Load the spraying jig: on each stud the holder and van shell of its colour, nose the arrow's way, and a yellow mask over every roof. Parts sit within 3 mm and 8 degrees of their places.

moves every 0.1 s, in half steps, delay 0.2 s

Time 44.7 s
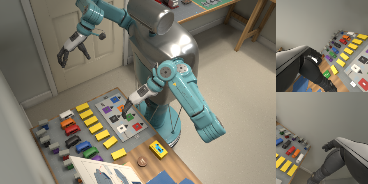C549 R445672439500600500413500451096t515488623i521606624m504606625e448644520 L514690390500600500587500549096t515512623i521394624m504394625e584682366

hold
R500494500 L500494500
R503482501e495506491 L503482501e496490500
R504466502e495504487 L504468502e499476503
R504454502498500501500e502490487 L504456502498500501500e500464504
R503446501e509482488 L501446502e490462503
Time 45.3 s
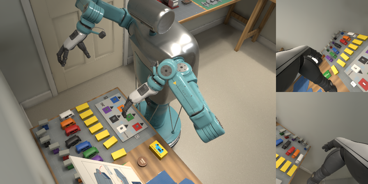C549 R446669439500600500413500451096t515488623i521606624m504606625e448644519 L514687390500600500587500549096t515512623i521394624m504394625e583682366

R500444500e513478486 L500444500e485460502
R500456500e510480490 L500454500e490466503
R500460500e509478492 L500460500e496468505
R500458500e512474493 L497458499e501462506
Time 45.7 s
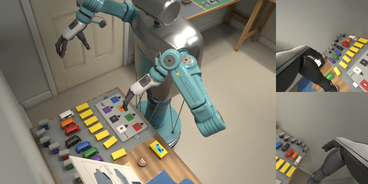C549 R446657440500600499413499451096t515488623i521606624m504606625e450641516 L515675390500600499587501549096t515512623i521394624m504394625e582673366

R499458498e512474493 L500456500e501460506
R497458499e513476490 L499458498e501462506
R497462499e512480489 L497460499e501464506
R499472498e510486490 L497468499e506466506
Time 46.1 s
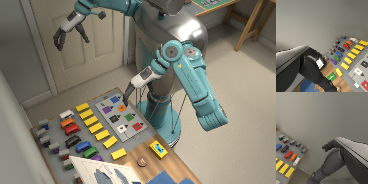C549 R446647440500600499413499451096t515488623i521606624m504606625e452635515 L515666390500600499587501549096t515512623i521394624m504394625e581665368

R496484498502500499500e506500487 L497482499502500499500e507478505
R496498498e503510489 L497496499e503496501
Re501508495 L497502499
hold
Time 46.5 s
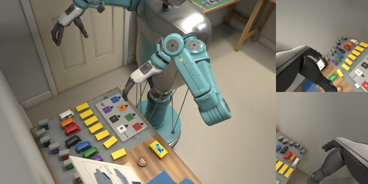C549 R446642439500600500413500451096t515488623i521606624m504606625e454633512 L514660390500600500587500549096t515512623i521394624m504394625e582658369

R501494502
hold
L498502497t500496501i500505501m500505500
L491512492t500490501i500510501m500511500e510500501
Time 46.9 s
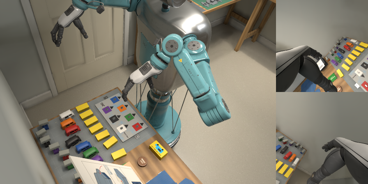C549 R445643439500600500413500451096t515488623i521606624m504606625e454634512 L514661390500600500587500549096t515512623i521394624m504394625e581658369

L481524483t500489501i500512501m500512500e517500502
L468542472497500499500t500488500i500512500m500512500e517504502
L455558461t500488500i500511500m500512500
L446568455496502498500t500488500i500511500m500512500
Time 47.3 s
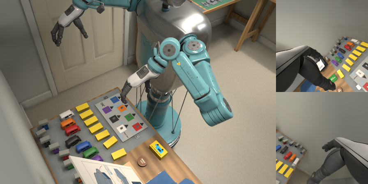C549 R445643439500600500413500451096t515488623i521606624m504606625e454634512 L511664387500600500587500549082t515502624i521406626m504405625e583658369

L442572450495502499500t500495500i500502500m500501500
L442574450492502498500t500486500i500508500m500504500
L442574450492502498500t500497500i500503500m500504500
L440574451492502498500t500494500i500505500m500504500
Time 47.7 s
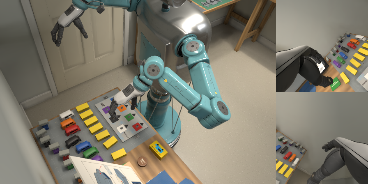C549 R445643439500600500413500451096t515488623i521606624m504606625e454634512 L500679377502600497588499548061t515491624i521415626m504414625e582663369

L440576451492500498500t501484498i500512499m500509499
L440576451492500498500t500502500i500499500m500501500
L439576450492502498500i500497500
L439574450492502498500
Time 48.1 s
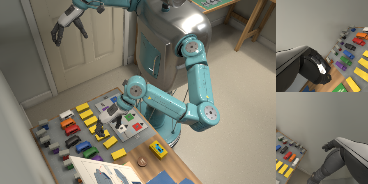C549 R445643439500600500413500451096t515488623i521606624m504606625e454634512 L487696366505600492588499547040t516478624i521425625m504421625e575671370

L440574451492502498500
L440576451492502498500
L442576450492502498500
L439574450493502499500
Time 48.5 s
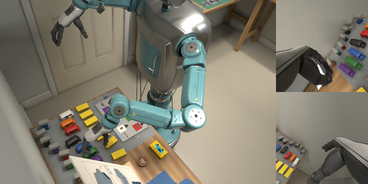C549 R445643439500600500413500451096t515488623i521606624m504606625e454634512 L474712355508599486589499546053t515487624i521419626m504419625e565678372

L443568452493500499500
L449560460496500500500
L462548469
L474532478
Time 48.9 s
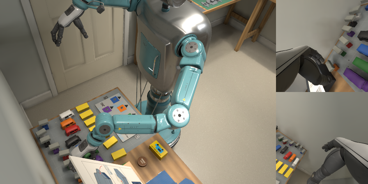C549 R445643439500600500413500451096t515488623i521606624m504606625e454634512 L462728344510598482589500545053t515487624i521419626m504419625e552683377

L484516488498500501500
L493506495
hold
hold
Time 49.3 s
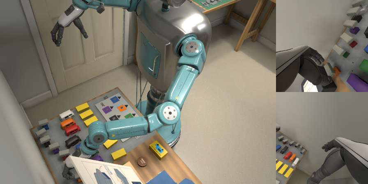C549 R445643439500600500413500451096t515488623i521606624m504606625e454634512 L458734340510598482589500545053t515487624i521419626m504419625e544684381

hold
L500506500
L499514498
L499520498
L500522500
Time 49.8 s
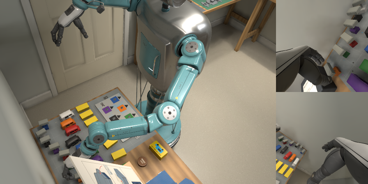C549 R445643439500600500413500451096t515488623i521606624m504606625e454634512 L457735340509598481589500545053t515487624i521419626m504419625e544684381

L500520500
L500516500t500497500i500503500m500503500
L500510500t500494500i500505500m500505500
L500506500m500505500
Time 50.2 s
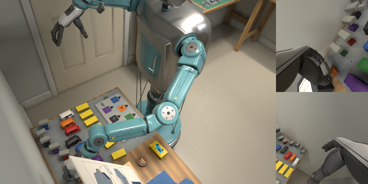C549 R445643439500600500413500451096t515488623i521606624m504606625e454634512 L457739340509598481589500545053t515487624i521419626m504419625e543686382

Lt500495500i500505500m500505500
Lt500496500i500505500m500505500
Lt500501500i500505500m500501500
Lt500497500i500502500
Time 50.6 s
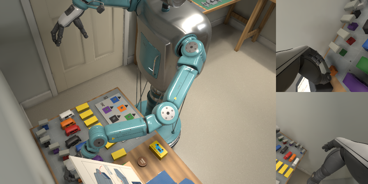C549 R445643439500600500413500451096t515488623i521606624m504606625e454634512 L457740340509598481589500545042t515482625i521425626m504425625e543687383

Lt500491498i500504499m500502499
Lt501485498i500506499m500504499
L500498500i500507499
L501488502t501486498i500509499m500506499
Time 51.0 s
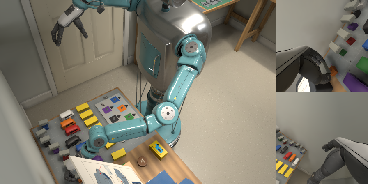C549 R445643439500600500413500451096t515488623i521606624m504606625e454634512 L457740340509598481589500545041t515481624i521426626m504425625e543687383

L503472505i500510498
L509452520500510500500
L517440538500522500500
L525450557500538500500
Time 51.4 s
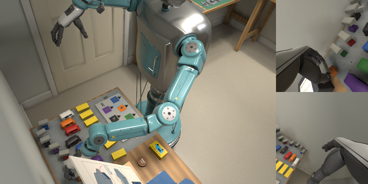C549 R445643439500600500413500451096t515488623i521606624m504606625e454634512 L458736341509598481590500544039t515481625i521426626m504426626e544686382

L531468570500552500500
L531482570500560500500
L529492564502562499500
L527498560502564499500
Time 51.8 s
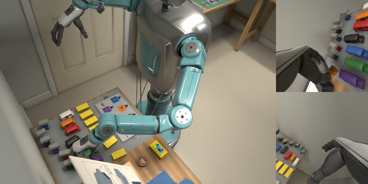C549 R445643439500600500413500451096t515488623i521606624m504606625e454634512 L463727353502598478599501514039t515481625i522427625m504426626e555684377

L526500559502564499500e532490491
L528504558502564499500
L526504559502562499500
L526506559502562499500
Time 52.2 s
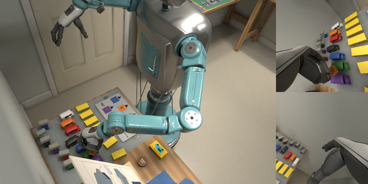C549 R445643439500600500413500451096t515488623i521606624m504606625e454634512 L469726366493598480595500468039t515481625i522427625m504426626e564683374

L526506559502562499500
L525508557502562499500
L525508557502562499500
L525508557500562500500
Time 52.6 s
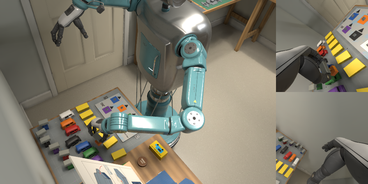C549 R445643439500600500413500451096t515488623i521606624m504606625e454634512 L474727379485598485570500429039t515481625i522427625m504426626e566683374

L525506557500562500500
L525506557502562499500
L524506558502562499500
L524508558500562500500
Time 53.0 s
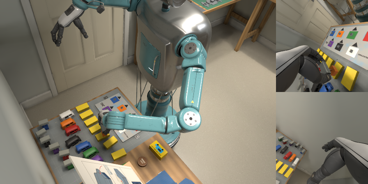C549 R445643439500600500413500451096t515488623i521606624m504606625e454634512 L480729392480598494531500405039t515481625i522427625m504426626e564685375

L524506555500562500500e468502509
L524506555500562500500e466500508
L523506556499562498500
L524506558501562497500
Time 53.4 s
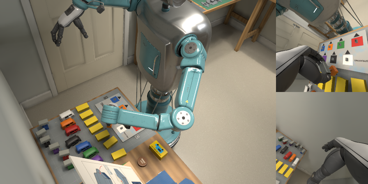C549 R445642439500600500413500451096t515488623i521606624m504606625e454634512 L485730405479598504484500401039t515481625i522427625m504426626e558687377

L525506560500560500500
L528508565500560500500
L529508571500558500500
L529508575500544500500
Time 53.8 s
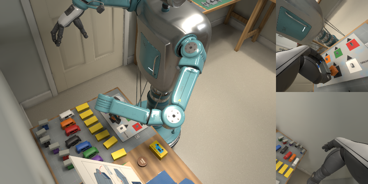C549 R445643439500600500413500451096t515488623i521606624m504606625e454634512 L490732418483598512441500419039t515481625i522427625m504426626e550688380

L529508571499530498500
L522506552501516497500
L514504533502506499500
L506502515
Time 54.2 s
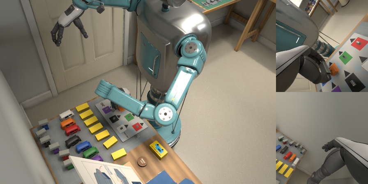C549 R445643439500600500413500451096t515488623i521606624m504606625e454634512 L497734434488598516420500440039t515481625i522427625m504426626e544692385

hold
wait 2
L500500500501498502500
L501502502502498503500t502486497i499509498
L503506501502498503500
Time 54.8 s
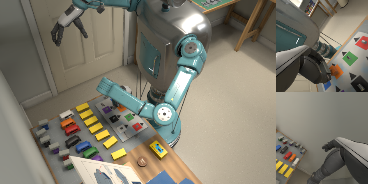C549 R445643439500600500413500451096t515488623i521606624m504606625e454634512 L498734437488598517419501441039t515481625i522427625m504426626e543693386

L502508499
L499510498
L499510498
L500508500
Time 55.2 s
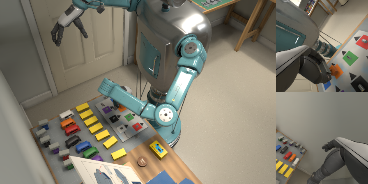C549 R445643439500600500413500451096t515488623i521606624m504606625e454634512 L498735437486597518420500440039t516481624i521427625m504426625e545694386

L500508500
L500508500
L500508500
hold
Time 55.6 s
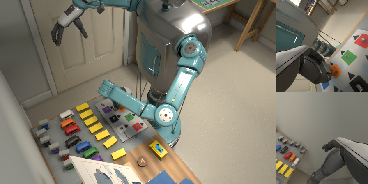C549 R445643439500600500413500451096t515488623i521606624m504606625e454634512 L498737437486597518420500440039t516481624i521427625m504426625e545695386

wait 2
Lt500493499i500504499m500502499
Lt500499500i500501500m500501500
Lt500501500i500499500m500499500
Lt500502500i500498500m500498500
Lt500502500i500498500m500497500
L500498500t500502500i500497500m500497500
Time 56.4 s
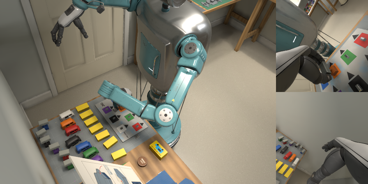C549 R445643439500600500413500451096t515488623i521606624m504606625e454634512 L498738437486597518420500440042t516483625i521425625m504425626e545695386

L500486500t500505500i500495500m500495500
L498474497t499504500
L488458484500494500500t499502500e493474488
L476448465499484498500
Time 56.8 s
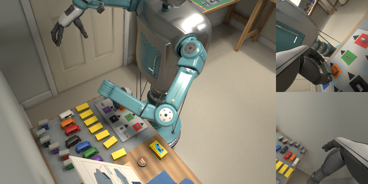C549 R445643439500600500413500451096t515488623i521606624m504606625e454634512 L498736437486597518420500440050t516486625i521421625m504421626e545695386

L463458447498466497500
L458476439498450497500
L461490439496442498500
L465498446496438498500
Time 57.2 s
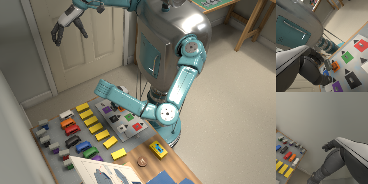C549 R445643439500600500413500451096t515488623i521606624m504606625e454634512 L492727428485598514432500427053t515487625i521419625m504419626e544689383

L465504451498436497500
L466504453500438496500
L466504453500438496500
L468506452498438497500
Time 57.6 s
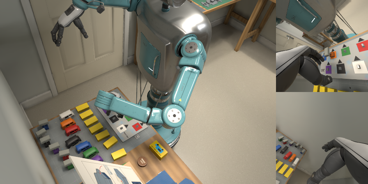C549 R445643439500600500413500451096t515488623i521606624m504606625e454634512 L484727416483598505473500404053t515487625i521419625m504419626e550687380

L468506452500438496500e522492490
L468506452500438496500
L466506453501436497500
L466506453501436497500
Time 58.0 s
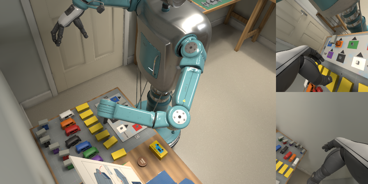C549 R445642439500600500413500451096t515488623i521606624m504606625e454634512 L477728405487599498519500402053t515487625i521419625m504419626e554686378

L466504453502438496500
L466504453502438496500
L465506451503438498500
L467506450503438498500
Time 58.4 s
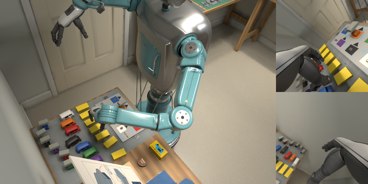C549 R445643439500600500413500451096t515488623i521606624m504606625e454634512 L470729394492600494562500422053t515487625i521419625m504419626e556686377

L468506452503436498500
L466504453503436498500
L466504453504438500500
L467506450503438501500
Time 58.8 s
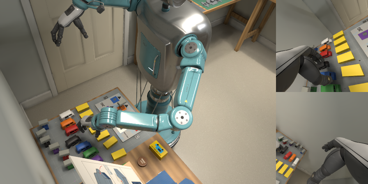C549 R445643439500600500413500451096t515488623i521606624m504606625e454634512 L463731383498600494591500459053t515487625i521419625m504419626e556686377

L467506450503436501500
L465506451504436500500e470496508
L464506445504438500500
L460506438503440501500
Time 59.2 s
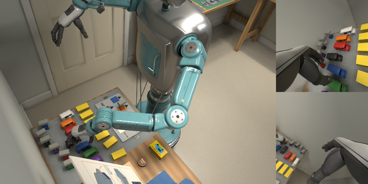C549 R445643439500600500413500451096t515488623i521606624m504606625e454634512 L456732373500600497600500505053t515487625i521419625m504419626e552687379

L456506435504450502500
L457508437501464502500
L468506452500480500500
L480504470
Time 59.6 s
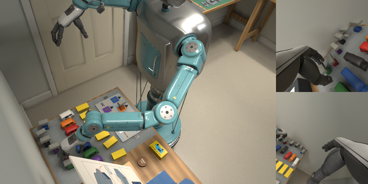C549 R445643439500600500413500451096t515488623i521606624m504606625e454634512 L447733359500600501590500544053t515487625i521419625m504419626e542686383

L492502486498498501500
hold
hold
L502508499
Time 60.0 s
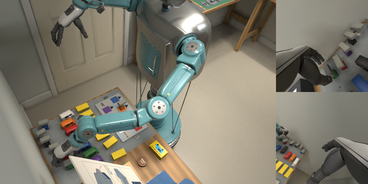C549 R445643439500600500413500451096t515488623i521606624m504606625e454634512 L443734354500600500587500550053t515487625i521419625m504419626e533683387

L502516499
L502522499
L500522500
L500520500
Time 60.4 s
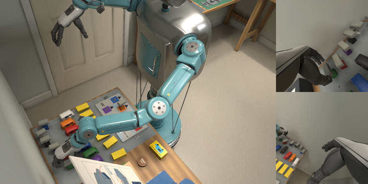C549 R445643439500600500413500451096t515488623i521606624m504606625e454634512 L443736353500600500587500550053t515487625i521419625m504419626e534684387

L500516500t500496500i500503500m500503500
L500510500t500494500i500505500m500505500
Li500505500m500505500
L500502500t500495500i500505500m500506500
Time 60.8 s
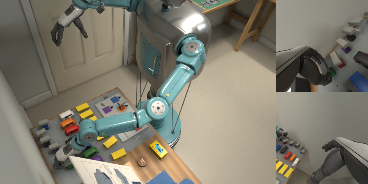C549 R445643439500600500413500451096t515488623i521606624m504606625e454634512 L443740353500600500587500550050t515486625i521421625m504421626e533685388

Lt500496500i500505500m500506500
Lt500501500i500502500m500501500
Lt500495499i500502499m500501499
Lt500489498i500505499m500502499
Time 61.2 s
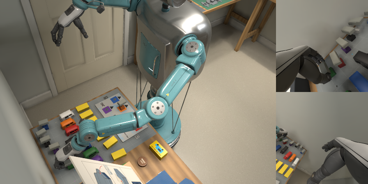C549 R445643439500600500413500451096t515488623i521606624m504606625e454634512 L443740353500600500587500550041t515482625i521426626m504426626e533685388

Lt501485498i500507499m500504499
L500498500t501487498
L501488502t501487498i500509499m500506499
L501472502
L501446506
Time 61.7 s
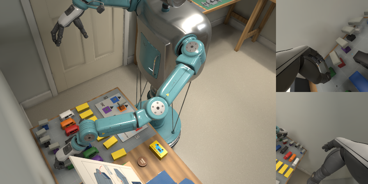C549 R445643439500600500413500451096t515488623i521606624m504606625e454634512 L443740353500600500587500550040t515480624i521426625m504425626e533685388

L503422514500502500500
L508410530500506500500
L513412550500510500500e526476473
L519436574502514499500
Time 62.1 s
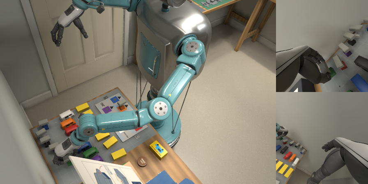C549 R445643439500600500413500451096t515488623i521606624m504606625e454634512 L444730355500600500587501549040t515481624i521426626m504426626e536683385

L526460594502514499500
L529488603502514499500
L530508605502514499500
L528522606502514499500
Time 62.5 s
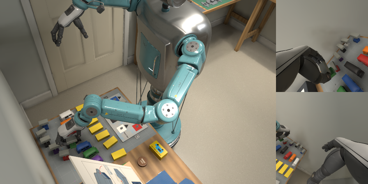C549 R445643439500600500413500451096t515488623i521606624m504606625e454634512 L448715370499600500591501541039t515481625i521426626m504426626e542680380

L528526606502514499500
L528528606502516499500
L527528604502516499500
L529528603500514500500e498522513
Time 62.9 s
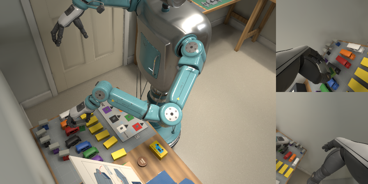C549 R445643439500600500413500451096t515488623i521606624m504606625e454634512 L454718392499600500595501532039t515481625i521426626m504426626e546686381

L529526603500514500500
L529526603502512499500
L526526602502512499500
L524524590
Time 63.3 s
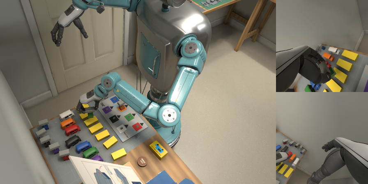C549 R445643439500600500413500451096t515488623i521606624m504606625e454634512 L460724415499600499598501521039t515481625i521426626m504426626e546691384

L520520576500504500500
L515514554502504499500
L509508532
L504504516
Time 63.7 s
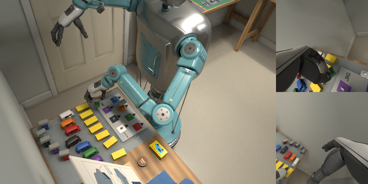C549 R445643439500600500413500451096t515488623i521606624m504606625e454634512 L465729435499600500599501515039t515481625i521426626m504426626e543698390

hold
hold
hold
B500500503
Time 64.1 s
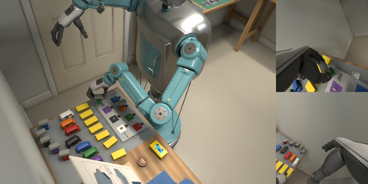C549 R445643439500600500413500451096t515488623i521606624m504606625e454634512 L467730439500600501599500514039t515481625i521426626m504426626e542700392

B501500512
B502501524
B504501537
B505501548
B505501557
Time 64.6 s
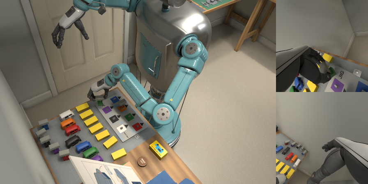C549 R448643435500600500415500448096t515488623i521606624m504606625e454634507 L469730436500600501598500518039t515481625i521426626m504426626e546699391

B505502565
B506502570
B507502573
L500500500 B507502574
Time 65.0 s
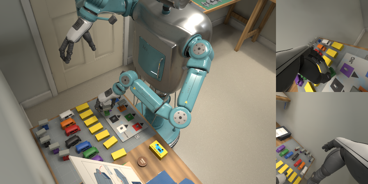C549 R460643415500600500425500434096t515488623i521606624m504606625e453634487 L481730419500600501594500535039t515481625i521426626m504426626e564699388

B506502572
B506502568
L500500500497500499500 B505501562
B504501555
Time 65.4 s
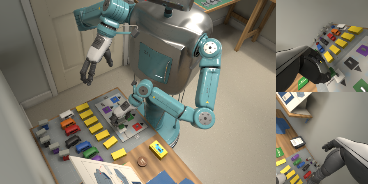C549 R481643391500600500442500419096t515488623i521606624m504606625e459634461 L501730400499600501583500555039t515481625i521426626m504426626e589699389

B504501545
L501498502 B503501534
B502501521
B501500509
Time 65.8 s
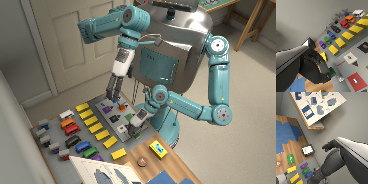C549 R501643378500600500457500410096t515488623i521606624m504606625e466634442 L518730390500600499573501569039t515481625i521426626m504426626e607699394

hold
hold
hold
hold
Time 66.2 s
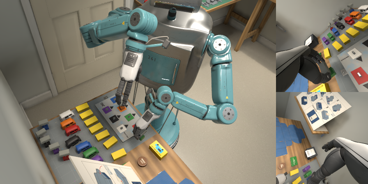C549 R506643375500600500460500408096t515488623i521606624m504606625e469634438 L523730388500600499570501572039t515481625i521426626m504426626e611699396

hold
hold
L495500512
L488502528500502500500
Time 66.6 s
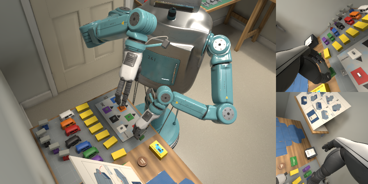C549 R505643375500600500460500408096t515488623i521606624m504606625e468634438 L522730388500600499570501571039t515481625i521426626m504426626e611699396

L478506554500506500500
L467508576500510500500
L461510593500514500500
L460510599500516500500
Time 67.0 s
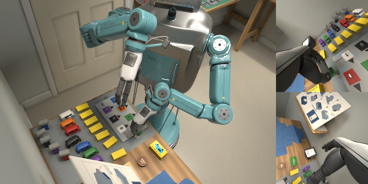C549 R505643375500600500460500408096t515488623i521606624m504606625e468634438 L519731396500600499572501569039t515481625i521426626m504426626e607701397

L461510593502516499500
L467508579502512499500e449512520
L477506557500508500500
L486502536
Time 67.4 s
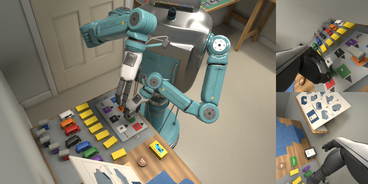C549 R505643375500600500460500408096t515488623i521606624m504606625e468634438 L510733416500600500579500561039t515481625i521426626m504426626e595706402

L494502517
L498500504
hold
hold
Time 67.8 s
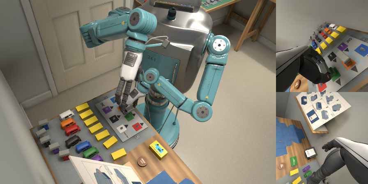C549 R505643375500600500460500408096t515488623i521606624m504606625e469634438 L508734423500600499581500559039t515481625i521426626m504426626e590708405

L502500499501500502500
L502502499
L502506499499500503500
L500508500
L500508500
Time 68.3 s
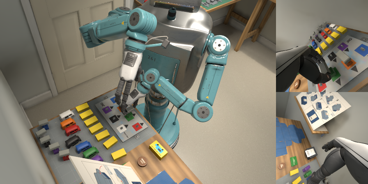C549 R505643375500600500460500408096t515488623i521606624m504606625e468634438 L508734423499600500581501559039t515481625i521426626m504426626e590708405

L500508500
L500508500
L500510500
L500510500
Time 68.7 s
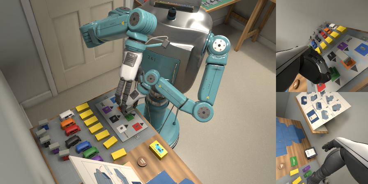C549 R505643375500600500460500408096t515488623i521606624m504606625e468634438 L508736423498600499581502559039t515481625i521426626m504426626e591709405

L500508500
L502506499
hold
hold
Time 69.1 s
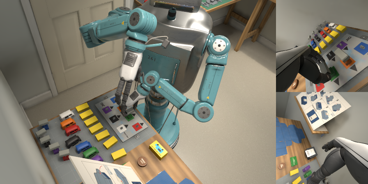C549 R505643375500600500460500408096t515488623i521606624m504606625e468634438 L508738423498600499581502559039t515481625i521426626m504426626e592709405

hold
Lt500493499i499505499m500503499
Lt501500500i500501500m500501500
Lt500501500i500499500m500499500
Lt500501500i500498500m500498500
Lt500501500i500497500m500497500
R500502500t500502501i500498501m500497500 L500498500t500502500i500497500m500497500
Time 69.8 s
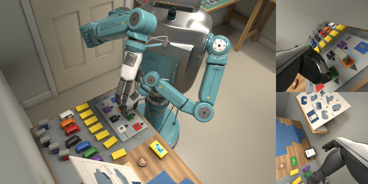C549 R505643375500600500460500408096t515488623i521606624m504606625e468634438 L508738423498600499581502559042t516482625i521426626m504426626e592709405

R493510499t500508501i500492501m500492500 L500488500t500505500i500495500m500495500
R483520498t500511501i500489501m500488500e479506507 L503476498t500502500i500498500m500498500e496496498
R469540494500498500500t500512500i500487500m500488500e459508517 L522466485t500506500i500494500m500494500e512484481
R457558492501494502500t500512500i500489500m500488500e443512525 L545460470t500508500i500492500m500492500
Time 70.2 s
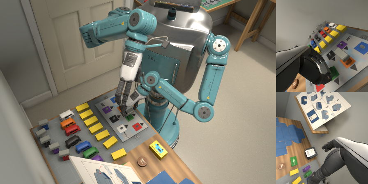C549 R505643375500600500460500408096t515491624i521603625m504603625e468634438 L508737423498600499581502559048t516484625i521422626m504422626e592709405

R446574489502488503500t500512500i500489500m500488500e439524526 L567464452500502500500
R441582490502482503500t500514500i500488500m500488500e437544527 L581472445502506499500
R438586487503478505500t500513500i500488500m500488500e441556526 L590480440501506497500
R436582488501476506500t500511500i500488500m500488500 L589478438499506498500
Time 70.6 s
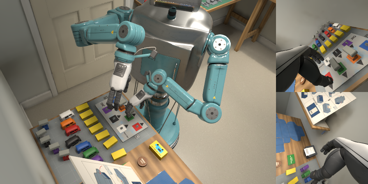C549 R496655374498600501465500406067t515506624i521587626m504588625e457637442 L517729417498600499581502558063t515492625i521414626m504414626e600705400

R438582492501476506500t500509500i500495500m500490500 L590480440499506498500
R439582491501476506500t500502500i500495500m500495500 L590480440502506499500
R438584489501476506500t500502500i500497500m500497500 L590480440502508499500
R438584489499476507500t500499500i500499500m500499500 L592480439500508500500
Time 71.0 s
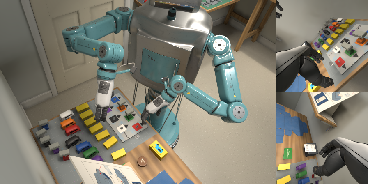C549 R482673371494600501481500402039t515519624i521574626m504574625e445649448 L537725404499600499584501554066t515494625i521413626m504412626e626697397

R437584490499476507500t500505499i500496499m500497499 L592480439499506498500
R437584490499476507500t500501500i500499500m500499500 L592480439501506497500
R438584492499476507500t500503500i500497500m500499500 L589480438502506499500
R439582491499476507500t500507499i500495499m500498500 L587482439500506500500
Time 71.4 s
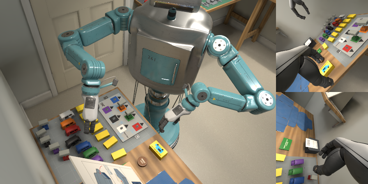C549 R469692369489599500500500400035t515521624i521571625m504571625e439660455 L556720391499600500587501550066t515494625i521413626m504412626e650682403

R439582491499476507500t500501500i500499500m500499500 L580484447
R437584490499476505500i500502500m500501500 L568486454
R437584490497478506500 L547490466
R439582491497482506500 L529494479
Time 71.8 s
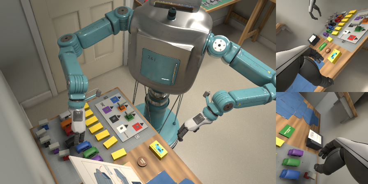C549 R455710367484599498518501402026t515526624i521567625m504569625e436669460 L575716378499600500589501546066t515494625i521413626m504412626e665667413

R447574491499486503500 L516498491
R454562492499492503500 L504500500502502499500
R467544494 L500500500
R480526497
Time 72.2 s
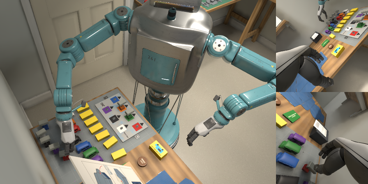C549 R442727364481598494531500405032t515524624i521570625m504570625e437676461 L583714373499600500589501546066t515494625i521413626m504412626e668663416

R493510499
R497502499
hold
R500500500
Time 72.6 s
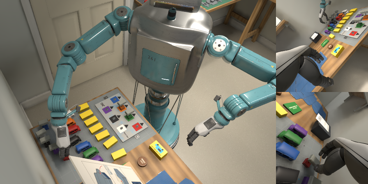C549 R437734364480598493533500405032t515524624i521570625m504570625e439679460 L583714373500600500589500545066t515494625i521413626m504412626e668663416

hold
R500506500
R502514499500502500500
R502520499
R500522500
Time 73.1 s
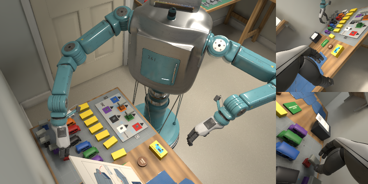C549 R437734363480598493532500405032t515524624i521570625m504570625e439679460 L583714373500600501589500545066t515494625i521413626m504412626e668663416

R500520500
R500516500t500502500i500498500m500497500
R500510500t500504500i500496500m500495500
Ri500496500
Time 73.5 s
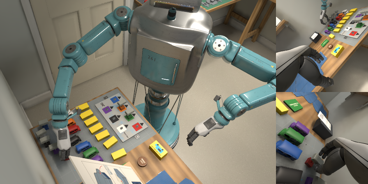C549 R437739363480598493532500405032t515524624i521570625m504570625e440681459 L583714373500600501589500545066t515494625i521413626m504412626e668663416

Rt500504500i500496500m500495500
R500500500t500503500i500496500m500495500
Rt500503500i500496500m500495500
Rt500498500i500495500m500501500
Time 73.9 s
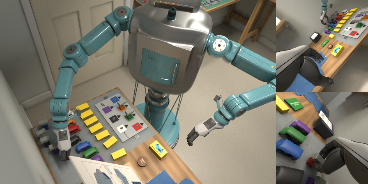C549 R437740363480598493532500405023t515528624i521566625m504566625e440682459 L583714373500600501589500545066t515494625i521413626m504412626e668663416

Rt500502500i500499500m500499500
Rt500508498i500497499m500498499
Rt501514497i500495498m500495498
Rt501514496i500493498
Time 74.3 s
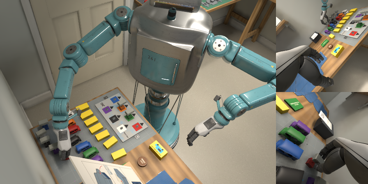C549 R437740363480598493532500405022t515527624i521563626m504564626e440682459 L583714373500600501589500545066t515494625i521413626m504412626e668663416

Ri500492498m500494498
hold
hold
R500490500
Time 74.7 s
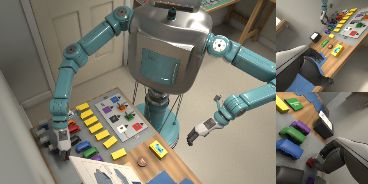C549 R437740363480598493532500405019t515530624i521563625m504563625e440682459 L583714373500600501589500545066t515494625i521413626m504412626e668663416

R504476502
R517456509e480476514
R533444518499498498500
R556450530499494498500
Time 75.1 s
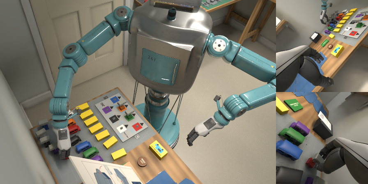C549 R437738364480598493532500405019t515529624i522563625m504563625e439681460 L583714373500600501589500545066t515494625i521413626m504412626e668663416

R577464542502492499500
R588480549503490501500
R590492550500488500500
R591502551500488500500
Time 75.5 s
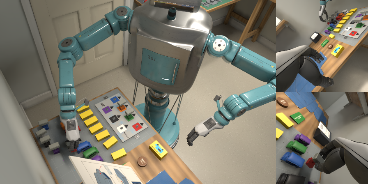C549 R449728370481598492535499406019t515529624i522563625m504563625e434677466 L583714373500600501589500545066t515494625i521413626m504412626e668663416

R591508551502488499500
R593512551502486499500e500508504
R592512549502486499500
R590510550502488499500
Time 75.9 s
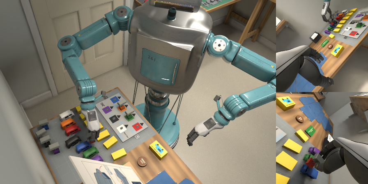C549 R468727381481598491543500410019t515529624i522563625m504563625e432679470 L583714373500600501589500545066t515494625i521413626m504412626e668663416

R590512550502488499500
R590514550500488500500
R590512550500488500500
R590512550502488499500
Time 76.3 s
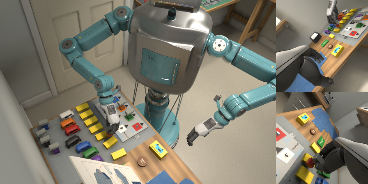C549 R488730392482598490551500414019t515529624i522563625m504563625e434682469 L583714373500600501589500545066t515494625i521413626m504412626e668663416

R589512548502490499500
R579510542500494500500e532524475
R566508536500496500500e530520476
R544506525
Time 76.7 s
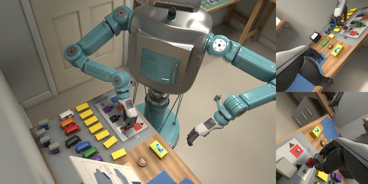C549 R508733402483598488558500419019t515529624i522563625m504563625e439689465 L583714373500600501589500545066t515494625i521413626m504412626e668663416

R528504516
hold
R504500502
hold
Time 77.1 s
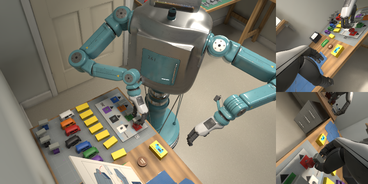C549 R519734408483598488560500420019t515530624i522563625m504563625e445692462 L583714373500600501589500545066t515494625i521413626m504412626e668663416

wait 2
R501502497499498498500
R501504497498496497500
R500506500498496497500
R500508500
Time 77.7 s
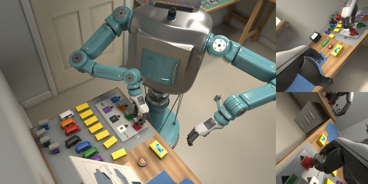C549 R519734408484598488560500420019t515530624i522563625m504563625e445693462 L583714373500600501589500545066t515494625i521413626m504412626e668663416

R500508500
R502508499
R500508500
R500508500t502512497i499492497
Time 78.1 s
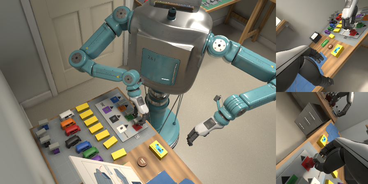C549 R519736408486598486562498421019t515530624i522563625m504563625e444693463 L583714373500600501589500545066t515494625i521413626m504412626e668663416

R500510500
R500508500
R500504500
R500502500
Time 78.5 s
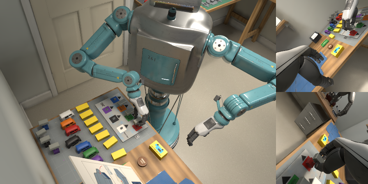C549 R519738408486598486562498421018t516529624i521563625m504562625e445694463 L583714373500600501589500545066t515494625i521413626m504412626e668663416

hold
hold
Rt500507499i500496499m500498499
R500498500t501500500i500499500m500499500
Rt500499500i500501500m500501500
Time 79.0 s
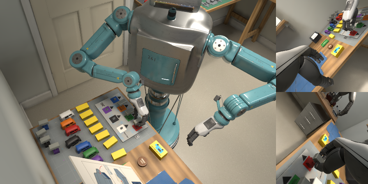C549 R519738408486598486562498421019t516529624i521563625m504562625e445695464 L583714373500600501589500545066t515494625i521413626m504412626e668663416

Rt500499500i500502500m500502500
Rt500499500i500503500m500503500
R500498500t500498500i500503500m500503500
R500490500t500495500i500505500m500506500
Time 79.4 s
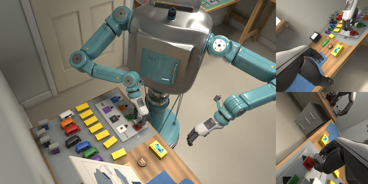C549 R519738408486598486562498421022t516527625i521565625m504564626e445695464 L583714373500600501589500545066t515494625i521413626m504412626e668663416

R495478499t499497500
R474470492
R450470480500502500500
R425482469
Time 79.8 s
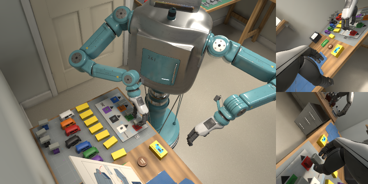C549 R518735408486598486562498421031t516524625i521569625m504570626e444693463 L583714373500600501589500545066t515494625i521413626m504412626e668663416

R408494463500504500500
R398502462500506500500e459464537
R397502460501506502500
R397502460501506502500
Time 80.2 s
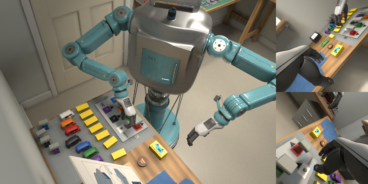C549 R501732401485598487560498420032t515524625i521570625m504570626e436687469 L583714373500600501589500545066t515494625i521413626m504412626e668663416

R397502460498508501500
R398504462498508501500
R398504462501508502500
R398502459501506502500
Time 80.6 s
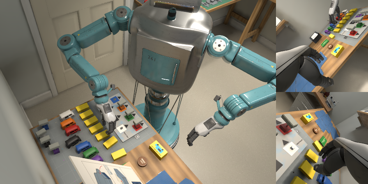C549 R479732392484598488555499417032t515524625i521570625m504570626e430681475 L583714373500600501589500545066t515494625i521413626m504412626e668663416

R398502459500506500500
R398504462500508500500
R398504462499508503500
R399502461499506503500
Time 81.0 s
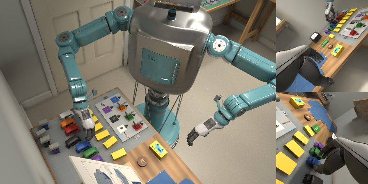C549 R456733384483598489551499414032t515524624i521570625m504570626e428678476 L583714373500600501589500545066t515494625i521413626m504412626e668663416

R399502461501506502500
R409504465
R423502470
R444502479498502501500
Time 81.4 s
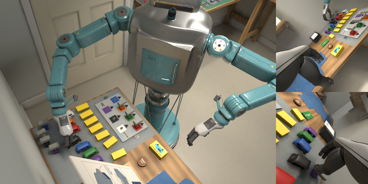C549 R435734375482598491547500412032t515524624i521570625m504570626e430677472 L583714373500600500589500545066t515494625i521413626m504412626e668663416

R465502488
hold
R495500499
hold
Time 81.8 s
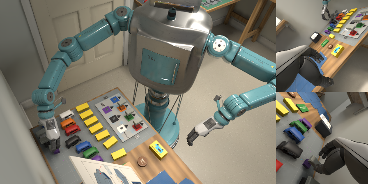C549 R424734371482598490546499411032t515524624i521570625m504570626e434677465 L583714373500600501589500545066t515494625i521413626m504412626e668663416

R500500500
hold
hold
hold
R500508500
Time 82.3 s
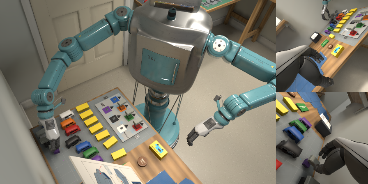C549 R424734371482598490546500411032t515524624i521570625m504570626e434677465 L583714373500600501589500545066t515494625i521413626m504412626e668663416

R500514500
R500520500
R500522500
R500520500
R500516500t500504500i500498500m500497500
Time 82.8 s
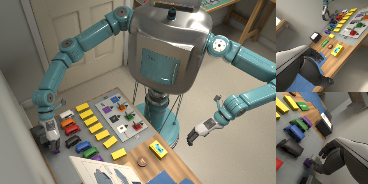C549 R424737371482598490546500411032t515524624i521570625m504570626e435679465 L583714373500600501589500545066t515494625i521413626m504412626e668663416

R500510500t500506500i500495500m500494500
R500504500t500506500
Rt500505500i500495500m500494500
R500500500t500505500i500495500m500494500
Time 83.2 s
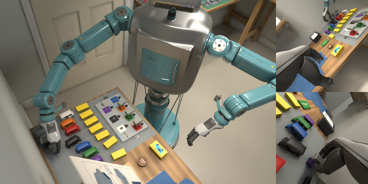C549 R424740371482598490546500411027t515526625i521568625m504568626e436680464 L583714373500600501589500545066t515494625i521413626m504412626e668663416

Rt500499500i500498500m500499500
Rt500505498i500498499m500498499
R500500500t501511497i500495498m501497498
R501490502t501515496i500493498m501496498
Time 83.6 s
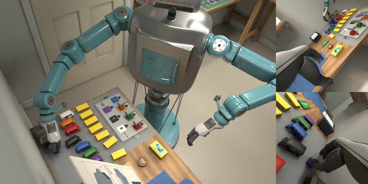C549 R424740371482598490546500411020t515528625i521564626m504563626e436680464 L583714373500600501589500545066t515494625i521413626m504412626e668663416

R502474503e487480510
R509452511i499492498m500495498
R522438522m500494498
R538440543500496500500
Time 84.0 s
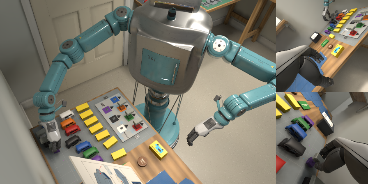C549 R424738372482598490546500411019t516530624i522564625m505564626e435678465 L583714373500600501589500545066t515494625i521413626m504412626e668663416

R554452563500494500500
R564470576500494500500
R569488580502494499500
R569502580502492499500
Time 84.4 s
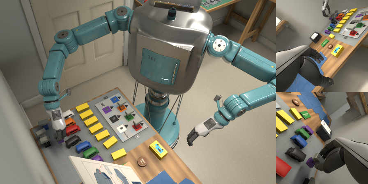C549 R432725380481598489548499412019t515530624i521564625m504564626e427673477 L583714373500600501589500545066t515494625i521413626m504412626e668663416

R571508579502492499500
R572514581501492497500e488492555
R571518579501492497500
R569520580502494499500
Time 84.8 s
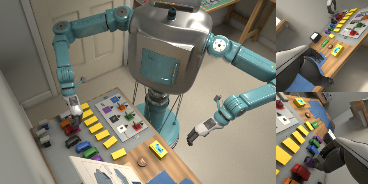C549 R447725398482598489553500415019t515530624i521564625m504564626e422672491 L583714373500600501589500545066t515494625i521413626m504412626e668663416

R569522580502494499500
R570522578502492499500
R569522576
R560520569500496500500
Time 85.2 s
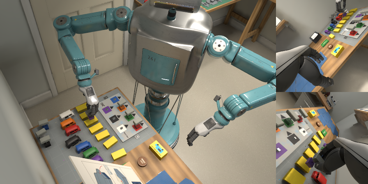C549 R462729415483598488557500418019t515530624i521564625m504563626e421671502 L583714373500600501589500545066t515494625i521413626m504412626e668663416

R549516557
R534510540502498499500
R521506525
R510504510
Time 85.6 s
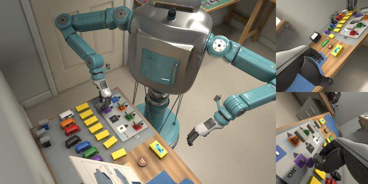C549 R475733430483598487559500419019t515530624i521564625m504563626e421673509 L583714373500600501589500545066t515494625i521413626m504412626e668663416

hold
hold
hold
hold
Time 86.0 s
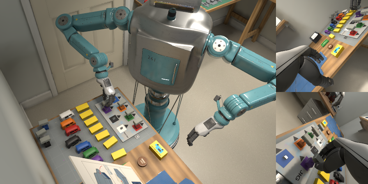C549 R478734433483598488560500420019t515530624i521564625m504563626e421674510 L583714373500600501589500545066t515494625i521413626m504412626e668663416

R499500498499496498500
R499502498497492499500
R499504498
R500508500500498500500
R500510500
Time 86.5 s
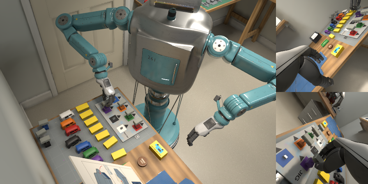C549 R478734433484598486562499421019t515530624i521564625m504563626e421673510 L583714373500600501589500545066t515494625i521413626m504412626e668663416

R500510500
R500508500
R500508500
R500508500
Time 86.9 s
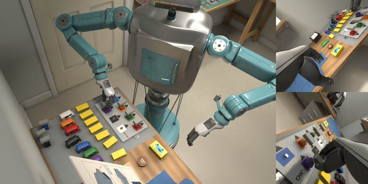C549 R478736433484598486563499422019t515530624i521564625m504563626e421674510 L583714373500600501589500545066t515494625i521413626m504412626e668663416

R500508500
hold
R500500500
hold
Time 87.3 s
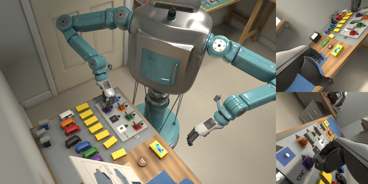C549 R478738433484598486563499422018t515530624i521564625m504563626e421675510 L583714373500600501589500545066t515494625i521413626m504412626e668663416

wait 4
R500500500t500511497i500494498m500496498
R500498500t500505499i500497499m500498499
Rt500499500i500501500m500501500
Ri500501500m500501500
Rt500498500i500502500m500502500
R500498500t500498500i500502500m500502500
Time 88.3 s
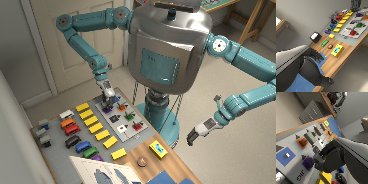C549 R478737433484598486562499422021t515529625i521565625m504564626e421675510 L583714373500600501589500545066t515494625i521413626m504412626e668663416

R500490500t500496500i500504500m500505500
R497480499t500495500i500504500m500505500
R483472487t500497500
R464472470t500500499i501500500m500500499
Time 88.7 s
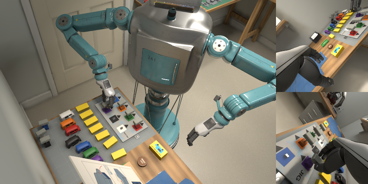C549 R478736433484598486563499422027t515526625i521568625m504568626e421674510 L583714373500600501589500545066t515494625i521413626m504412626e668663416

R444482454500502500500t500501500i500499500m500499500
R428494442
R421500434500504500500m500499500
R420502433500506500500
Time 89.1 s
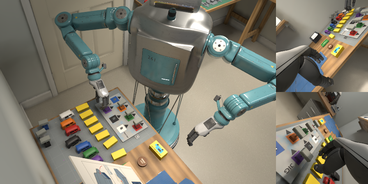C549 R468731426484598487562499421030t515524624i521569625m504569625e421671509 L583714373500600501589500545066t515494625i521413626m504412626e668663416

R420504433500506500500
R419506435501506502500
R419504435499506503500
R418504434498506501500
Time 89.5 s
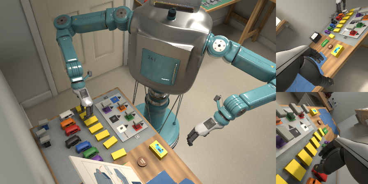C549 R451732411484598488559499419029t515525625i521569625m504569625e421672503 L583714373500600501589500545066t515494625i521413626m504412626e668663416

R418504434498506501500e508504445
R418504434
R418504434501504502500
R420506437501506502500
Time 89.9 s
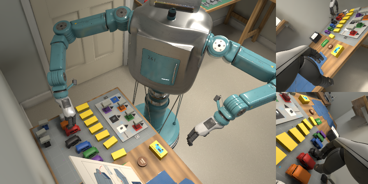C549 R433733397483598488556499417029t515525625i521569625m504569625e422673493 L583714373500600500589500545066t515494625i521413626m504412626e668663416

R429504444
R441504453499504503500
R458502466
R473502481
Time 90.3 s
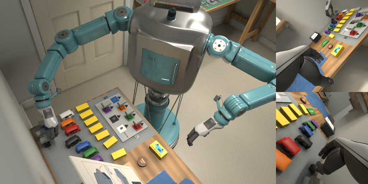C549 R418733384483598489554500416029t515525625i521569625m504569625e427676478 L583714373500600500589500545066t515494625i521413626m504412626e668663416

R488500491
hold
hold
R498502501500500500500
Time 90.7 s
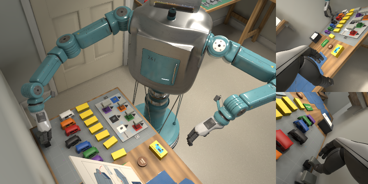C549 R413734380482598489553500415029t515525625i521569625m504569625e431676470 L583714373500600501589500545066t515494625i521413626m504412626e668663416

hold
hold
R501506502
R501514502
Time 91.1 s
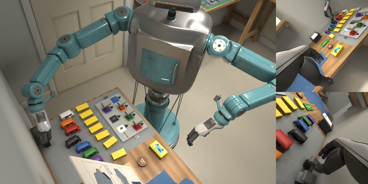C549 R413734380482598489553500415029t515525625i521569625m504569625e431676469 L583714373500600501589500545066t515494625i521413626m504412626e668663416

R501520502
R500520500
R500518500
R500514500t500504500i500498500m500497500
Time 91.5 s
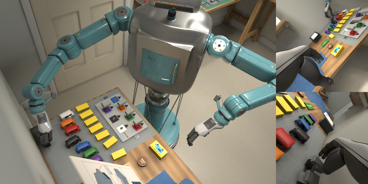C549 R413737380482598489553500415029t515525625i521569625m504569625e431677469 L583714373500600501589500545066t515494625i521413626m504412626e668663416

R500508500t500506500i500495500m500495500
R500504500
Rt500505500i500495500m500495500
Rt500501500i500499500m500499500
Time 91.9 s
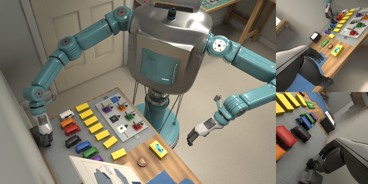C549 R413740380482598489553500415023t515528625i521566625m504566625e432679469 L583714373500600501589500545066t515494625i521413626m504412626e668663416

Rt500506498i500497499m500499499
Rt501511496i500494498m500498498
R500500500t501514495i500492497m500496498
R500488500
R504474502t501512497m500495499
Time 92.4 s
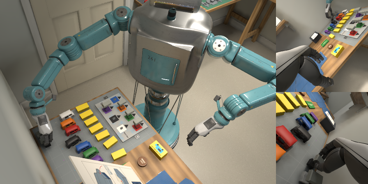C549 R413740380482598489553500415020t515530624i521564625m504565625e432679469 L583714373500600501589500545066t515494625i521413626m504412626e668663416

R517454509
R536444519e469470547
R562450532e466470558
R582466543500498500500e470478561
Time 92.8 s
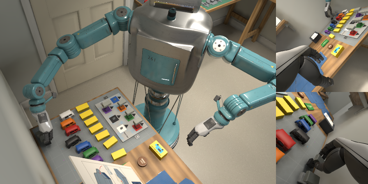C549 R414734381482598489553500415019t515530624i521564625m504564625e430677472 L583714373500600501589500545066t515494625i521413626m504412626e668663416

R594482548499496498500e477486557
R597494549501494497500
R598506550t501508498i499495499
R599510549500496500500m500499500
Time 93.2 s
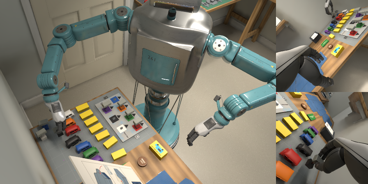C549 R430726389482598488554500416011t516536623i521560624m504562625e423672485 L583714373500600501589500545066t515494625i521413626m504412626e668663416

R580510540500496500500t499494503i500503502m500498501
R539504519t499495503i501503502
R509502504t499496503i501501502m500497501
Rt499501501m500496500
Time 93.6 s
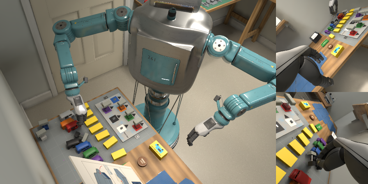C549 R450728399482598488556500417001t516542622i520556623m504559624e422672492 L583714373500600501589500545066t515494625i521413626m504412626e668663416

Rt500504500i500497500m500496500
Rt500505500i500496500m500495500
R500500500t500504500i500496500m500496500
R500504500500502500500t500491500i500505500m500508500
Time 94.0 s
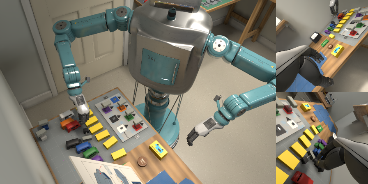C549 R451728400482598488556500417003t515539624i521557625m504555625e422672492 L583714373500600501589500545066t515494625i521413626m504412626e668663416

R503510498501504497500t500485500i500512500m500512500
R505518497501508490500m500513500
R505526497504516482500i500507500
R506530494503520477500
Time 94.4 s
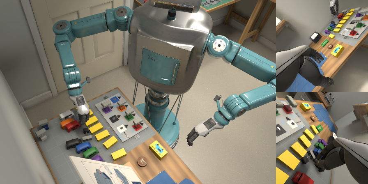C549 R452729400483598489555500417009t515535624i521559625m504559625e422672492 L583714373500600501589500545066t515494625i521413626m504412626e668663416

R507530496502522476500
R505526497503518480500
R503522498500510488500
R503514498500504496500
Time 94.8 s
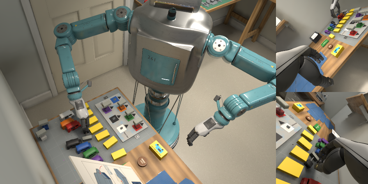C549 R453735399497600492543494410024t515527624i521566625m504566625e423676491 L583714373500600501589500545066t515494625i521413626m504412626e668663416

hold
hold
hold
R500508500
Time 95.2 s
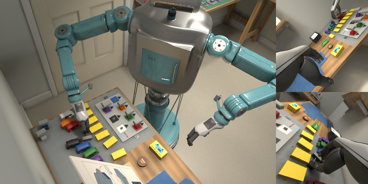C549 R454738399502600493538493408024t515527624i521566625m504566625e423678491 L583714373500600501589500545066t515494625i521413626m504412626e668663416

R500518500
R500526500
R500530500
R500532500
R500528500
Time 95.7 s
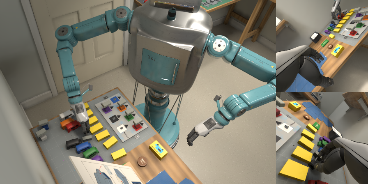C549 R454742399502600493538493408024t515527624i521566625m504566625e424679491 L583714373500600501589500545066t515494625i521413626m504412626e668663416

R500522500
R500514500t500504500i500498500m500498500
R500508500t500506500i500496500m500495500
R500504500
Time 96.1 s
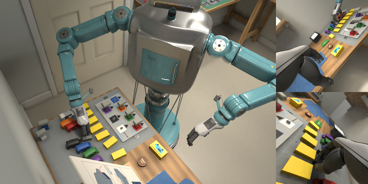C549 R454748399502600493538493408024t515527624i521566625m504566625e425682490 L583714373500600501589500545066t515494625i521413626m504412626e668663416

Rt500505500i500496500m500495500
Rt499500500i500501500m500495500
Rt500502499i500499500m500499500
Rt500507498i499496499m500499499
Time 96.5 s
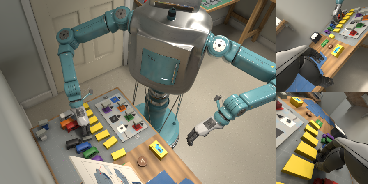C549 R454749399502600493538493408016t516532625i521563625m504562625e425682490 L583714373500600501589500545066t515494625i521413626m504412626e668663416

Rt501513496i499493498m500498498
R500490500t501514496i499492498m500496498
R500474500
R497448499
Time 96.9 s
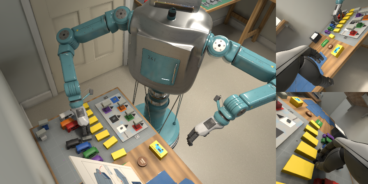C549 R454749399502600493538493408014t515533624i521562625m504561625e425682490 L583714373500600501589500545066t515494625i521413626m504412626e668663416

R493428499501496497500i500492497m500495498
R476416498501488497500
R459414496500480500500
R436432493500476500500
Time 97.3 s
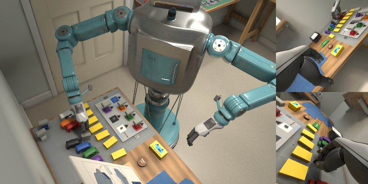C549 R454739399503600493539493408013t516534624i521562625m504561625e424678492 L583714373500600501589500545066t515494625i521413626m504412626e668663416

R418458489500474500500
R408490488500472500500
R408518488500472500500e514506453
R423550491500474500500
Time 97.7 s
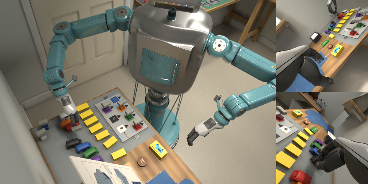C549 R441724397504600494554492416013t515533624i521562625m504561625e423673490 L583714373500600500589500545066t515494625i521413626m504412626e668663416

R441572494498476501500
R464582497499482503500
R481574499501488502500
R491554500501494502500
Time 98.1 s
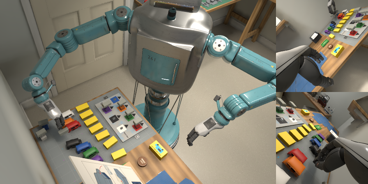C549 R424733395506600494569491428013t515533624i521562625m504561625e427677478 L583714373500600500589500545066t515494625i521413626m504412626e668663416

R496534500
R497514499
hold
R500500500
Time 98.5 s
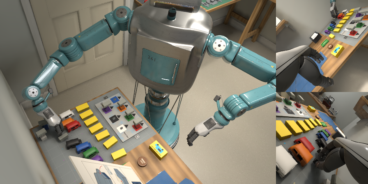C549 R422746395506600495573492432013t515533624i521562625m504561625e433682470 L583714373500600501589500545066t515494625i521413626m504412626e668663416

hold
hold
R498502501498498501500
R499504503
R501508502
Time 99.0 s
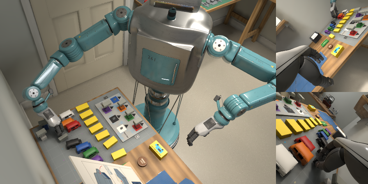C549 R422746395506600495573492432013t515533624i521562625m504561625e433682470 L583714373500600501589500545066t515494625i521413626m504412626e668663416

R500510500t500512496
R500510500
R500510500
hold
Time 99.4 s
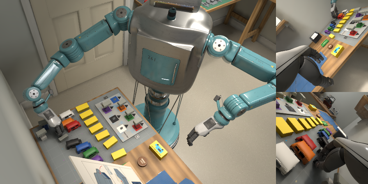C549 R422748395505600494574492433013t515533624i521562625m504561625e433683470 L583714373500600501589500545066t515494625i521413626m504412626e668663416

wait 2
Rt500506498i500496499m500498499
Rt500499500i500499500m500499500
Ri500501500m500501500
R498500501t500499500i500502500m500502500
Rt500499500i500503500m500503500
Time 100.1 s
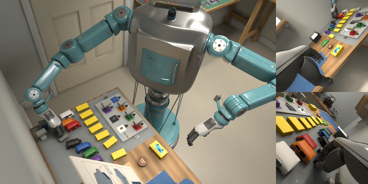C549 R422749395505600494574492433015t515532624i521562625m504561625e434684470 L583714373500600501589500545066t515494625i521413626m504412626e668663416

R500498500t500497500i500503500m500503500
R500488500
R500476500501502502500t500497500i500502500m500502500
R502456499499504503500t500492500i500507500m500507500
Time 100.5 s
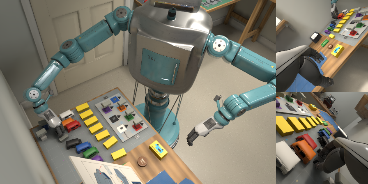C549 R422748395505600494574492433020t515530624i521566625m504565625e434684470 L583714373500600501589500545066t515494625i521413626m504412626e668663416

R502444499498510504500t500487500i500513500m500513500
R502450499495526507500t501484500i500515500m500516500e463474560
R503466498492540514500i500510500e463472576
R508474498489550518500
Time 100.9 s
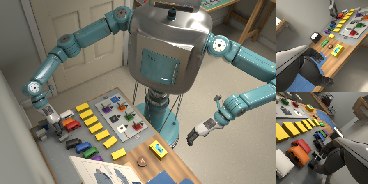C549 R421739395502600493569493428039t515520624i521575625m504574625e429680476 L583714373500600501589500545066t515494625i521413626m504412626e668663416

R511478499489554518500
R515480494492552518500t500499500
R516482491495550519500
R517488486496552521500
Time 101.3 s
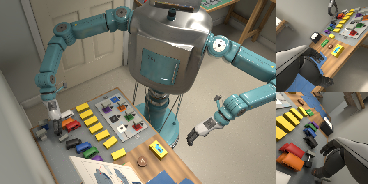C549 R422733395485598489539496408056t515511624i521582625m504583625e423674490 L583714373500600501589500545066t515494625i521413626m504412626e668663416

R517494481498556522500
R516502479500558521500
R515506478501558522500
R513510479504556523500
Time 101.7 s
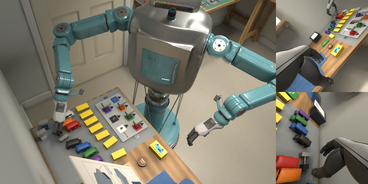C549 R425731392467594497502497400056t515511624i521582625m504583625e423674489 L583714373500600501589500545066t515494625i521413626m504412626e668663416

R514514480508556523500
R512518481512558521500
R511518482514556520500
R510520485514550517500
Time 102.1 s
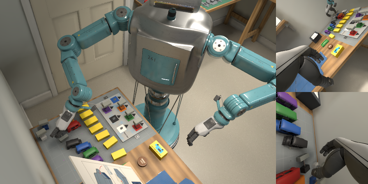C549 R428734388455588517461498408056t515511624i521582625m504583625e431680473 L583714373500600500589500545066t515494625i521413626m504412626e668663416

R508520486512544514500
R506520490509530508500
R502520496505518504500
R500514500
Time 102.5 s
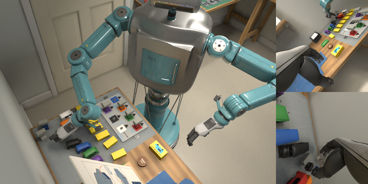C549 R430737386456580542431500427056t515511624i521582625m504583625e446684454 L583714373500600501589500545066t515494625i521413626m504412626e668663416

R500506500501502502500
hold
hold
R500508500500498500500
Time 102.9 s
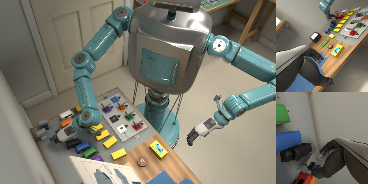C549 R430740386457578545427500431056t515511624i521582625m504583625e451685451 L583714373500600500589500545066t515494625i521413626m504412626e668663416

R499518503500496500500e496500505
R501526502500496500500
R500530500
R500532500
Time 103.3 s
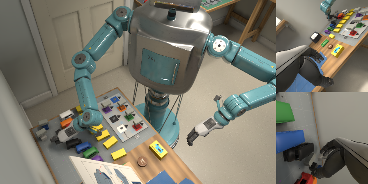C549 R430742386456578544429500430056t515511624i521582625m504583625e451686451 L583714373500600501589500545066t515494625i521413626m504412626e668663416

R500528500
R500520500
R500514500t500503500i500497500m501497500
R500510500t500506500i500495500m501495500
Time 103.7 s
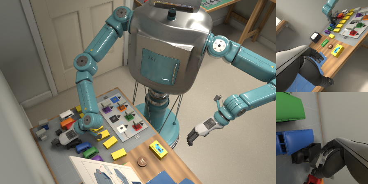C549 R430748386456578544429500430056t515511624i521582625m504583625e453688450 L583714373500600501589500545066t515494625i521413626m504412626e668663416

hold
Rt500505500i500495500m500495500
R500500500t500504500i500495500m500495500
Rt500504500m500495500
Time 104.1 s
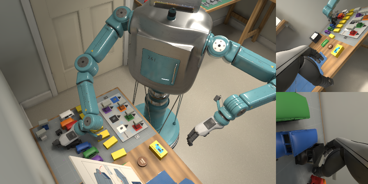C549 R430750386456578544429500430047t515516624i521577625m504578625e454689450 L583714373500600501589500545066t515494625i521413626m504412626e668663416

Rt500499500i500499500m500495500
Rt500501500m500499500
Rt500507499i500496499m500499499
R500498500t501513498i500493499m500498499
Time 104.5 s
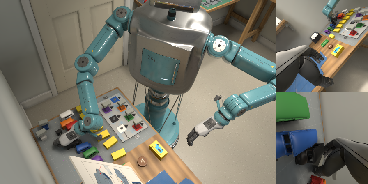C549 R430750386456578544429500430043t515516624i521574625m504574626e454689450 L583714373500600501589500545066t515494625i521413626m504412626e668663416

R500490500t501514498i500492499m500497499
R500476500499500498500t501513498i500491499m500495499
R501454502498500497500m500494499
R502432503494502494500
R505418504481504483500t500513498m500495499
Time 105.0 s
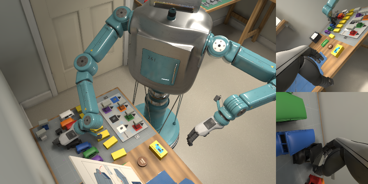C549 R430748386456579544429500430040t516519624i521574625m504574625e453688451 L583714373500600501589500545066t515494625i521413626m504412626e668663416

R511414507470508471500e441468543
R520418514464510465500e443474549
R531426519461510464500e450486554
R548446523461510464500e460502555
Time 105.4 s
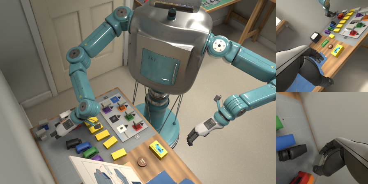C549 R432732387468588534427500432040t515519624i522573625m504574625e443682457 L583714373500600501589500545066t515494625i521413626m504412626e668663416

R560466528460510465500
R566490531461510467500
R568510530459510468500
R568524530459510468500
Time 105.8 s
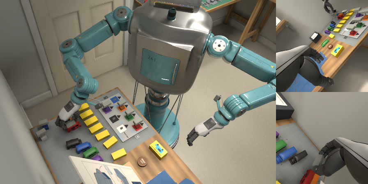C549 R443720391494600506422500437040t515519624i522573625m504574625e433682469 L583714373500600501589500545066t515494625i521413626m504412626e668663416

R565532530460508470500
R561536527468506477500
R554534522478504482500
R540526514488502491500
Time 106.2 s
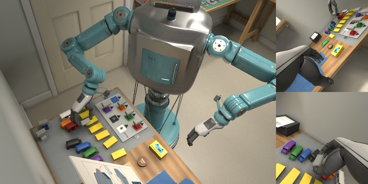C549 R458724396517596475418499443040t515519624i522573625m504574625e431691483 L583714373500600501589500545066t515494625i521413626m504412626e668663416

R524518509
R512508505
R503502501
hold
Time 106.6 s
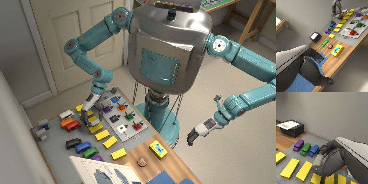C549 R467729399523591465417500444040t515519624i522573625m504574625e433697488 L583714373500600501589500545066t515494625i521413626m504412626e668663416

hold
B499499501
Rt502513498 B493493507
B483483519
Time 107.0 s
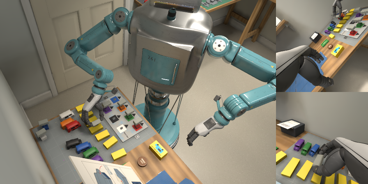C549 R468730399523591465417500444040t515519624i522573625m504574625e433697488 L583714373500600501589500545066t515494625i521413626m504412626e668663416

B472473530
B466467535
B467467534
B474474528
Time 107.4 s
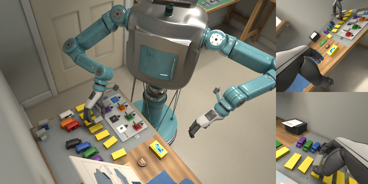C549 R470730405526591467421500439040t516519624i522573625m504574625e430697491 L586714386500600501586500551066t515494625i521413626m504412626e669663431

B485485517
hold
hold
hold
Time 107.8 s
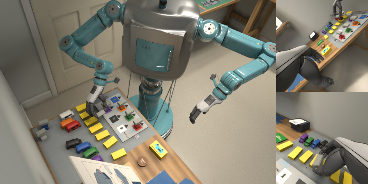C549 R471729413528591469425500433040t516519624i522573625m504574625e425697495 L589714402500600500582500557066t515494625i521413626m504412626e668663456

hold
hold
hold
hold
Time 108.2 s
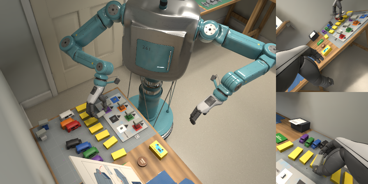C549 R472730412528591469425500434040t516519624i522573625m504574625e425697495 L589714401500600500582500557066t515494625i521413626m504412626e668663456

R507502505499500498500
R515504510495502496500
R522508515486504487500
R527512519477506481500
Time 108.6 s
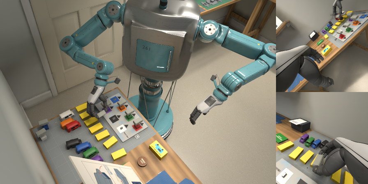C549 R473730412529590468425500434040t516519624i522573625m504574625e425697495 L589714401500600501582500557066t515494625i521413626m504412626e668663456

R533514525470508476500
R538514527465508471500
R537514525467508475500t500509499i499494499m500497499
R531512522473506481500
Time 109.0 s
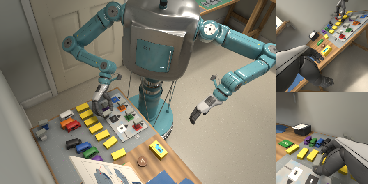C549 R479732416540578451422500437040t516519624i522573625m504574625e426702503 L589714401500600501582500557066t515494625i521413626m504412626e668663456

R525510516483504487500
R518506511492502493500
Re501502502
R503500501
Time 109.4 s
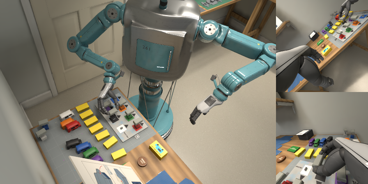C549 R486734420546562437419500441040t516518625i521573625m504574625e430709513 L589714401500600501582500557066t515494625i521413626m504412626e668663456

R500500500
hold
hold
R500502500499498498500
R499504498497498499500
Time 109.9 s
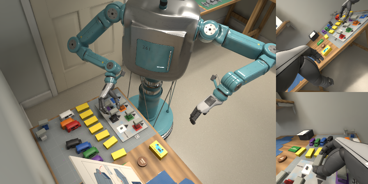C549 R487734420547562437419500441040t516518625i521573625m504574625e430709513 L589714401500600501582500557066t515494625i521413626m504412626e668663456

R499506498
R500508500
R500510500
R500510500
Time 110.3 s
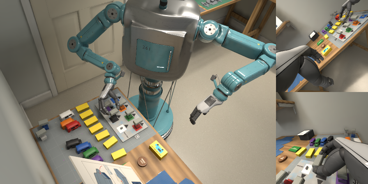C549 R487735420547561436420499440040t516518625i521573625m504574625e430709514 L589714401500600501582500557066t515494625i521413626m504412626e668663456

R500508500
R500508500
R500510500
R500508500
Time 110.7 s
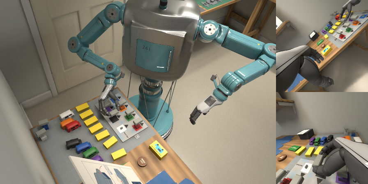C549 R487737420547561436420499440040t516518625i521573625m504574625e430710515 L589714401500600501582500557066t515494625i521413626m504412626e668663456

R500504500
Rt499510498
R500502500
hold
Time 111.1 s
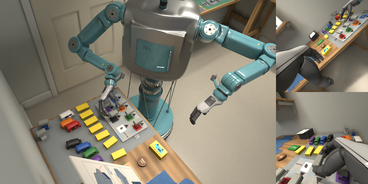C549 R487738420547561436420499440040t516518625i521573625m504574625e431710515 L589714401500600500582500557066t515494625i521413626m504412626e668663456

Rt500507499i500496499
Rt500502500i500498500m500499500
R500500500t500499500i500501500m500501500
Rt500499500i500501500
Rt500498500i500502500m500502500
Rt500498500i500503500m500503500
R500498500t500494500i500506500m500506500
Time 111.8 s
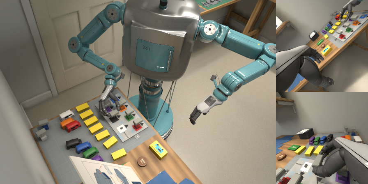C549 R487738420547561436420499440043t515516624i521574625m504575625e431710515 L589714401500600501582500557066t515494625i521413626m504412626e668663456

R500488500i500507500m500506500
R497476499t500497500m500505500
R487464494t500499500
R470460487501498502500t500505500i500497500m500497500e471466489
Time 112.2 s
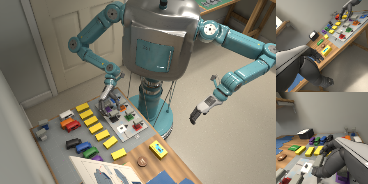C549 R487736420547561436420500440054t515511624i521581625m504581625e431710515 L589714401500600501582500557066t515494625i521413626m504412626e668663456

R443470477507486508500t500510500i500490500m500490500
R421488467514474513500t500503500i500499500m500499500
R417496464521464520500t500507499i500496499m500498499
R424498467524456526500t500502500i500497500m500496500
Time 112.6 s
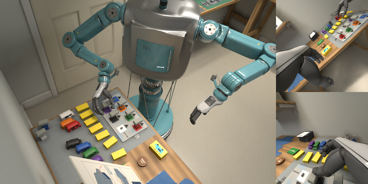C549 R478730417549565442424499435045t515517624i521576626m504576626e424702513 L589714401500600500582500557066t515494625i521413626m504412626e668663456

R431500468523454528500t500504500m500495500
R434500469522452531500t500503500i500496500m500495500
R438500471519452533500t500501500i500499500m500499500
R440500472515452535500t500505499i500496499m500498499
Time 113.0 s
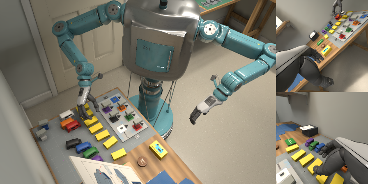C549 R462731410549582470449499414038t515520624i521573625m504573625e415684510 L589714401500600500582500557066t515494625i521413626m504412626e668663456

R440500472512452537500t500501500i500498500m500498500
R440502472507450537500t500502500m500499500
R441504474504450539500t500506500i500496500m500497500
R442504475501450538500t500501500i500500501m500500501
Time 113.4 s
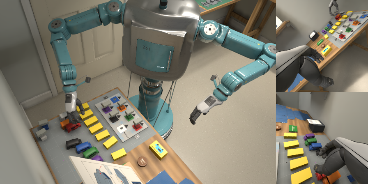C549 R447731405531595494483499401032t515523624i521570625m504571625e413676501 L589714401500600500582500557066t515494625i521413626m504412626e668663456

R443504477497452539500t500505499i500497499m500498499
R440504476492452539500t500497500i500502500m500501500
R441504478490450538500
R441504478487450537500
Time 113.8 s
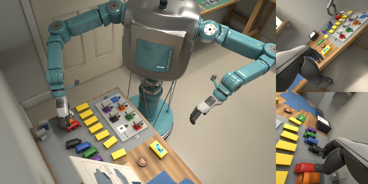C549 R434732399504600500519499402027t515527624i521568625m504570625e415674494 L589714401500600500582500557066t515494625i521413626m504412626e668663456

R437506478484452537500
R432508477482454533500
R429506476484464525500
R432506477488474519500
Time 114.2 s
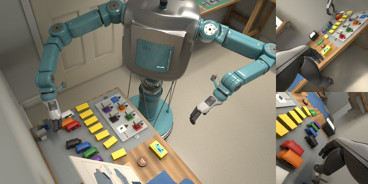C549 R419733394480597487553499415032t515524624i521570625m504571625e417675490 L589714401500600500582500557066t515494625i521413626m504412626e668663456

R448504481493484511500
R468502488
R485500495499498503500
R495500499
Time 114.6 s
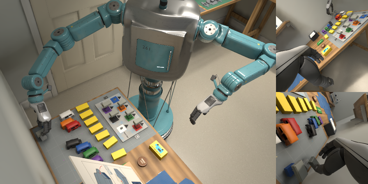C549 R406734389473593475567500425032t515524624i521570625m504571625e420677485 L589714401500600501582500557066t515494625i521413626m504412626e668663456

hold
hold
R500508500
R498514501
R499522503
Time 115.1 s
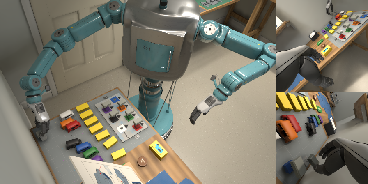C549 R405734389472593475567500426032t515524624i521570625m504571625e421677483 L589714401500600500582500557066t515494625i521413626m504412626e668663456

R501524502
R500522500
R499514498t500502500i500498500m500498500
R500508500t500504500i500496500m500496500
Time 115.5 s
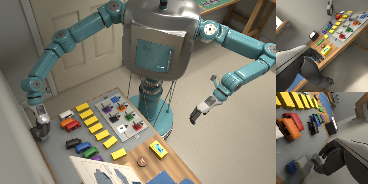C549 R405738389472593475567500426032t515524624i521570625m504571625e422679483 L589714401500600501582500557066t515494625i521413626m504412626e668663456

R500504500i500496500m500495500
R500502500i500496500m500495500
Rt500503500i500496500m500495500
Ri500496500m500495500
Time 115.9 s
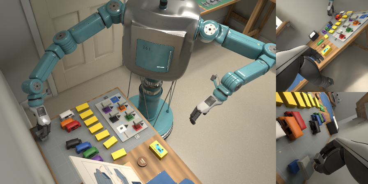C549 R405740389472593475567500426026t515527624i521567625m504567625e423680482 L589714401500600501582500557066t515494625i521413626m504412626e668663456

Rt500500501i500496500m500495500
Rt500501500i500499500m500499500
Rt500507498i500497499m500499499
R498500501499502498500t501513496i500495498m500499498
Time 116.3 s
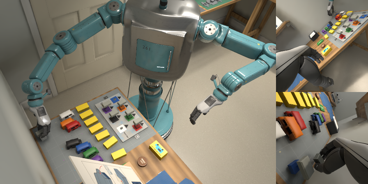C549 R405740389472593475567500426021t515527624i521563625m504563626e423681482 L589714401500600500582500557066t515494625i521413626m504412626e668663456

Rt501513496i500493497m500497498
Rt501512497i500492498m500495498
R502500499
hold
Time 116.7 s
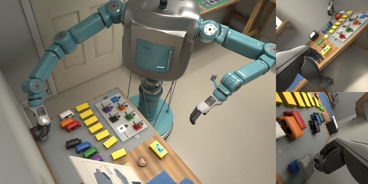C549 R405740389472593475566499425019t516530624i521563625m504564625e423681482 L589714401500600501582500557066t515494625i521413626m504412626e668663456

hold
hold
R500488500e493486504
R505474501
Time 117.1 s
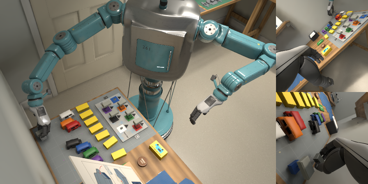C549 R405740389473593475566499425019t516529624i522563625m504563625e423681482 L589714401500600501582500557066t515494625i521413626m504412626e668663456

R518454504
R538444506
R564450512
R589464514500502500500
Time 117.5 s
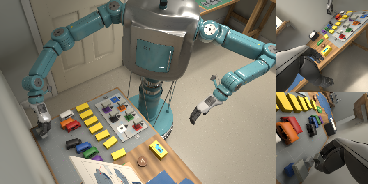C549 R408733389472593475566499425019t516529624i522563625m504563625e420677485 L589714401500600501582500557066t515494625i521413626m504412626e668663456

R601480516500504500500
R605492519500504500500
R607502518
R607508518501504497500
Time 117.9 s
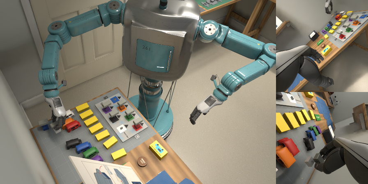C549 R427727392471592475565500424019t516529624i522563625m504563625e416673491 L589714401500600501582500557066t515494625i521413626m504412626e668663456

R607512518e508508486
R606512516501504497500
R604512517
R604512517500504500500
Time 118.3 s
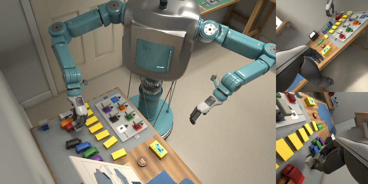C549 R450728396471593476563500422019t516529624i522563625m504563625e417674491 L589714401500600501582500557066t515494625i521413626m504412626e668663456

R604510517500504500500
R607512518502504499500
R604512517
R601512516500502500500e546528455
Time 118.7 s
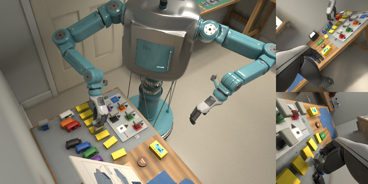C549 R472731400471593477561500421019t516529624i522563625m504563625e422680484 L589714401500600501582500557066t515494625i521413626m504412626e668663456

R591510515e545524458
R577508514500502500500e542522465
R553506509e530516476
R532504505
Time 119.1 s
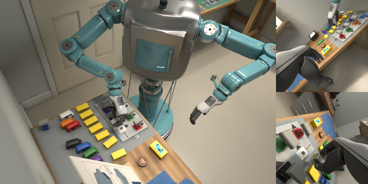C549 R493733404470593478560500420019t516529624i522563625m504563625e431686475 L589714401500600501582500557066t515494625i521413626m504412626e668663456

R514502504
hold
hold
hold
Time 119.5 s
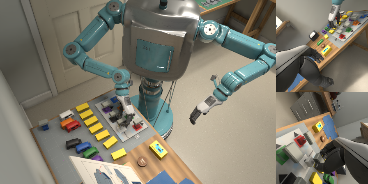C549 R499734405470593478559500419019t516529624i522563625m504563625e436689471 L589714401500600500582500557066t515494625i521413626m504412626e668663456

hold
R500500500499498498500
R502502499501496497500
R502506499502496496500i499492497
R499508498
R500508500
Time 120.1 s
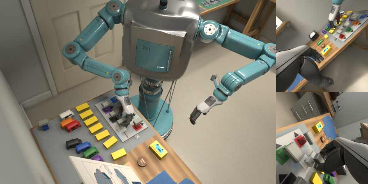C549 R500734405471593478560499420019t516529624i522563625m504563625e436689472 L589714401500600500582500557066t515494625i521413626m504412626e668663456

R500508500
R500510500
R500510500
R500508500
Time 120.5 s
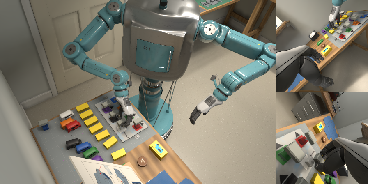C549 R500736405473594478561499421019t516529624i521563625m504563625e436689472 L589714401500600501582500557066t515494625i521413626m504412626e668663456

R500508500
R500506500
hold
R500502500
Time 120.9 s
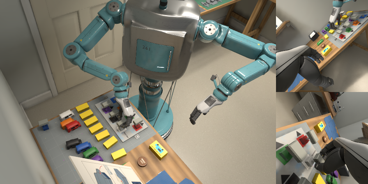C549 R499738405473594478561499421019t516529624i521563625m504563625e436690472 L589714401500600501582500557066t515494625i521413626m504412626e668663456

hold
hold
R500500500t500506499i500496499m500498500
Rt501500500i500499500m500499500
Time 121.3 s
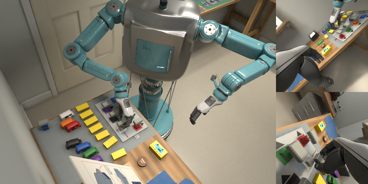C549 R500739405473594478561499421019t516529624i521563625m504563625e436690473 L589714401500600500582500557066t515494625i521413626m504412626e668663456

Rt500499500i500501500m500501500
Rt500499500i500502500m500502500
Rt500498500i500503500m500503500
R500498500t500497500i500503500m500503500
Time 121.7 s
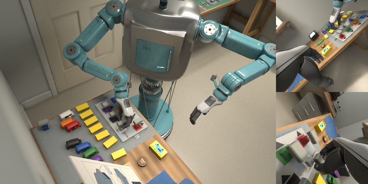C549 R500738405473594478561499421022t516527624i521564625m504564625e436690472 L589714401500600501582500557066t515494625i521413626m504412626e668663456

R500488500t500496500i500503500m500504500
R497474499t500498500i500504500m500504500
R486454499t500499500
R468440500m500502500
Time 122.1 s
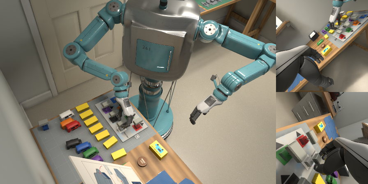C549 R500737405473594478561499421028t515524624i521567625m504568625e436690472 L589714401500600501582500557066t515494625i521413626m504412626e668663456

R439446498502502499500t500499500
R414462498503504498500
R398478498502506496500e446462551
R392492497504506495500
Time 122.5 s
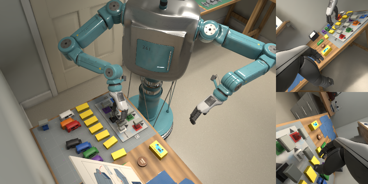C549 R490726404473594479560500420031t515524624i521570625m504570625e430684474 L589714401500600500582500557066t515494625i521413626m504412626e668663456

R390504496504506495500
R391510495504508495500
R392514497502508496500
R392516497502508496500
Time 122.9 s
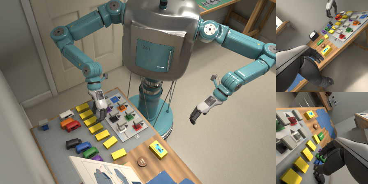C549 R466725404475595483556500417032t515523624i521570625m504570625e420677486 L589714401500600500582500557066t515494625i521413626m504412626e668663456

R391516498504508495500
R392516497504506495500
R392516497502506496500
R392516497502508496500
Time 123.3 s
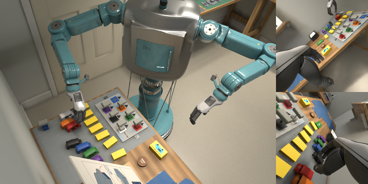C549 R443728403478597487552500414032t515523624i521570625m504570625e415675495 L589714401500600501582500557066t515494625i521413626m504412626e668663456

R392516497502508496500e497492506
R395516498502506496500
R405512499
R421512499500502500500
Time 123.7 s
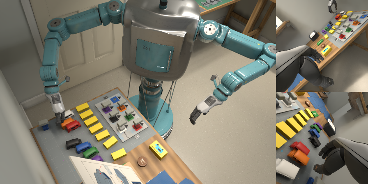C549 R420731403481598490547500412032t515523624i521570625m504570625e413673498 L589714401500600500582500557066t515494625i521413626m504412626e668663456

R446510498500502500500
R468506500
R486502499
hold
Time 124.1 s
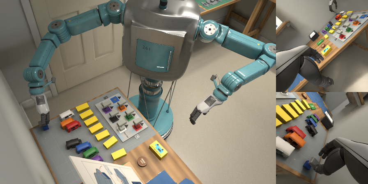C549 R405734402482598490546500411032t515523624i521570625m504570625e415675496 L589714401500600500582500557066t515494625i521413626m504412626e668663456

R500500500
hold
R500500500
R500506500
R500514500
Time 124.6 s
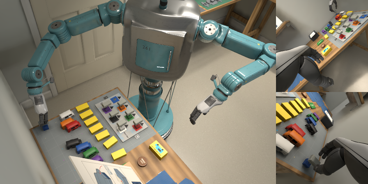C549 R404734402481598490546500411032t515523624i521570625m504570625e415675496 L589714401500600500582500557066t515494625i521413626m504412626e668663456

R500520500
R500522500
R500520500
R500516500t500502500i500498500m500497500
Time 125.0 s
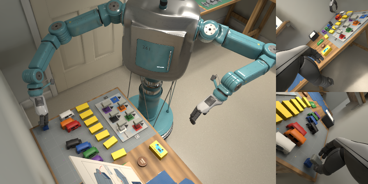C549 R404737402481598490546500411032t515523624i521570625m504570625e415676495 L589714401500600501582500557066t515494625i521413626m504412626e668663456

R500510500t500505500i500496500m500495500
Ri500496500
R500502500t500504500i500496500m500495500
Rt500504500i500496500m500495500
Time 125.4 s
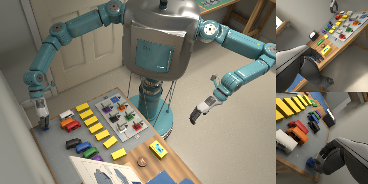C549 R404740402481598490546500411026t515526624i521567625m504567625e416678495 L589714401500600501582500557066t515494625i521413626m504412626e668663456

Ri500496500m500495500
R500500500t500499500i500495500m501500500
R500498500t500504499i500498499m500499499
R500490500t500510497i500496498m500497498
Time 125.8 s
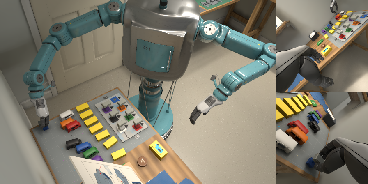C549 R404740402481598490546500411021t515528625i521564626m504563626e416678495 L589714401500600500582500557066t515494625i521413626m504412626e668663456

R504476502t501515496i499494498m500495498
R518458508500496500500
R537448516500492500500
R561454527500486500500t501512497i500492497
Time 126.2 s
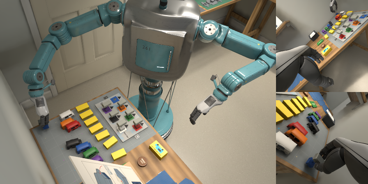C549 R404737403481598491546500411019t515530624i521563625m504563625e415677495 L589714401500600501582500557066t515494625i521413626m504412626e668663456

R581466537500480500500
R590478541500476500500e487480537
R593488542502476499500
R593494542501476497500
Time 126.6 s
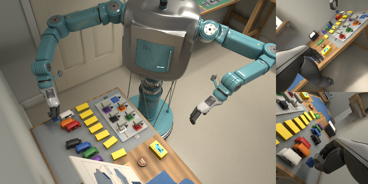C549 R419728409482598488556500417019t516530624i521563625m504563625e412672503 L589714401500600501582500557066t515494625i521413626m504412626e668663456

R593498542501478497500
R580504535500482500500
R565512530500488500500
R540518518501494497500
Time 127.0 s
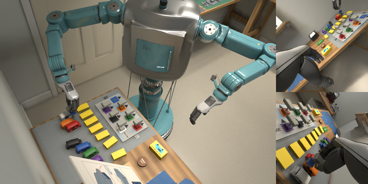C549 R439726418485598485569500428019t516530624i521563625m504563625e410670509 L589714401500600501582500557066t515494625i521413626m504412626e668663456

R518518508
R506512503
R503504501
hold
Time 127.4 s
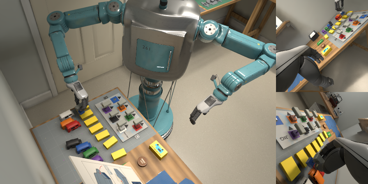C549 R446730421486598485572500431019t516530624i521563625m504563625e410671510 L589714401500600501582500557066t515494625i521413626m504412626e668663456

hold
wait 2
B501501497
B502505490
B502510479
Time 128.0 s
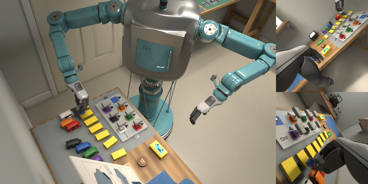C549 R446730421486598485572500431019t516530624i521563625m504563625e410671510 L589714401500600500582500557066t515494625i521413626m504412626e668663456

B504514467
B505519457
B507523448
B508526440
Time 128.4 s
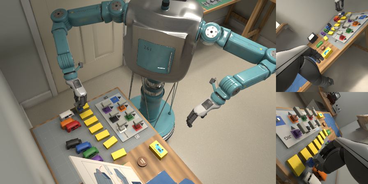C549 R443730427485598486566500425019t516530624i521563625m504563625e413671516 L584714396500600500586500550066t515494625i521413626m504412626e667663446

B509528434
B510531429
B510532426
B510533424
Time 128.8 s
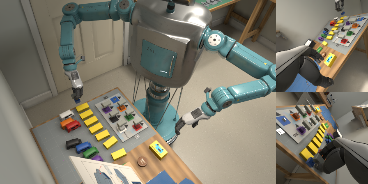C549 R437730441482598489551500414019t516530624i521563625m504563625e424671534 L569714384500600501594500533066t515494625i521413626m504412626e661663419

B511533425
B511532426
B510530430
B509528435
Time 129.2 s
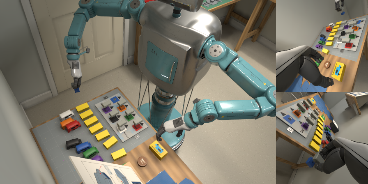C549 R434730460480598494529500404019t516530624i521563625m504563625e443671553 L549714373500600501600500510066t515494625i521413626m504412626e646663386

B508525441
B506522449
B505518458
B504513468
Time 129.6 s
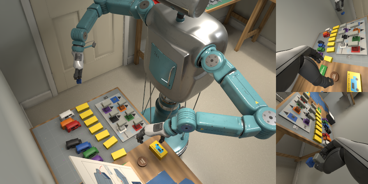C549 R434730476479598498510500400019t516530624i521563625m504563625e462671566 L530714368500600501600500490066t515494625i521413626m504412626e627663361

B503509479
B501504490
hold
hold
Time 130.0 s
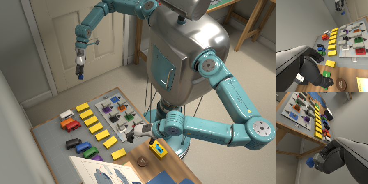C549 R435730483479598499501500400019t516530624i521563625m504563625e473671571 L521714367500600501598500481066t515494625i521413626m504412626e615663350

hold
hold
R500500500
hold
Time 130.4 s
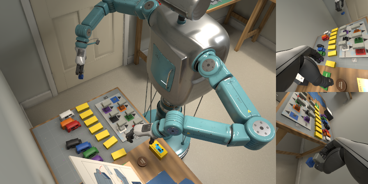C549 R435730484479598500501500400019t516530624i521563625m504563625e474671571 L521714368500600501598500481066t515494625i521413626m504412626e615663349

hold
R509500495
R521500488500498500500
R539502476500492500500t500512496i500493498
R555504467500486500500
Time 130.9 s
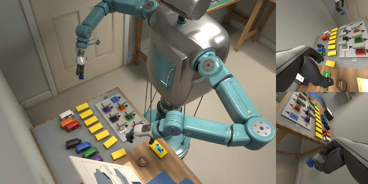C549 R437730483479598499501500400019t516530624i521563625m504563625e474671571 L521714367500600501598500481066t515494625i521413626m504412626e615663349

R569506459500478500500
R576506452500470500500
R580506450500466500500
R581506452500466500500
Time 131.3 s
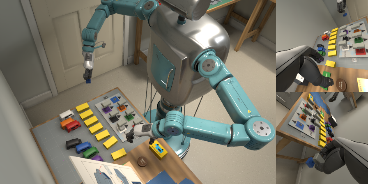C549 R449731475480598497514500401019t515530624i522563625m504563625e473673569 L521714367500600500598500481066t515494625i521413626m504412626e615663349

R579506453500466500500
R579506453500464500500
R578504451500464500500e480516449
R576504452500468500500e480516445
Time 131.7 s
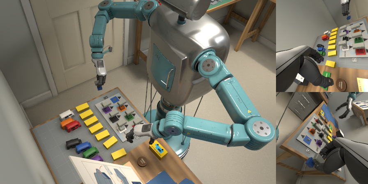C549 R467733465480598492539500408019t515530624i522563625m504563625e469678562 L521714368500600500598500481066t515494625i521413626m504412626e615663349

R569504459499476498500
R558504465499486498500
R541502475500492500500
R524502486
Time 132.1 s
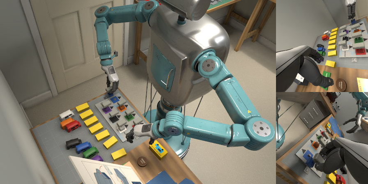C549 R482734455483598488557500418019t515530624i522563625m504563625e466682551 L521714367500600501598500481066t515494625i521413626m504412626e615663349

R510500494
R503500498
hold
hold
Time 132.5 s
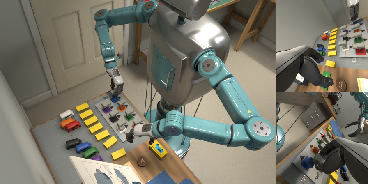C549 R487734452483598488559500420019t515530624i522563625m504563625e465684546 L521714368500600501598500481066t515494625i521413626m504412626e615663349

R500502500
R503504501497500502500
R503506501495498503500
R502506499
R500508500
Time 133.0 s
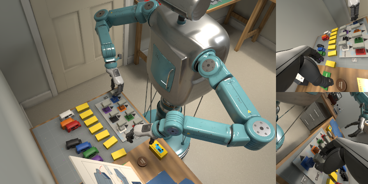C549 R487735452482597486560499420019t515530624i522563625m504563625e465685546 L521714367500600501598500481066t515494625i521413626m504412626e615663349

R500510500
R500510500
R500508500
R500508500t501512497i499493498m500494498
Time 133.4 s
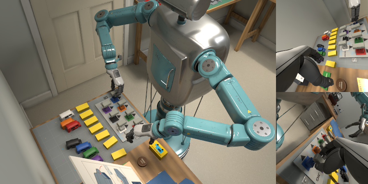C549 R487736452482597485560499420019t515530624i522563625m504563625e466686547 L521714367500600501598500481066t515494625i521413626m504412626e615663349

R500508500
R500506500
hold
hold
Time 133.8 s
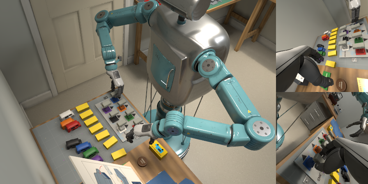C549 R487738452482597485560499420019t515529624i521563625m504563625e466687547 L521714367500600501598500481066t515494625i521413626m504412626e615663349

Rt501506499i500497499m500497499
R500500500t501500500i501500500m500499500
Rt500499500i500501500m500501500
R500500500t500499500i500502500m500502500
Rt500498500i499502500m500503500
R500498500t500497500i500503500m500503500 L498500501
R500490500t500496500i500503500m500504500 L488504502
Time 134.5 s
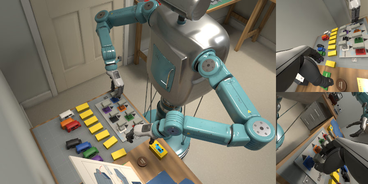C549 R487738452482597485560499420022t516527624i521565625m504564625e466687547 L521714367500600501598500481066t515494625i521413626m504412626e615663349

R498480501t500498500 L472508504500498500500
R492460502t500494500i500507500m500508500 L447516507502496499500
R482442505t500489500i500512500m500513500 L425524510504490500500
R462438515t500484500i500517500m500516500 L408530513506482499500
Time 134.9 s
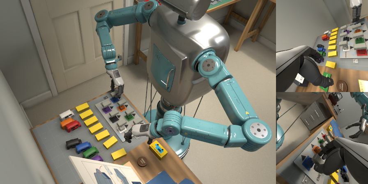C549 R487736452482597485560499420029t515524624i521568625m504568625e466686547 L518715368500600501598500482066t515494625i521413626m504412626e612666349

R440442525t500485500i500515500m501514499 L401532515507478501500
R424456532m501508500 L396532515507474501500
R416468534 L398532514507474501500
R414474535m500501500 L398532514508474502500
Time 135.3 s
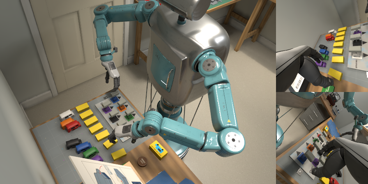C549 R480723455482597485560499420059t515510624i521584625m504584625e464678551 L499721371501600506600500493066t515494625i521413626m504412626e593680349

R416476534 L397532513508472502500
R426480531 L397534513508472502500
R439484526 L398534514509472504500e413518545
R459488517 L398532514507474505500
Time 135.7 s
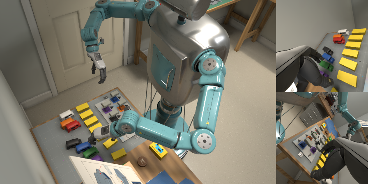C549 R461717462482597485560499420067t515505624i521588625m504587625e465673557 L477728374499599512599499513066t515494625i521413626m504412626e572689355

R476494511 L400532513506476503500
R489498504 L408530513506480503500
L421526511502488503500
L443518505500494504500
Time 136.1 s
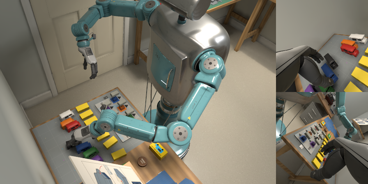C549 R452714467482597485560499420068t515505624i521588625m504588625e466672558 L455735378495598518595499532066t515494625i521413626m504412626e553692366

R500500500 L464510502
L484504500
L495502499
hold
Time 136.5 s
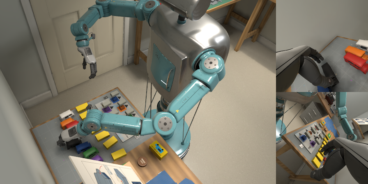C549 R451714467482597485560499420068t515505624i521588625m504588625e466672558 L442739379493598520593500537066t515494625i521413626m504412626e541691376

hold
L500508500500498500500
L502516499
L503522501
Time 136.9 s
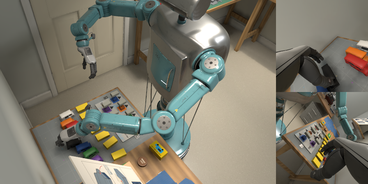C549 R451714467482597485560499420068t515505624i521588625m504588625e466672558 L441740379492598519593500537066t515494625i521413626m504412626e541691376

L500524500
L500522500
L500516500t500498500i500502500m500503500
L500508500t500495500i500504500m500505500
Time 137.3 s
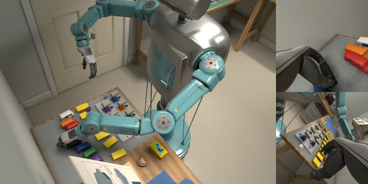C549 R451714467482597485560499420068t515505624i521588625m504588625e466672558 L441745379492598520593500538066t515494625i521413626m504412626e541693377

L500504500
Li500504500m500505500
Lt500496500i500504500m500506500
Lt499501500i500505500m500501500
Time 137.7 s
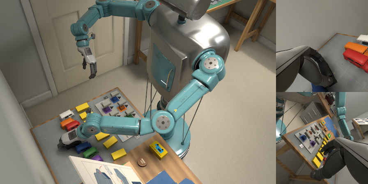C549 R451714467482597485560499420068t515505624i521588625m504588625e466672558 L441746379492598519593500538059t516490625i521416626m504417626e540693378

hold
Lt500497500i500501500m500502499
Lt501492500i500502500m500504499
L500498500
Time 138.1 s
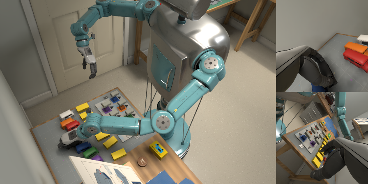C549 R451714467482597485560499420068t515505624i521588625m504588625e466672558 L441746379492598519593500538058t515491625i521419626m504418626e540693378

L501488502
L506476506t500493499i500504499
L524464521500498500500
L544458537500496500500
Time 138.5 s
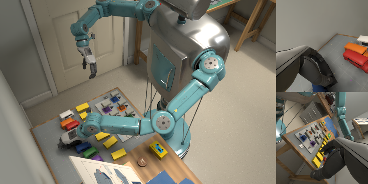C549 R451714467482597485560499420068t515505624i521588625m504588625e466672558 L442745380492598519593500538055t516489625i521419626m504419625e541693378

L564460551500492500500e546514464
L573462560500486500500
L579466566501486497500
L577464567502486499500
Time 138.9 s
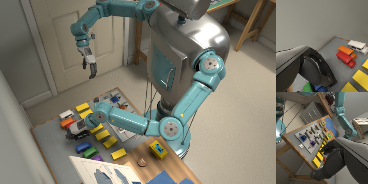C549 R451714467482597485560499420068t515505624i521588625m504588625e466672558 L452736388491598519591501542055t516489624i521419625m504419625e548695372

L579464566502484499500
L579466566501484497500e513512499
L579468566501486497500e506510506
L576474565499488498500e501514513
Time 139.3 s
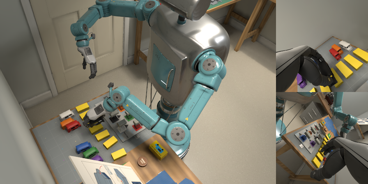C549 R451714467482597485560499420068t515505624i521588625m504588625e465672558 L469728403488598518585501553055t516489624i521419625m504419625e556699369

L568490558499490498500e501518518
L555506547502494499500e503520517
R500500500 L533516530502496499500
L514520513
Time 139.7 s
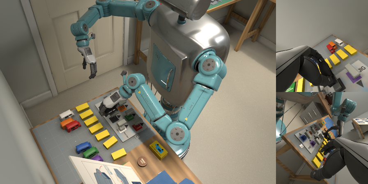C549 R451714467482597485560499420068t515505624i521588625m504588625e466672558 L484724415487598516580501560055t516489624i521419625m504419625e557703371

L503514505
hold
L500500500
hold
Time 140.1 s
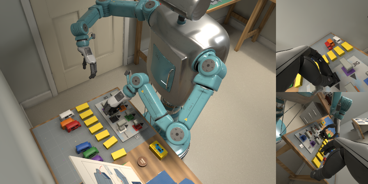C549 R451714467482597485560499420068t515505624i521588625m504588625e465672558 L487728418487598517579500561055t516489624i521419625m504419625e559705373

hold
L500502500497502499500
L500504500495504499500
L500506500
L500510500
L500512500
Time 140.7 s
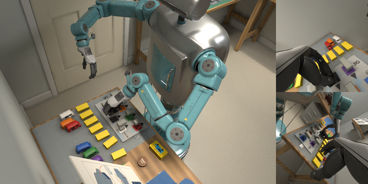C549 R451714467482597485560499420068t515505624i521588625m504588625e466672558 L487728418488598515580501559055t516489624i521419625m504419625e558705373

L500510500
L500510500
L500510500
L500510500
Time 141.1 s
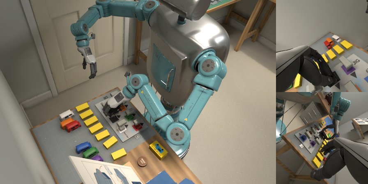C549 R451714467482597485560499420068t515505624i521588625m504588625e466672558 L487730418488598515581501559055t516489624i521419625m504419625e559706373

L500510500
L500510500
L500510500
L500510500
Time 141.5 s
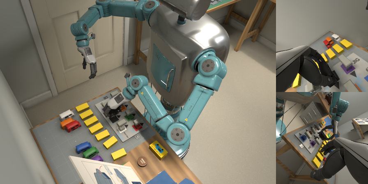C549 R451714467482597485560499420068t515505624i521588625m504588625e466672558 L487732418488598515581501559055t516489624i521419625m504419625e560707373

L500510500
L500510500
L500510500
L502510499
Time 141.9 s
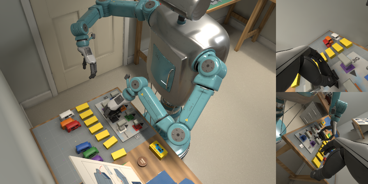C549 R451714467482597485560499420068t515505624i521588625m504588625e466672558 L487734418488598515581501559055t516489624i521419625m504419625e561707373

L502510499
L500506500
hold
hold
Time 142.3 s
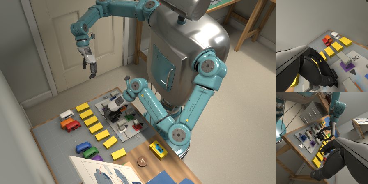C549 R451714467482597485560499420068t515505624i521588625m504588625e466672558 L487737418488598515581501559055t516489624i521419625m504419625e562708374

L500500500
Lt500495500i500502500
Lt500498500i500501500m500501500
L500498500t500501500i500499500m500499500
Lt500501500i500499500m500498500
Lt500502500i500498500m500498500
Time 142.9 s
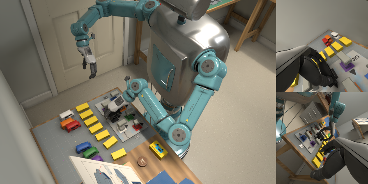C549 R451714467482597485560499420068t515505624i521588625m504588625e466672558 L487737418488598515581501559056t516489624i521419625m504419626e562708374

Lt500503500i500497500m500497500
L500498500t500505500i500495500m500495500
L500490500t500503500
L499478498
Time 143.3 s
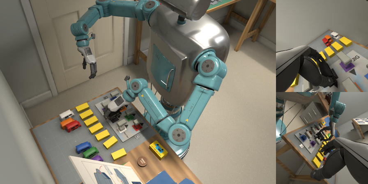C549 R451714467482597485560499420068t515505624i521588625m504588625e466672558 L487737418488598515581501559061t515492624i521416625m504416626e562708374

L492460491
L484448479501502502500e483472482
L467458459504504502500
L453476437506506503500
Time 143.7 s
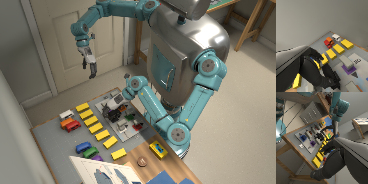C549 R451714467482597485560499420068t515505624i521588625m504588625e466672558 L486730417488598515581501559067t515494624i521413625m504412626e560707373

L443498424507508505500
L439516417507510505500
L439528417507510505500
L438534420507508505500
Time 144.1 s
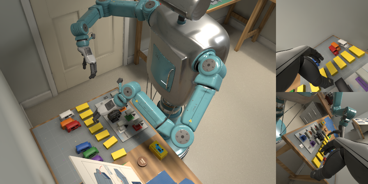C549 R451714467482597485560499420068t515505624i521588625m504588625e466672558 L476727403486597520584500555067t515494624i521413625m504412626e561701367

L438538420508508507500e496486493
L442538423508508507500
L449536430506506503500
L456530442504504502500
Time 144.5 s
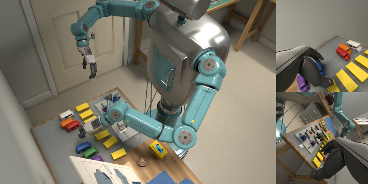C549 R451714467482597485560499420068t515505624i521588625m504588625e466672558 L462734386485595527587500549067t515494624i521413625m504412626e562698365

L468522461501502502500
L483512478
L492506491
hold
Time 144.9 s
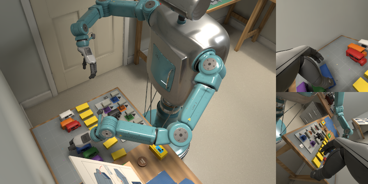C549 R451714467482597485560499420068t515505624i521588625m504588625e466672558 L454739375485594530589499546067t515494624i521413625m504412626e557696366

hold
hold
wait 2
L502508499
L502516499
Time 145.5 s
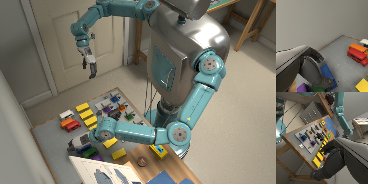C549 R451714467482597485560499420068t515505624i521588625m504588625e466672558 L454740375484594530589500546067t515494624i521413625m504412626e556696366

L502522499
L500524500
L500520500
L500516500t500496500i500504500m500503500
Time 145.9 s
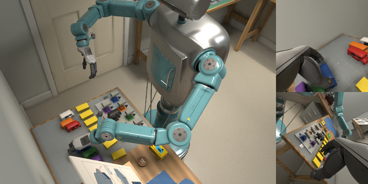C549 R451714467482597485560499420068t515505624i521588625m504588625e466672558 L454743374484594530589500546067t515494624i521413625m504412626e556697367

L500510500t500494500i500506500m500505500
Lt500494500
Lt500495500i500505500m500505500
Lt500501500i500501500m500505500
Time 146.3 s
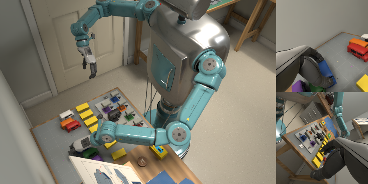C549 R451714467482597485560499420068t515505624i521588625m504588625e466672558 L454746374484594530589500546061t515492624i521416625m504415626e556698368

Lt500501500m500505500
Lt500496500i500502500m500500499
L500502500t500490500i500504500m500500499
hold
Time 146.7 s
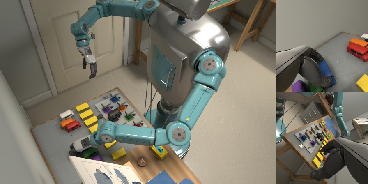C549 R451714467482597485560499420068t515505624i521588625m504588625e466672558 L454746374484594530589500546058t515491624i521418625m504419626e556698368

L500498500t500492500i500505500m500502500
L501488502
L500474504t500494500m501503500
L507452517501498502500
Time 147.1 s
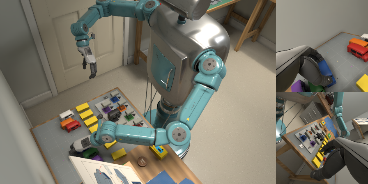C549 R451714467482597485560499420068t515505624i521588625m504588625e466672558 L454746374484594530589500546055t515488625i521418625m504418625e556698368

L515436535
L526436559500498500500
L534444580499496498500e509498492
L538458591499494498500e504504500
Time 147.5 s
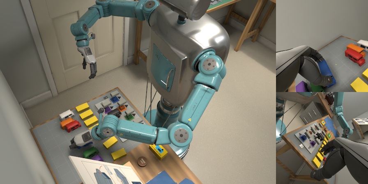C549 R451714467482597485560499420068t515505624i521588625m504588625e466672558 L456737378483594530588501547055t515489625i522419625m504418625e558697366

L539468597502496499500
L541478601502496499500
L543484600500496500500
L543486600500496500500
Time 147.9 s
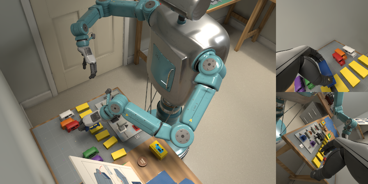C549 R451714467482597485560499420068t515505624i521588625m504588625e466672558 L463727397482594529586500550055t515489625i522419625m504418625e559698366

L543488600501494497500
L541488601501494497500t501493500m499502500e466518542
L541490601500496500500e465516548
L541492601500496500500e464520557
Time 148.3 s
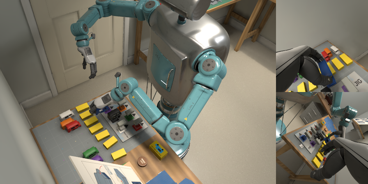C549 R451714467482597485560499420068t515505624i521588625m504588625e466672558 L473724419481594529584500554055t515489625i522419625m504418625e555703373

L542496598e465522564
L535508586499498498500e476520560
L528522569500498500500e488518548
L519526542
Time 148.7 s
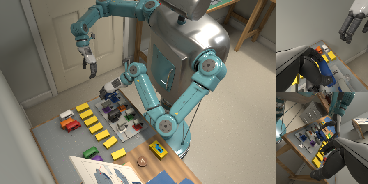C549 R451714467482597485560499420068t515505624i521588625m504588625e465672558 L482722441480594528582500557055t515489625i522419625m503418626e548708385

L508524518
L502514503501500497500
L500506500
hold
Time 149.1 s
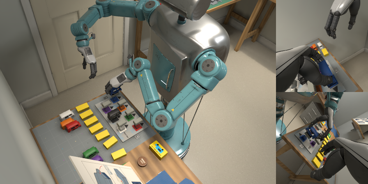C549 R451714467482597485560499420068t515505624i521588625m504588625e466672558 L486727451480594528582501558055t515489625i522419625m503418626e547711392

L500500500
hold
L502502499
L502504499503502501500
L502508499
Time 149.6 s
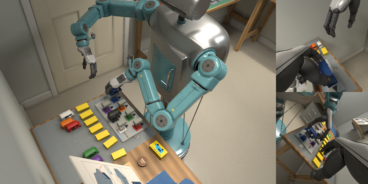C549 R451714467482597485560499420068t515505624i521588625m504588625e466672558 L486727451481594528582499558055t515489625i522419625m503418626e547711392

L502510499500500500500
L500510500
L500510500
L500510500
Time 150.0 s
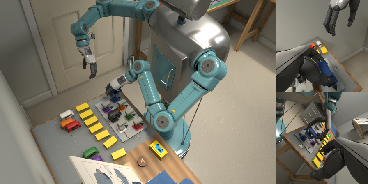C549 R451714467482597485560499420068t515505624i521588625m504588625e466672558 L486729451481594529582499557055t515489625i522419625m503418626e549712391

L500510500
L500510500
L500510500
L500510500
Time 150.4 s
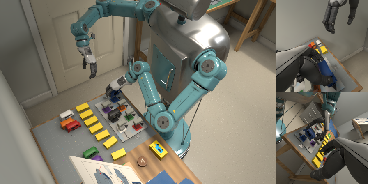C549 R451714467482597485560499420068t515505624i521588625m504588625e466672558 L486731451481594529582499557055t515489625i522419625m503418626e550713391

L500510500
L500510500
L500510500
L500510500
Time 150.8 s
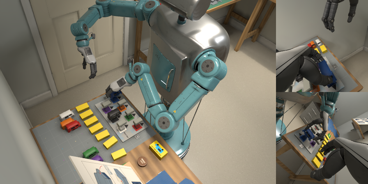C549 R451714467482597485560499420068t515505624i521588625m504588625e466672558 L486734451481594529582499557055t515489625i522419625m503418626e551713391

L500510500
L500510500
L500510500
hold
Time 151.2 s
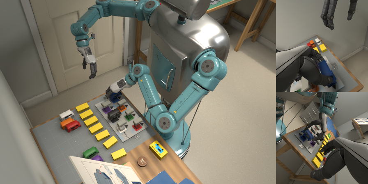C549 R451714467482597485560499420068t515505624i521588625m504588625e466672558 L486736451481594529582499557055t515489625i522419625m503418626e552714391

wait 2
Lt500497500i500502500m500501500
L500498500t500499500i500501500m500501500
Lt500501500i500499500m500499500
Lt500502500i500498500m500498500
Lt500502500i500497500m500497500
L500498500t500503500i500497500m500497500
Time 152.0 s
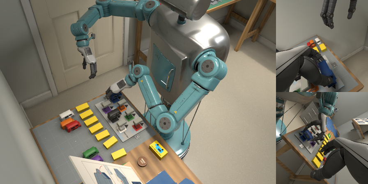C549 R451714467482597485560499420068t515505624i521588625m504588625e466672558 L486737451481594529582499557058t515490625i522418625m503417626e552714391

L500490500t500503500i500496500m500496500
L500478496
L497464479e488484484
L491458457e493476467
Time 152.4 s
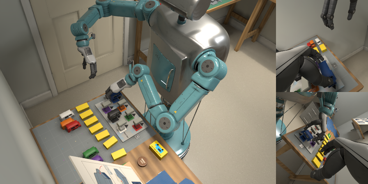C549 R451714467482597485560499420068t515505624i521588625m504588625e466672558 L486735451481594529582499557064t515493625i522414626m503414626e552714391

L486470427499498498500m501500500e509476451
L482486404496496498500e525476440
L480498396496496498500e535476436
L479504395496496498500e537474440
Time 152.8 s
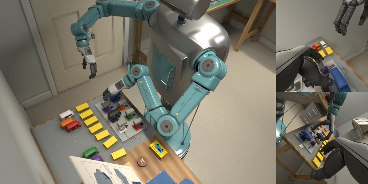C549 R451714467482597485560499420068t515505624i521588625m504588625e466672558 L484728439481594528581499558066t515494625i522413626m504412626e551710385

L481506394495496499500e536474445
L481506394495496499500
L479506395495496496500
L479506395495494496500
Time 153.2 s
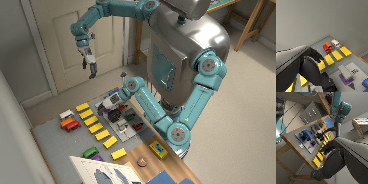C549 R451714467482597485560499420068t515505624i521588625m504588625e466672558 L480729416482595524580500560066t515494625i522413626m504412626e559704372

L480506396495494499500
L482506395495496499500
L481506394496496498500e516470472
L481508394495494496500
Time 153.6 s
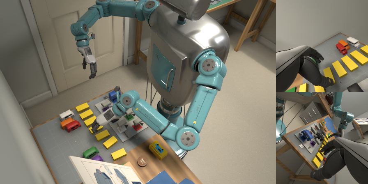C549 R451714467482597485560499420068t515505624i521588625m504588625e466672558 L476730393484597520578500563066t515494625i522413626m504412626e565699364

L479510395495494499500
L479514399495496499500
L485524412
L487534433497498499500
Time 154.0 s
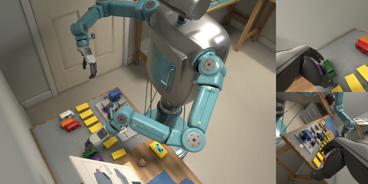C549 R451714467482597485560499420068t515505624i521588625m504588625e466672558 L471732369485597517575500566066t515494625i522413626m504412626e568694359

L493534460
L498526485
L501514497
L500506500500500500500
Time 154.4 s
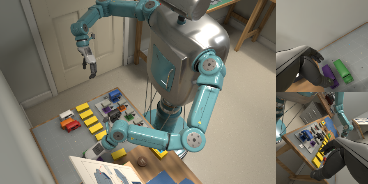C549 R451714467482597485560499420068t515505624i521588625m504588625e466672558 L469739357486598516575500566066t515494625i522413626m504412626e568693359

hold
hold
L500506500
L500514500
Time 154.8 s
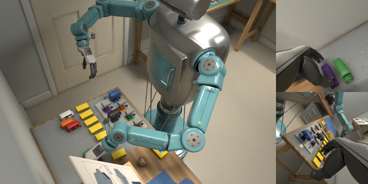C549 R451714467482597485560499420068t515505624i521588625m504588625e466672558 L469740357486598516575500566066t515494625i522413626m504412626e568694359

L503520501
L501522502
L500520500
L500516500t500499500i499502500m500503500
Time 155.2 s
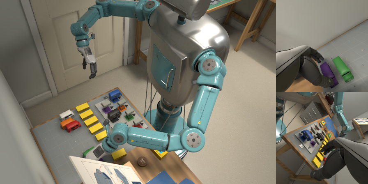C549 R451714467482597485560499420068t515505624i521588625m504588625e466672558 L470743357486598516575500566066t515494625i522413626m504412626e568695360

L500510500t500497500i499505500m500505500
L500506500
Lt500497500i500505500m500505500
Lt500497500i500505500m500505500
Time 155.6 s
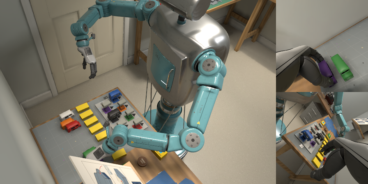C549 R451714467482597485560499420068t515505624i521588625m504588625e465672558 L470746357486598516575500566062t515492625i521416626m504416626e568696361

Li500505500m500506500
Lt500502500i500505500m500501500
Lt500498500i500501500
Lt500493499i500502499m500501499
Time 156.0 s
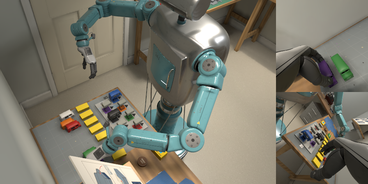C549 R451714467482597485560499420068t515505624i521588625m504588625e466672558 L470747357486598516575500566056t515491625i521420626m504420626e568697361

L500498500m500502499
L500488500t500493499i500504499m500503499
L499474503t500493500i500505500m500505499
L501454511e500480488
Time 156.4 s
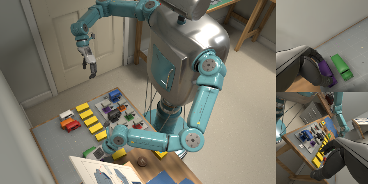C549 R451714467482597485560499420068t515505624i521588625m504588625e466672558 L470746357486598516575500566055t515490624i521420625m504420625e568697361

L503436521
L505432545500502500500
L507442572500504500500
L508460590
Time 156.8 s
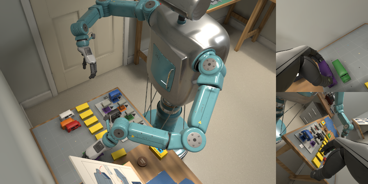C549 R451714467482597485560499420068t515505624i521588625m504588625e466672558 L470735360486598515575500566055t515490624i521421625m504421625e568693359

L508478599502504499500
L510488602e473512518
L508490603500504500500e467512523
L508492603500504500500e464516530
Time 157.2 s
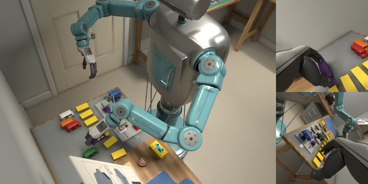C549 R451714467482597485560499420068t515505624i521588625m504588625e466672558 L472728380486598516577500564055t515491624i521421625m504421625e565694360

L508492603e460518534
L509492605500504500500e456516539
L508492603500504500500
L510492602501504497500
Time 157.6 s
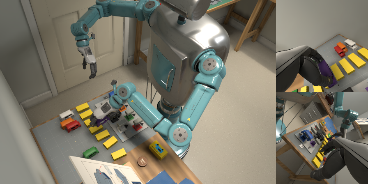C549 R451714467482597485560499420068t515505624i521588625m504588625e466672558 L474726403486598516578501563055t515491624i521421625m504421625e558697366

L509494601501504497500
L508500587
L507510569
L504518544
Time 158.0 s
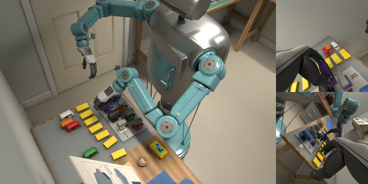C549 R451714467482597485560499420068t515505624i521588625m504588625e465672558 L476724425488598516580500560055t515491624i521421625m504421625e547701377

L502520520
hold
L500504500
hold
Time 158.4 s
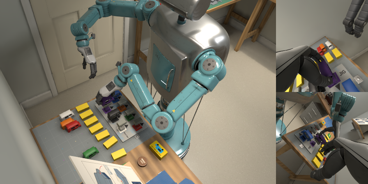C549 R451714467482597485560499420068t515505624i521588625m504588625e465672558 L476728433488598516580500560055t515491624i521421625m504421625e544703384

hold
L500502500501500502500
L501504497502500503500
L501506497502500503500
L499506498
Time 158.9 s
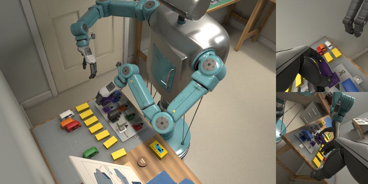C549 R451714467482597485560499420068t515505624i521588625m504588625e466672558 L476728433487598517580500560055t515491624i521421625m504421625e545704384

L499508498
L502512499e503498494
L502512499
L500510500
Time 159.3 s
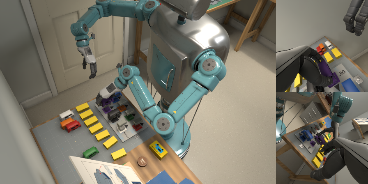C549 R451714467482597485560499420068t515505624i521588625m504588625e466672558 L476730432486597518580501560055t515491624i521421625m504421625e546705383

L498510501
L500510500
L500510500
L500510500
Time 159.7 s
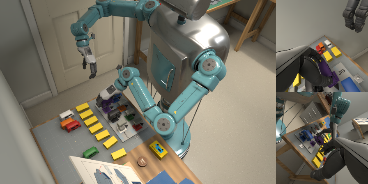C549 R451714467482597485560499420068t515505624i521588625m504588625e466672558 L476732432486597518580501560055t515491624i521421625m504421625e547705383

L500510500
L500510500
L500510500
L500510500
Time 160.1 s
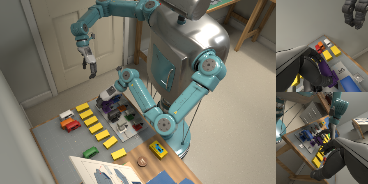C549 R451714467482597485560499420068t515505624i521588625m504588625e466672558 L476734432486597518580501560055t515491624i521421625m504421625e547706383

L500510500
L500510500
L500508500t501493500m500503500
hold
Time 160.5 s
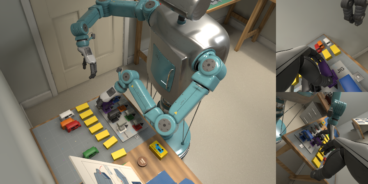C549 R451714467482597485560499420068t515505624i521588625m504588625e466672558 L476737432486597518580501560055t515491624i521421625m504421625e548706383

hold
hold
Lt500496500i500502500m500502500
L500498500t499500500i500501500m500500499
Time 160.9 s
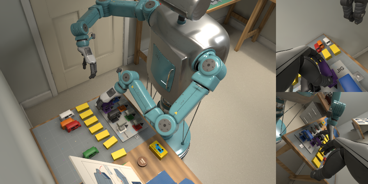C549 R451714467482597485560499420068t515505624i521588625m504588625e466672558 L476737432486597518580501560055t516491624i521421625m504421626e549707383

Lt500501500i500499500m500499500
Lt500502500i500498500m500498500
Lt500502500i500497500m500497500
L500498500t500503500i500497500m500497500
L500488500t500504500i500494500m500493500
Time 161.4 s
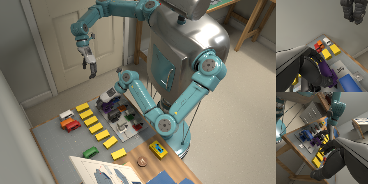C549 R451714467482597485560499420068t515505624i521588625m504588625e466672558 L476737432486597518580501560058t515492624i521419625m504419626e549707383

L499474498t500502500
L497456486500506500500t499500500i500496500m500496500
L493444467499516498500t500496500i500503500m500504500
L489456444496532498500t500491500i500510500m500511500
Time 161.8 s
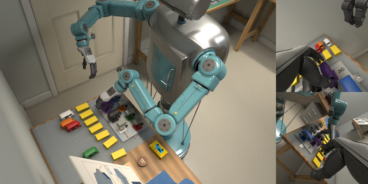C549 R451714467482597485560499420068t515505624i521588625m504588625e466672558 L476734432486597518580501560067t515495624i521414625m504413626e548706383

L484476428494548497500t500488500i500512500m500512500e529452426
L483494422493556495500t500488500i500512500m500512500e539450427
L483506425491560496500t500490500i500505500m500506500
L483512427492562498500t500497500i500504500m500504500
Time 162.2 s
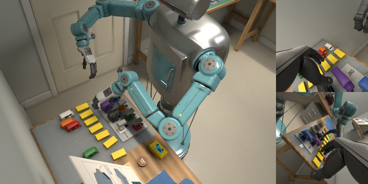C549 R451714467482597485560499420068t515505624i521588625m504588625e465672558 L474726421492598517591501541052t515488624i521421626m504421626e551698372

L485518426493562499500t500497500
L483520427492562502500t500499500i500503500m500502500
L484522428490562503500t500495499i500505499m500503499
L485522430490562503500t500499500i500501500m500500499
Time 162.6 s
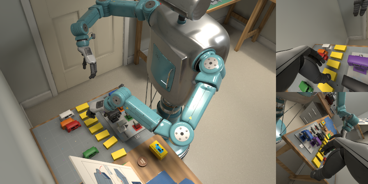C549 R451714467482597485560499420068t515505624i521588625m504588625e466672558 L471728405501599513600499496037t515480625i521428626m504428626e558690361

L485524430491562505500i500498500m500499500
L485526430491562505500
L486526427491560505500i500498500
L486524427493550504500
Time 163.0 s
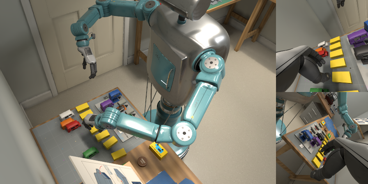C549 R451714467482597485560499420068t515505624i521588625m504588625e466672558 L468733389503600506588500452033t515478624i521430625m504429625e557686360

L485524430495538503500
L490518446497522502500
L496512465498510501500
L499506482498502501500
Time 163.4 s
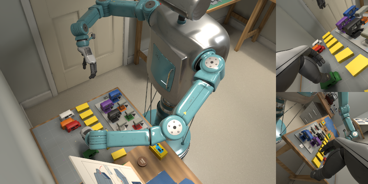C549 R451714467482597485560499420068t515505624i521588625m504588625e466672558 L465738373501600501565500424035t515479624i521428625m504428625e546683366

hold
hold
hold
L499508498
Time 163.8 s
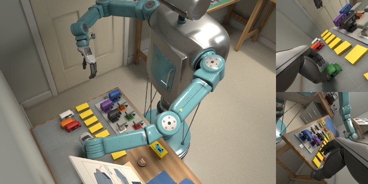C549 R451714467482597485560499420068t515505624i521588625m504588625e466672558 L464739369500600501561500421035t515479624i521428625m504428625e543682368

L499514498
L500520500
L500522500
L500520500
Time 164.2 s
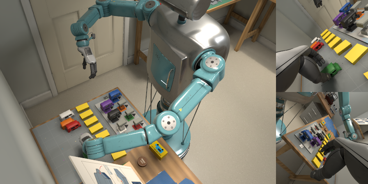C549 R451714467482597485560499420068t515505624i521588625m504588625e466672558 L464741369500600500562500421035t515479624i521428625m504428625e542683369

L500514500t500497500i500503500m500503500
L500508500t500494500i500505500m500505500
L500504500m500505500
L500502500500502500500t500495500i500505500m500505500
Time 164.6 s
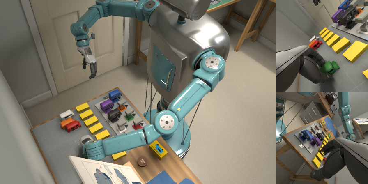C549 R451714467482597485560499420068t515505624i521588625m504588625e466672558 L464745369500600500562500421035t515478624i521429625m504429625e541684371

L500500500t500495500i500505500m500505500
Lt500499500i500501500m500501500
Lt500494498i500502499m500501499
L500498500t500492498i500503499
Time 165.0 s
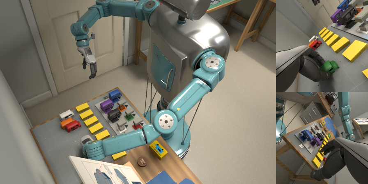C549 R451714467482597485560499420068t515505624i521588625m504588625e466672558 L464746369500600500561500421025t515474625i521434626m504434626e540684371

L500488500t500491498i500505499m500503499
L504474502m500504499
L510454513
L522438527
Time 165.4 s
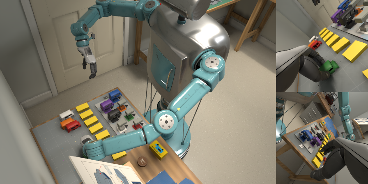C549 R451714467482597485560499420068t515505624i521588625m504588625e466672558 L464745369500600500561500421024t515473624i521433625m504433626e541684371

L539438549e564494447
L554448566
L562460577502502499500
L567470581
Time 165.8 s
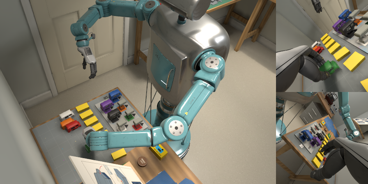C549 R451714467482597485560499420068t515505624i521588625m504588625e466672558 L469733374500600500561500421024t515473624i521434626m504434626e551683362

L568480583502502499500
L568486583
L568490583502502499500
L567492586
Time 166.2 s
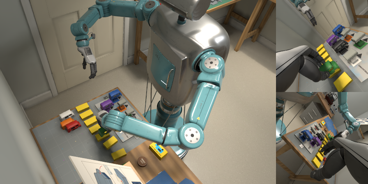C549 R451714467482597485560499420068t515505624i521588625m504588625e466672558 L483726391500600499561500421024t515473624i521434626m504434626e564683355

L566490584500502500500e521500493
L567492581e516500496
L559500572502502499500
L548510560
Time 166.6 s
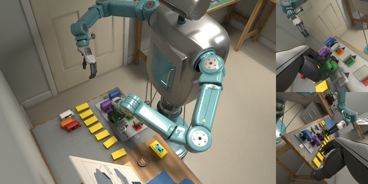C549 R451714467482597485560499420068t515505624i521588625m504588625e466672558 L497724410500600499560499420024t515473624i521434626m504434626e571684353

L531516538
L514518517
L506512506
hold
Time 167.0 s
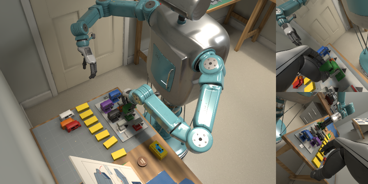C549 R451714467482597485560499420068t515505624i521588625m504588625e466672558 L508725422500600500559500420024t515473624i521434626m504434626e572687354

Lt502492499
hold
hold
L499502498
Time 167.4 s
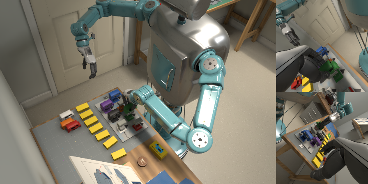C549 R451714467482597485560499420068t515505624i521588625m504588625e466672558 L508727423500600500559500420024t515473625i521434626m504434626e573687354

L501504497499502498500
L501506497
L499508498t500492498
L500510500
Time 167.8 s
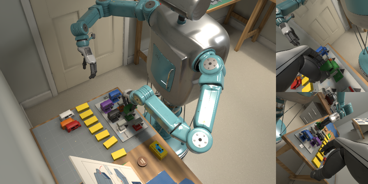C549 R451714467482597485560499420068t515505624i521588625m504588625e466672558 L509727423501600500559499419024t516473625i521434626m504434626e573688354

L500510500
L500510500
L500510500
L500510500
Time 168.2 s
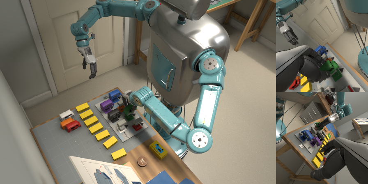C549 R451714467482597485560499420068t515505624i521588625m504588625e466672558 L508729423501600499559499419024t516473625i521434626m504434626e573688354

L500510500
L500512500
L500512500
L500510500
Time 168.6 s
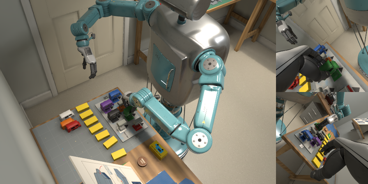C549 R451714467482597485560499420068t515505624i521588625m504588625e466672558 L508732423501600499559499419024t516473625i521434626m504434626e573689355

L500508500
L500510500t499492498
L500510500
L500510500
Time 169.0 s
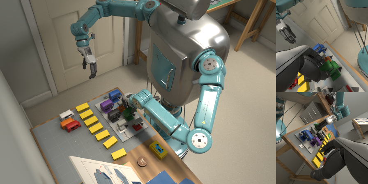C549 R451714467482597485560499420068t515505624i521588625m504588625e466672558 L508734423501600499559499419024t516473625i521434626m504434626e574690355

L500510500
hold
hold
hold
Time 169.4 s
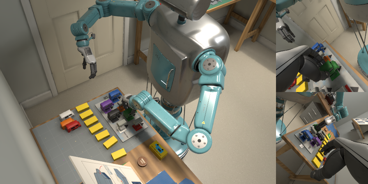C549 R451714467482597485560499420068t515505624i521588625m504588625e466672558 L508736423501600499559499419024t515473625i521434626m504434626e574691356

Lt500496499i500503499m500502499
Lt501500500i500501500m500501500
L500498500t500501500i500499500m500499500
Lt500501500i500498500m500498500
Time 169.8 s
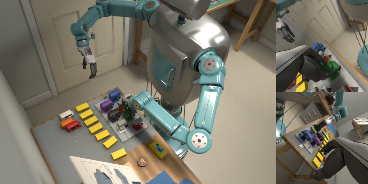C549 R451714467482597485560499420068t515505624i521588625m504588625e466672558 L508736423501600499559499419024t515473625i521434626m504434626e574691356

Lt500502500i500497500m500497500
R499500498 Lt500503500i500497500m500497500
R496504489500502500500 L500490500t500504500i500496500m500496500
R492510477502504499500 L501478497t500501500i500499500m500499500
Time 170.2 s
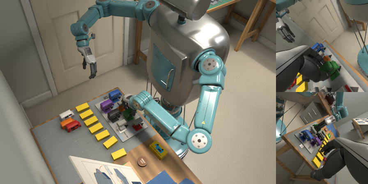C549 R451714467482597485560499420068t515505624i521588625m504588625e466672558 L508736423501600499559499419029t515475625i521431626m504431626e574691356

R484520456502516496500e484504461 L503460485t500505500i500495500m500495500
R477526439505530493500 L507446468
R476526433506544490500 L513444442t500503500
R474526434506554487500 L519452420
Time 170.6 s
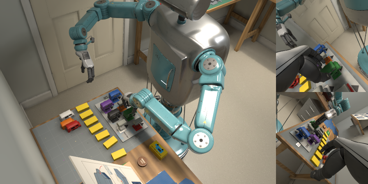C549 R448717460483598488553499415068t515505624i521588625m504588625e464673553 L509730421501600499559499419036t515479625i521427626m504427626e574689354

R475526436505558485500 L522464409
R475526436503560485500 L521474403
R474526439500560484500 L521482400
R474526439498558485500 L521484400
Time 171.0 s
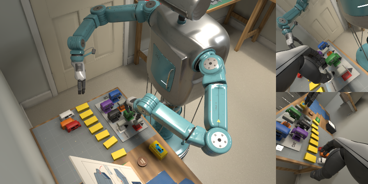C549 R443723446491600498516500401068t515505624i521588625m504588625e460675540 L513720403501600500559499419041t515481625i521425626m504425626e585679349

R475526440498558485500 L522486402
R475526440497560486500 L523486404
R475528440494560485500e505514444 L520488415
R475528440492558486500 L515490429
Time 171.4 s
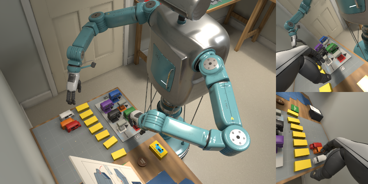C549 R438729433503600499473500404068t515505624i521588625m504588625e460678528 L518716382501600500559499419041t515481625i521425626m504425626e597673347

R474526441490558487500 L511494450
R475528440489558488500 L506496471
R474528439491548492500 L502498487
R476528442493536495500
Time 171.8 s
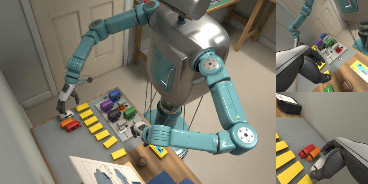C549 R433734419512599490435500424068t515505624i521588625m504588625e462682515 L521714368501600500559499419041t515481625i521425626m504425626e603669347

R481520455496520498500 L500500500
R488512470497508499500
R494506485
hold
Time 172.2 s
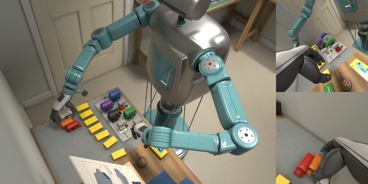C549 R429739408513598484420501440068t515505624i521588625m504588625e467685500 L521714367501600500559499419041t515481625i521425626m504425626e603669347

hold
hold
R501508502
R501514502501498502500
R500520500
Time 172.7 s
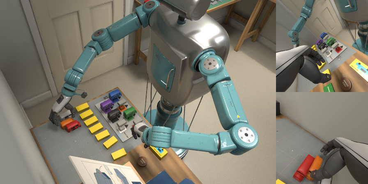C549 R429740407513598483419500441068t515505624i521588625m504588625e468685498 L521714367501600499559499419041t515481625i521425626m504425626e603669347

R500524500
R500522500
R500516500t500504500i500496500m500497500
R500510500t500507500i500494500m500495500
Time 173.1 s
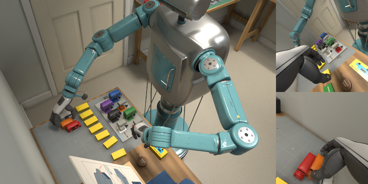C549 R429744407512598483420500440068t515505624i521588625m504588625e469686497 L521714367501600499559499419041t515481625i521425626m504425626e603669347

Ri500494500
Rt500506500i500494500m500495500
Rt499500500i500499500m500495500
Rt500499500m500495500
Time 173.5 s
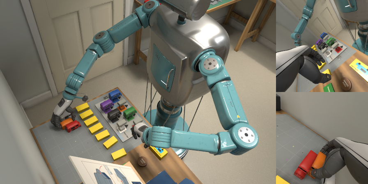C549 R429746407512598483420500440058t515510624i521583625m504584625e470687497 L521714367501600499559499419041t515481625i521425626m504425626e603669347

Rt500504500i500498500m500501500
Rt501509500i500496500m500501500
Ri500496500
Ri500495500m500498500
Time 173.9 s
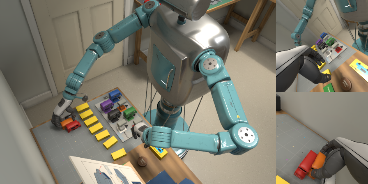C549 R429746407512598483420500440057t515509624i521582625m504581625e470687497 L521714367501600499559499419041t515481625i521425626m504425626e603669347

R500490500t500506500m500497500
R501476502
R507452508e481478523
R515436519
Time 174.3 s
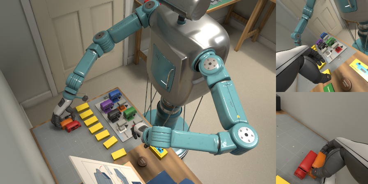C549 R429746407512598484420500440055t515512624i521582625m504582625e470687497 L521714367501600500559499419041t515481625i521425626m504425626e603669347

R533438539
R551452556
R561472571
R569488576
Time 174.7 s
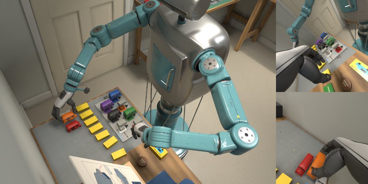C549 R432734411512598483420499440055t515512624i521582625m504582626e465683505 L521714367501600500559499419041t515481625i521425626m504425626e603669347

R571496577e496506583
R571496572e499502574
R565490557e502500556
R561484539e501500534
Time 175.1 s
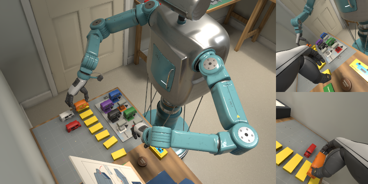C549 R447729427511598483420499440055t515512624i521582625m504582626e462685524 L521714367501600500559499419041t515481625i521425626m504425626e603669347

R562474515
R571474499
R585480495
R598492499
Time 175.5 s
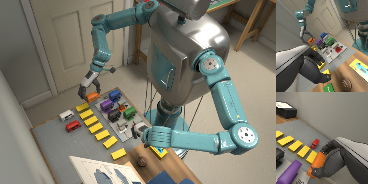C549 R460726436512598483420499440055t515512624i521582625m504582626e462685532 L521714367501600500559499419041t515481625i521425626m504425626e603669347

R604498501e508518461
R602502502500498500500
R589508502
R571516503
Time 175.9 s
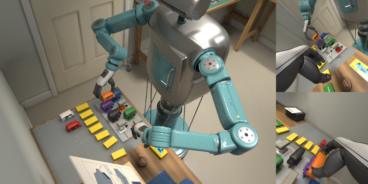C549 R481723436512598483420499440055t515512624i521582625m504582626e464688525 L521714367501600499559499419041t515481625i521425626m504425626e603669347

R544520500
R521522500
hold
R500504500
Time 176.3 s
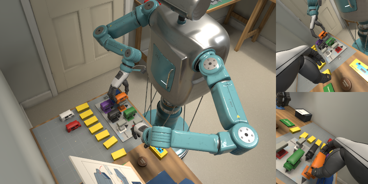C549 R496726436512598483420499440055t515512624i521581625m504582626e467694518 L521714367501600499559499419041t515481625i521425626m504425626e603669347

hold
hold
hold
R501504502498498501500
R501506502498496504500
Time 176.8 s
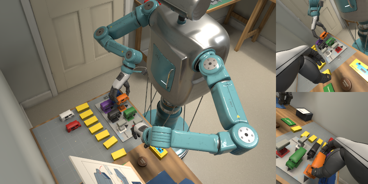C549 R497728436512598483420499439055t515512624i521581625m504582626e468695518 L521714367501600499559499419041t515481625i521425626m504425626e603669347

R501508502
R501508502
R500510500
R500510500
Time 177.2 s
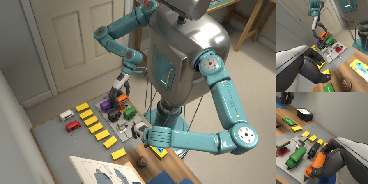C549 R497729437511598482422497438055t515512624i521581625m504582626e468695519 L521714367501600499559499419041t515481625i521425626m504425626e603669347

R500510500
R500510500
R500510500e499498503
R500510500e499498503
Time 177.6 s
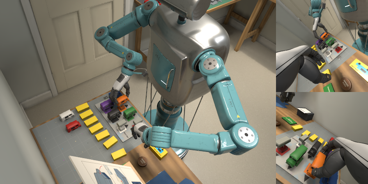C549 R497731437511598482422497438055t515512624i521581625m504582626e468696520 L521714367501600499559499419041t515481625i521425626m504425626e603669347

R500510500e499502503
R500512500
R500510500
R500510500
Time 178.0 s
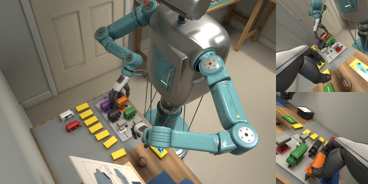C549 R497734437511598482422497438055t515512624i521581625m504582626e469696520 L521714367501600500559499419041t515481625i521425626m504425626e603669347

R500510500
R500510500
R500510500
R500510500
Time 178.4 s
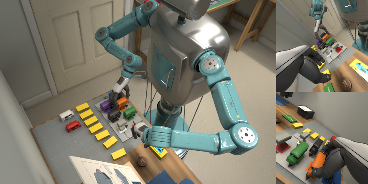C549 R497736437511598482422497438055t515512624i521581625m504582626e469697521 L521714367501600499559499419041t515481625i521425626m504425626e603669347

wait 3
Rt500503500i500498500m500499500
R500500500t500499500i500499500m500499500
Ri500501500m500501500
Rt500498500i500502500m500502500
Rt500498500i500503500m500503500
R500498500t500497500i500503500m500504500
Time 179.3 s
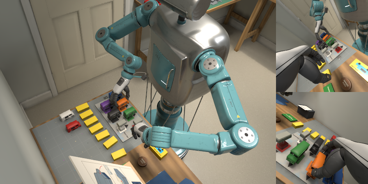C549 R497737437511598482422497438058t515510624i521583625m504583626e470698521 L521714367501600499559499419041t515481625i521425626m504425626e603669347

R500488500t500496500i500504500m500505500
R497476499m500503500
R489458493
R475446484e481466488
R450454473e479460491
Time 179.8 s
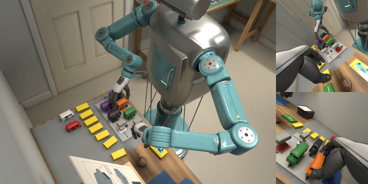C549 R497735437511598482421497438066t515506625i521587625m504588626e469697521 L521714367501600499559499419041t515481625i521425626m504425626e603669347

R427472461e481466495
R413494453501502497500e488476495
R407508449e492484491
R407518449500504500500e497490486
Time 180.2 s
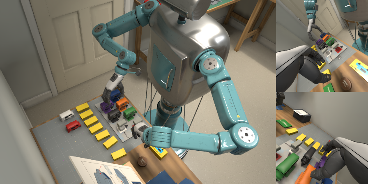C549 R487726431511598483422498438067t515506625i521587625m504588626e465690518 L521714367501600499559499419041t515481625i521425626m504425626e603669347

R410528450e502494478
R410530450500502500500e503496473
R411532452500502500500e505498465
R409534453500504500500e508498458
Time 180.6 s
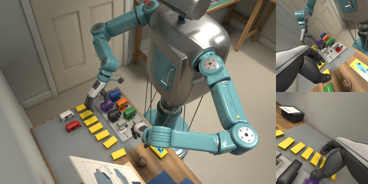C549 R467729420512598483420499440067t515506625i521587625m504588626e464687515 L521714367501600499559499419041t515481625i521425626m504425626e603669347

R411532452e511494450
R421530458498502501500e512494449
R434526464
R454518476
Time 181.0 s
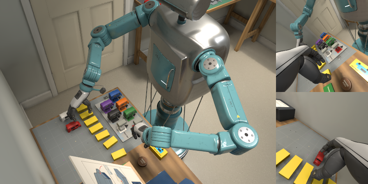C549 R447736410513598484419501441067t515506625i521587625m504588626e466686505 L521714367501600499559499419041t515481625i521425626m504425626e603669347

R473512485
R489506493
R496502498
hold
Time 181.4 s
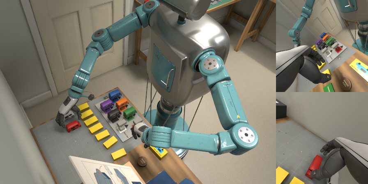C549 R437740404513598483419500441067t515506625i521587625m504588626e469685497 L521714367501600499559499419041t515481625i521425626m504425626e603669347

hold
R502508499
R502516499
R500524500
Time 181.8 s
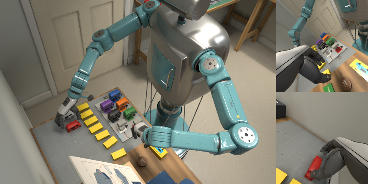C549 R436740403512598483419500442067t515506625i521587625m504588626e469685497 L521714367501600499559499419041t515481625i521425626m504425626e603669347

R500526500
R500522500
R500516500t500503500i500497500m500497500
R500510500t500505500i500495500m500495500
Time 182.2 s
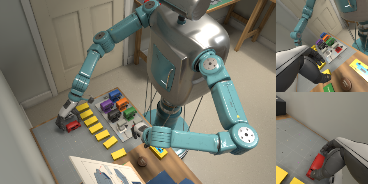C549 R436745403512598483419500442067t515506625i521587625m504588626e470687496 L521714367501600499559499419041t515481625i521425626m504425626e603669347

Ri500495500
R500502500t500504500i500495500m500495500
Rt500504500i500495500m500495500
Rt500499500i500499500m500494500
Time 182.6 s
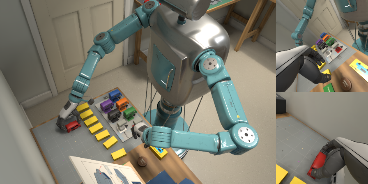C549 R436746403512598483419500442058t515510625i521583625m504583626e471688495 L521714367501600499559499419041t515481625i521425626m504425626e603669347

Rt500502500i500499500m500499500
Rt500507500i500497500m500499499
Rt500509500i500496500m500500499
R500498500m500498499
R500488500i500495500
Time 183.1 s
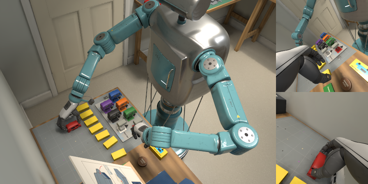C549 R436747403512598483419500442056t515510625i521581625m504581626e471688495 L521714367501600499559499419041t515481625i521425626m504425626e603669347

R503472501m500497500
R519452501
R538436502e481478520
R564436503e482480522
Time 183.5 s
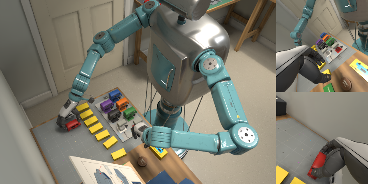C549 R437743403512598483419500442055t515511625i521581626m504581625e470687496 L521714367501600500559499419041t515481625i521425626m504425626e603669347

R585446504e488488516
R597458505
R603468503
R609478505
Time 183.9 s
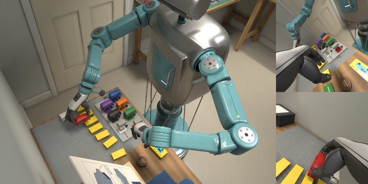C549 R452730404511598483419499442055t515511625i521581626m504581626e467684500 L521714367501600500559499419041t515481625i521425626m504425626e603669347

R609484505e509508483
R608486503e513506474
R608488503e519508469
R609488505e523510464
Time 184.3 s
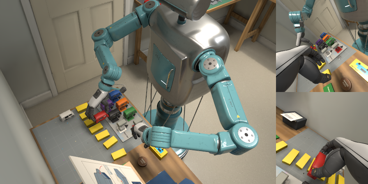C549 R475725405512598482419499442055t515511625i521581626m504581626e468685499 L521714367501600500559499419041t515481625i521425626m504425626e603669347

R609490505e527512459
R609492505e533512453
R606496504e537510451
R592508503e532496454
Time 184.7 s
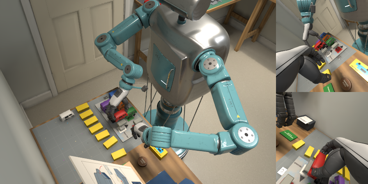C549 R499723406512598482419499442055t515511625i521581626m504581626e473688492 L521714367501600500559499419041t515481625i521425626m504425626e603669347

R573522502e525496463
R545526502e517504481
R519524501
R505514501
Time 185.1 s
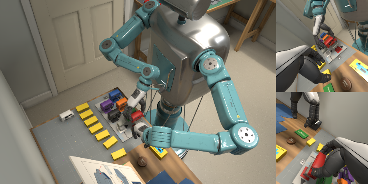C549 R517725407512598483419499442055t515511625i521581626m504581626e479688482 L521714367501600500559499419041t515481625i521425626m504425626e603669347

hold
hold
hold
R500502500
R500504500498502497500
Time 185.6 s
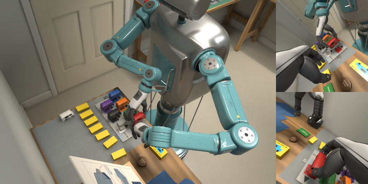C549 R518728407512598483419500442055t515511625i521581626m504581626e481690482 L521714367501600499559499419041t515481625i521425626m504425626e603669347

R498506501
R498508501
R500510500
R500510500
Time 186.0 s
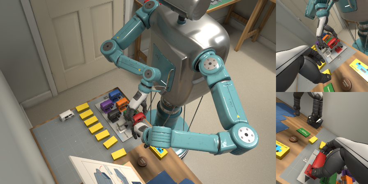C549 R518729407513597482418500442055t515511625i521581626m504581626e481690482 L521714367501600499559499419041t515481625i521425626m504425626e603669347

R500510500
R500512500
R500512500
R500510500
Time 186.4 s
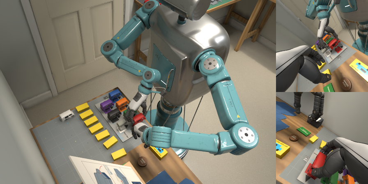C549 R518731407513597482418500442055t515511625i521581626m504581626e481691483 L521714367501600499559499419041t515481625i521425626m504425626e603669347

R500510500
R500510500
R500510500
R500510500
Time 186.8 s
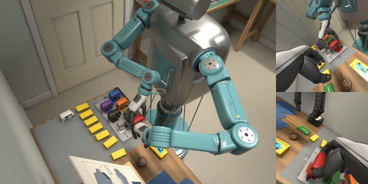C549 R518733407513597482418500442055t515511625i521581626m504581626e482693483 L521714367501600499559499419041t515481625i521425626m504425626e603669347

R500510500e507516505
R500510500e509522508
R500510500e508518507
R500510500
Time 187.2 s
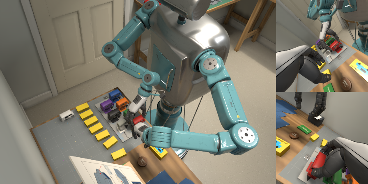C549 R518736407513597482418501442055t515511625i521581626m504581626e482694484 L521714367501600500559499419041t515481625i521425626m504425626e603669347

R500508500
hold
hold
R500500500t501505500i499497500m500498500
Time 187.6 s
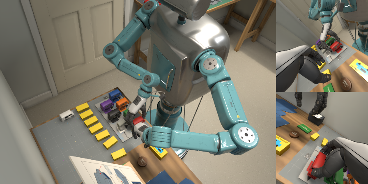C549 R518737407513597482418500442055t515511625i521581626m504581626e483697485 L521714367501600499559499419041t515481625i521425626m504425626e603669347

Rt500502500i500499500m500499500
Rt500499500i500501500m500501500
R500500500t500498500i500501500m500501500
Rt500498500i500502500m500502500
R500498500t500498500i500503500m500503500
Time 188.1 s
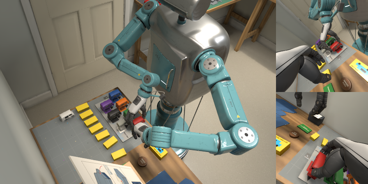C549 R518737407513597482418500442056t515510625i521581626m504582626e483697485 L521714367501600499559499419041t515481625i521425626m504425626e603669347

R500488500t500496500i500504500m500505500
R498474501t500497500i500505500m500505500
R487456501
R470444503
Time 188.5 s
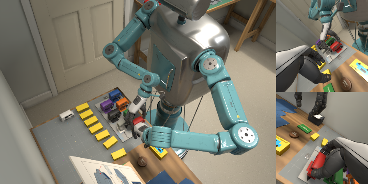C549 R518736407513597482418500442062t515508625i521585626m504585626e483697485 L521714367501600499559499419041t515481625i521425626m504425626e603669347

R442450508503500501500e463466516
R415466509504500502500e454466533
R400486511506498503500e456472544
R395502514507498505500e460478548
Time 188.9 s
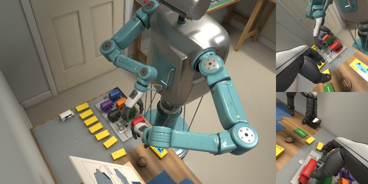C549 R511726408513598483418501442067t515506625i521588626m504588626e478692486 L521714367501600500559499419041t515481625i521425626m504425626e603669347

R395512514507498505500e466482549
R394518512506498506500e473486545
R396522511506498506500e477488541
R397524513506498506500
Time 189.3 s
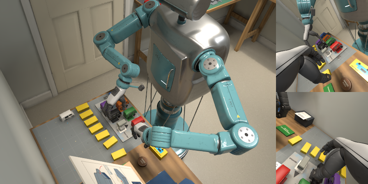C549 R489725411510599488419501441067t515506625i521588626m504588626e470687496 L521714367501600500559499419041t515481625i521425626m504425626e603669347

R397524513508498507500
R397524513508498507500
R396524511506498506500
R396524511506498506500e491488512
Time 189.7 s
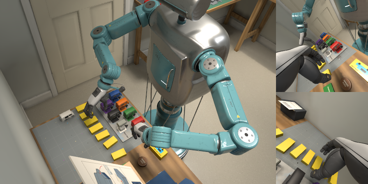C549 R466730414506600493420501440067t515506625i521588626m504588626e466684504 L521714367501600500559499419041t515481625i521425626m504425626e603669347

R397524513506498506500e493486504 Le502494499
R400522513505498504500
R410520512502498503500
R424518509502500503500
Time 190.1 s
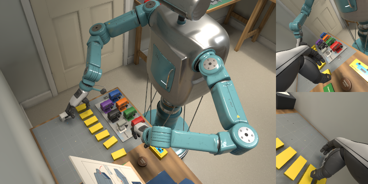C549 R443736416502600498421501438067t515506625i521588626m504588626e464682506 L521714367501600499559499419041t515481625i521425626m504425626e603669347

R447512505
R470506503
R485502502
hold
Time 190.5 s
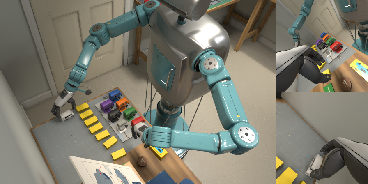C549 R427740419501600500422501438067t515506625i521588626m504588626e464681504 L521714367501600499559499419041t515481625i521425626m504425626e603668347

hold
hold
hold
R501502502
R500508500
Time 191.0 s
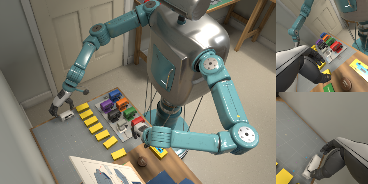C549 R425740419500600500422500438067t515506625i521588626m504588626e464681504 L521714367501600500559499419041t515481625i521425626m504425626e603668347

R502516499
R502522499500502500500
R500526500
R500522500
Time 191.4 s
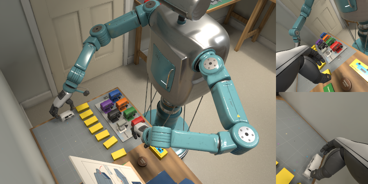C549 R425742419500600500421500438067t515506625i521588626m504588626e465682503 L521714367501600500559499419041t515481625i521425626m504425626e603668347

R500516500t500502500i500499500m500497500
R502510499t500504500i500497500m500495500
hold
R500502500t500504500i500497500m500495500
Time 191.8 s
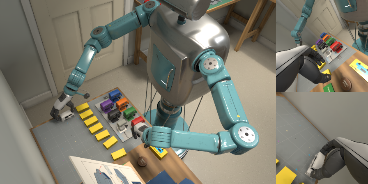C549 R425746419500600500421500439066t515507625i521588626m504587626e466684503 L521714367501600499559499419041t515481625i521425626m504425626e603668347

Rt500503500i500497500m500495500
Rt500503500i500497500m500495500
Rt500498500i500496500m500499500
Ri500496500
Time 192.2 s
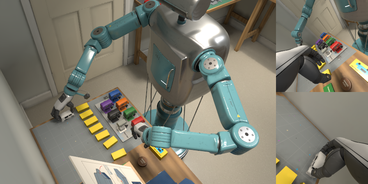C549 R425747419500600500421500439058t515510625i521584626m504582626e466685502 L521714367501600499559499419041t515481625i521425626m504425626e603668347

Ri500496500
Ri500495500
Rt500501500i500499500m500499500
Rt500506500i500498499m500497499
R499498498t500508500i500498499
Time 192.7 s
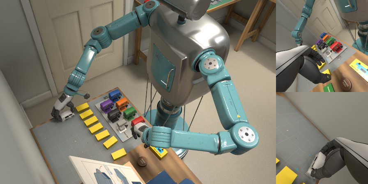C549 R425747419500600500421500439058t515507625i521579626m504581626e466685502 L521714367501600499559499419041t515481625i521425626m504425626e603668347

Ri500496499m500497499
hold
hold
R501488502
R506474499
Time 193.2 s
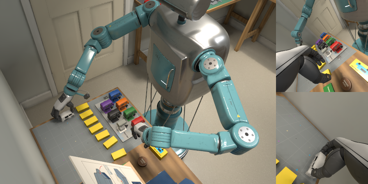C549 R425747418500600500421500439055t515509625i521579625m504580625e466685502 L521714367501600499559499419041t515481625i521425626m504425626e603668347

R525454495e488478511
R547442489e486474512
R572442484e492480507
R592454480e498490497
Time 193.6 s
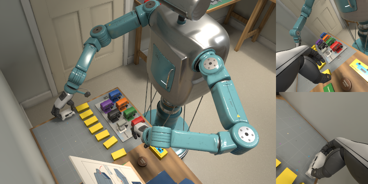C549 R427741418500600500421500439055t515509625i521579625m504580625e465682504 L521714367501600500559499419041t515481625i521425626m504425626e603668347

R604464477500502500500e503496485
R606474476e508500474
R606478476e513500467
R609480477e517502461
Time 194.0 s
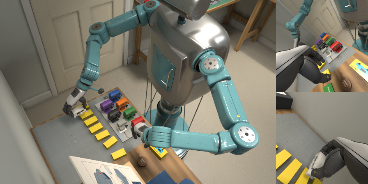C549 R446731414500600500421500439055t515509625i521579625m504580625e464680503 L521714367501600500559499419041t515481625i521425626m504425626e603668347

R607480478502502499500e520502454
R606480476e526502448
R606480476e530500444
R606486476e535500443
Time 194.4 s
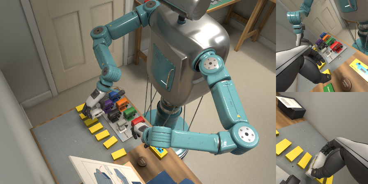C549 R469726409500600500420500440055t515509625i521579625m504580625e467680495 L521714367501600500559499419041t515481625i521425626m504425626e603668347

R594500479e532490447
R576514484e528490456
R545522490500502500500e520502475
R520524495e513510490
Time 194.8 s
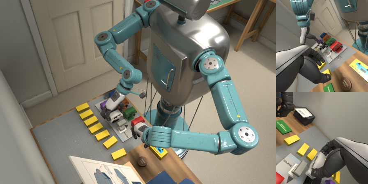C549 R492723405500600500420500440055t515509625i521579625m504580625e474679483 L521714367501600499559499419041t515481625i521425626m504425626e603668347

R506516499
hold
hold
hold
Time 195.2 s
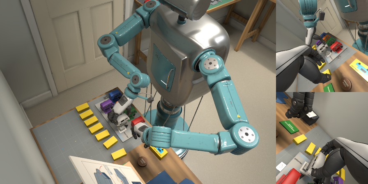C549 R498728403500600500419500441055t515509625i521579625m504580625e478680479 L521714367501600499559499419041t515481625i521425626m504425626e603668347

hold
R500502500502500499500
R500506500
R500508500t501506500i499496500
R500510500
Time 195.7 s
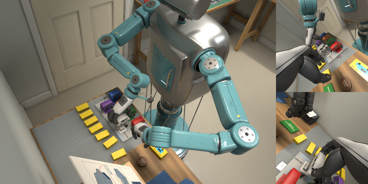C549 R498728403500600501419501441055t515509625i521579625m504580625e478680479 L521714367501600499559499419041t515481625i521425626m504425626e603668347

R500510500
R500510500
R499510498
R499510498
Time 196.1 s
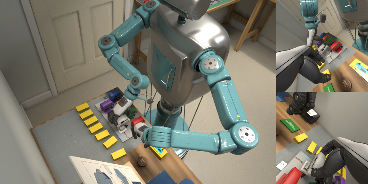C549 R498730403500600501419501441055t516509625i521579625m504580625e478681479 L521714367501600499559499419041t515481625i521425626m504425626e603668347

R500510500
R500510500
R500510500
R500512500
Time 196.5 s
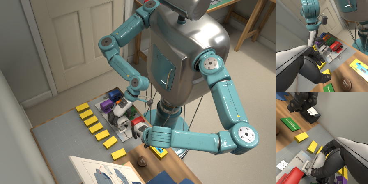C549 R498732403500600501419501441055t516509625i521579625m504580625e479682480 L521714367501600499559499419041t515481625i521425626m504425626e603668347

R501512502
R500510500
R500508500
R500510500
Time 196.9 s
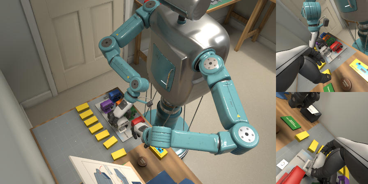C549 R498735403500600501419501441055t516509625i521579625m504580625e479684480 L521714367501600499559499419041t515481625i521425626m504425626e603668347

R500510500
R500508500
R500504500e504510502
hold
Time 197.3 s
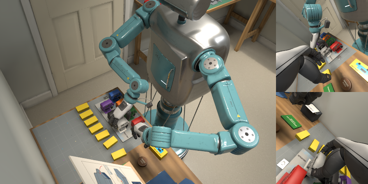C549 R498737403500600501419501441055t516509625i521579625m504580625e479685480 L521714367501600499559499419041t515481625i521425626m504425626e603668347

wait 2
R500498500t500503500i500498500m500499500
Rt500501500i500499500m500499500
R500498500t500499500i500501500m500501500
Rt500498500i500502500m500502500
Rt500498500i500503500m500503500
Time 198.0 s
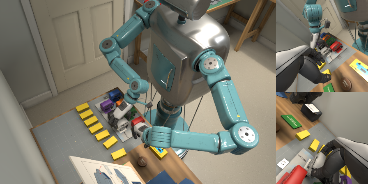C549 R498737403500600501419501441056t516509625i521580625m504580625e480686480 L521714367501600499559499419041t515481625i521425626m504425626e603668347

R500498500t500497500i500503500m500503500
R500492500t500497500i500504500m500504500
R499480498i500505500m500505500
R494462497t500497500i500507500m500507500
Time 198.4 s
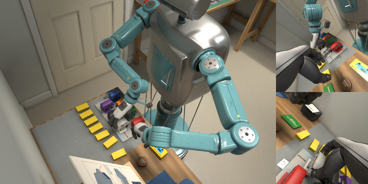C549 R498737403500600501419501441061t515507625i521582625m504583625e480686480 L521714367501600499559499419041t515481625i521425626m504425626e603668347

R485450495497502499500t500498500m500505500
R465454488494504497500
R448470477492504493500
R430496471488504491500e482492517
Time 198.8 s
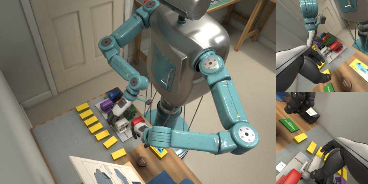C549 R496729402500600500419500442071t515504625i521589626m504589625e478683480 L521714367501600500559499419041t515481625i521425626m504425626e603668347

R424518467485504490500
R434540473484504493500
R450560480486504492500
R467568487487504494500
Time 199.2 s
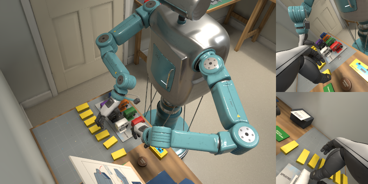C549 R483728396507599492417501444072t515503625i521590625m504590625e475681483 L521714367501600500559499419041t515481625i521425626m504425626e603668347

R483562494491504496500
R495546499
R497528499
R500514500
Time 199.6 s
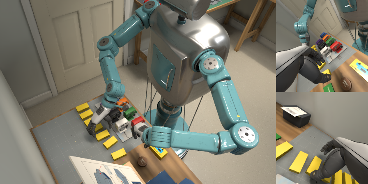C549 R475740393511598483416500446072t515503625i521590625m504590625e477689486 L521714367501600499559499419041t515481625i521425626m504425626e603668347

hold
hold
hold
R500506500e497498499
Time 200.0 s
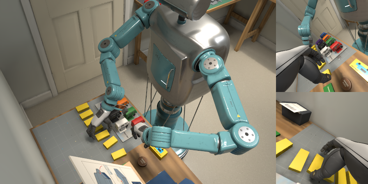C549 R475744393511598483415500447072t515503625i521590625m504590625e478691487 L521714367501600499559499419041t515481625i521425626m504425626e603668347

R500514500497500499500
R500518500
R500520500
R502520499
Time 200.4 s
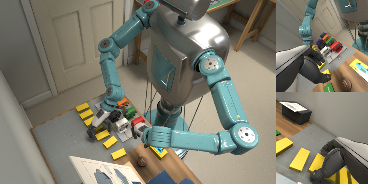C549 R475746393511598482415500447072t515503625i521590625m504590625e477691487 L521714367501600500559499419041t515481625i521425626m504425626e603668347

R500516500t500501500i500498500m500497500
R500508500t500503500i500495500m500495500
R500504500m500495500
Rt500503500i500495500m500495500
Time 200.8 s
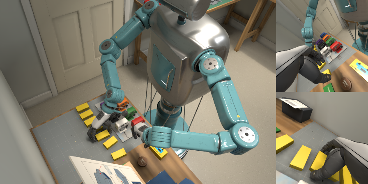C549 R475750392511598482415500447071t515503625i521589625m504589625e479693487 L521714367501600499559499419041t515481625i521425626m504425626e603668347

Rt500503500i500495500m500495500
Rt500503500i500495500m500495500
Rt500499500i501500500m500499500
Rt500504500i500499500
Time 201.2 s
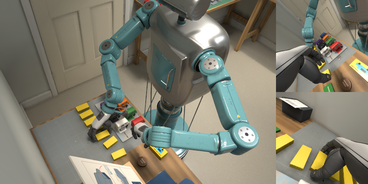C549 R475750392511598482415500447063t516506625i521584625m504583625e479693487 L521714367501600499559499419041t515481625i521425626m504425626e603668347

Rt500509500i500497500m500499500
R500498500
R500490500i500495500m500496500
R501476502i500494500m500495499
R504454502
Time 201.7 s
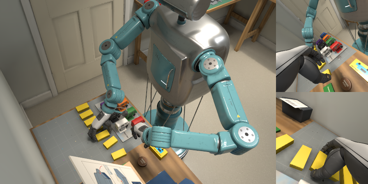C549 R475750392511598482415500447062t515507625i521583626m504584626e479693487 L521714367501600500559499419041t515481625i521425626m504425626e603668347

R506432506m500496499e480466502
R514418513502498499500e475460505
R524412521502496499500e474462510
R538422534500496500500
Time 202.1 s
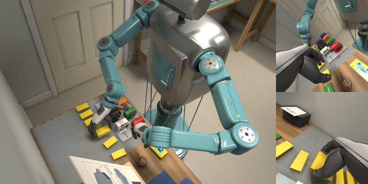C549 R476738393511598481415499447061t515506625i521582626m504582625e476689488 L521714367501600500559499419041t515481625i521425626m504425626e603668347

R552438546500496500500
R566464559502496499500
R572490565502496499500e491510524
R574514566500496500500e497518523
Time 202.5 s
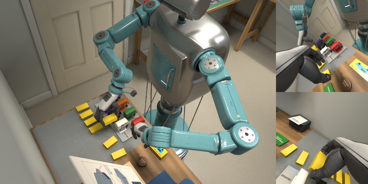C549 R485723402512598482417499444061t515506625i521582626m504582625e471683491 L521714367501600500559499419041t515481625i521425626m504425626e603668347

R571528563500496500500
R564532556
R551530545502498499500
R535522529
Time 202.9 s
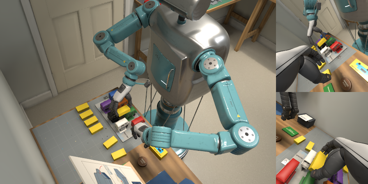C549 R501726416512598482419499442061t515506625i521582626m504582625e470687496 L521714367501600500559499419041t515481625i521425626m504425626e603668347

R522514518
hold
R502502503502500499500
R500500500
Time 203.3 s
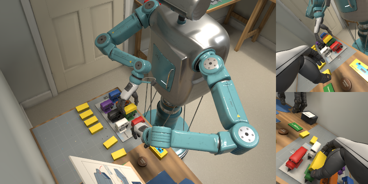C549 R508730422512598482419499441061t515506625i521582626m504582625e472692498 L521714367501600500559499419041t515481625i521425626m504425626e603668347

hold
hold
R499500498504500502500
R501500497508498507500
R502498496512498514500e506482467
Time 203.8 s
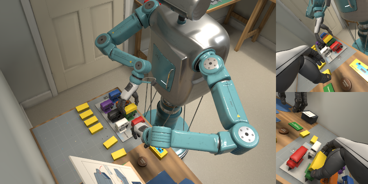C549 R508730422513598483419500441061t515506625i521582626m504582625e472692498 L521714367501600499559499419041t515481625i521425626m504425626e603668347

R502498496516498516500
R502498496515498514500
R501500497510498510500
hold
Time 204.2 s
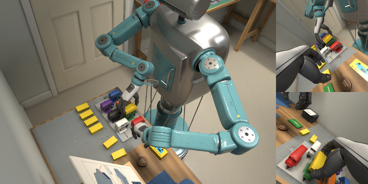C549 R508730421504600491420498440061t515506625i521582626m504582625e473689492 L521714367501600499559499419041t515481625i521425626m504425626e603668347

hold
hold
hold
R500502500502502499500t501509500
R500506500
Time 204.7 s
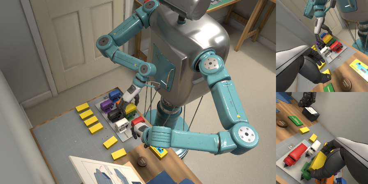C549 R507730421500600496420497439061t515506625i521582626m504582625e475688489 L521714367501600499559499419041t515481625i521425626m504425626e603668347

R500510500
R500510500
R500510500
R500510500
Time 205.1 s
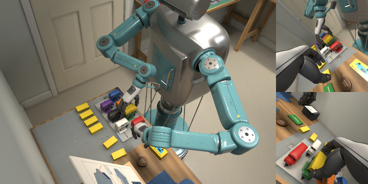C549 R508731421500600497420498440061t516506625i521582626m504582625e475689489 L521714367501600499559499419041t515481625i521425626m504425626e603668347

R500510500
R500510500
R500510500
R500510500
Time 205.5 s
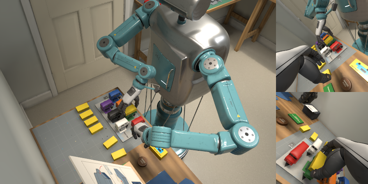C549 R508733421500600497420498440061t516506625i521582626m504582625e475690489 L521714367501600499559499419041t515481625i521425626m504425626e603668347

R500510500
R500508500
hold
hold
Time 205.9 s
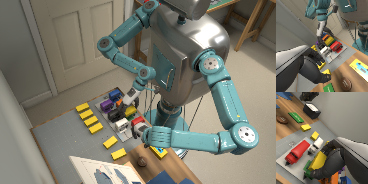C549 R508735421500600497420498440061t516506625i521582626m504582625e476691490 L521714367501600499559499419041t515481625i521425626m504425626e603668347

R500500500t500504500i500498500m500499500
Rt500499500i500499500m500499500
Ri500501500m500501500
Rt500498500i500502500m500502500
Rt500498500i500503500m500503500
R500498500t500497500i500503500m500503500
R500488500i500505500m500505500
R496474500t500499500m500505500e493484495
R479460500t500501500i500503500e483474503
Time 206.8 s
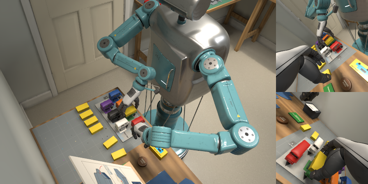C549 R508735421500600497420498440067t516503625i521585626m504585625e476691490 L521714367501600500559499419041t515481625i521425626m504425626e603668347

R457456501i500502500e475470517
R426470503t499501500e466470538
R401490504e462474554
R389500503503500501500
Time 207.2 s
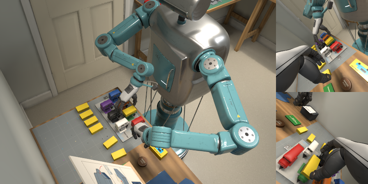C549 R503728421500600497420498440072t516503625i521590626m504590625e472686491 L521714367501600500559499419041t515481625i521425626m504425626e603668347

R386502503
R386506503
R386510503502502499500
R394524503e487490530
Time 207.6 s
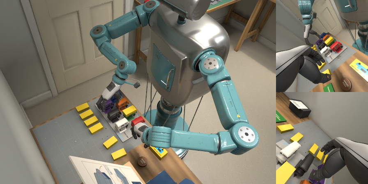C549 R480727422500600498420499440072t515503625i521590626m504590625e465682503 L521714367501600500559499419041t515481625i521425626m504425626e603668347

R404540502501500502500e494498522
R429558501501500502500e502514512
R457568501
R482558501
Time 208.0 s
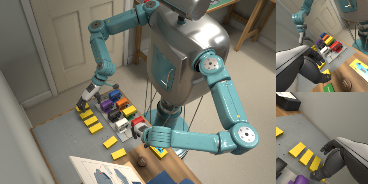C549 R457732422500600500420500441072t515503625i521590626m504590625e462680510 L521714367501600499559499419041t515481625i521425626m504425626e603668347

R496538500
R500518500
hold
hold
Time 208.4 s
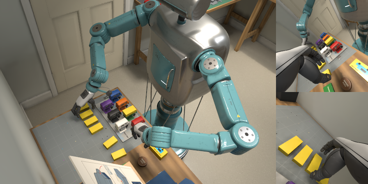C549 R451744423500600500419500441072t515503625i521590626m504590625e464685510 L521714367501600499559499419041t515481625i521425626m504425626e603668347

R500506500
R500514500
R500520500
R500522500
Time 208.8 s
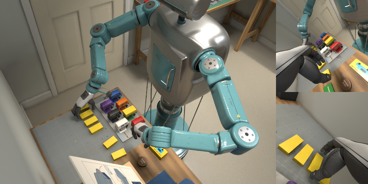C549 R451745423500600500419500441072t515503625i521590626m504590625e464686510 L521714367501600499559499419041t515481625i521425626m504425626e603668347

R500520500
R502514499t500502500i500499500m500497500
R502508499t500504500i500497500m500495500
R500504500
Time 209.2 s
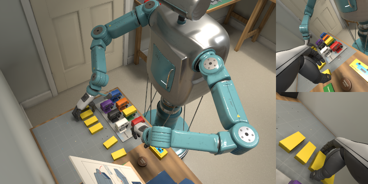C549 R451750423500600500419500441072t515503625i521590626m504590625e465688510 L521714367501600499559499419041t515481625i521425626m504425626e603668347

Rt500504500i500497500m500495500
Rt500504500i500496500m500495500
Rt500499500m500499500
Ri500496500m500501500
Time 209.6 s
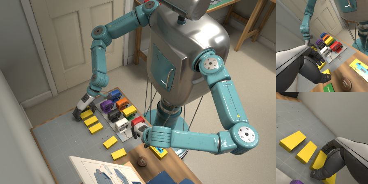C549 R451750423500600500419500441065t515507625i521587626m504585625e466688510 L521714367501600499559499419041t515481625i521425626m504425626e603668347

Ri500496500
Ri500496500
R500498500t500503500i500500499m500499500
R500488500t500508500i500498500m500497500
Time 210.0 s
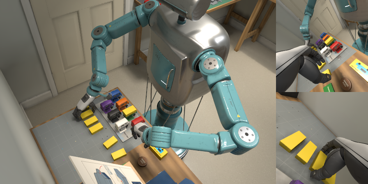C549 R451750423500600500419500441064t515505625i521583626m504585625e466688510 L521714367501600499559499419041t515481625i521425626m504425626e603668347

R501474502t501510500i500497500
R504450502i500495500m500496500e487472505
R511428503i500494500e482462505
R526418508e484462509
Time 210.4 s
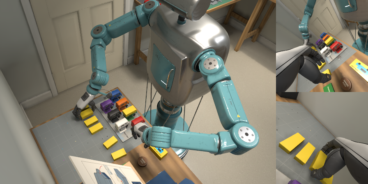C549 R451746423500600500419500441062t515507625i521584626m504584625e465687510 L521714367501600500559499419041t515481625i521425626m504425626e603668347

R544420516t500508500e487468510
R564442523e492480509
R579472529e498498504
R579496529e503510501
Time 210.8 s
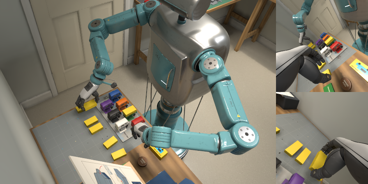C549 R458729425500600499419499441061t515507625i521583626m504584626e462680512 L521714367501600500559499419041t515481625i521425626m504425626e603668347

R570512527502500499500e505516497
R549516518
R531512510
R514506504 L500500500
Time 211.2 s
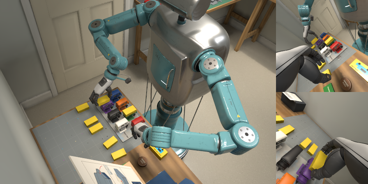C549 R474729431500600500419500441061t515507625i521583626m504584626e462681513 L521714367501600500559499419041t515481625i521425626m504425626e603668347

hold
hold
hold
R500502500503500501500
R500506500504498502500
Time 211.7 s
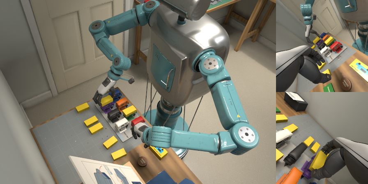C549 R477730432500600500419500441061t515507625i521583626m504584626e463682512 L521714367501600499559499419041t515481625i521425626m504425626e603668347

R499508498
R499510498
R500510500
R500510500
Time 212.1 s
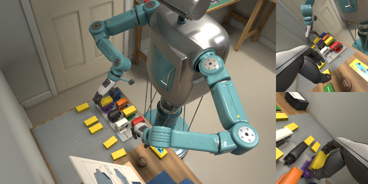C549 R477731432499600502420500440061t515507625i521583626m504584626e463683512 L521714367501600499559499419041t515481625i521425626m504425626e603668347

R500510500
R500510500
R500510500
R501510502
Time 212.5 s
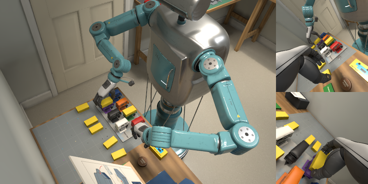C549 R477734432499600502420500440061t515507625i521583626m504584626e463684512 L521714367501600499559499419041t515481625i521425626m504425626e603668347

R501510502
R500508500
R500506500
hold
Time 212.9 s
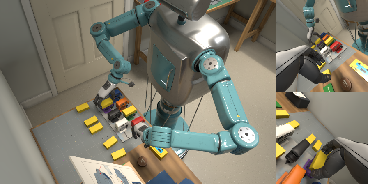C549 R477736432499600502420500440061t515507625i521583626m504584626e464685512 L521714367501600499559499419041t515481625i521425626m504425626e603668347

hold
R500500500t500504500i500497500m500498500
Rt501500500i500499500m500499500
R500498500t500499500i500501500m500501500
Rt500499500i500502500m500502500
Rt500498500i500503500m500503500
Rt500497500i500503500m500503500
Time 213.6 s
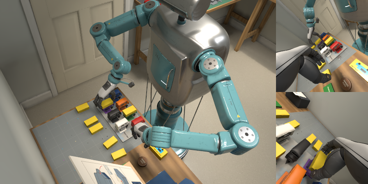C549 R477736432499600502420500440064t516506624i521584626m504584626e464685512 L521714367501600500559499419041t515481625i521425626m504425626e603668347

R500492500t500497500i500504500m500504500
R499482498t500499500i500504500m500504500
R495468487
R490460471
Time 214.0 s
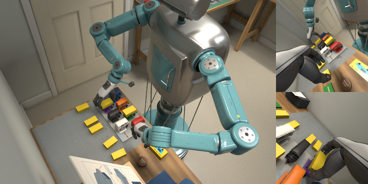C549 R477735432499600502420500440070t515503624i522588626m504588626e464685512 L521714367501600499559499419041t515481625i521425626m504425626e603668347

R480466445e503474457
R473482424e510478444
R469498414497500499500e517488437
R469516414
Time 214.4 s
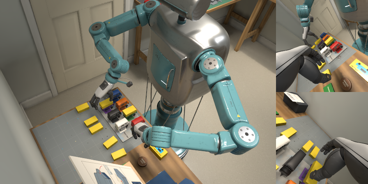C549 R474728424499600502420500440072t515503624i522590626m504590626e463681507 L521714367501600499559499419041t515481625i521425626m504425626e603668347

R474534425
R480550440497500499500
R485560462
R491562480
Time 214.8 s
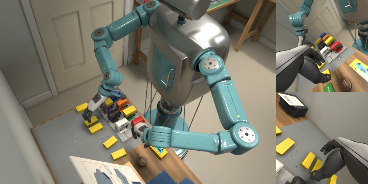C549 R468732406500600501420501440072t515503624i522590626m504590626e468680493 L521714367501600499559499419041t515481625i521425626m504425626e603668347

R498548492
R501530497
R500514500
hold
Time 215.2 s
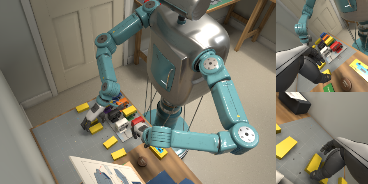C549 R466743402500600500420500440072t515503624i522590626m504590626e473686489 L521714367501600499559499419041t515481625i521425626m504425626e603668347

hold
R500506500
R500514500
R500520500
R501522502e502504499
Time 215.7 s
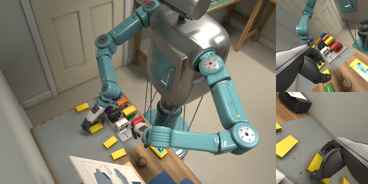C549 R466745402500600500420500440072t515503624i522590626m504590626e474687489 L521714367501600499559499419041t515481625i521425626m504425626e603668347

R501520502
R500514500t500503500i500498500m500497500
R500508500t500505500i500496500m500495500
R500504500
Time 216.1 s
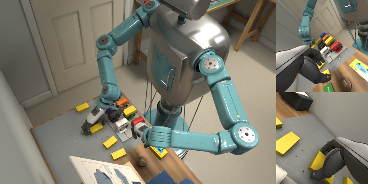C549 R466749402500600500420500440072t515503624i522590626m504590626e474688489 L521714367501600500559499419041t515481625i521425626m504425626e603668347

Rt500505500i500496500m500495500
Rt499504500i500496500m500495500
Rt499499500i500496500m500500499
Rt500501500i499500500m500499500
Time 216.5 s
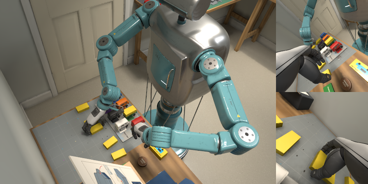C549 R466750402500600500420500440064t516507624i521586626m504586626e475689489 L521714367501600499559499419041t515481625i521425626m504425626e603668347

Rt500506500i500499500m500498499
Rt501510500i500497500m500497500
hold
R500490500i500495500m501496500
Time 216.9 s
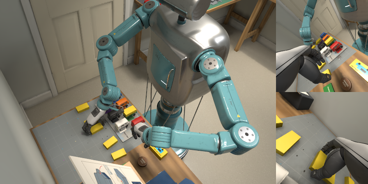C549 R466750402500600500420500440063t515507624i521585626m504585625e475689489 L521714367501600499559499419041t515481625i521425626m504425626e603668347

R500474500
R504450502
R508430507
R520418514e478462510
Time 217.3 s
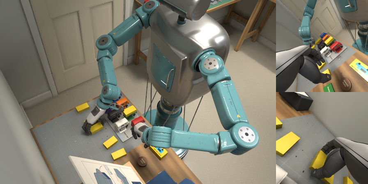C549 R466748402500600500420500440061t516508625i521585626m504585626e474688489 L521714367501600500559499419041t515481625i521425626m504425626e603668347

R535420526e479464512
R554442538e484480516
R566470547e489498518
R564496548502502499500e495510515
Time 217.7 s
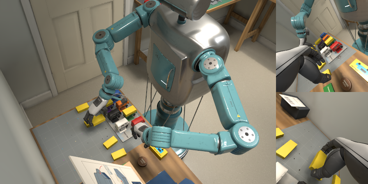C549 R471731405500600500420500440061t516508625i521585626m504585626e470681491 L521714367501600500559499419041t515481625i521425626m504425626e603668347

R559512543
R543516531
R525512520
R512506509
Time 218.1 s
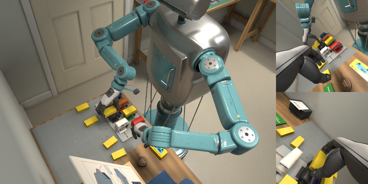C549 R484728415500600500419500441061t516508625i521585626m504585626e468682495 L521714367501600500559499419041t515481625i521425626m504425626e603668347

hold
hold
hold
hold
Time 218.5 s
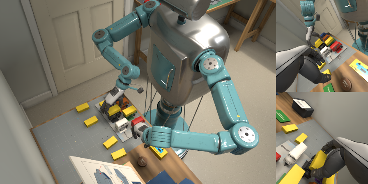C549 R488730418500600500419500441061t516508625i521585626m504585626e469684495 L521714367501600499559499419041t515481625i521425626m504425626e603668347

R500502500500498500500
R500506500501498502500
R500508500
R500510500
R500510500
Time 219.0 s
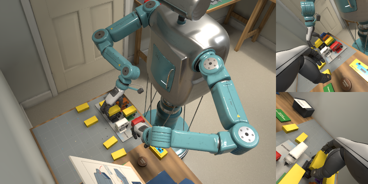C549 R488731418500600501420500440061t516508625i521585626m504585626e469684495 L521714367501600499559499419041t515481625i521425626m504425626e603668347

R498510501
R500510500
R500510500
R501510502
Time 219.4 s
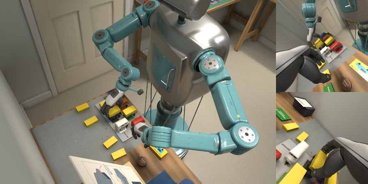C549 R487733418499600501420500440061t516508625i521585626m504585626e469685496 L521714367501600499559499419041t515481625i521425626m504425626e603668347

R501510502
R500510500
R500508500
R500506500
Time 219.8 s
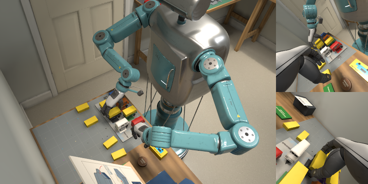C549 R488735418499600501420500440061t516508625i521585626m504585626e470686496 L521714367501600499559499419041t515481625i521425626m504425626e603668347

R500502500
Rt501508500m499496499
hold
Rt501506500i500497500m499497500
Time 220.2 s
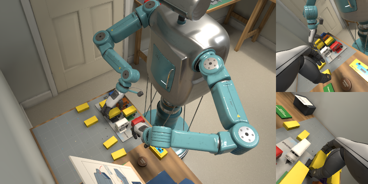C549 R488736418499600501420500440061t516508625i521585626m504585626e470687496 L521714367501600499559499419041t515481625i521425626m504425626e603668347

Rt500502500i500499500m500499500
R500500500t499500500i500501500m501501500
Rt500499500i500501500m501502500
Rt500498500i500502500m501502500
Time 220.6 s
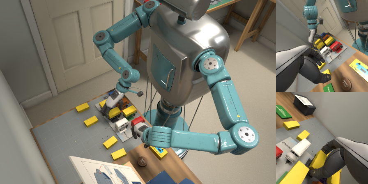C549 R488736418500600501420500440062t516508625i521585626m503585626e470687496 L521714367501600499559499419041t515481625i521425626m504425626e603668347

Rt500497500i500503500m500503500
R500496500t500496500i500504500m500503500 L498502501
R500486500t500497500i500503500m500504500 L491508505
R498474504m500502500 L480518509
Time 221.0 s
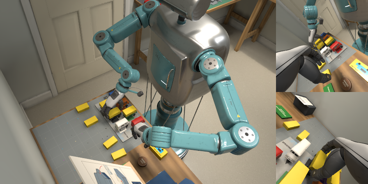C549 R488736418499600501420500440067t516506625i522588626m504588626e470687496 L521714367501600499559499419041t515481625i521425626m504425626e603668347

R482456522t499500500e479472519 L460534518500496500500
R466442542t499500500e468462541 L441548526501494502500
R452438562e463462565 L429558533501492502500
R445440573e464464583 L424564536500490500500
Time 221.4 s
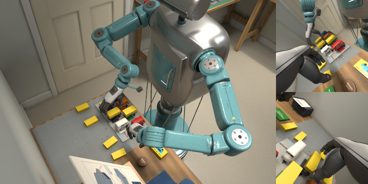C549 R485728421499600500420500440072t516503625i522590626m504590626e468684498 L515720370501600500560499420041t515481625i521425626m504425626e598671347

R441442578e469464591 L421568538498490501500
R441444578e476462594 L422568537499490503500
R442444579 L429560533499490503500
R442444579 L440552527
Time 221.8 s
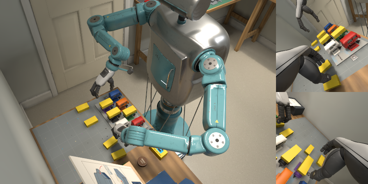C549 R473715437499600500420500440072t515503625i522590626m504590626e460676514 L498734378501600500565499424041t515481625i521425626m504425626e584681350

R441444578 L458536519499496503500
R441446578 L475522512
R447448569 L490508506
R456456560 L497502502500500500500
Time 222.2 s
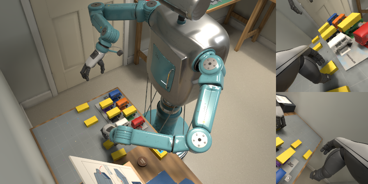C549 R460703454499600500420500440072t515503625i522590626m504590626e458668536 L487744383500600500569500427041t515481625i521425626m504425626e572688355

R467470544
R480482525e508482530
R490492510
hold
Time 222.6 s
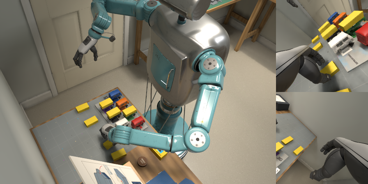C549 R452695466499600500420500440072t515503625i522590626m504590626e461663551 L486744384500600500569500427041t515481625i521425626m504425626e571689355

hold
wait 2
L500502500
L502508499
L502514499
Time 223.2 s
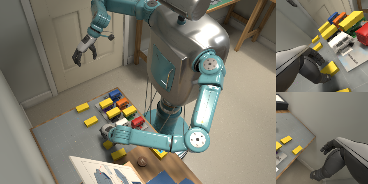C549 R451694466499600501420500440072t515503625i522590626m504590626e462661552 L486744384500600500569500427041t515481625i521425626m504425626e571689355

L502518499
L500522500
L500520500
L500514500t500495500i500504500m500504500
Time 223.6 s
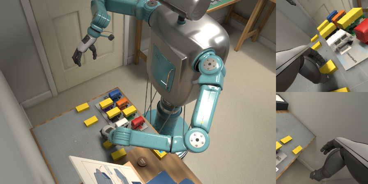C549 R451694466499600501420500440072t515503625i522590626m504590626e462661552 L486747383500600500569500427041t515481625i521425626m504425626e571690356

L500508500t500492500i500506500m500506500
Li500506500
Lt500494500i500506500m500506500
Lt500497499i500502499m500502499
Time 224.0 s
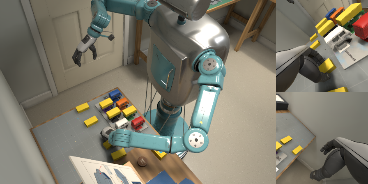C549 R451694466499600501420500440072t515503625i522590626m504590626e462661552 L486750384500600500569500427032t515476625i521429626m504429626e571691357

Lt500493498i500504499m500502499
Lt501490497i500505498m500502498
Lm500503499
L500490500i499506499
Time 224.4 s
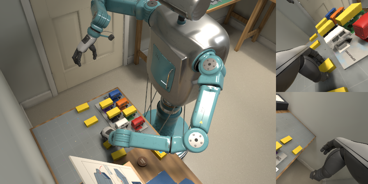C549 R451694466499600501420500440072t515503625i522590626m504590626e462661552 L486750384500600500569500427030t515475625i521430625m504430626e571691357

L501476502
L501454502500502500500
L503434505500504500500e501468486
L509418516500506500500
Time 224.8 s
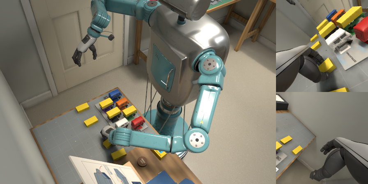C549 R451694466499600501420500440072t515503625i522590626m504590626e462661552 L487747384500600500569500427029t515475624i521430626m504430625e571690356

L515412526500508500500
L524422542500508500500
L531438554502508499500
L536464563502508499500
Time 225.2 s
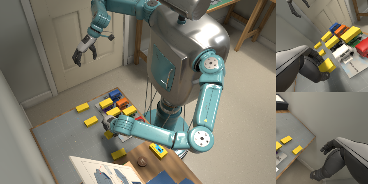C549 R451694466499600501420500440072t515503625i522590626m504590626e462661552 L489729388499600500565500424029t515475624i521430626m504430625e572684353

L538488563502508499500
L531518551502506499500
L519536533500504500500
L510538517
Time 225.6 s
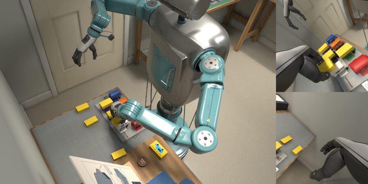C549 R451694466499600501420500440072t515503625i522590626m504590626e462661553 L496723401500600500561500420029t515475624i521430626m504430625e574681351

L503526505502502499500
L501514502
hold
hold
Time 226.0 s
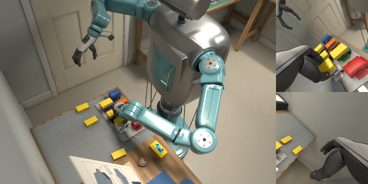C549 R451694466499600501420500440072t515503625i522590626m504590626e462661553 L498730404500600501559500419029t515475624i521430626m504430625e575685352

hold
L501502497t500492499
L500502496502502499500
L500504496
L501508497
L501510497
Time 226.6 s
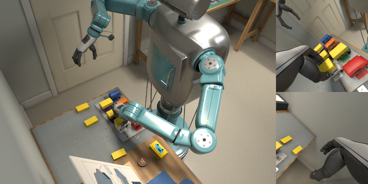C549 R451694466499600501420500440072t515503625i522590626m504590626e462661553 L498730404501600501559501419030t515475625i521431626m504430625e575685353

L500510500
L500510500
L500510500
L500510500
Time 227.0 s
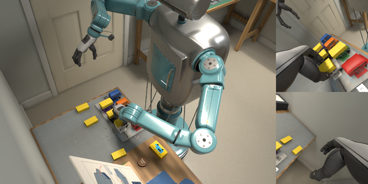C549 R451694466499600501420500440072t515503625i522590626m504590626e462661553 L499732404501600502558501419029t515475625i521431626m504430625e575686353

L501510502
L501510502e501496497
L500510500
L499506498
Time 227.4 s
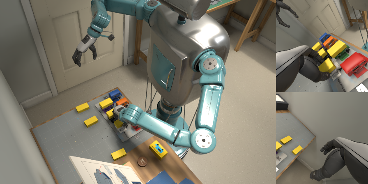C549 R451694466499600501420500440072t515503625i522590626m504590626e462661553 L499734404501600502558501419029t515475625i521431626m504430625e575687353

hold
hold
hold
Lt500495499i500503499m500502499
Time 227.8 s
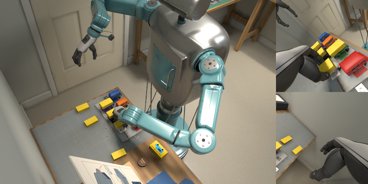C549 R451694466499600501420500440072t515503625i522590626m504590626e462661552 L499736404501600502558501419029t515475625i521431626m504430625e575686353

L500498500t500501500i500501500m500501500
Li500499500m500499500
Lt500502500i500498500m500498500
Lt500502500i500497500m500497500
Lt500503500i500497500m500497500
L500490500t500505500i500496500m500496500
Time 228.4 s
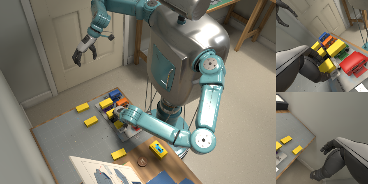C549 R451694466499600501420500440072t515503625i522590626m504590626e462661552 L499736404501600502558501419033t515477625i521429626m504429626e575686353

L498480501t500504500m500498500
L486468508t500502500
L468464521499500503500
L444472532498502504500
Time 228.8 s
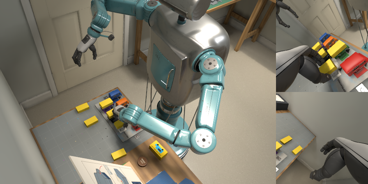C549 R451694466499600501420500440072t515503625i522590626m504590626e462661552 L498733404501600501558501419041t515481625i521425626m504425625e575685353

L426488544496502505500
L416500550493502508500i500501500
L414508551493502511500
L414510551493502511500
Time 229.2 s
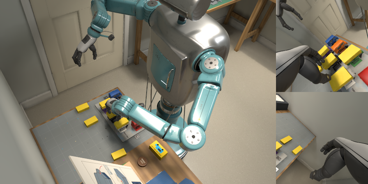C549 R451694466499600501420500440072t515503625i522590626m504590626e462661552 L487728410499600500558501418042t515482625i521425626m504425626e563685357

L414512551493502511500
L415514553493502511500
L414518551494504510500
L418526549494504510500
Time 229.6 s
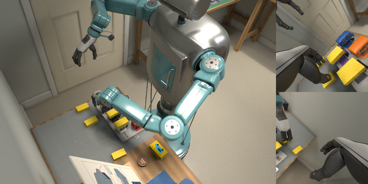C549 R451694466499600501420500440072t515503625i522590626m504590626e462661552 L468730421492599495556500417041t515482625i521426626m504425626e546687368

L423536546493502511500
L439546535
L458548524497500506500
L479542512e489506529
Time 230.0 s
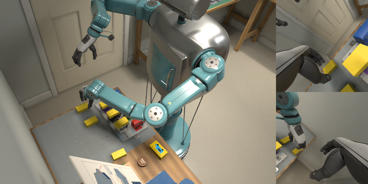C549 R451694466499600501420500440072t515503625i522590626m504590626e462661552 L450735432485598490554500416041t515482625i521426626m504425626e532687384

L493528504e495504512
L497514499
hold
hold
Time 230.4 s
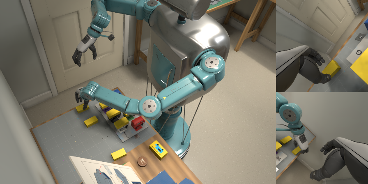C549 R451694466499600501420500440072t515503625i522590626m504590626e462661552 L444744435482598489554500416041t515482625i521426626m504425626e529689391

hold
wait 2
L502506499
L502514499499500498500
L501520497
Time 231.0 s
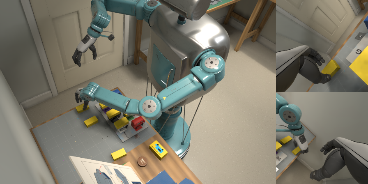C549 R451694466499600501420500440072t515503625i522590626m504590626e462661552 L444744435482598489554500416041t515482625i521426626m504425626e529689391

L500522500
L500518500
L500512500t501496500i500504500m500503500
L500508500t501493500i500506500m500505500
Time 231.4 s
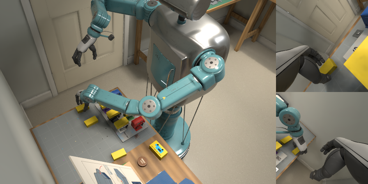C549 R451694466499600501420500440072t515503625i522590626m504590626e462661552 L445749435483598488554499416041t515482625i521426626m504425626e529691393

L500506500m500505500
Lt500494500i500506500m500506500
Lt500499500i500501500m500506500
Lt500496499i500503499m500501499
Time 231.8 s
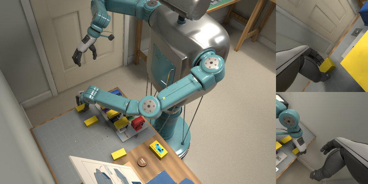C549 R451694466499600501420500440072t515503625i522590626m504590626e462661552 L445750435483598488554499416031t515477625i521430626m504430626e529691394

Lt500491498i500504499m500501499
L500498500t501489498i500505499
L500488500i500506499m500503499
L504474502
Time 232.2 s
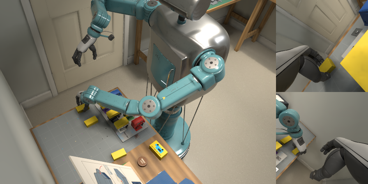C549 R451694466499600501420500440072t515503625i522590626m504590626e462661552 L445750435483598488554499416030t515476625i521431626m504430625e529691394

L517454506
L537438513500498500500
L560436524
L577442530500498500500
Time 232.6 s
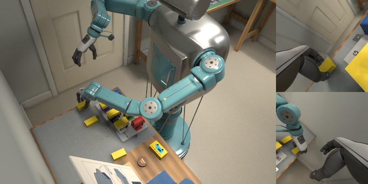C549 R451694466499600501420500440072t515503625i522590626m504590626e462661552 L447743436483598488554500416029t515475625i521431626m504430625e530690390

L586452534
L592460537502498499500e527498462
L595468538
L592472537502498499500
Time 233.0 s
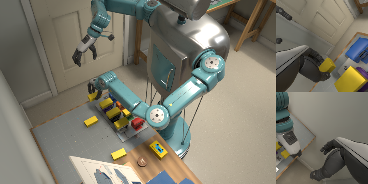C549 R451694466500600501420500440072t515503625i522590626m504590626e462661553 L464731442482598488556500417029t515475625i521431626m504430625e536689380

L582490534
L567506529499498498500
L542518517
L518520508
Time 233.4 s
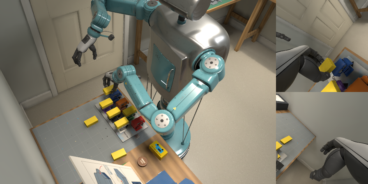C549 R451694466499600501420500440072t515503625i522590626m504590626e462661553 L483727450482598488557500418029t515475625i521431626m504430625e541690375

L505514501
hold
hold
hold
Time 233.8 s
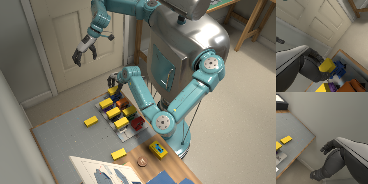C549 R451694466499600501420500440072t515503625i522590626m504590626e462661552 L487730451483598488558500418029t515475625i521431626m504430625e543693375

L497502499502500496500
L496504498506500494500
L499508498
L500510500
L500510500
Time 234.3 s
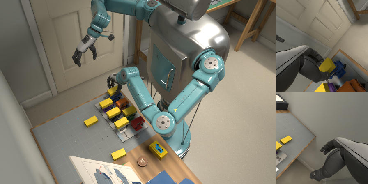C549 R451694466499600501420500440072t515503625i522590626m504590626e462661552 L486731451485598490558500418029t515475625i521431626m504430625e543693375

L500510500
L500510500
L500510500
L500510500
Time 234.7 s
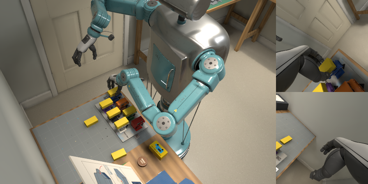C549 R451694466499600501420500440072t515503625i522590626m504590626e462661552 L486733451485598490558500418029t515475625i521431626m504430625e544695375

L500510500
L500510500
L502508499
L502506499
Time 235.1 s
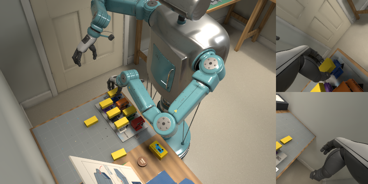C549 R451694466499600501420500440072t515503625i522590626m504590626e462661552 L486735451485598490558500418029t515475625i521431626m504430625e545696375

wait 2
L500500500t500495499i500503499m500502499
Lt501500500i500501500m500500501
Lt500501500i500499500m500499500
Lt500502500i500498500m500498500
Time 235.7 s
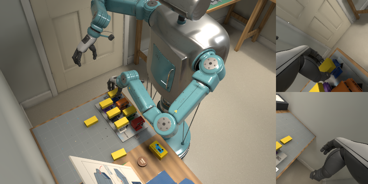C549 R451694466499600501420500440072t515503625i522590626m504590626e462661552 L487736451485598490558500418030t515476625i521431626m504430625e545696375

Lt500502500i500497500m500497500
L500498500t500503500i500497500m500497500
L500486500t500505500i500496500m500496500
L501472497t500504500m500498500
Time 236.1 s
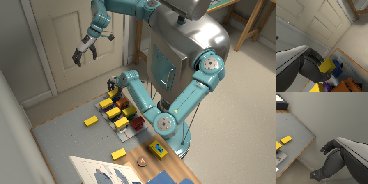C549 R451694466499600501420500440072t515503625i522590626m504590626e462661552 L487736451485598490558500418035t515478625i521428626m504428626e545696375

L502454483t500502500
L503440461
L509450431502502496500
L510468405503504494500
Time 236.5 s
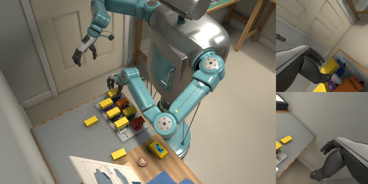C549 R451694466499600501420500440072t515503625i522590626m504590626e462661552 L487728449485598490558501418041t515482625i521425626m504425626e544693374

R500500500 L512488392503504494500
L513502389503504494500e571470443
L512512387503506494500e570476453
L512518387503506494500e564484463
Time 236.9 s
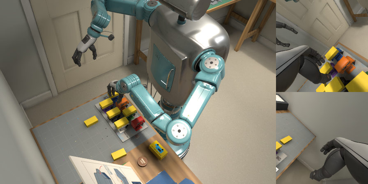C549 R451694466499600501420500440072t515503625i522590626m504590626e462661553 L490723428489599493555500417041t515482625i521425626m504425626e554686362

L513522389505504493500
L513520389503504494500
L513522389502506492500
L513526389502506492500
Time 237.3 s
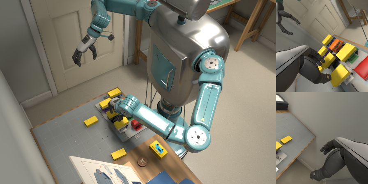C549 R451694466499600501420500440072t515503625i522590626m504590626e462661553 L493726404493600497552501415041t515482625i521425626m504425626e569682353

L512532392503506494500
L511540397501506495500
L510550416500504496500
L508556440
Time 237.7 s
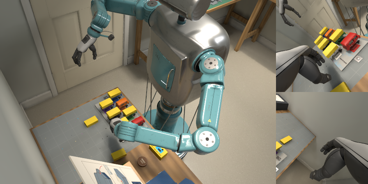C549 R451694466499600501420500440072t515503625i522590626m504590626e462661553 L496732380498600500549501413041t515482625i521425626m504425626e575682351

L504548466499500498500
L503534485
L501516497
hold
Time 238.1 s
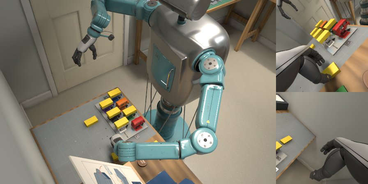C549 R451694466499600501420500440072t515503625i522590626m504590626e462661553 L497743369500600500548500412041t515482625i521425626m504425626e575685352

hold
L500500500
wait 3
L500506500
L502514499e500498500
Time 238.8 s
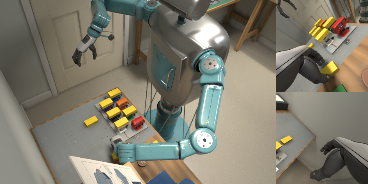C549 R451694466499600501420500440072t515503625i522590626m504590626e462661553 L497744369500600500548500412041t515482625i521425626m504425626e575685353

L502520499
L499520498
L500520500
L500514500t500495500i500504500m500504500
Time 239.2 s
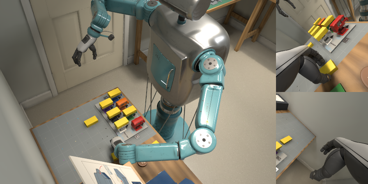C549 R451694466499600501420500440072t515503625i522590626m504590626e462661553 L497747369500600500548500412041t515482625i521425626m504425626e575686353

L500508500t500493500i500506500m500506500
L500504500i500506500
Lt500494500i500506500m500506500
Lt500498499i500502499m500501499
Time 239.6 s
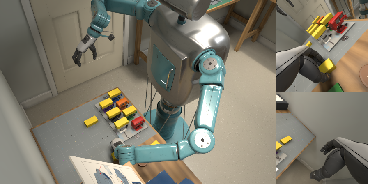C549 R451694466499600501420500440072t515503625i522590626m504590626e462661553 L497750369500600500548500412033t515477625i521429626m504429626e574687354

Lt500494498i500504499m500502499
L500502500t500490497i500505498m500502498
hold
hold
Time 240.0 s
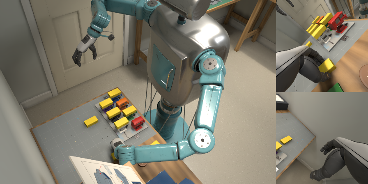C549 R451694466499600501420500440072t515503625i522590626m504590626e462661553 L497750369500600500548500412030t515476624i521431625m504431625e574687354

L500488500
L502474503500498500500t501492499m501503500
L509454516
L519438533500498500500
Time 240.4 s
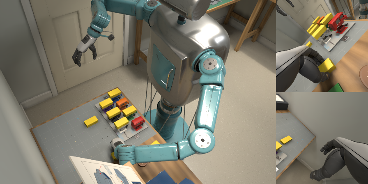C549 R451694466499600501420500440072t515503625i522590626m504590626e462661553 L497749369500600500548500412029t515475624i521431625m504430625e574687353

L529436555500494500500
L539442572502492499500
L545450583502492499500
L545458587502492499500e534478490
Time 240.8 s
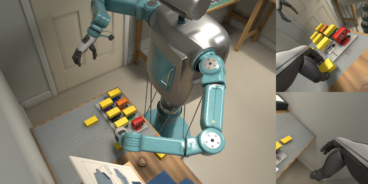C549 R451694466499600501420500440072t515503625i522590626m504590626e462661553 L502736378500600499551499414030t515475625i521431625m505430626e581682350

L546466589502494499500
L547474586502494499500
L542490577502494499500
L533504562
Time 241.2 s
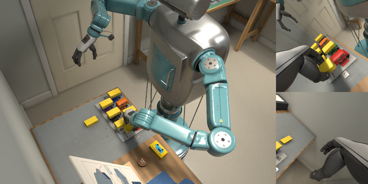C549 R451694467499600501420500440072t515503625i522590626m504590626e462661553 L512727396500600499556499417030t515475625i521431625m505430626e588678348

L520516539
L510520517
L503514505
hold
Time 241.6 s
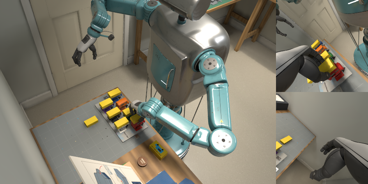C549 R451694467499600501420500440072t515503625i522590626m504590626e462661553 L518729408501600500557499418030t515475625i522431625m505430626e590679349

hold
hold
L499500498499498503500
L501504497499498505500
L501506497499498505500
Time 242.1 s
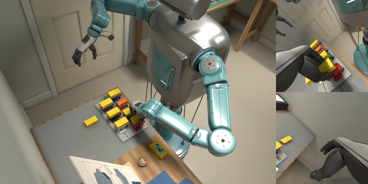C549 R451694466499600501420500440072t515503625i522590626m504590626e462661553 L518730408500600500557500418030t515475625i521431625m505430626e590680349

L500508500
L500510500t502492498
L500510500
L500510500
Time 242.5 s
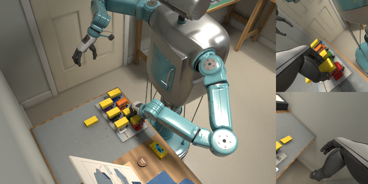C549 R451694466499600501420500440072t515503625i522590626m504590626e462661553 L518732408497600499559501419030t515475625i521431625m505430626e592680349

L500510500
L500510500
L500510500
L501510502
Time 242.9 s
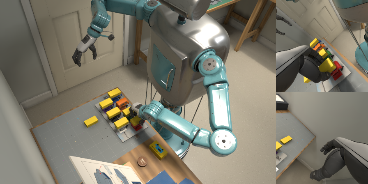C549 R451694466499600501420500440072t515503625i522590626m504590626e462661553 L518734408497600499559501419029t516475624i522431625m505431626e592681349

L501510502
L500508500
Lm499504498
hold
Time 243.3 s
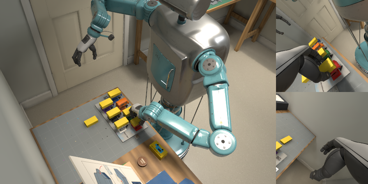C549 R451694466499600501420500440072t515503625i522590626m504590626e462661553 L518736408498600499558501419029t516475624i522431625m505431626e592682350

hold
L500500500t500496499i500503500m500501500
Lt500499500i500499500m501500501
Lt500501500m501499500
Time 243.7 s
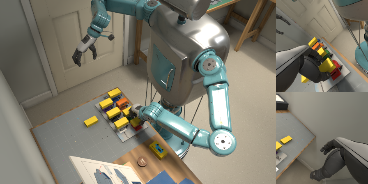C549 R451694466499600501420500440072t515503625i522590626m504590626e462661553 L518736408498600499558501419029t517476624i521431625m503431625e592682350

Lt500501500i500498500m501498500
Lt500502500i500498500m500497500
L500498500t500503500i500497500m500497500
L500488500t500503500i500497500m500497500
L496476500t499503500m500497500
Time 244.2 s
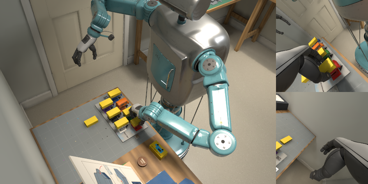C549 R451694466499600501420500440072t515503625i522590626m504590626e462661553 L518736408498600499558501419033t516477624i522429625m505429625e592682350

L471470502
L443470505
L414480507499500498500
L398490510e401512520
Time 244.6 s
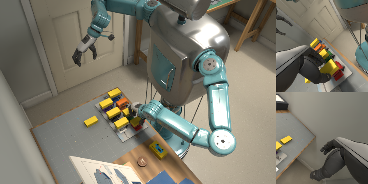C549 R451694466499600501420500440072t515503625i522590626m504590626e462661553 L516732408497600499558501419040t516480624i522426625m504425625e589681349

L391496511e398508528
L389498510500498500500e402506535
L389502510
L389508510500498500500
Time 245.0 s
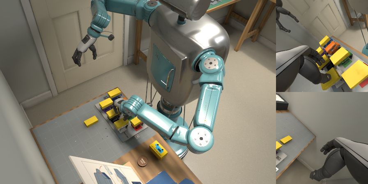C549 R451694466499600501420500440072t515503625i522590626m504590626e462661553 L495729410499600499558500419040t516481624i522426625m504425625e569684353

L392522509
L399536509500498500500
L422552508
L447562505
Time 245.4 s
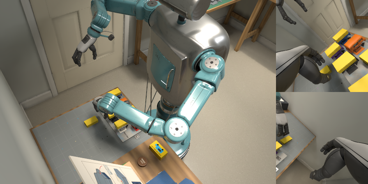C549 R451694466499600501420500440072t515503625i522590626m504590626e462661553 L471731412500600499559500419040t516481624i522426625m504425625e549685364

L475554500
L490536499
L499518498
L500506500
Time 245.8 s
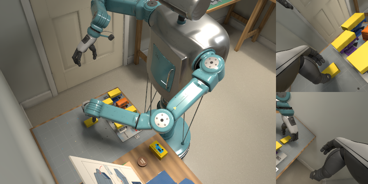C549 R451694466499600501420500440072t515503625i522590626m504590626e462661553 L459742413501600500560500420040t516481624i522426625m504425625e539689375

hold
hold
L500506500
L502514499
L502520499502500499500
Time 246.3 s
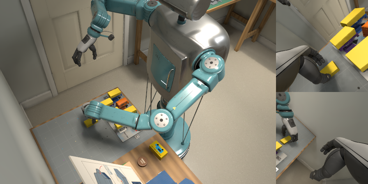C549 R451694466499600501420500440072t515503625i522590626m504590626e462661553 L459744413500600499560500420040t516481624i522426625m504425625e539690376

L500522500
L500520500
L502516499t500497500i500502500m500503500
L500510500t500494500i500505500m500505500
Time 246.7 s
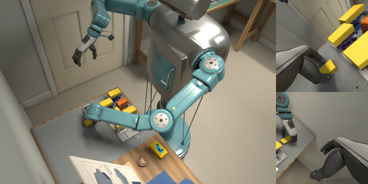C549 R451694466499600501420500440072t515503625i522590626m504590626e462661553 L459748413500600500560500420040t516481624i522426625m504425625e539691377

Lm500505500
Lt499495500i500505500m500505500
Lt499501500i500502500m500505500
Lt500499500m500501500
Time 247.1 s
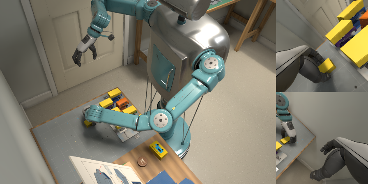C549 R451694466499600501420500440072t515503625i522590626m504590626e462661553 L459750413500600500560500420032t516477624i522430625m504429625e540692378

Lt501494499i499503499m500501499
L500498500t501490498i499504499
L500488500
L502474499i500505499m500503499
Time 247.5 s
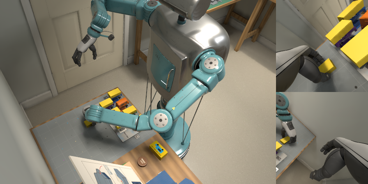C549 R451694466499600501420500440072t515503625i522590626m504590626e462661553 L459750413500600500560500420031t515477625i521431625m504431626e539692378

L503450501e502474478
L507428505i500506499m500504499
L518412511
L530408517
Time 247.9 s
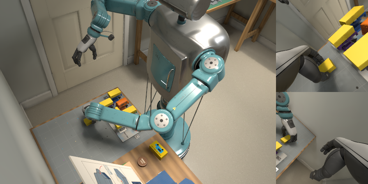C549 R451694466499600501420500440072t515503625i522590626m504590626e462661553 L459744413500600500560500420030t516475624i521431625m504430625e540690375

L546422529
L562442541
L575470547
L585494553e538504474
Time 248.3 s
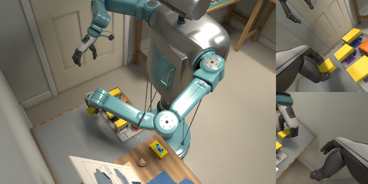C549 R451694466499600501420500440072t515503625i522590626m504590626e462661553 L465726417500600500560500420029t515476624i521431625m504431625e543683368

L589510555e536510479
L589516555
L576524549
L561528539
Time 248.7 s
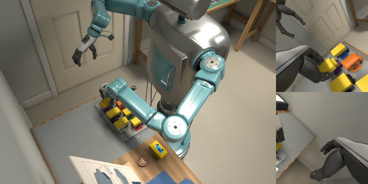C549 R451694466499600501420500440072t515503625i522590626m504590626e462661553 L483723428500600500560500420029t515476624i521431625m504431625e551683363

L538526522
L518522511
L505514504
hold
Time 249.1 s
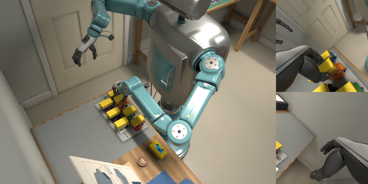C549 R451694467499600501420500440072t515503625i522590626m504590626e462661553 L496728436500600500560500420029t516476624i521431625m504431625e556688362

L500500500
hold
hold
L499502498502500499500
L498506497503498498500
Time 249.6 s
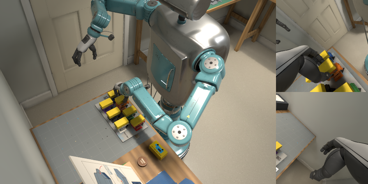C549 R451694466499600501420500440072t515503625i522590626m504590626e462661553 L497730437500600500560500420029t516476624i521431625m504431625e556689362

L499508498
L500510500502500499500
L500510500
L500510500
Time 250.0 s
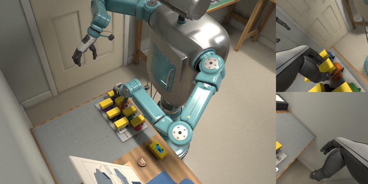C549 R451694466499600501420500440072t515503625i522590626m504590626e462661553 L497731437501600502561501420029t516476624i521431625m504431625e557690362

L500510500
L500510500
L500510500
L502510499
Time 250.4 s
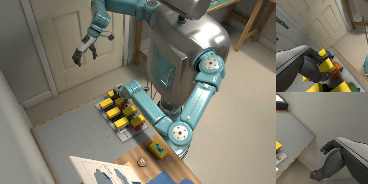C549 R451694466499600501420500440072t515503625i522590626m504590626e462661553 L497734437501600502560501420029t516476624i521431625m504431625e557691362

L503510501
L501508502
L500506500
L500502500
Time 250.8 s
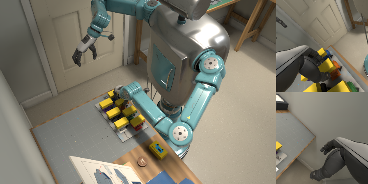C549 R451694466499600501420500440072t515503625i522590626m504590626e462661553 L497736437501600502560501420029t516476624i521431625m504431625e558692363

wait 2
Lt500496500i500503500m500501500
L500498500t500499500i500500501m500501500
Lt500501500i500499500m500499500
Lt500501500i500498500m500498500
Lt500502499i500498499m500497499
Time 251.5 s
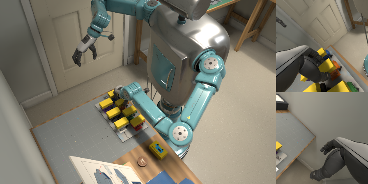C549 R451694466499600501420500440072t515503625i522590626m504590626e462661553 L497736437501600502560501420031t515477625i521431626m504430626e558692363

L500498500t500503500i500497500m500497500
L500490500t500503500i500496500m500497500
L501476497i500497500
L502454492t500507500i500493500m500493500
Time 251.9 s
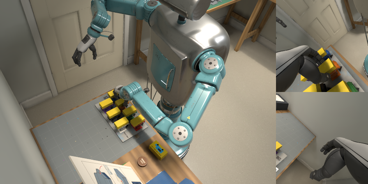C549 R451694466499600501420500440072t515503625i522590626m504590626e462661553 L497735437501600502560501420036t515479624i521428626m504427625e558692363

L504432482t500511500i500490500m500489500
L508416470
L510408462
L512406456
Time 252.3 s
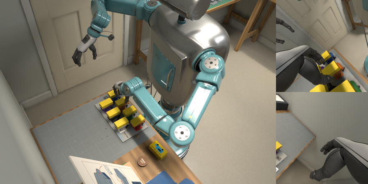C549 R451694466499600501420500440072t515503625i522590626m504590626e462661553 L498724434501600502560501420053t515487624i521419626m504419625e557687360

L512408456e513442474
L510418462
L508432470
L506452478
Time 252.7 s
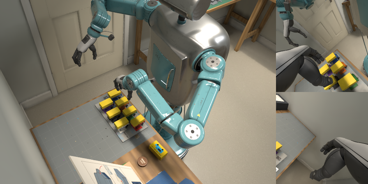C549 R451694466499600501420500440072t515503625i522590626m504590626e462661553 L500704425501600502560501420060t515491624i521416626m504416625e560676354

L504470486
L501488493
hold
hold
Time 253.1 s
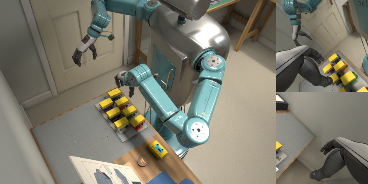C549 R451694467499600501420500440072t515503625i522590626m504590626e462661553 L502694421501600502560501420060t515491624i521416626m504416625e562670352

hold
hold
hold
hold
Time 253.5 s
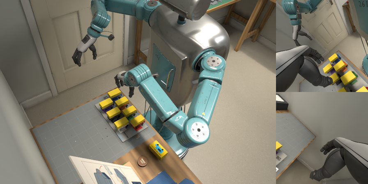C549 R451694466499600501420500440072t515503625i522590626m504590626e462661553 L502694421501600502560501420060t515491624i521416626m504416625e562670352

hold
hold
hold
hold
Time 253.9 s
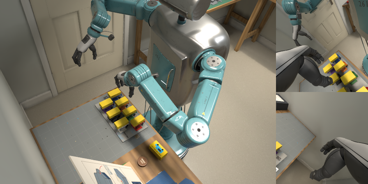C549 R451694466499600501420500440072t515503625i522590626m504590626e462661553 L502695421501600502560501420060t515491624i521416626m504416625e562670352

done
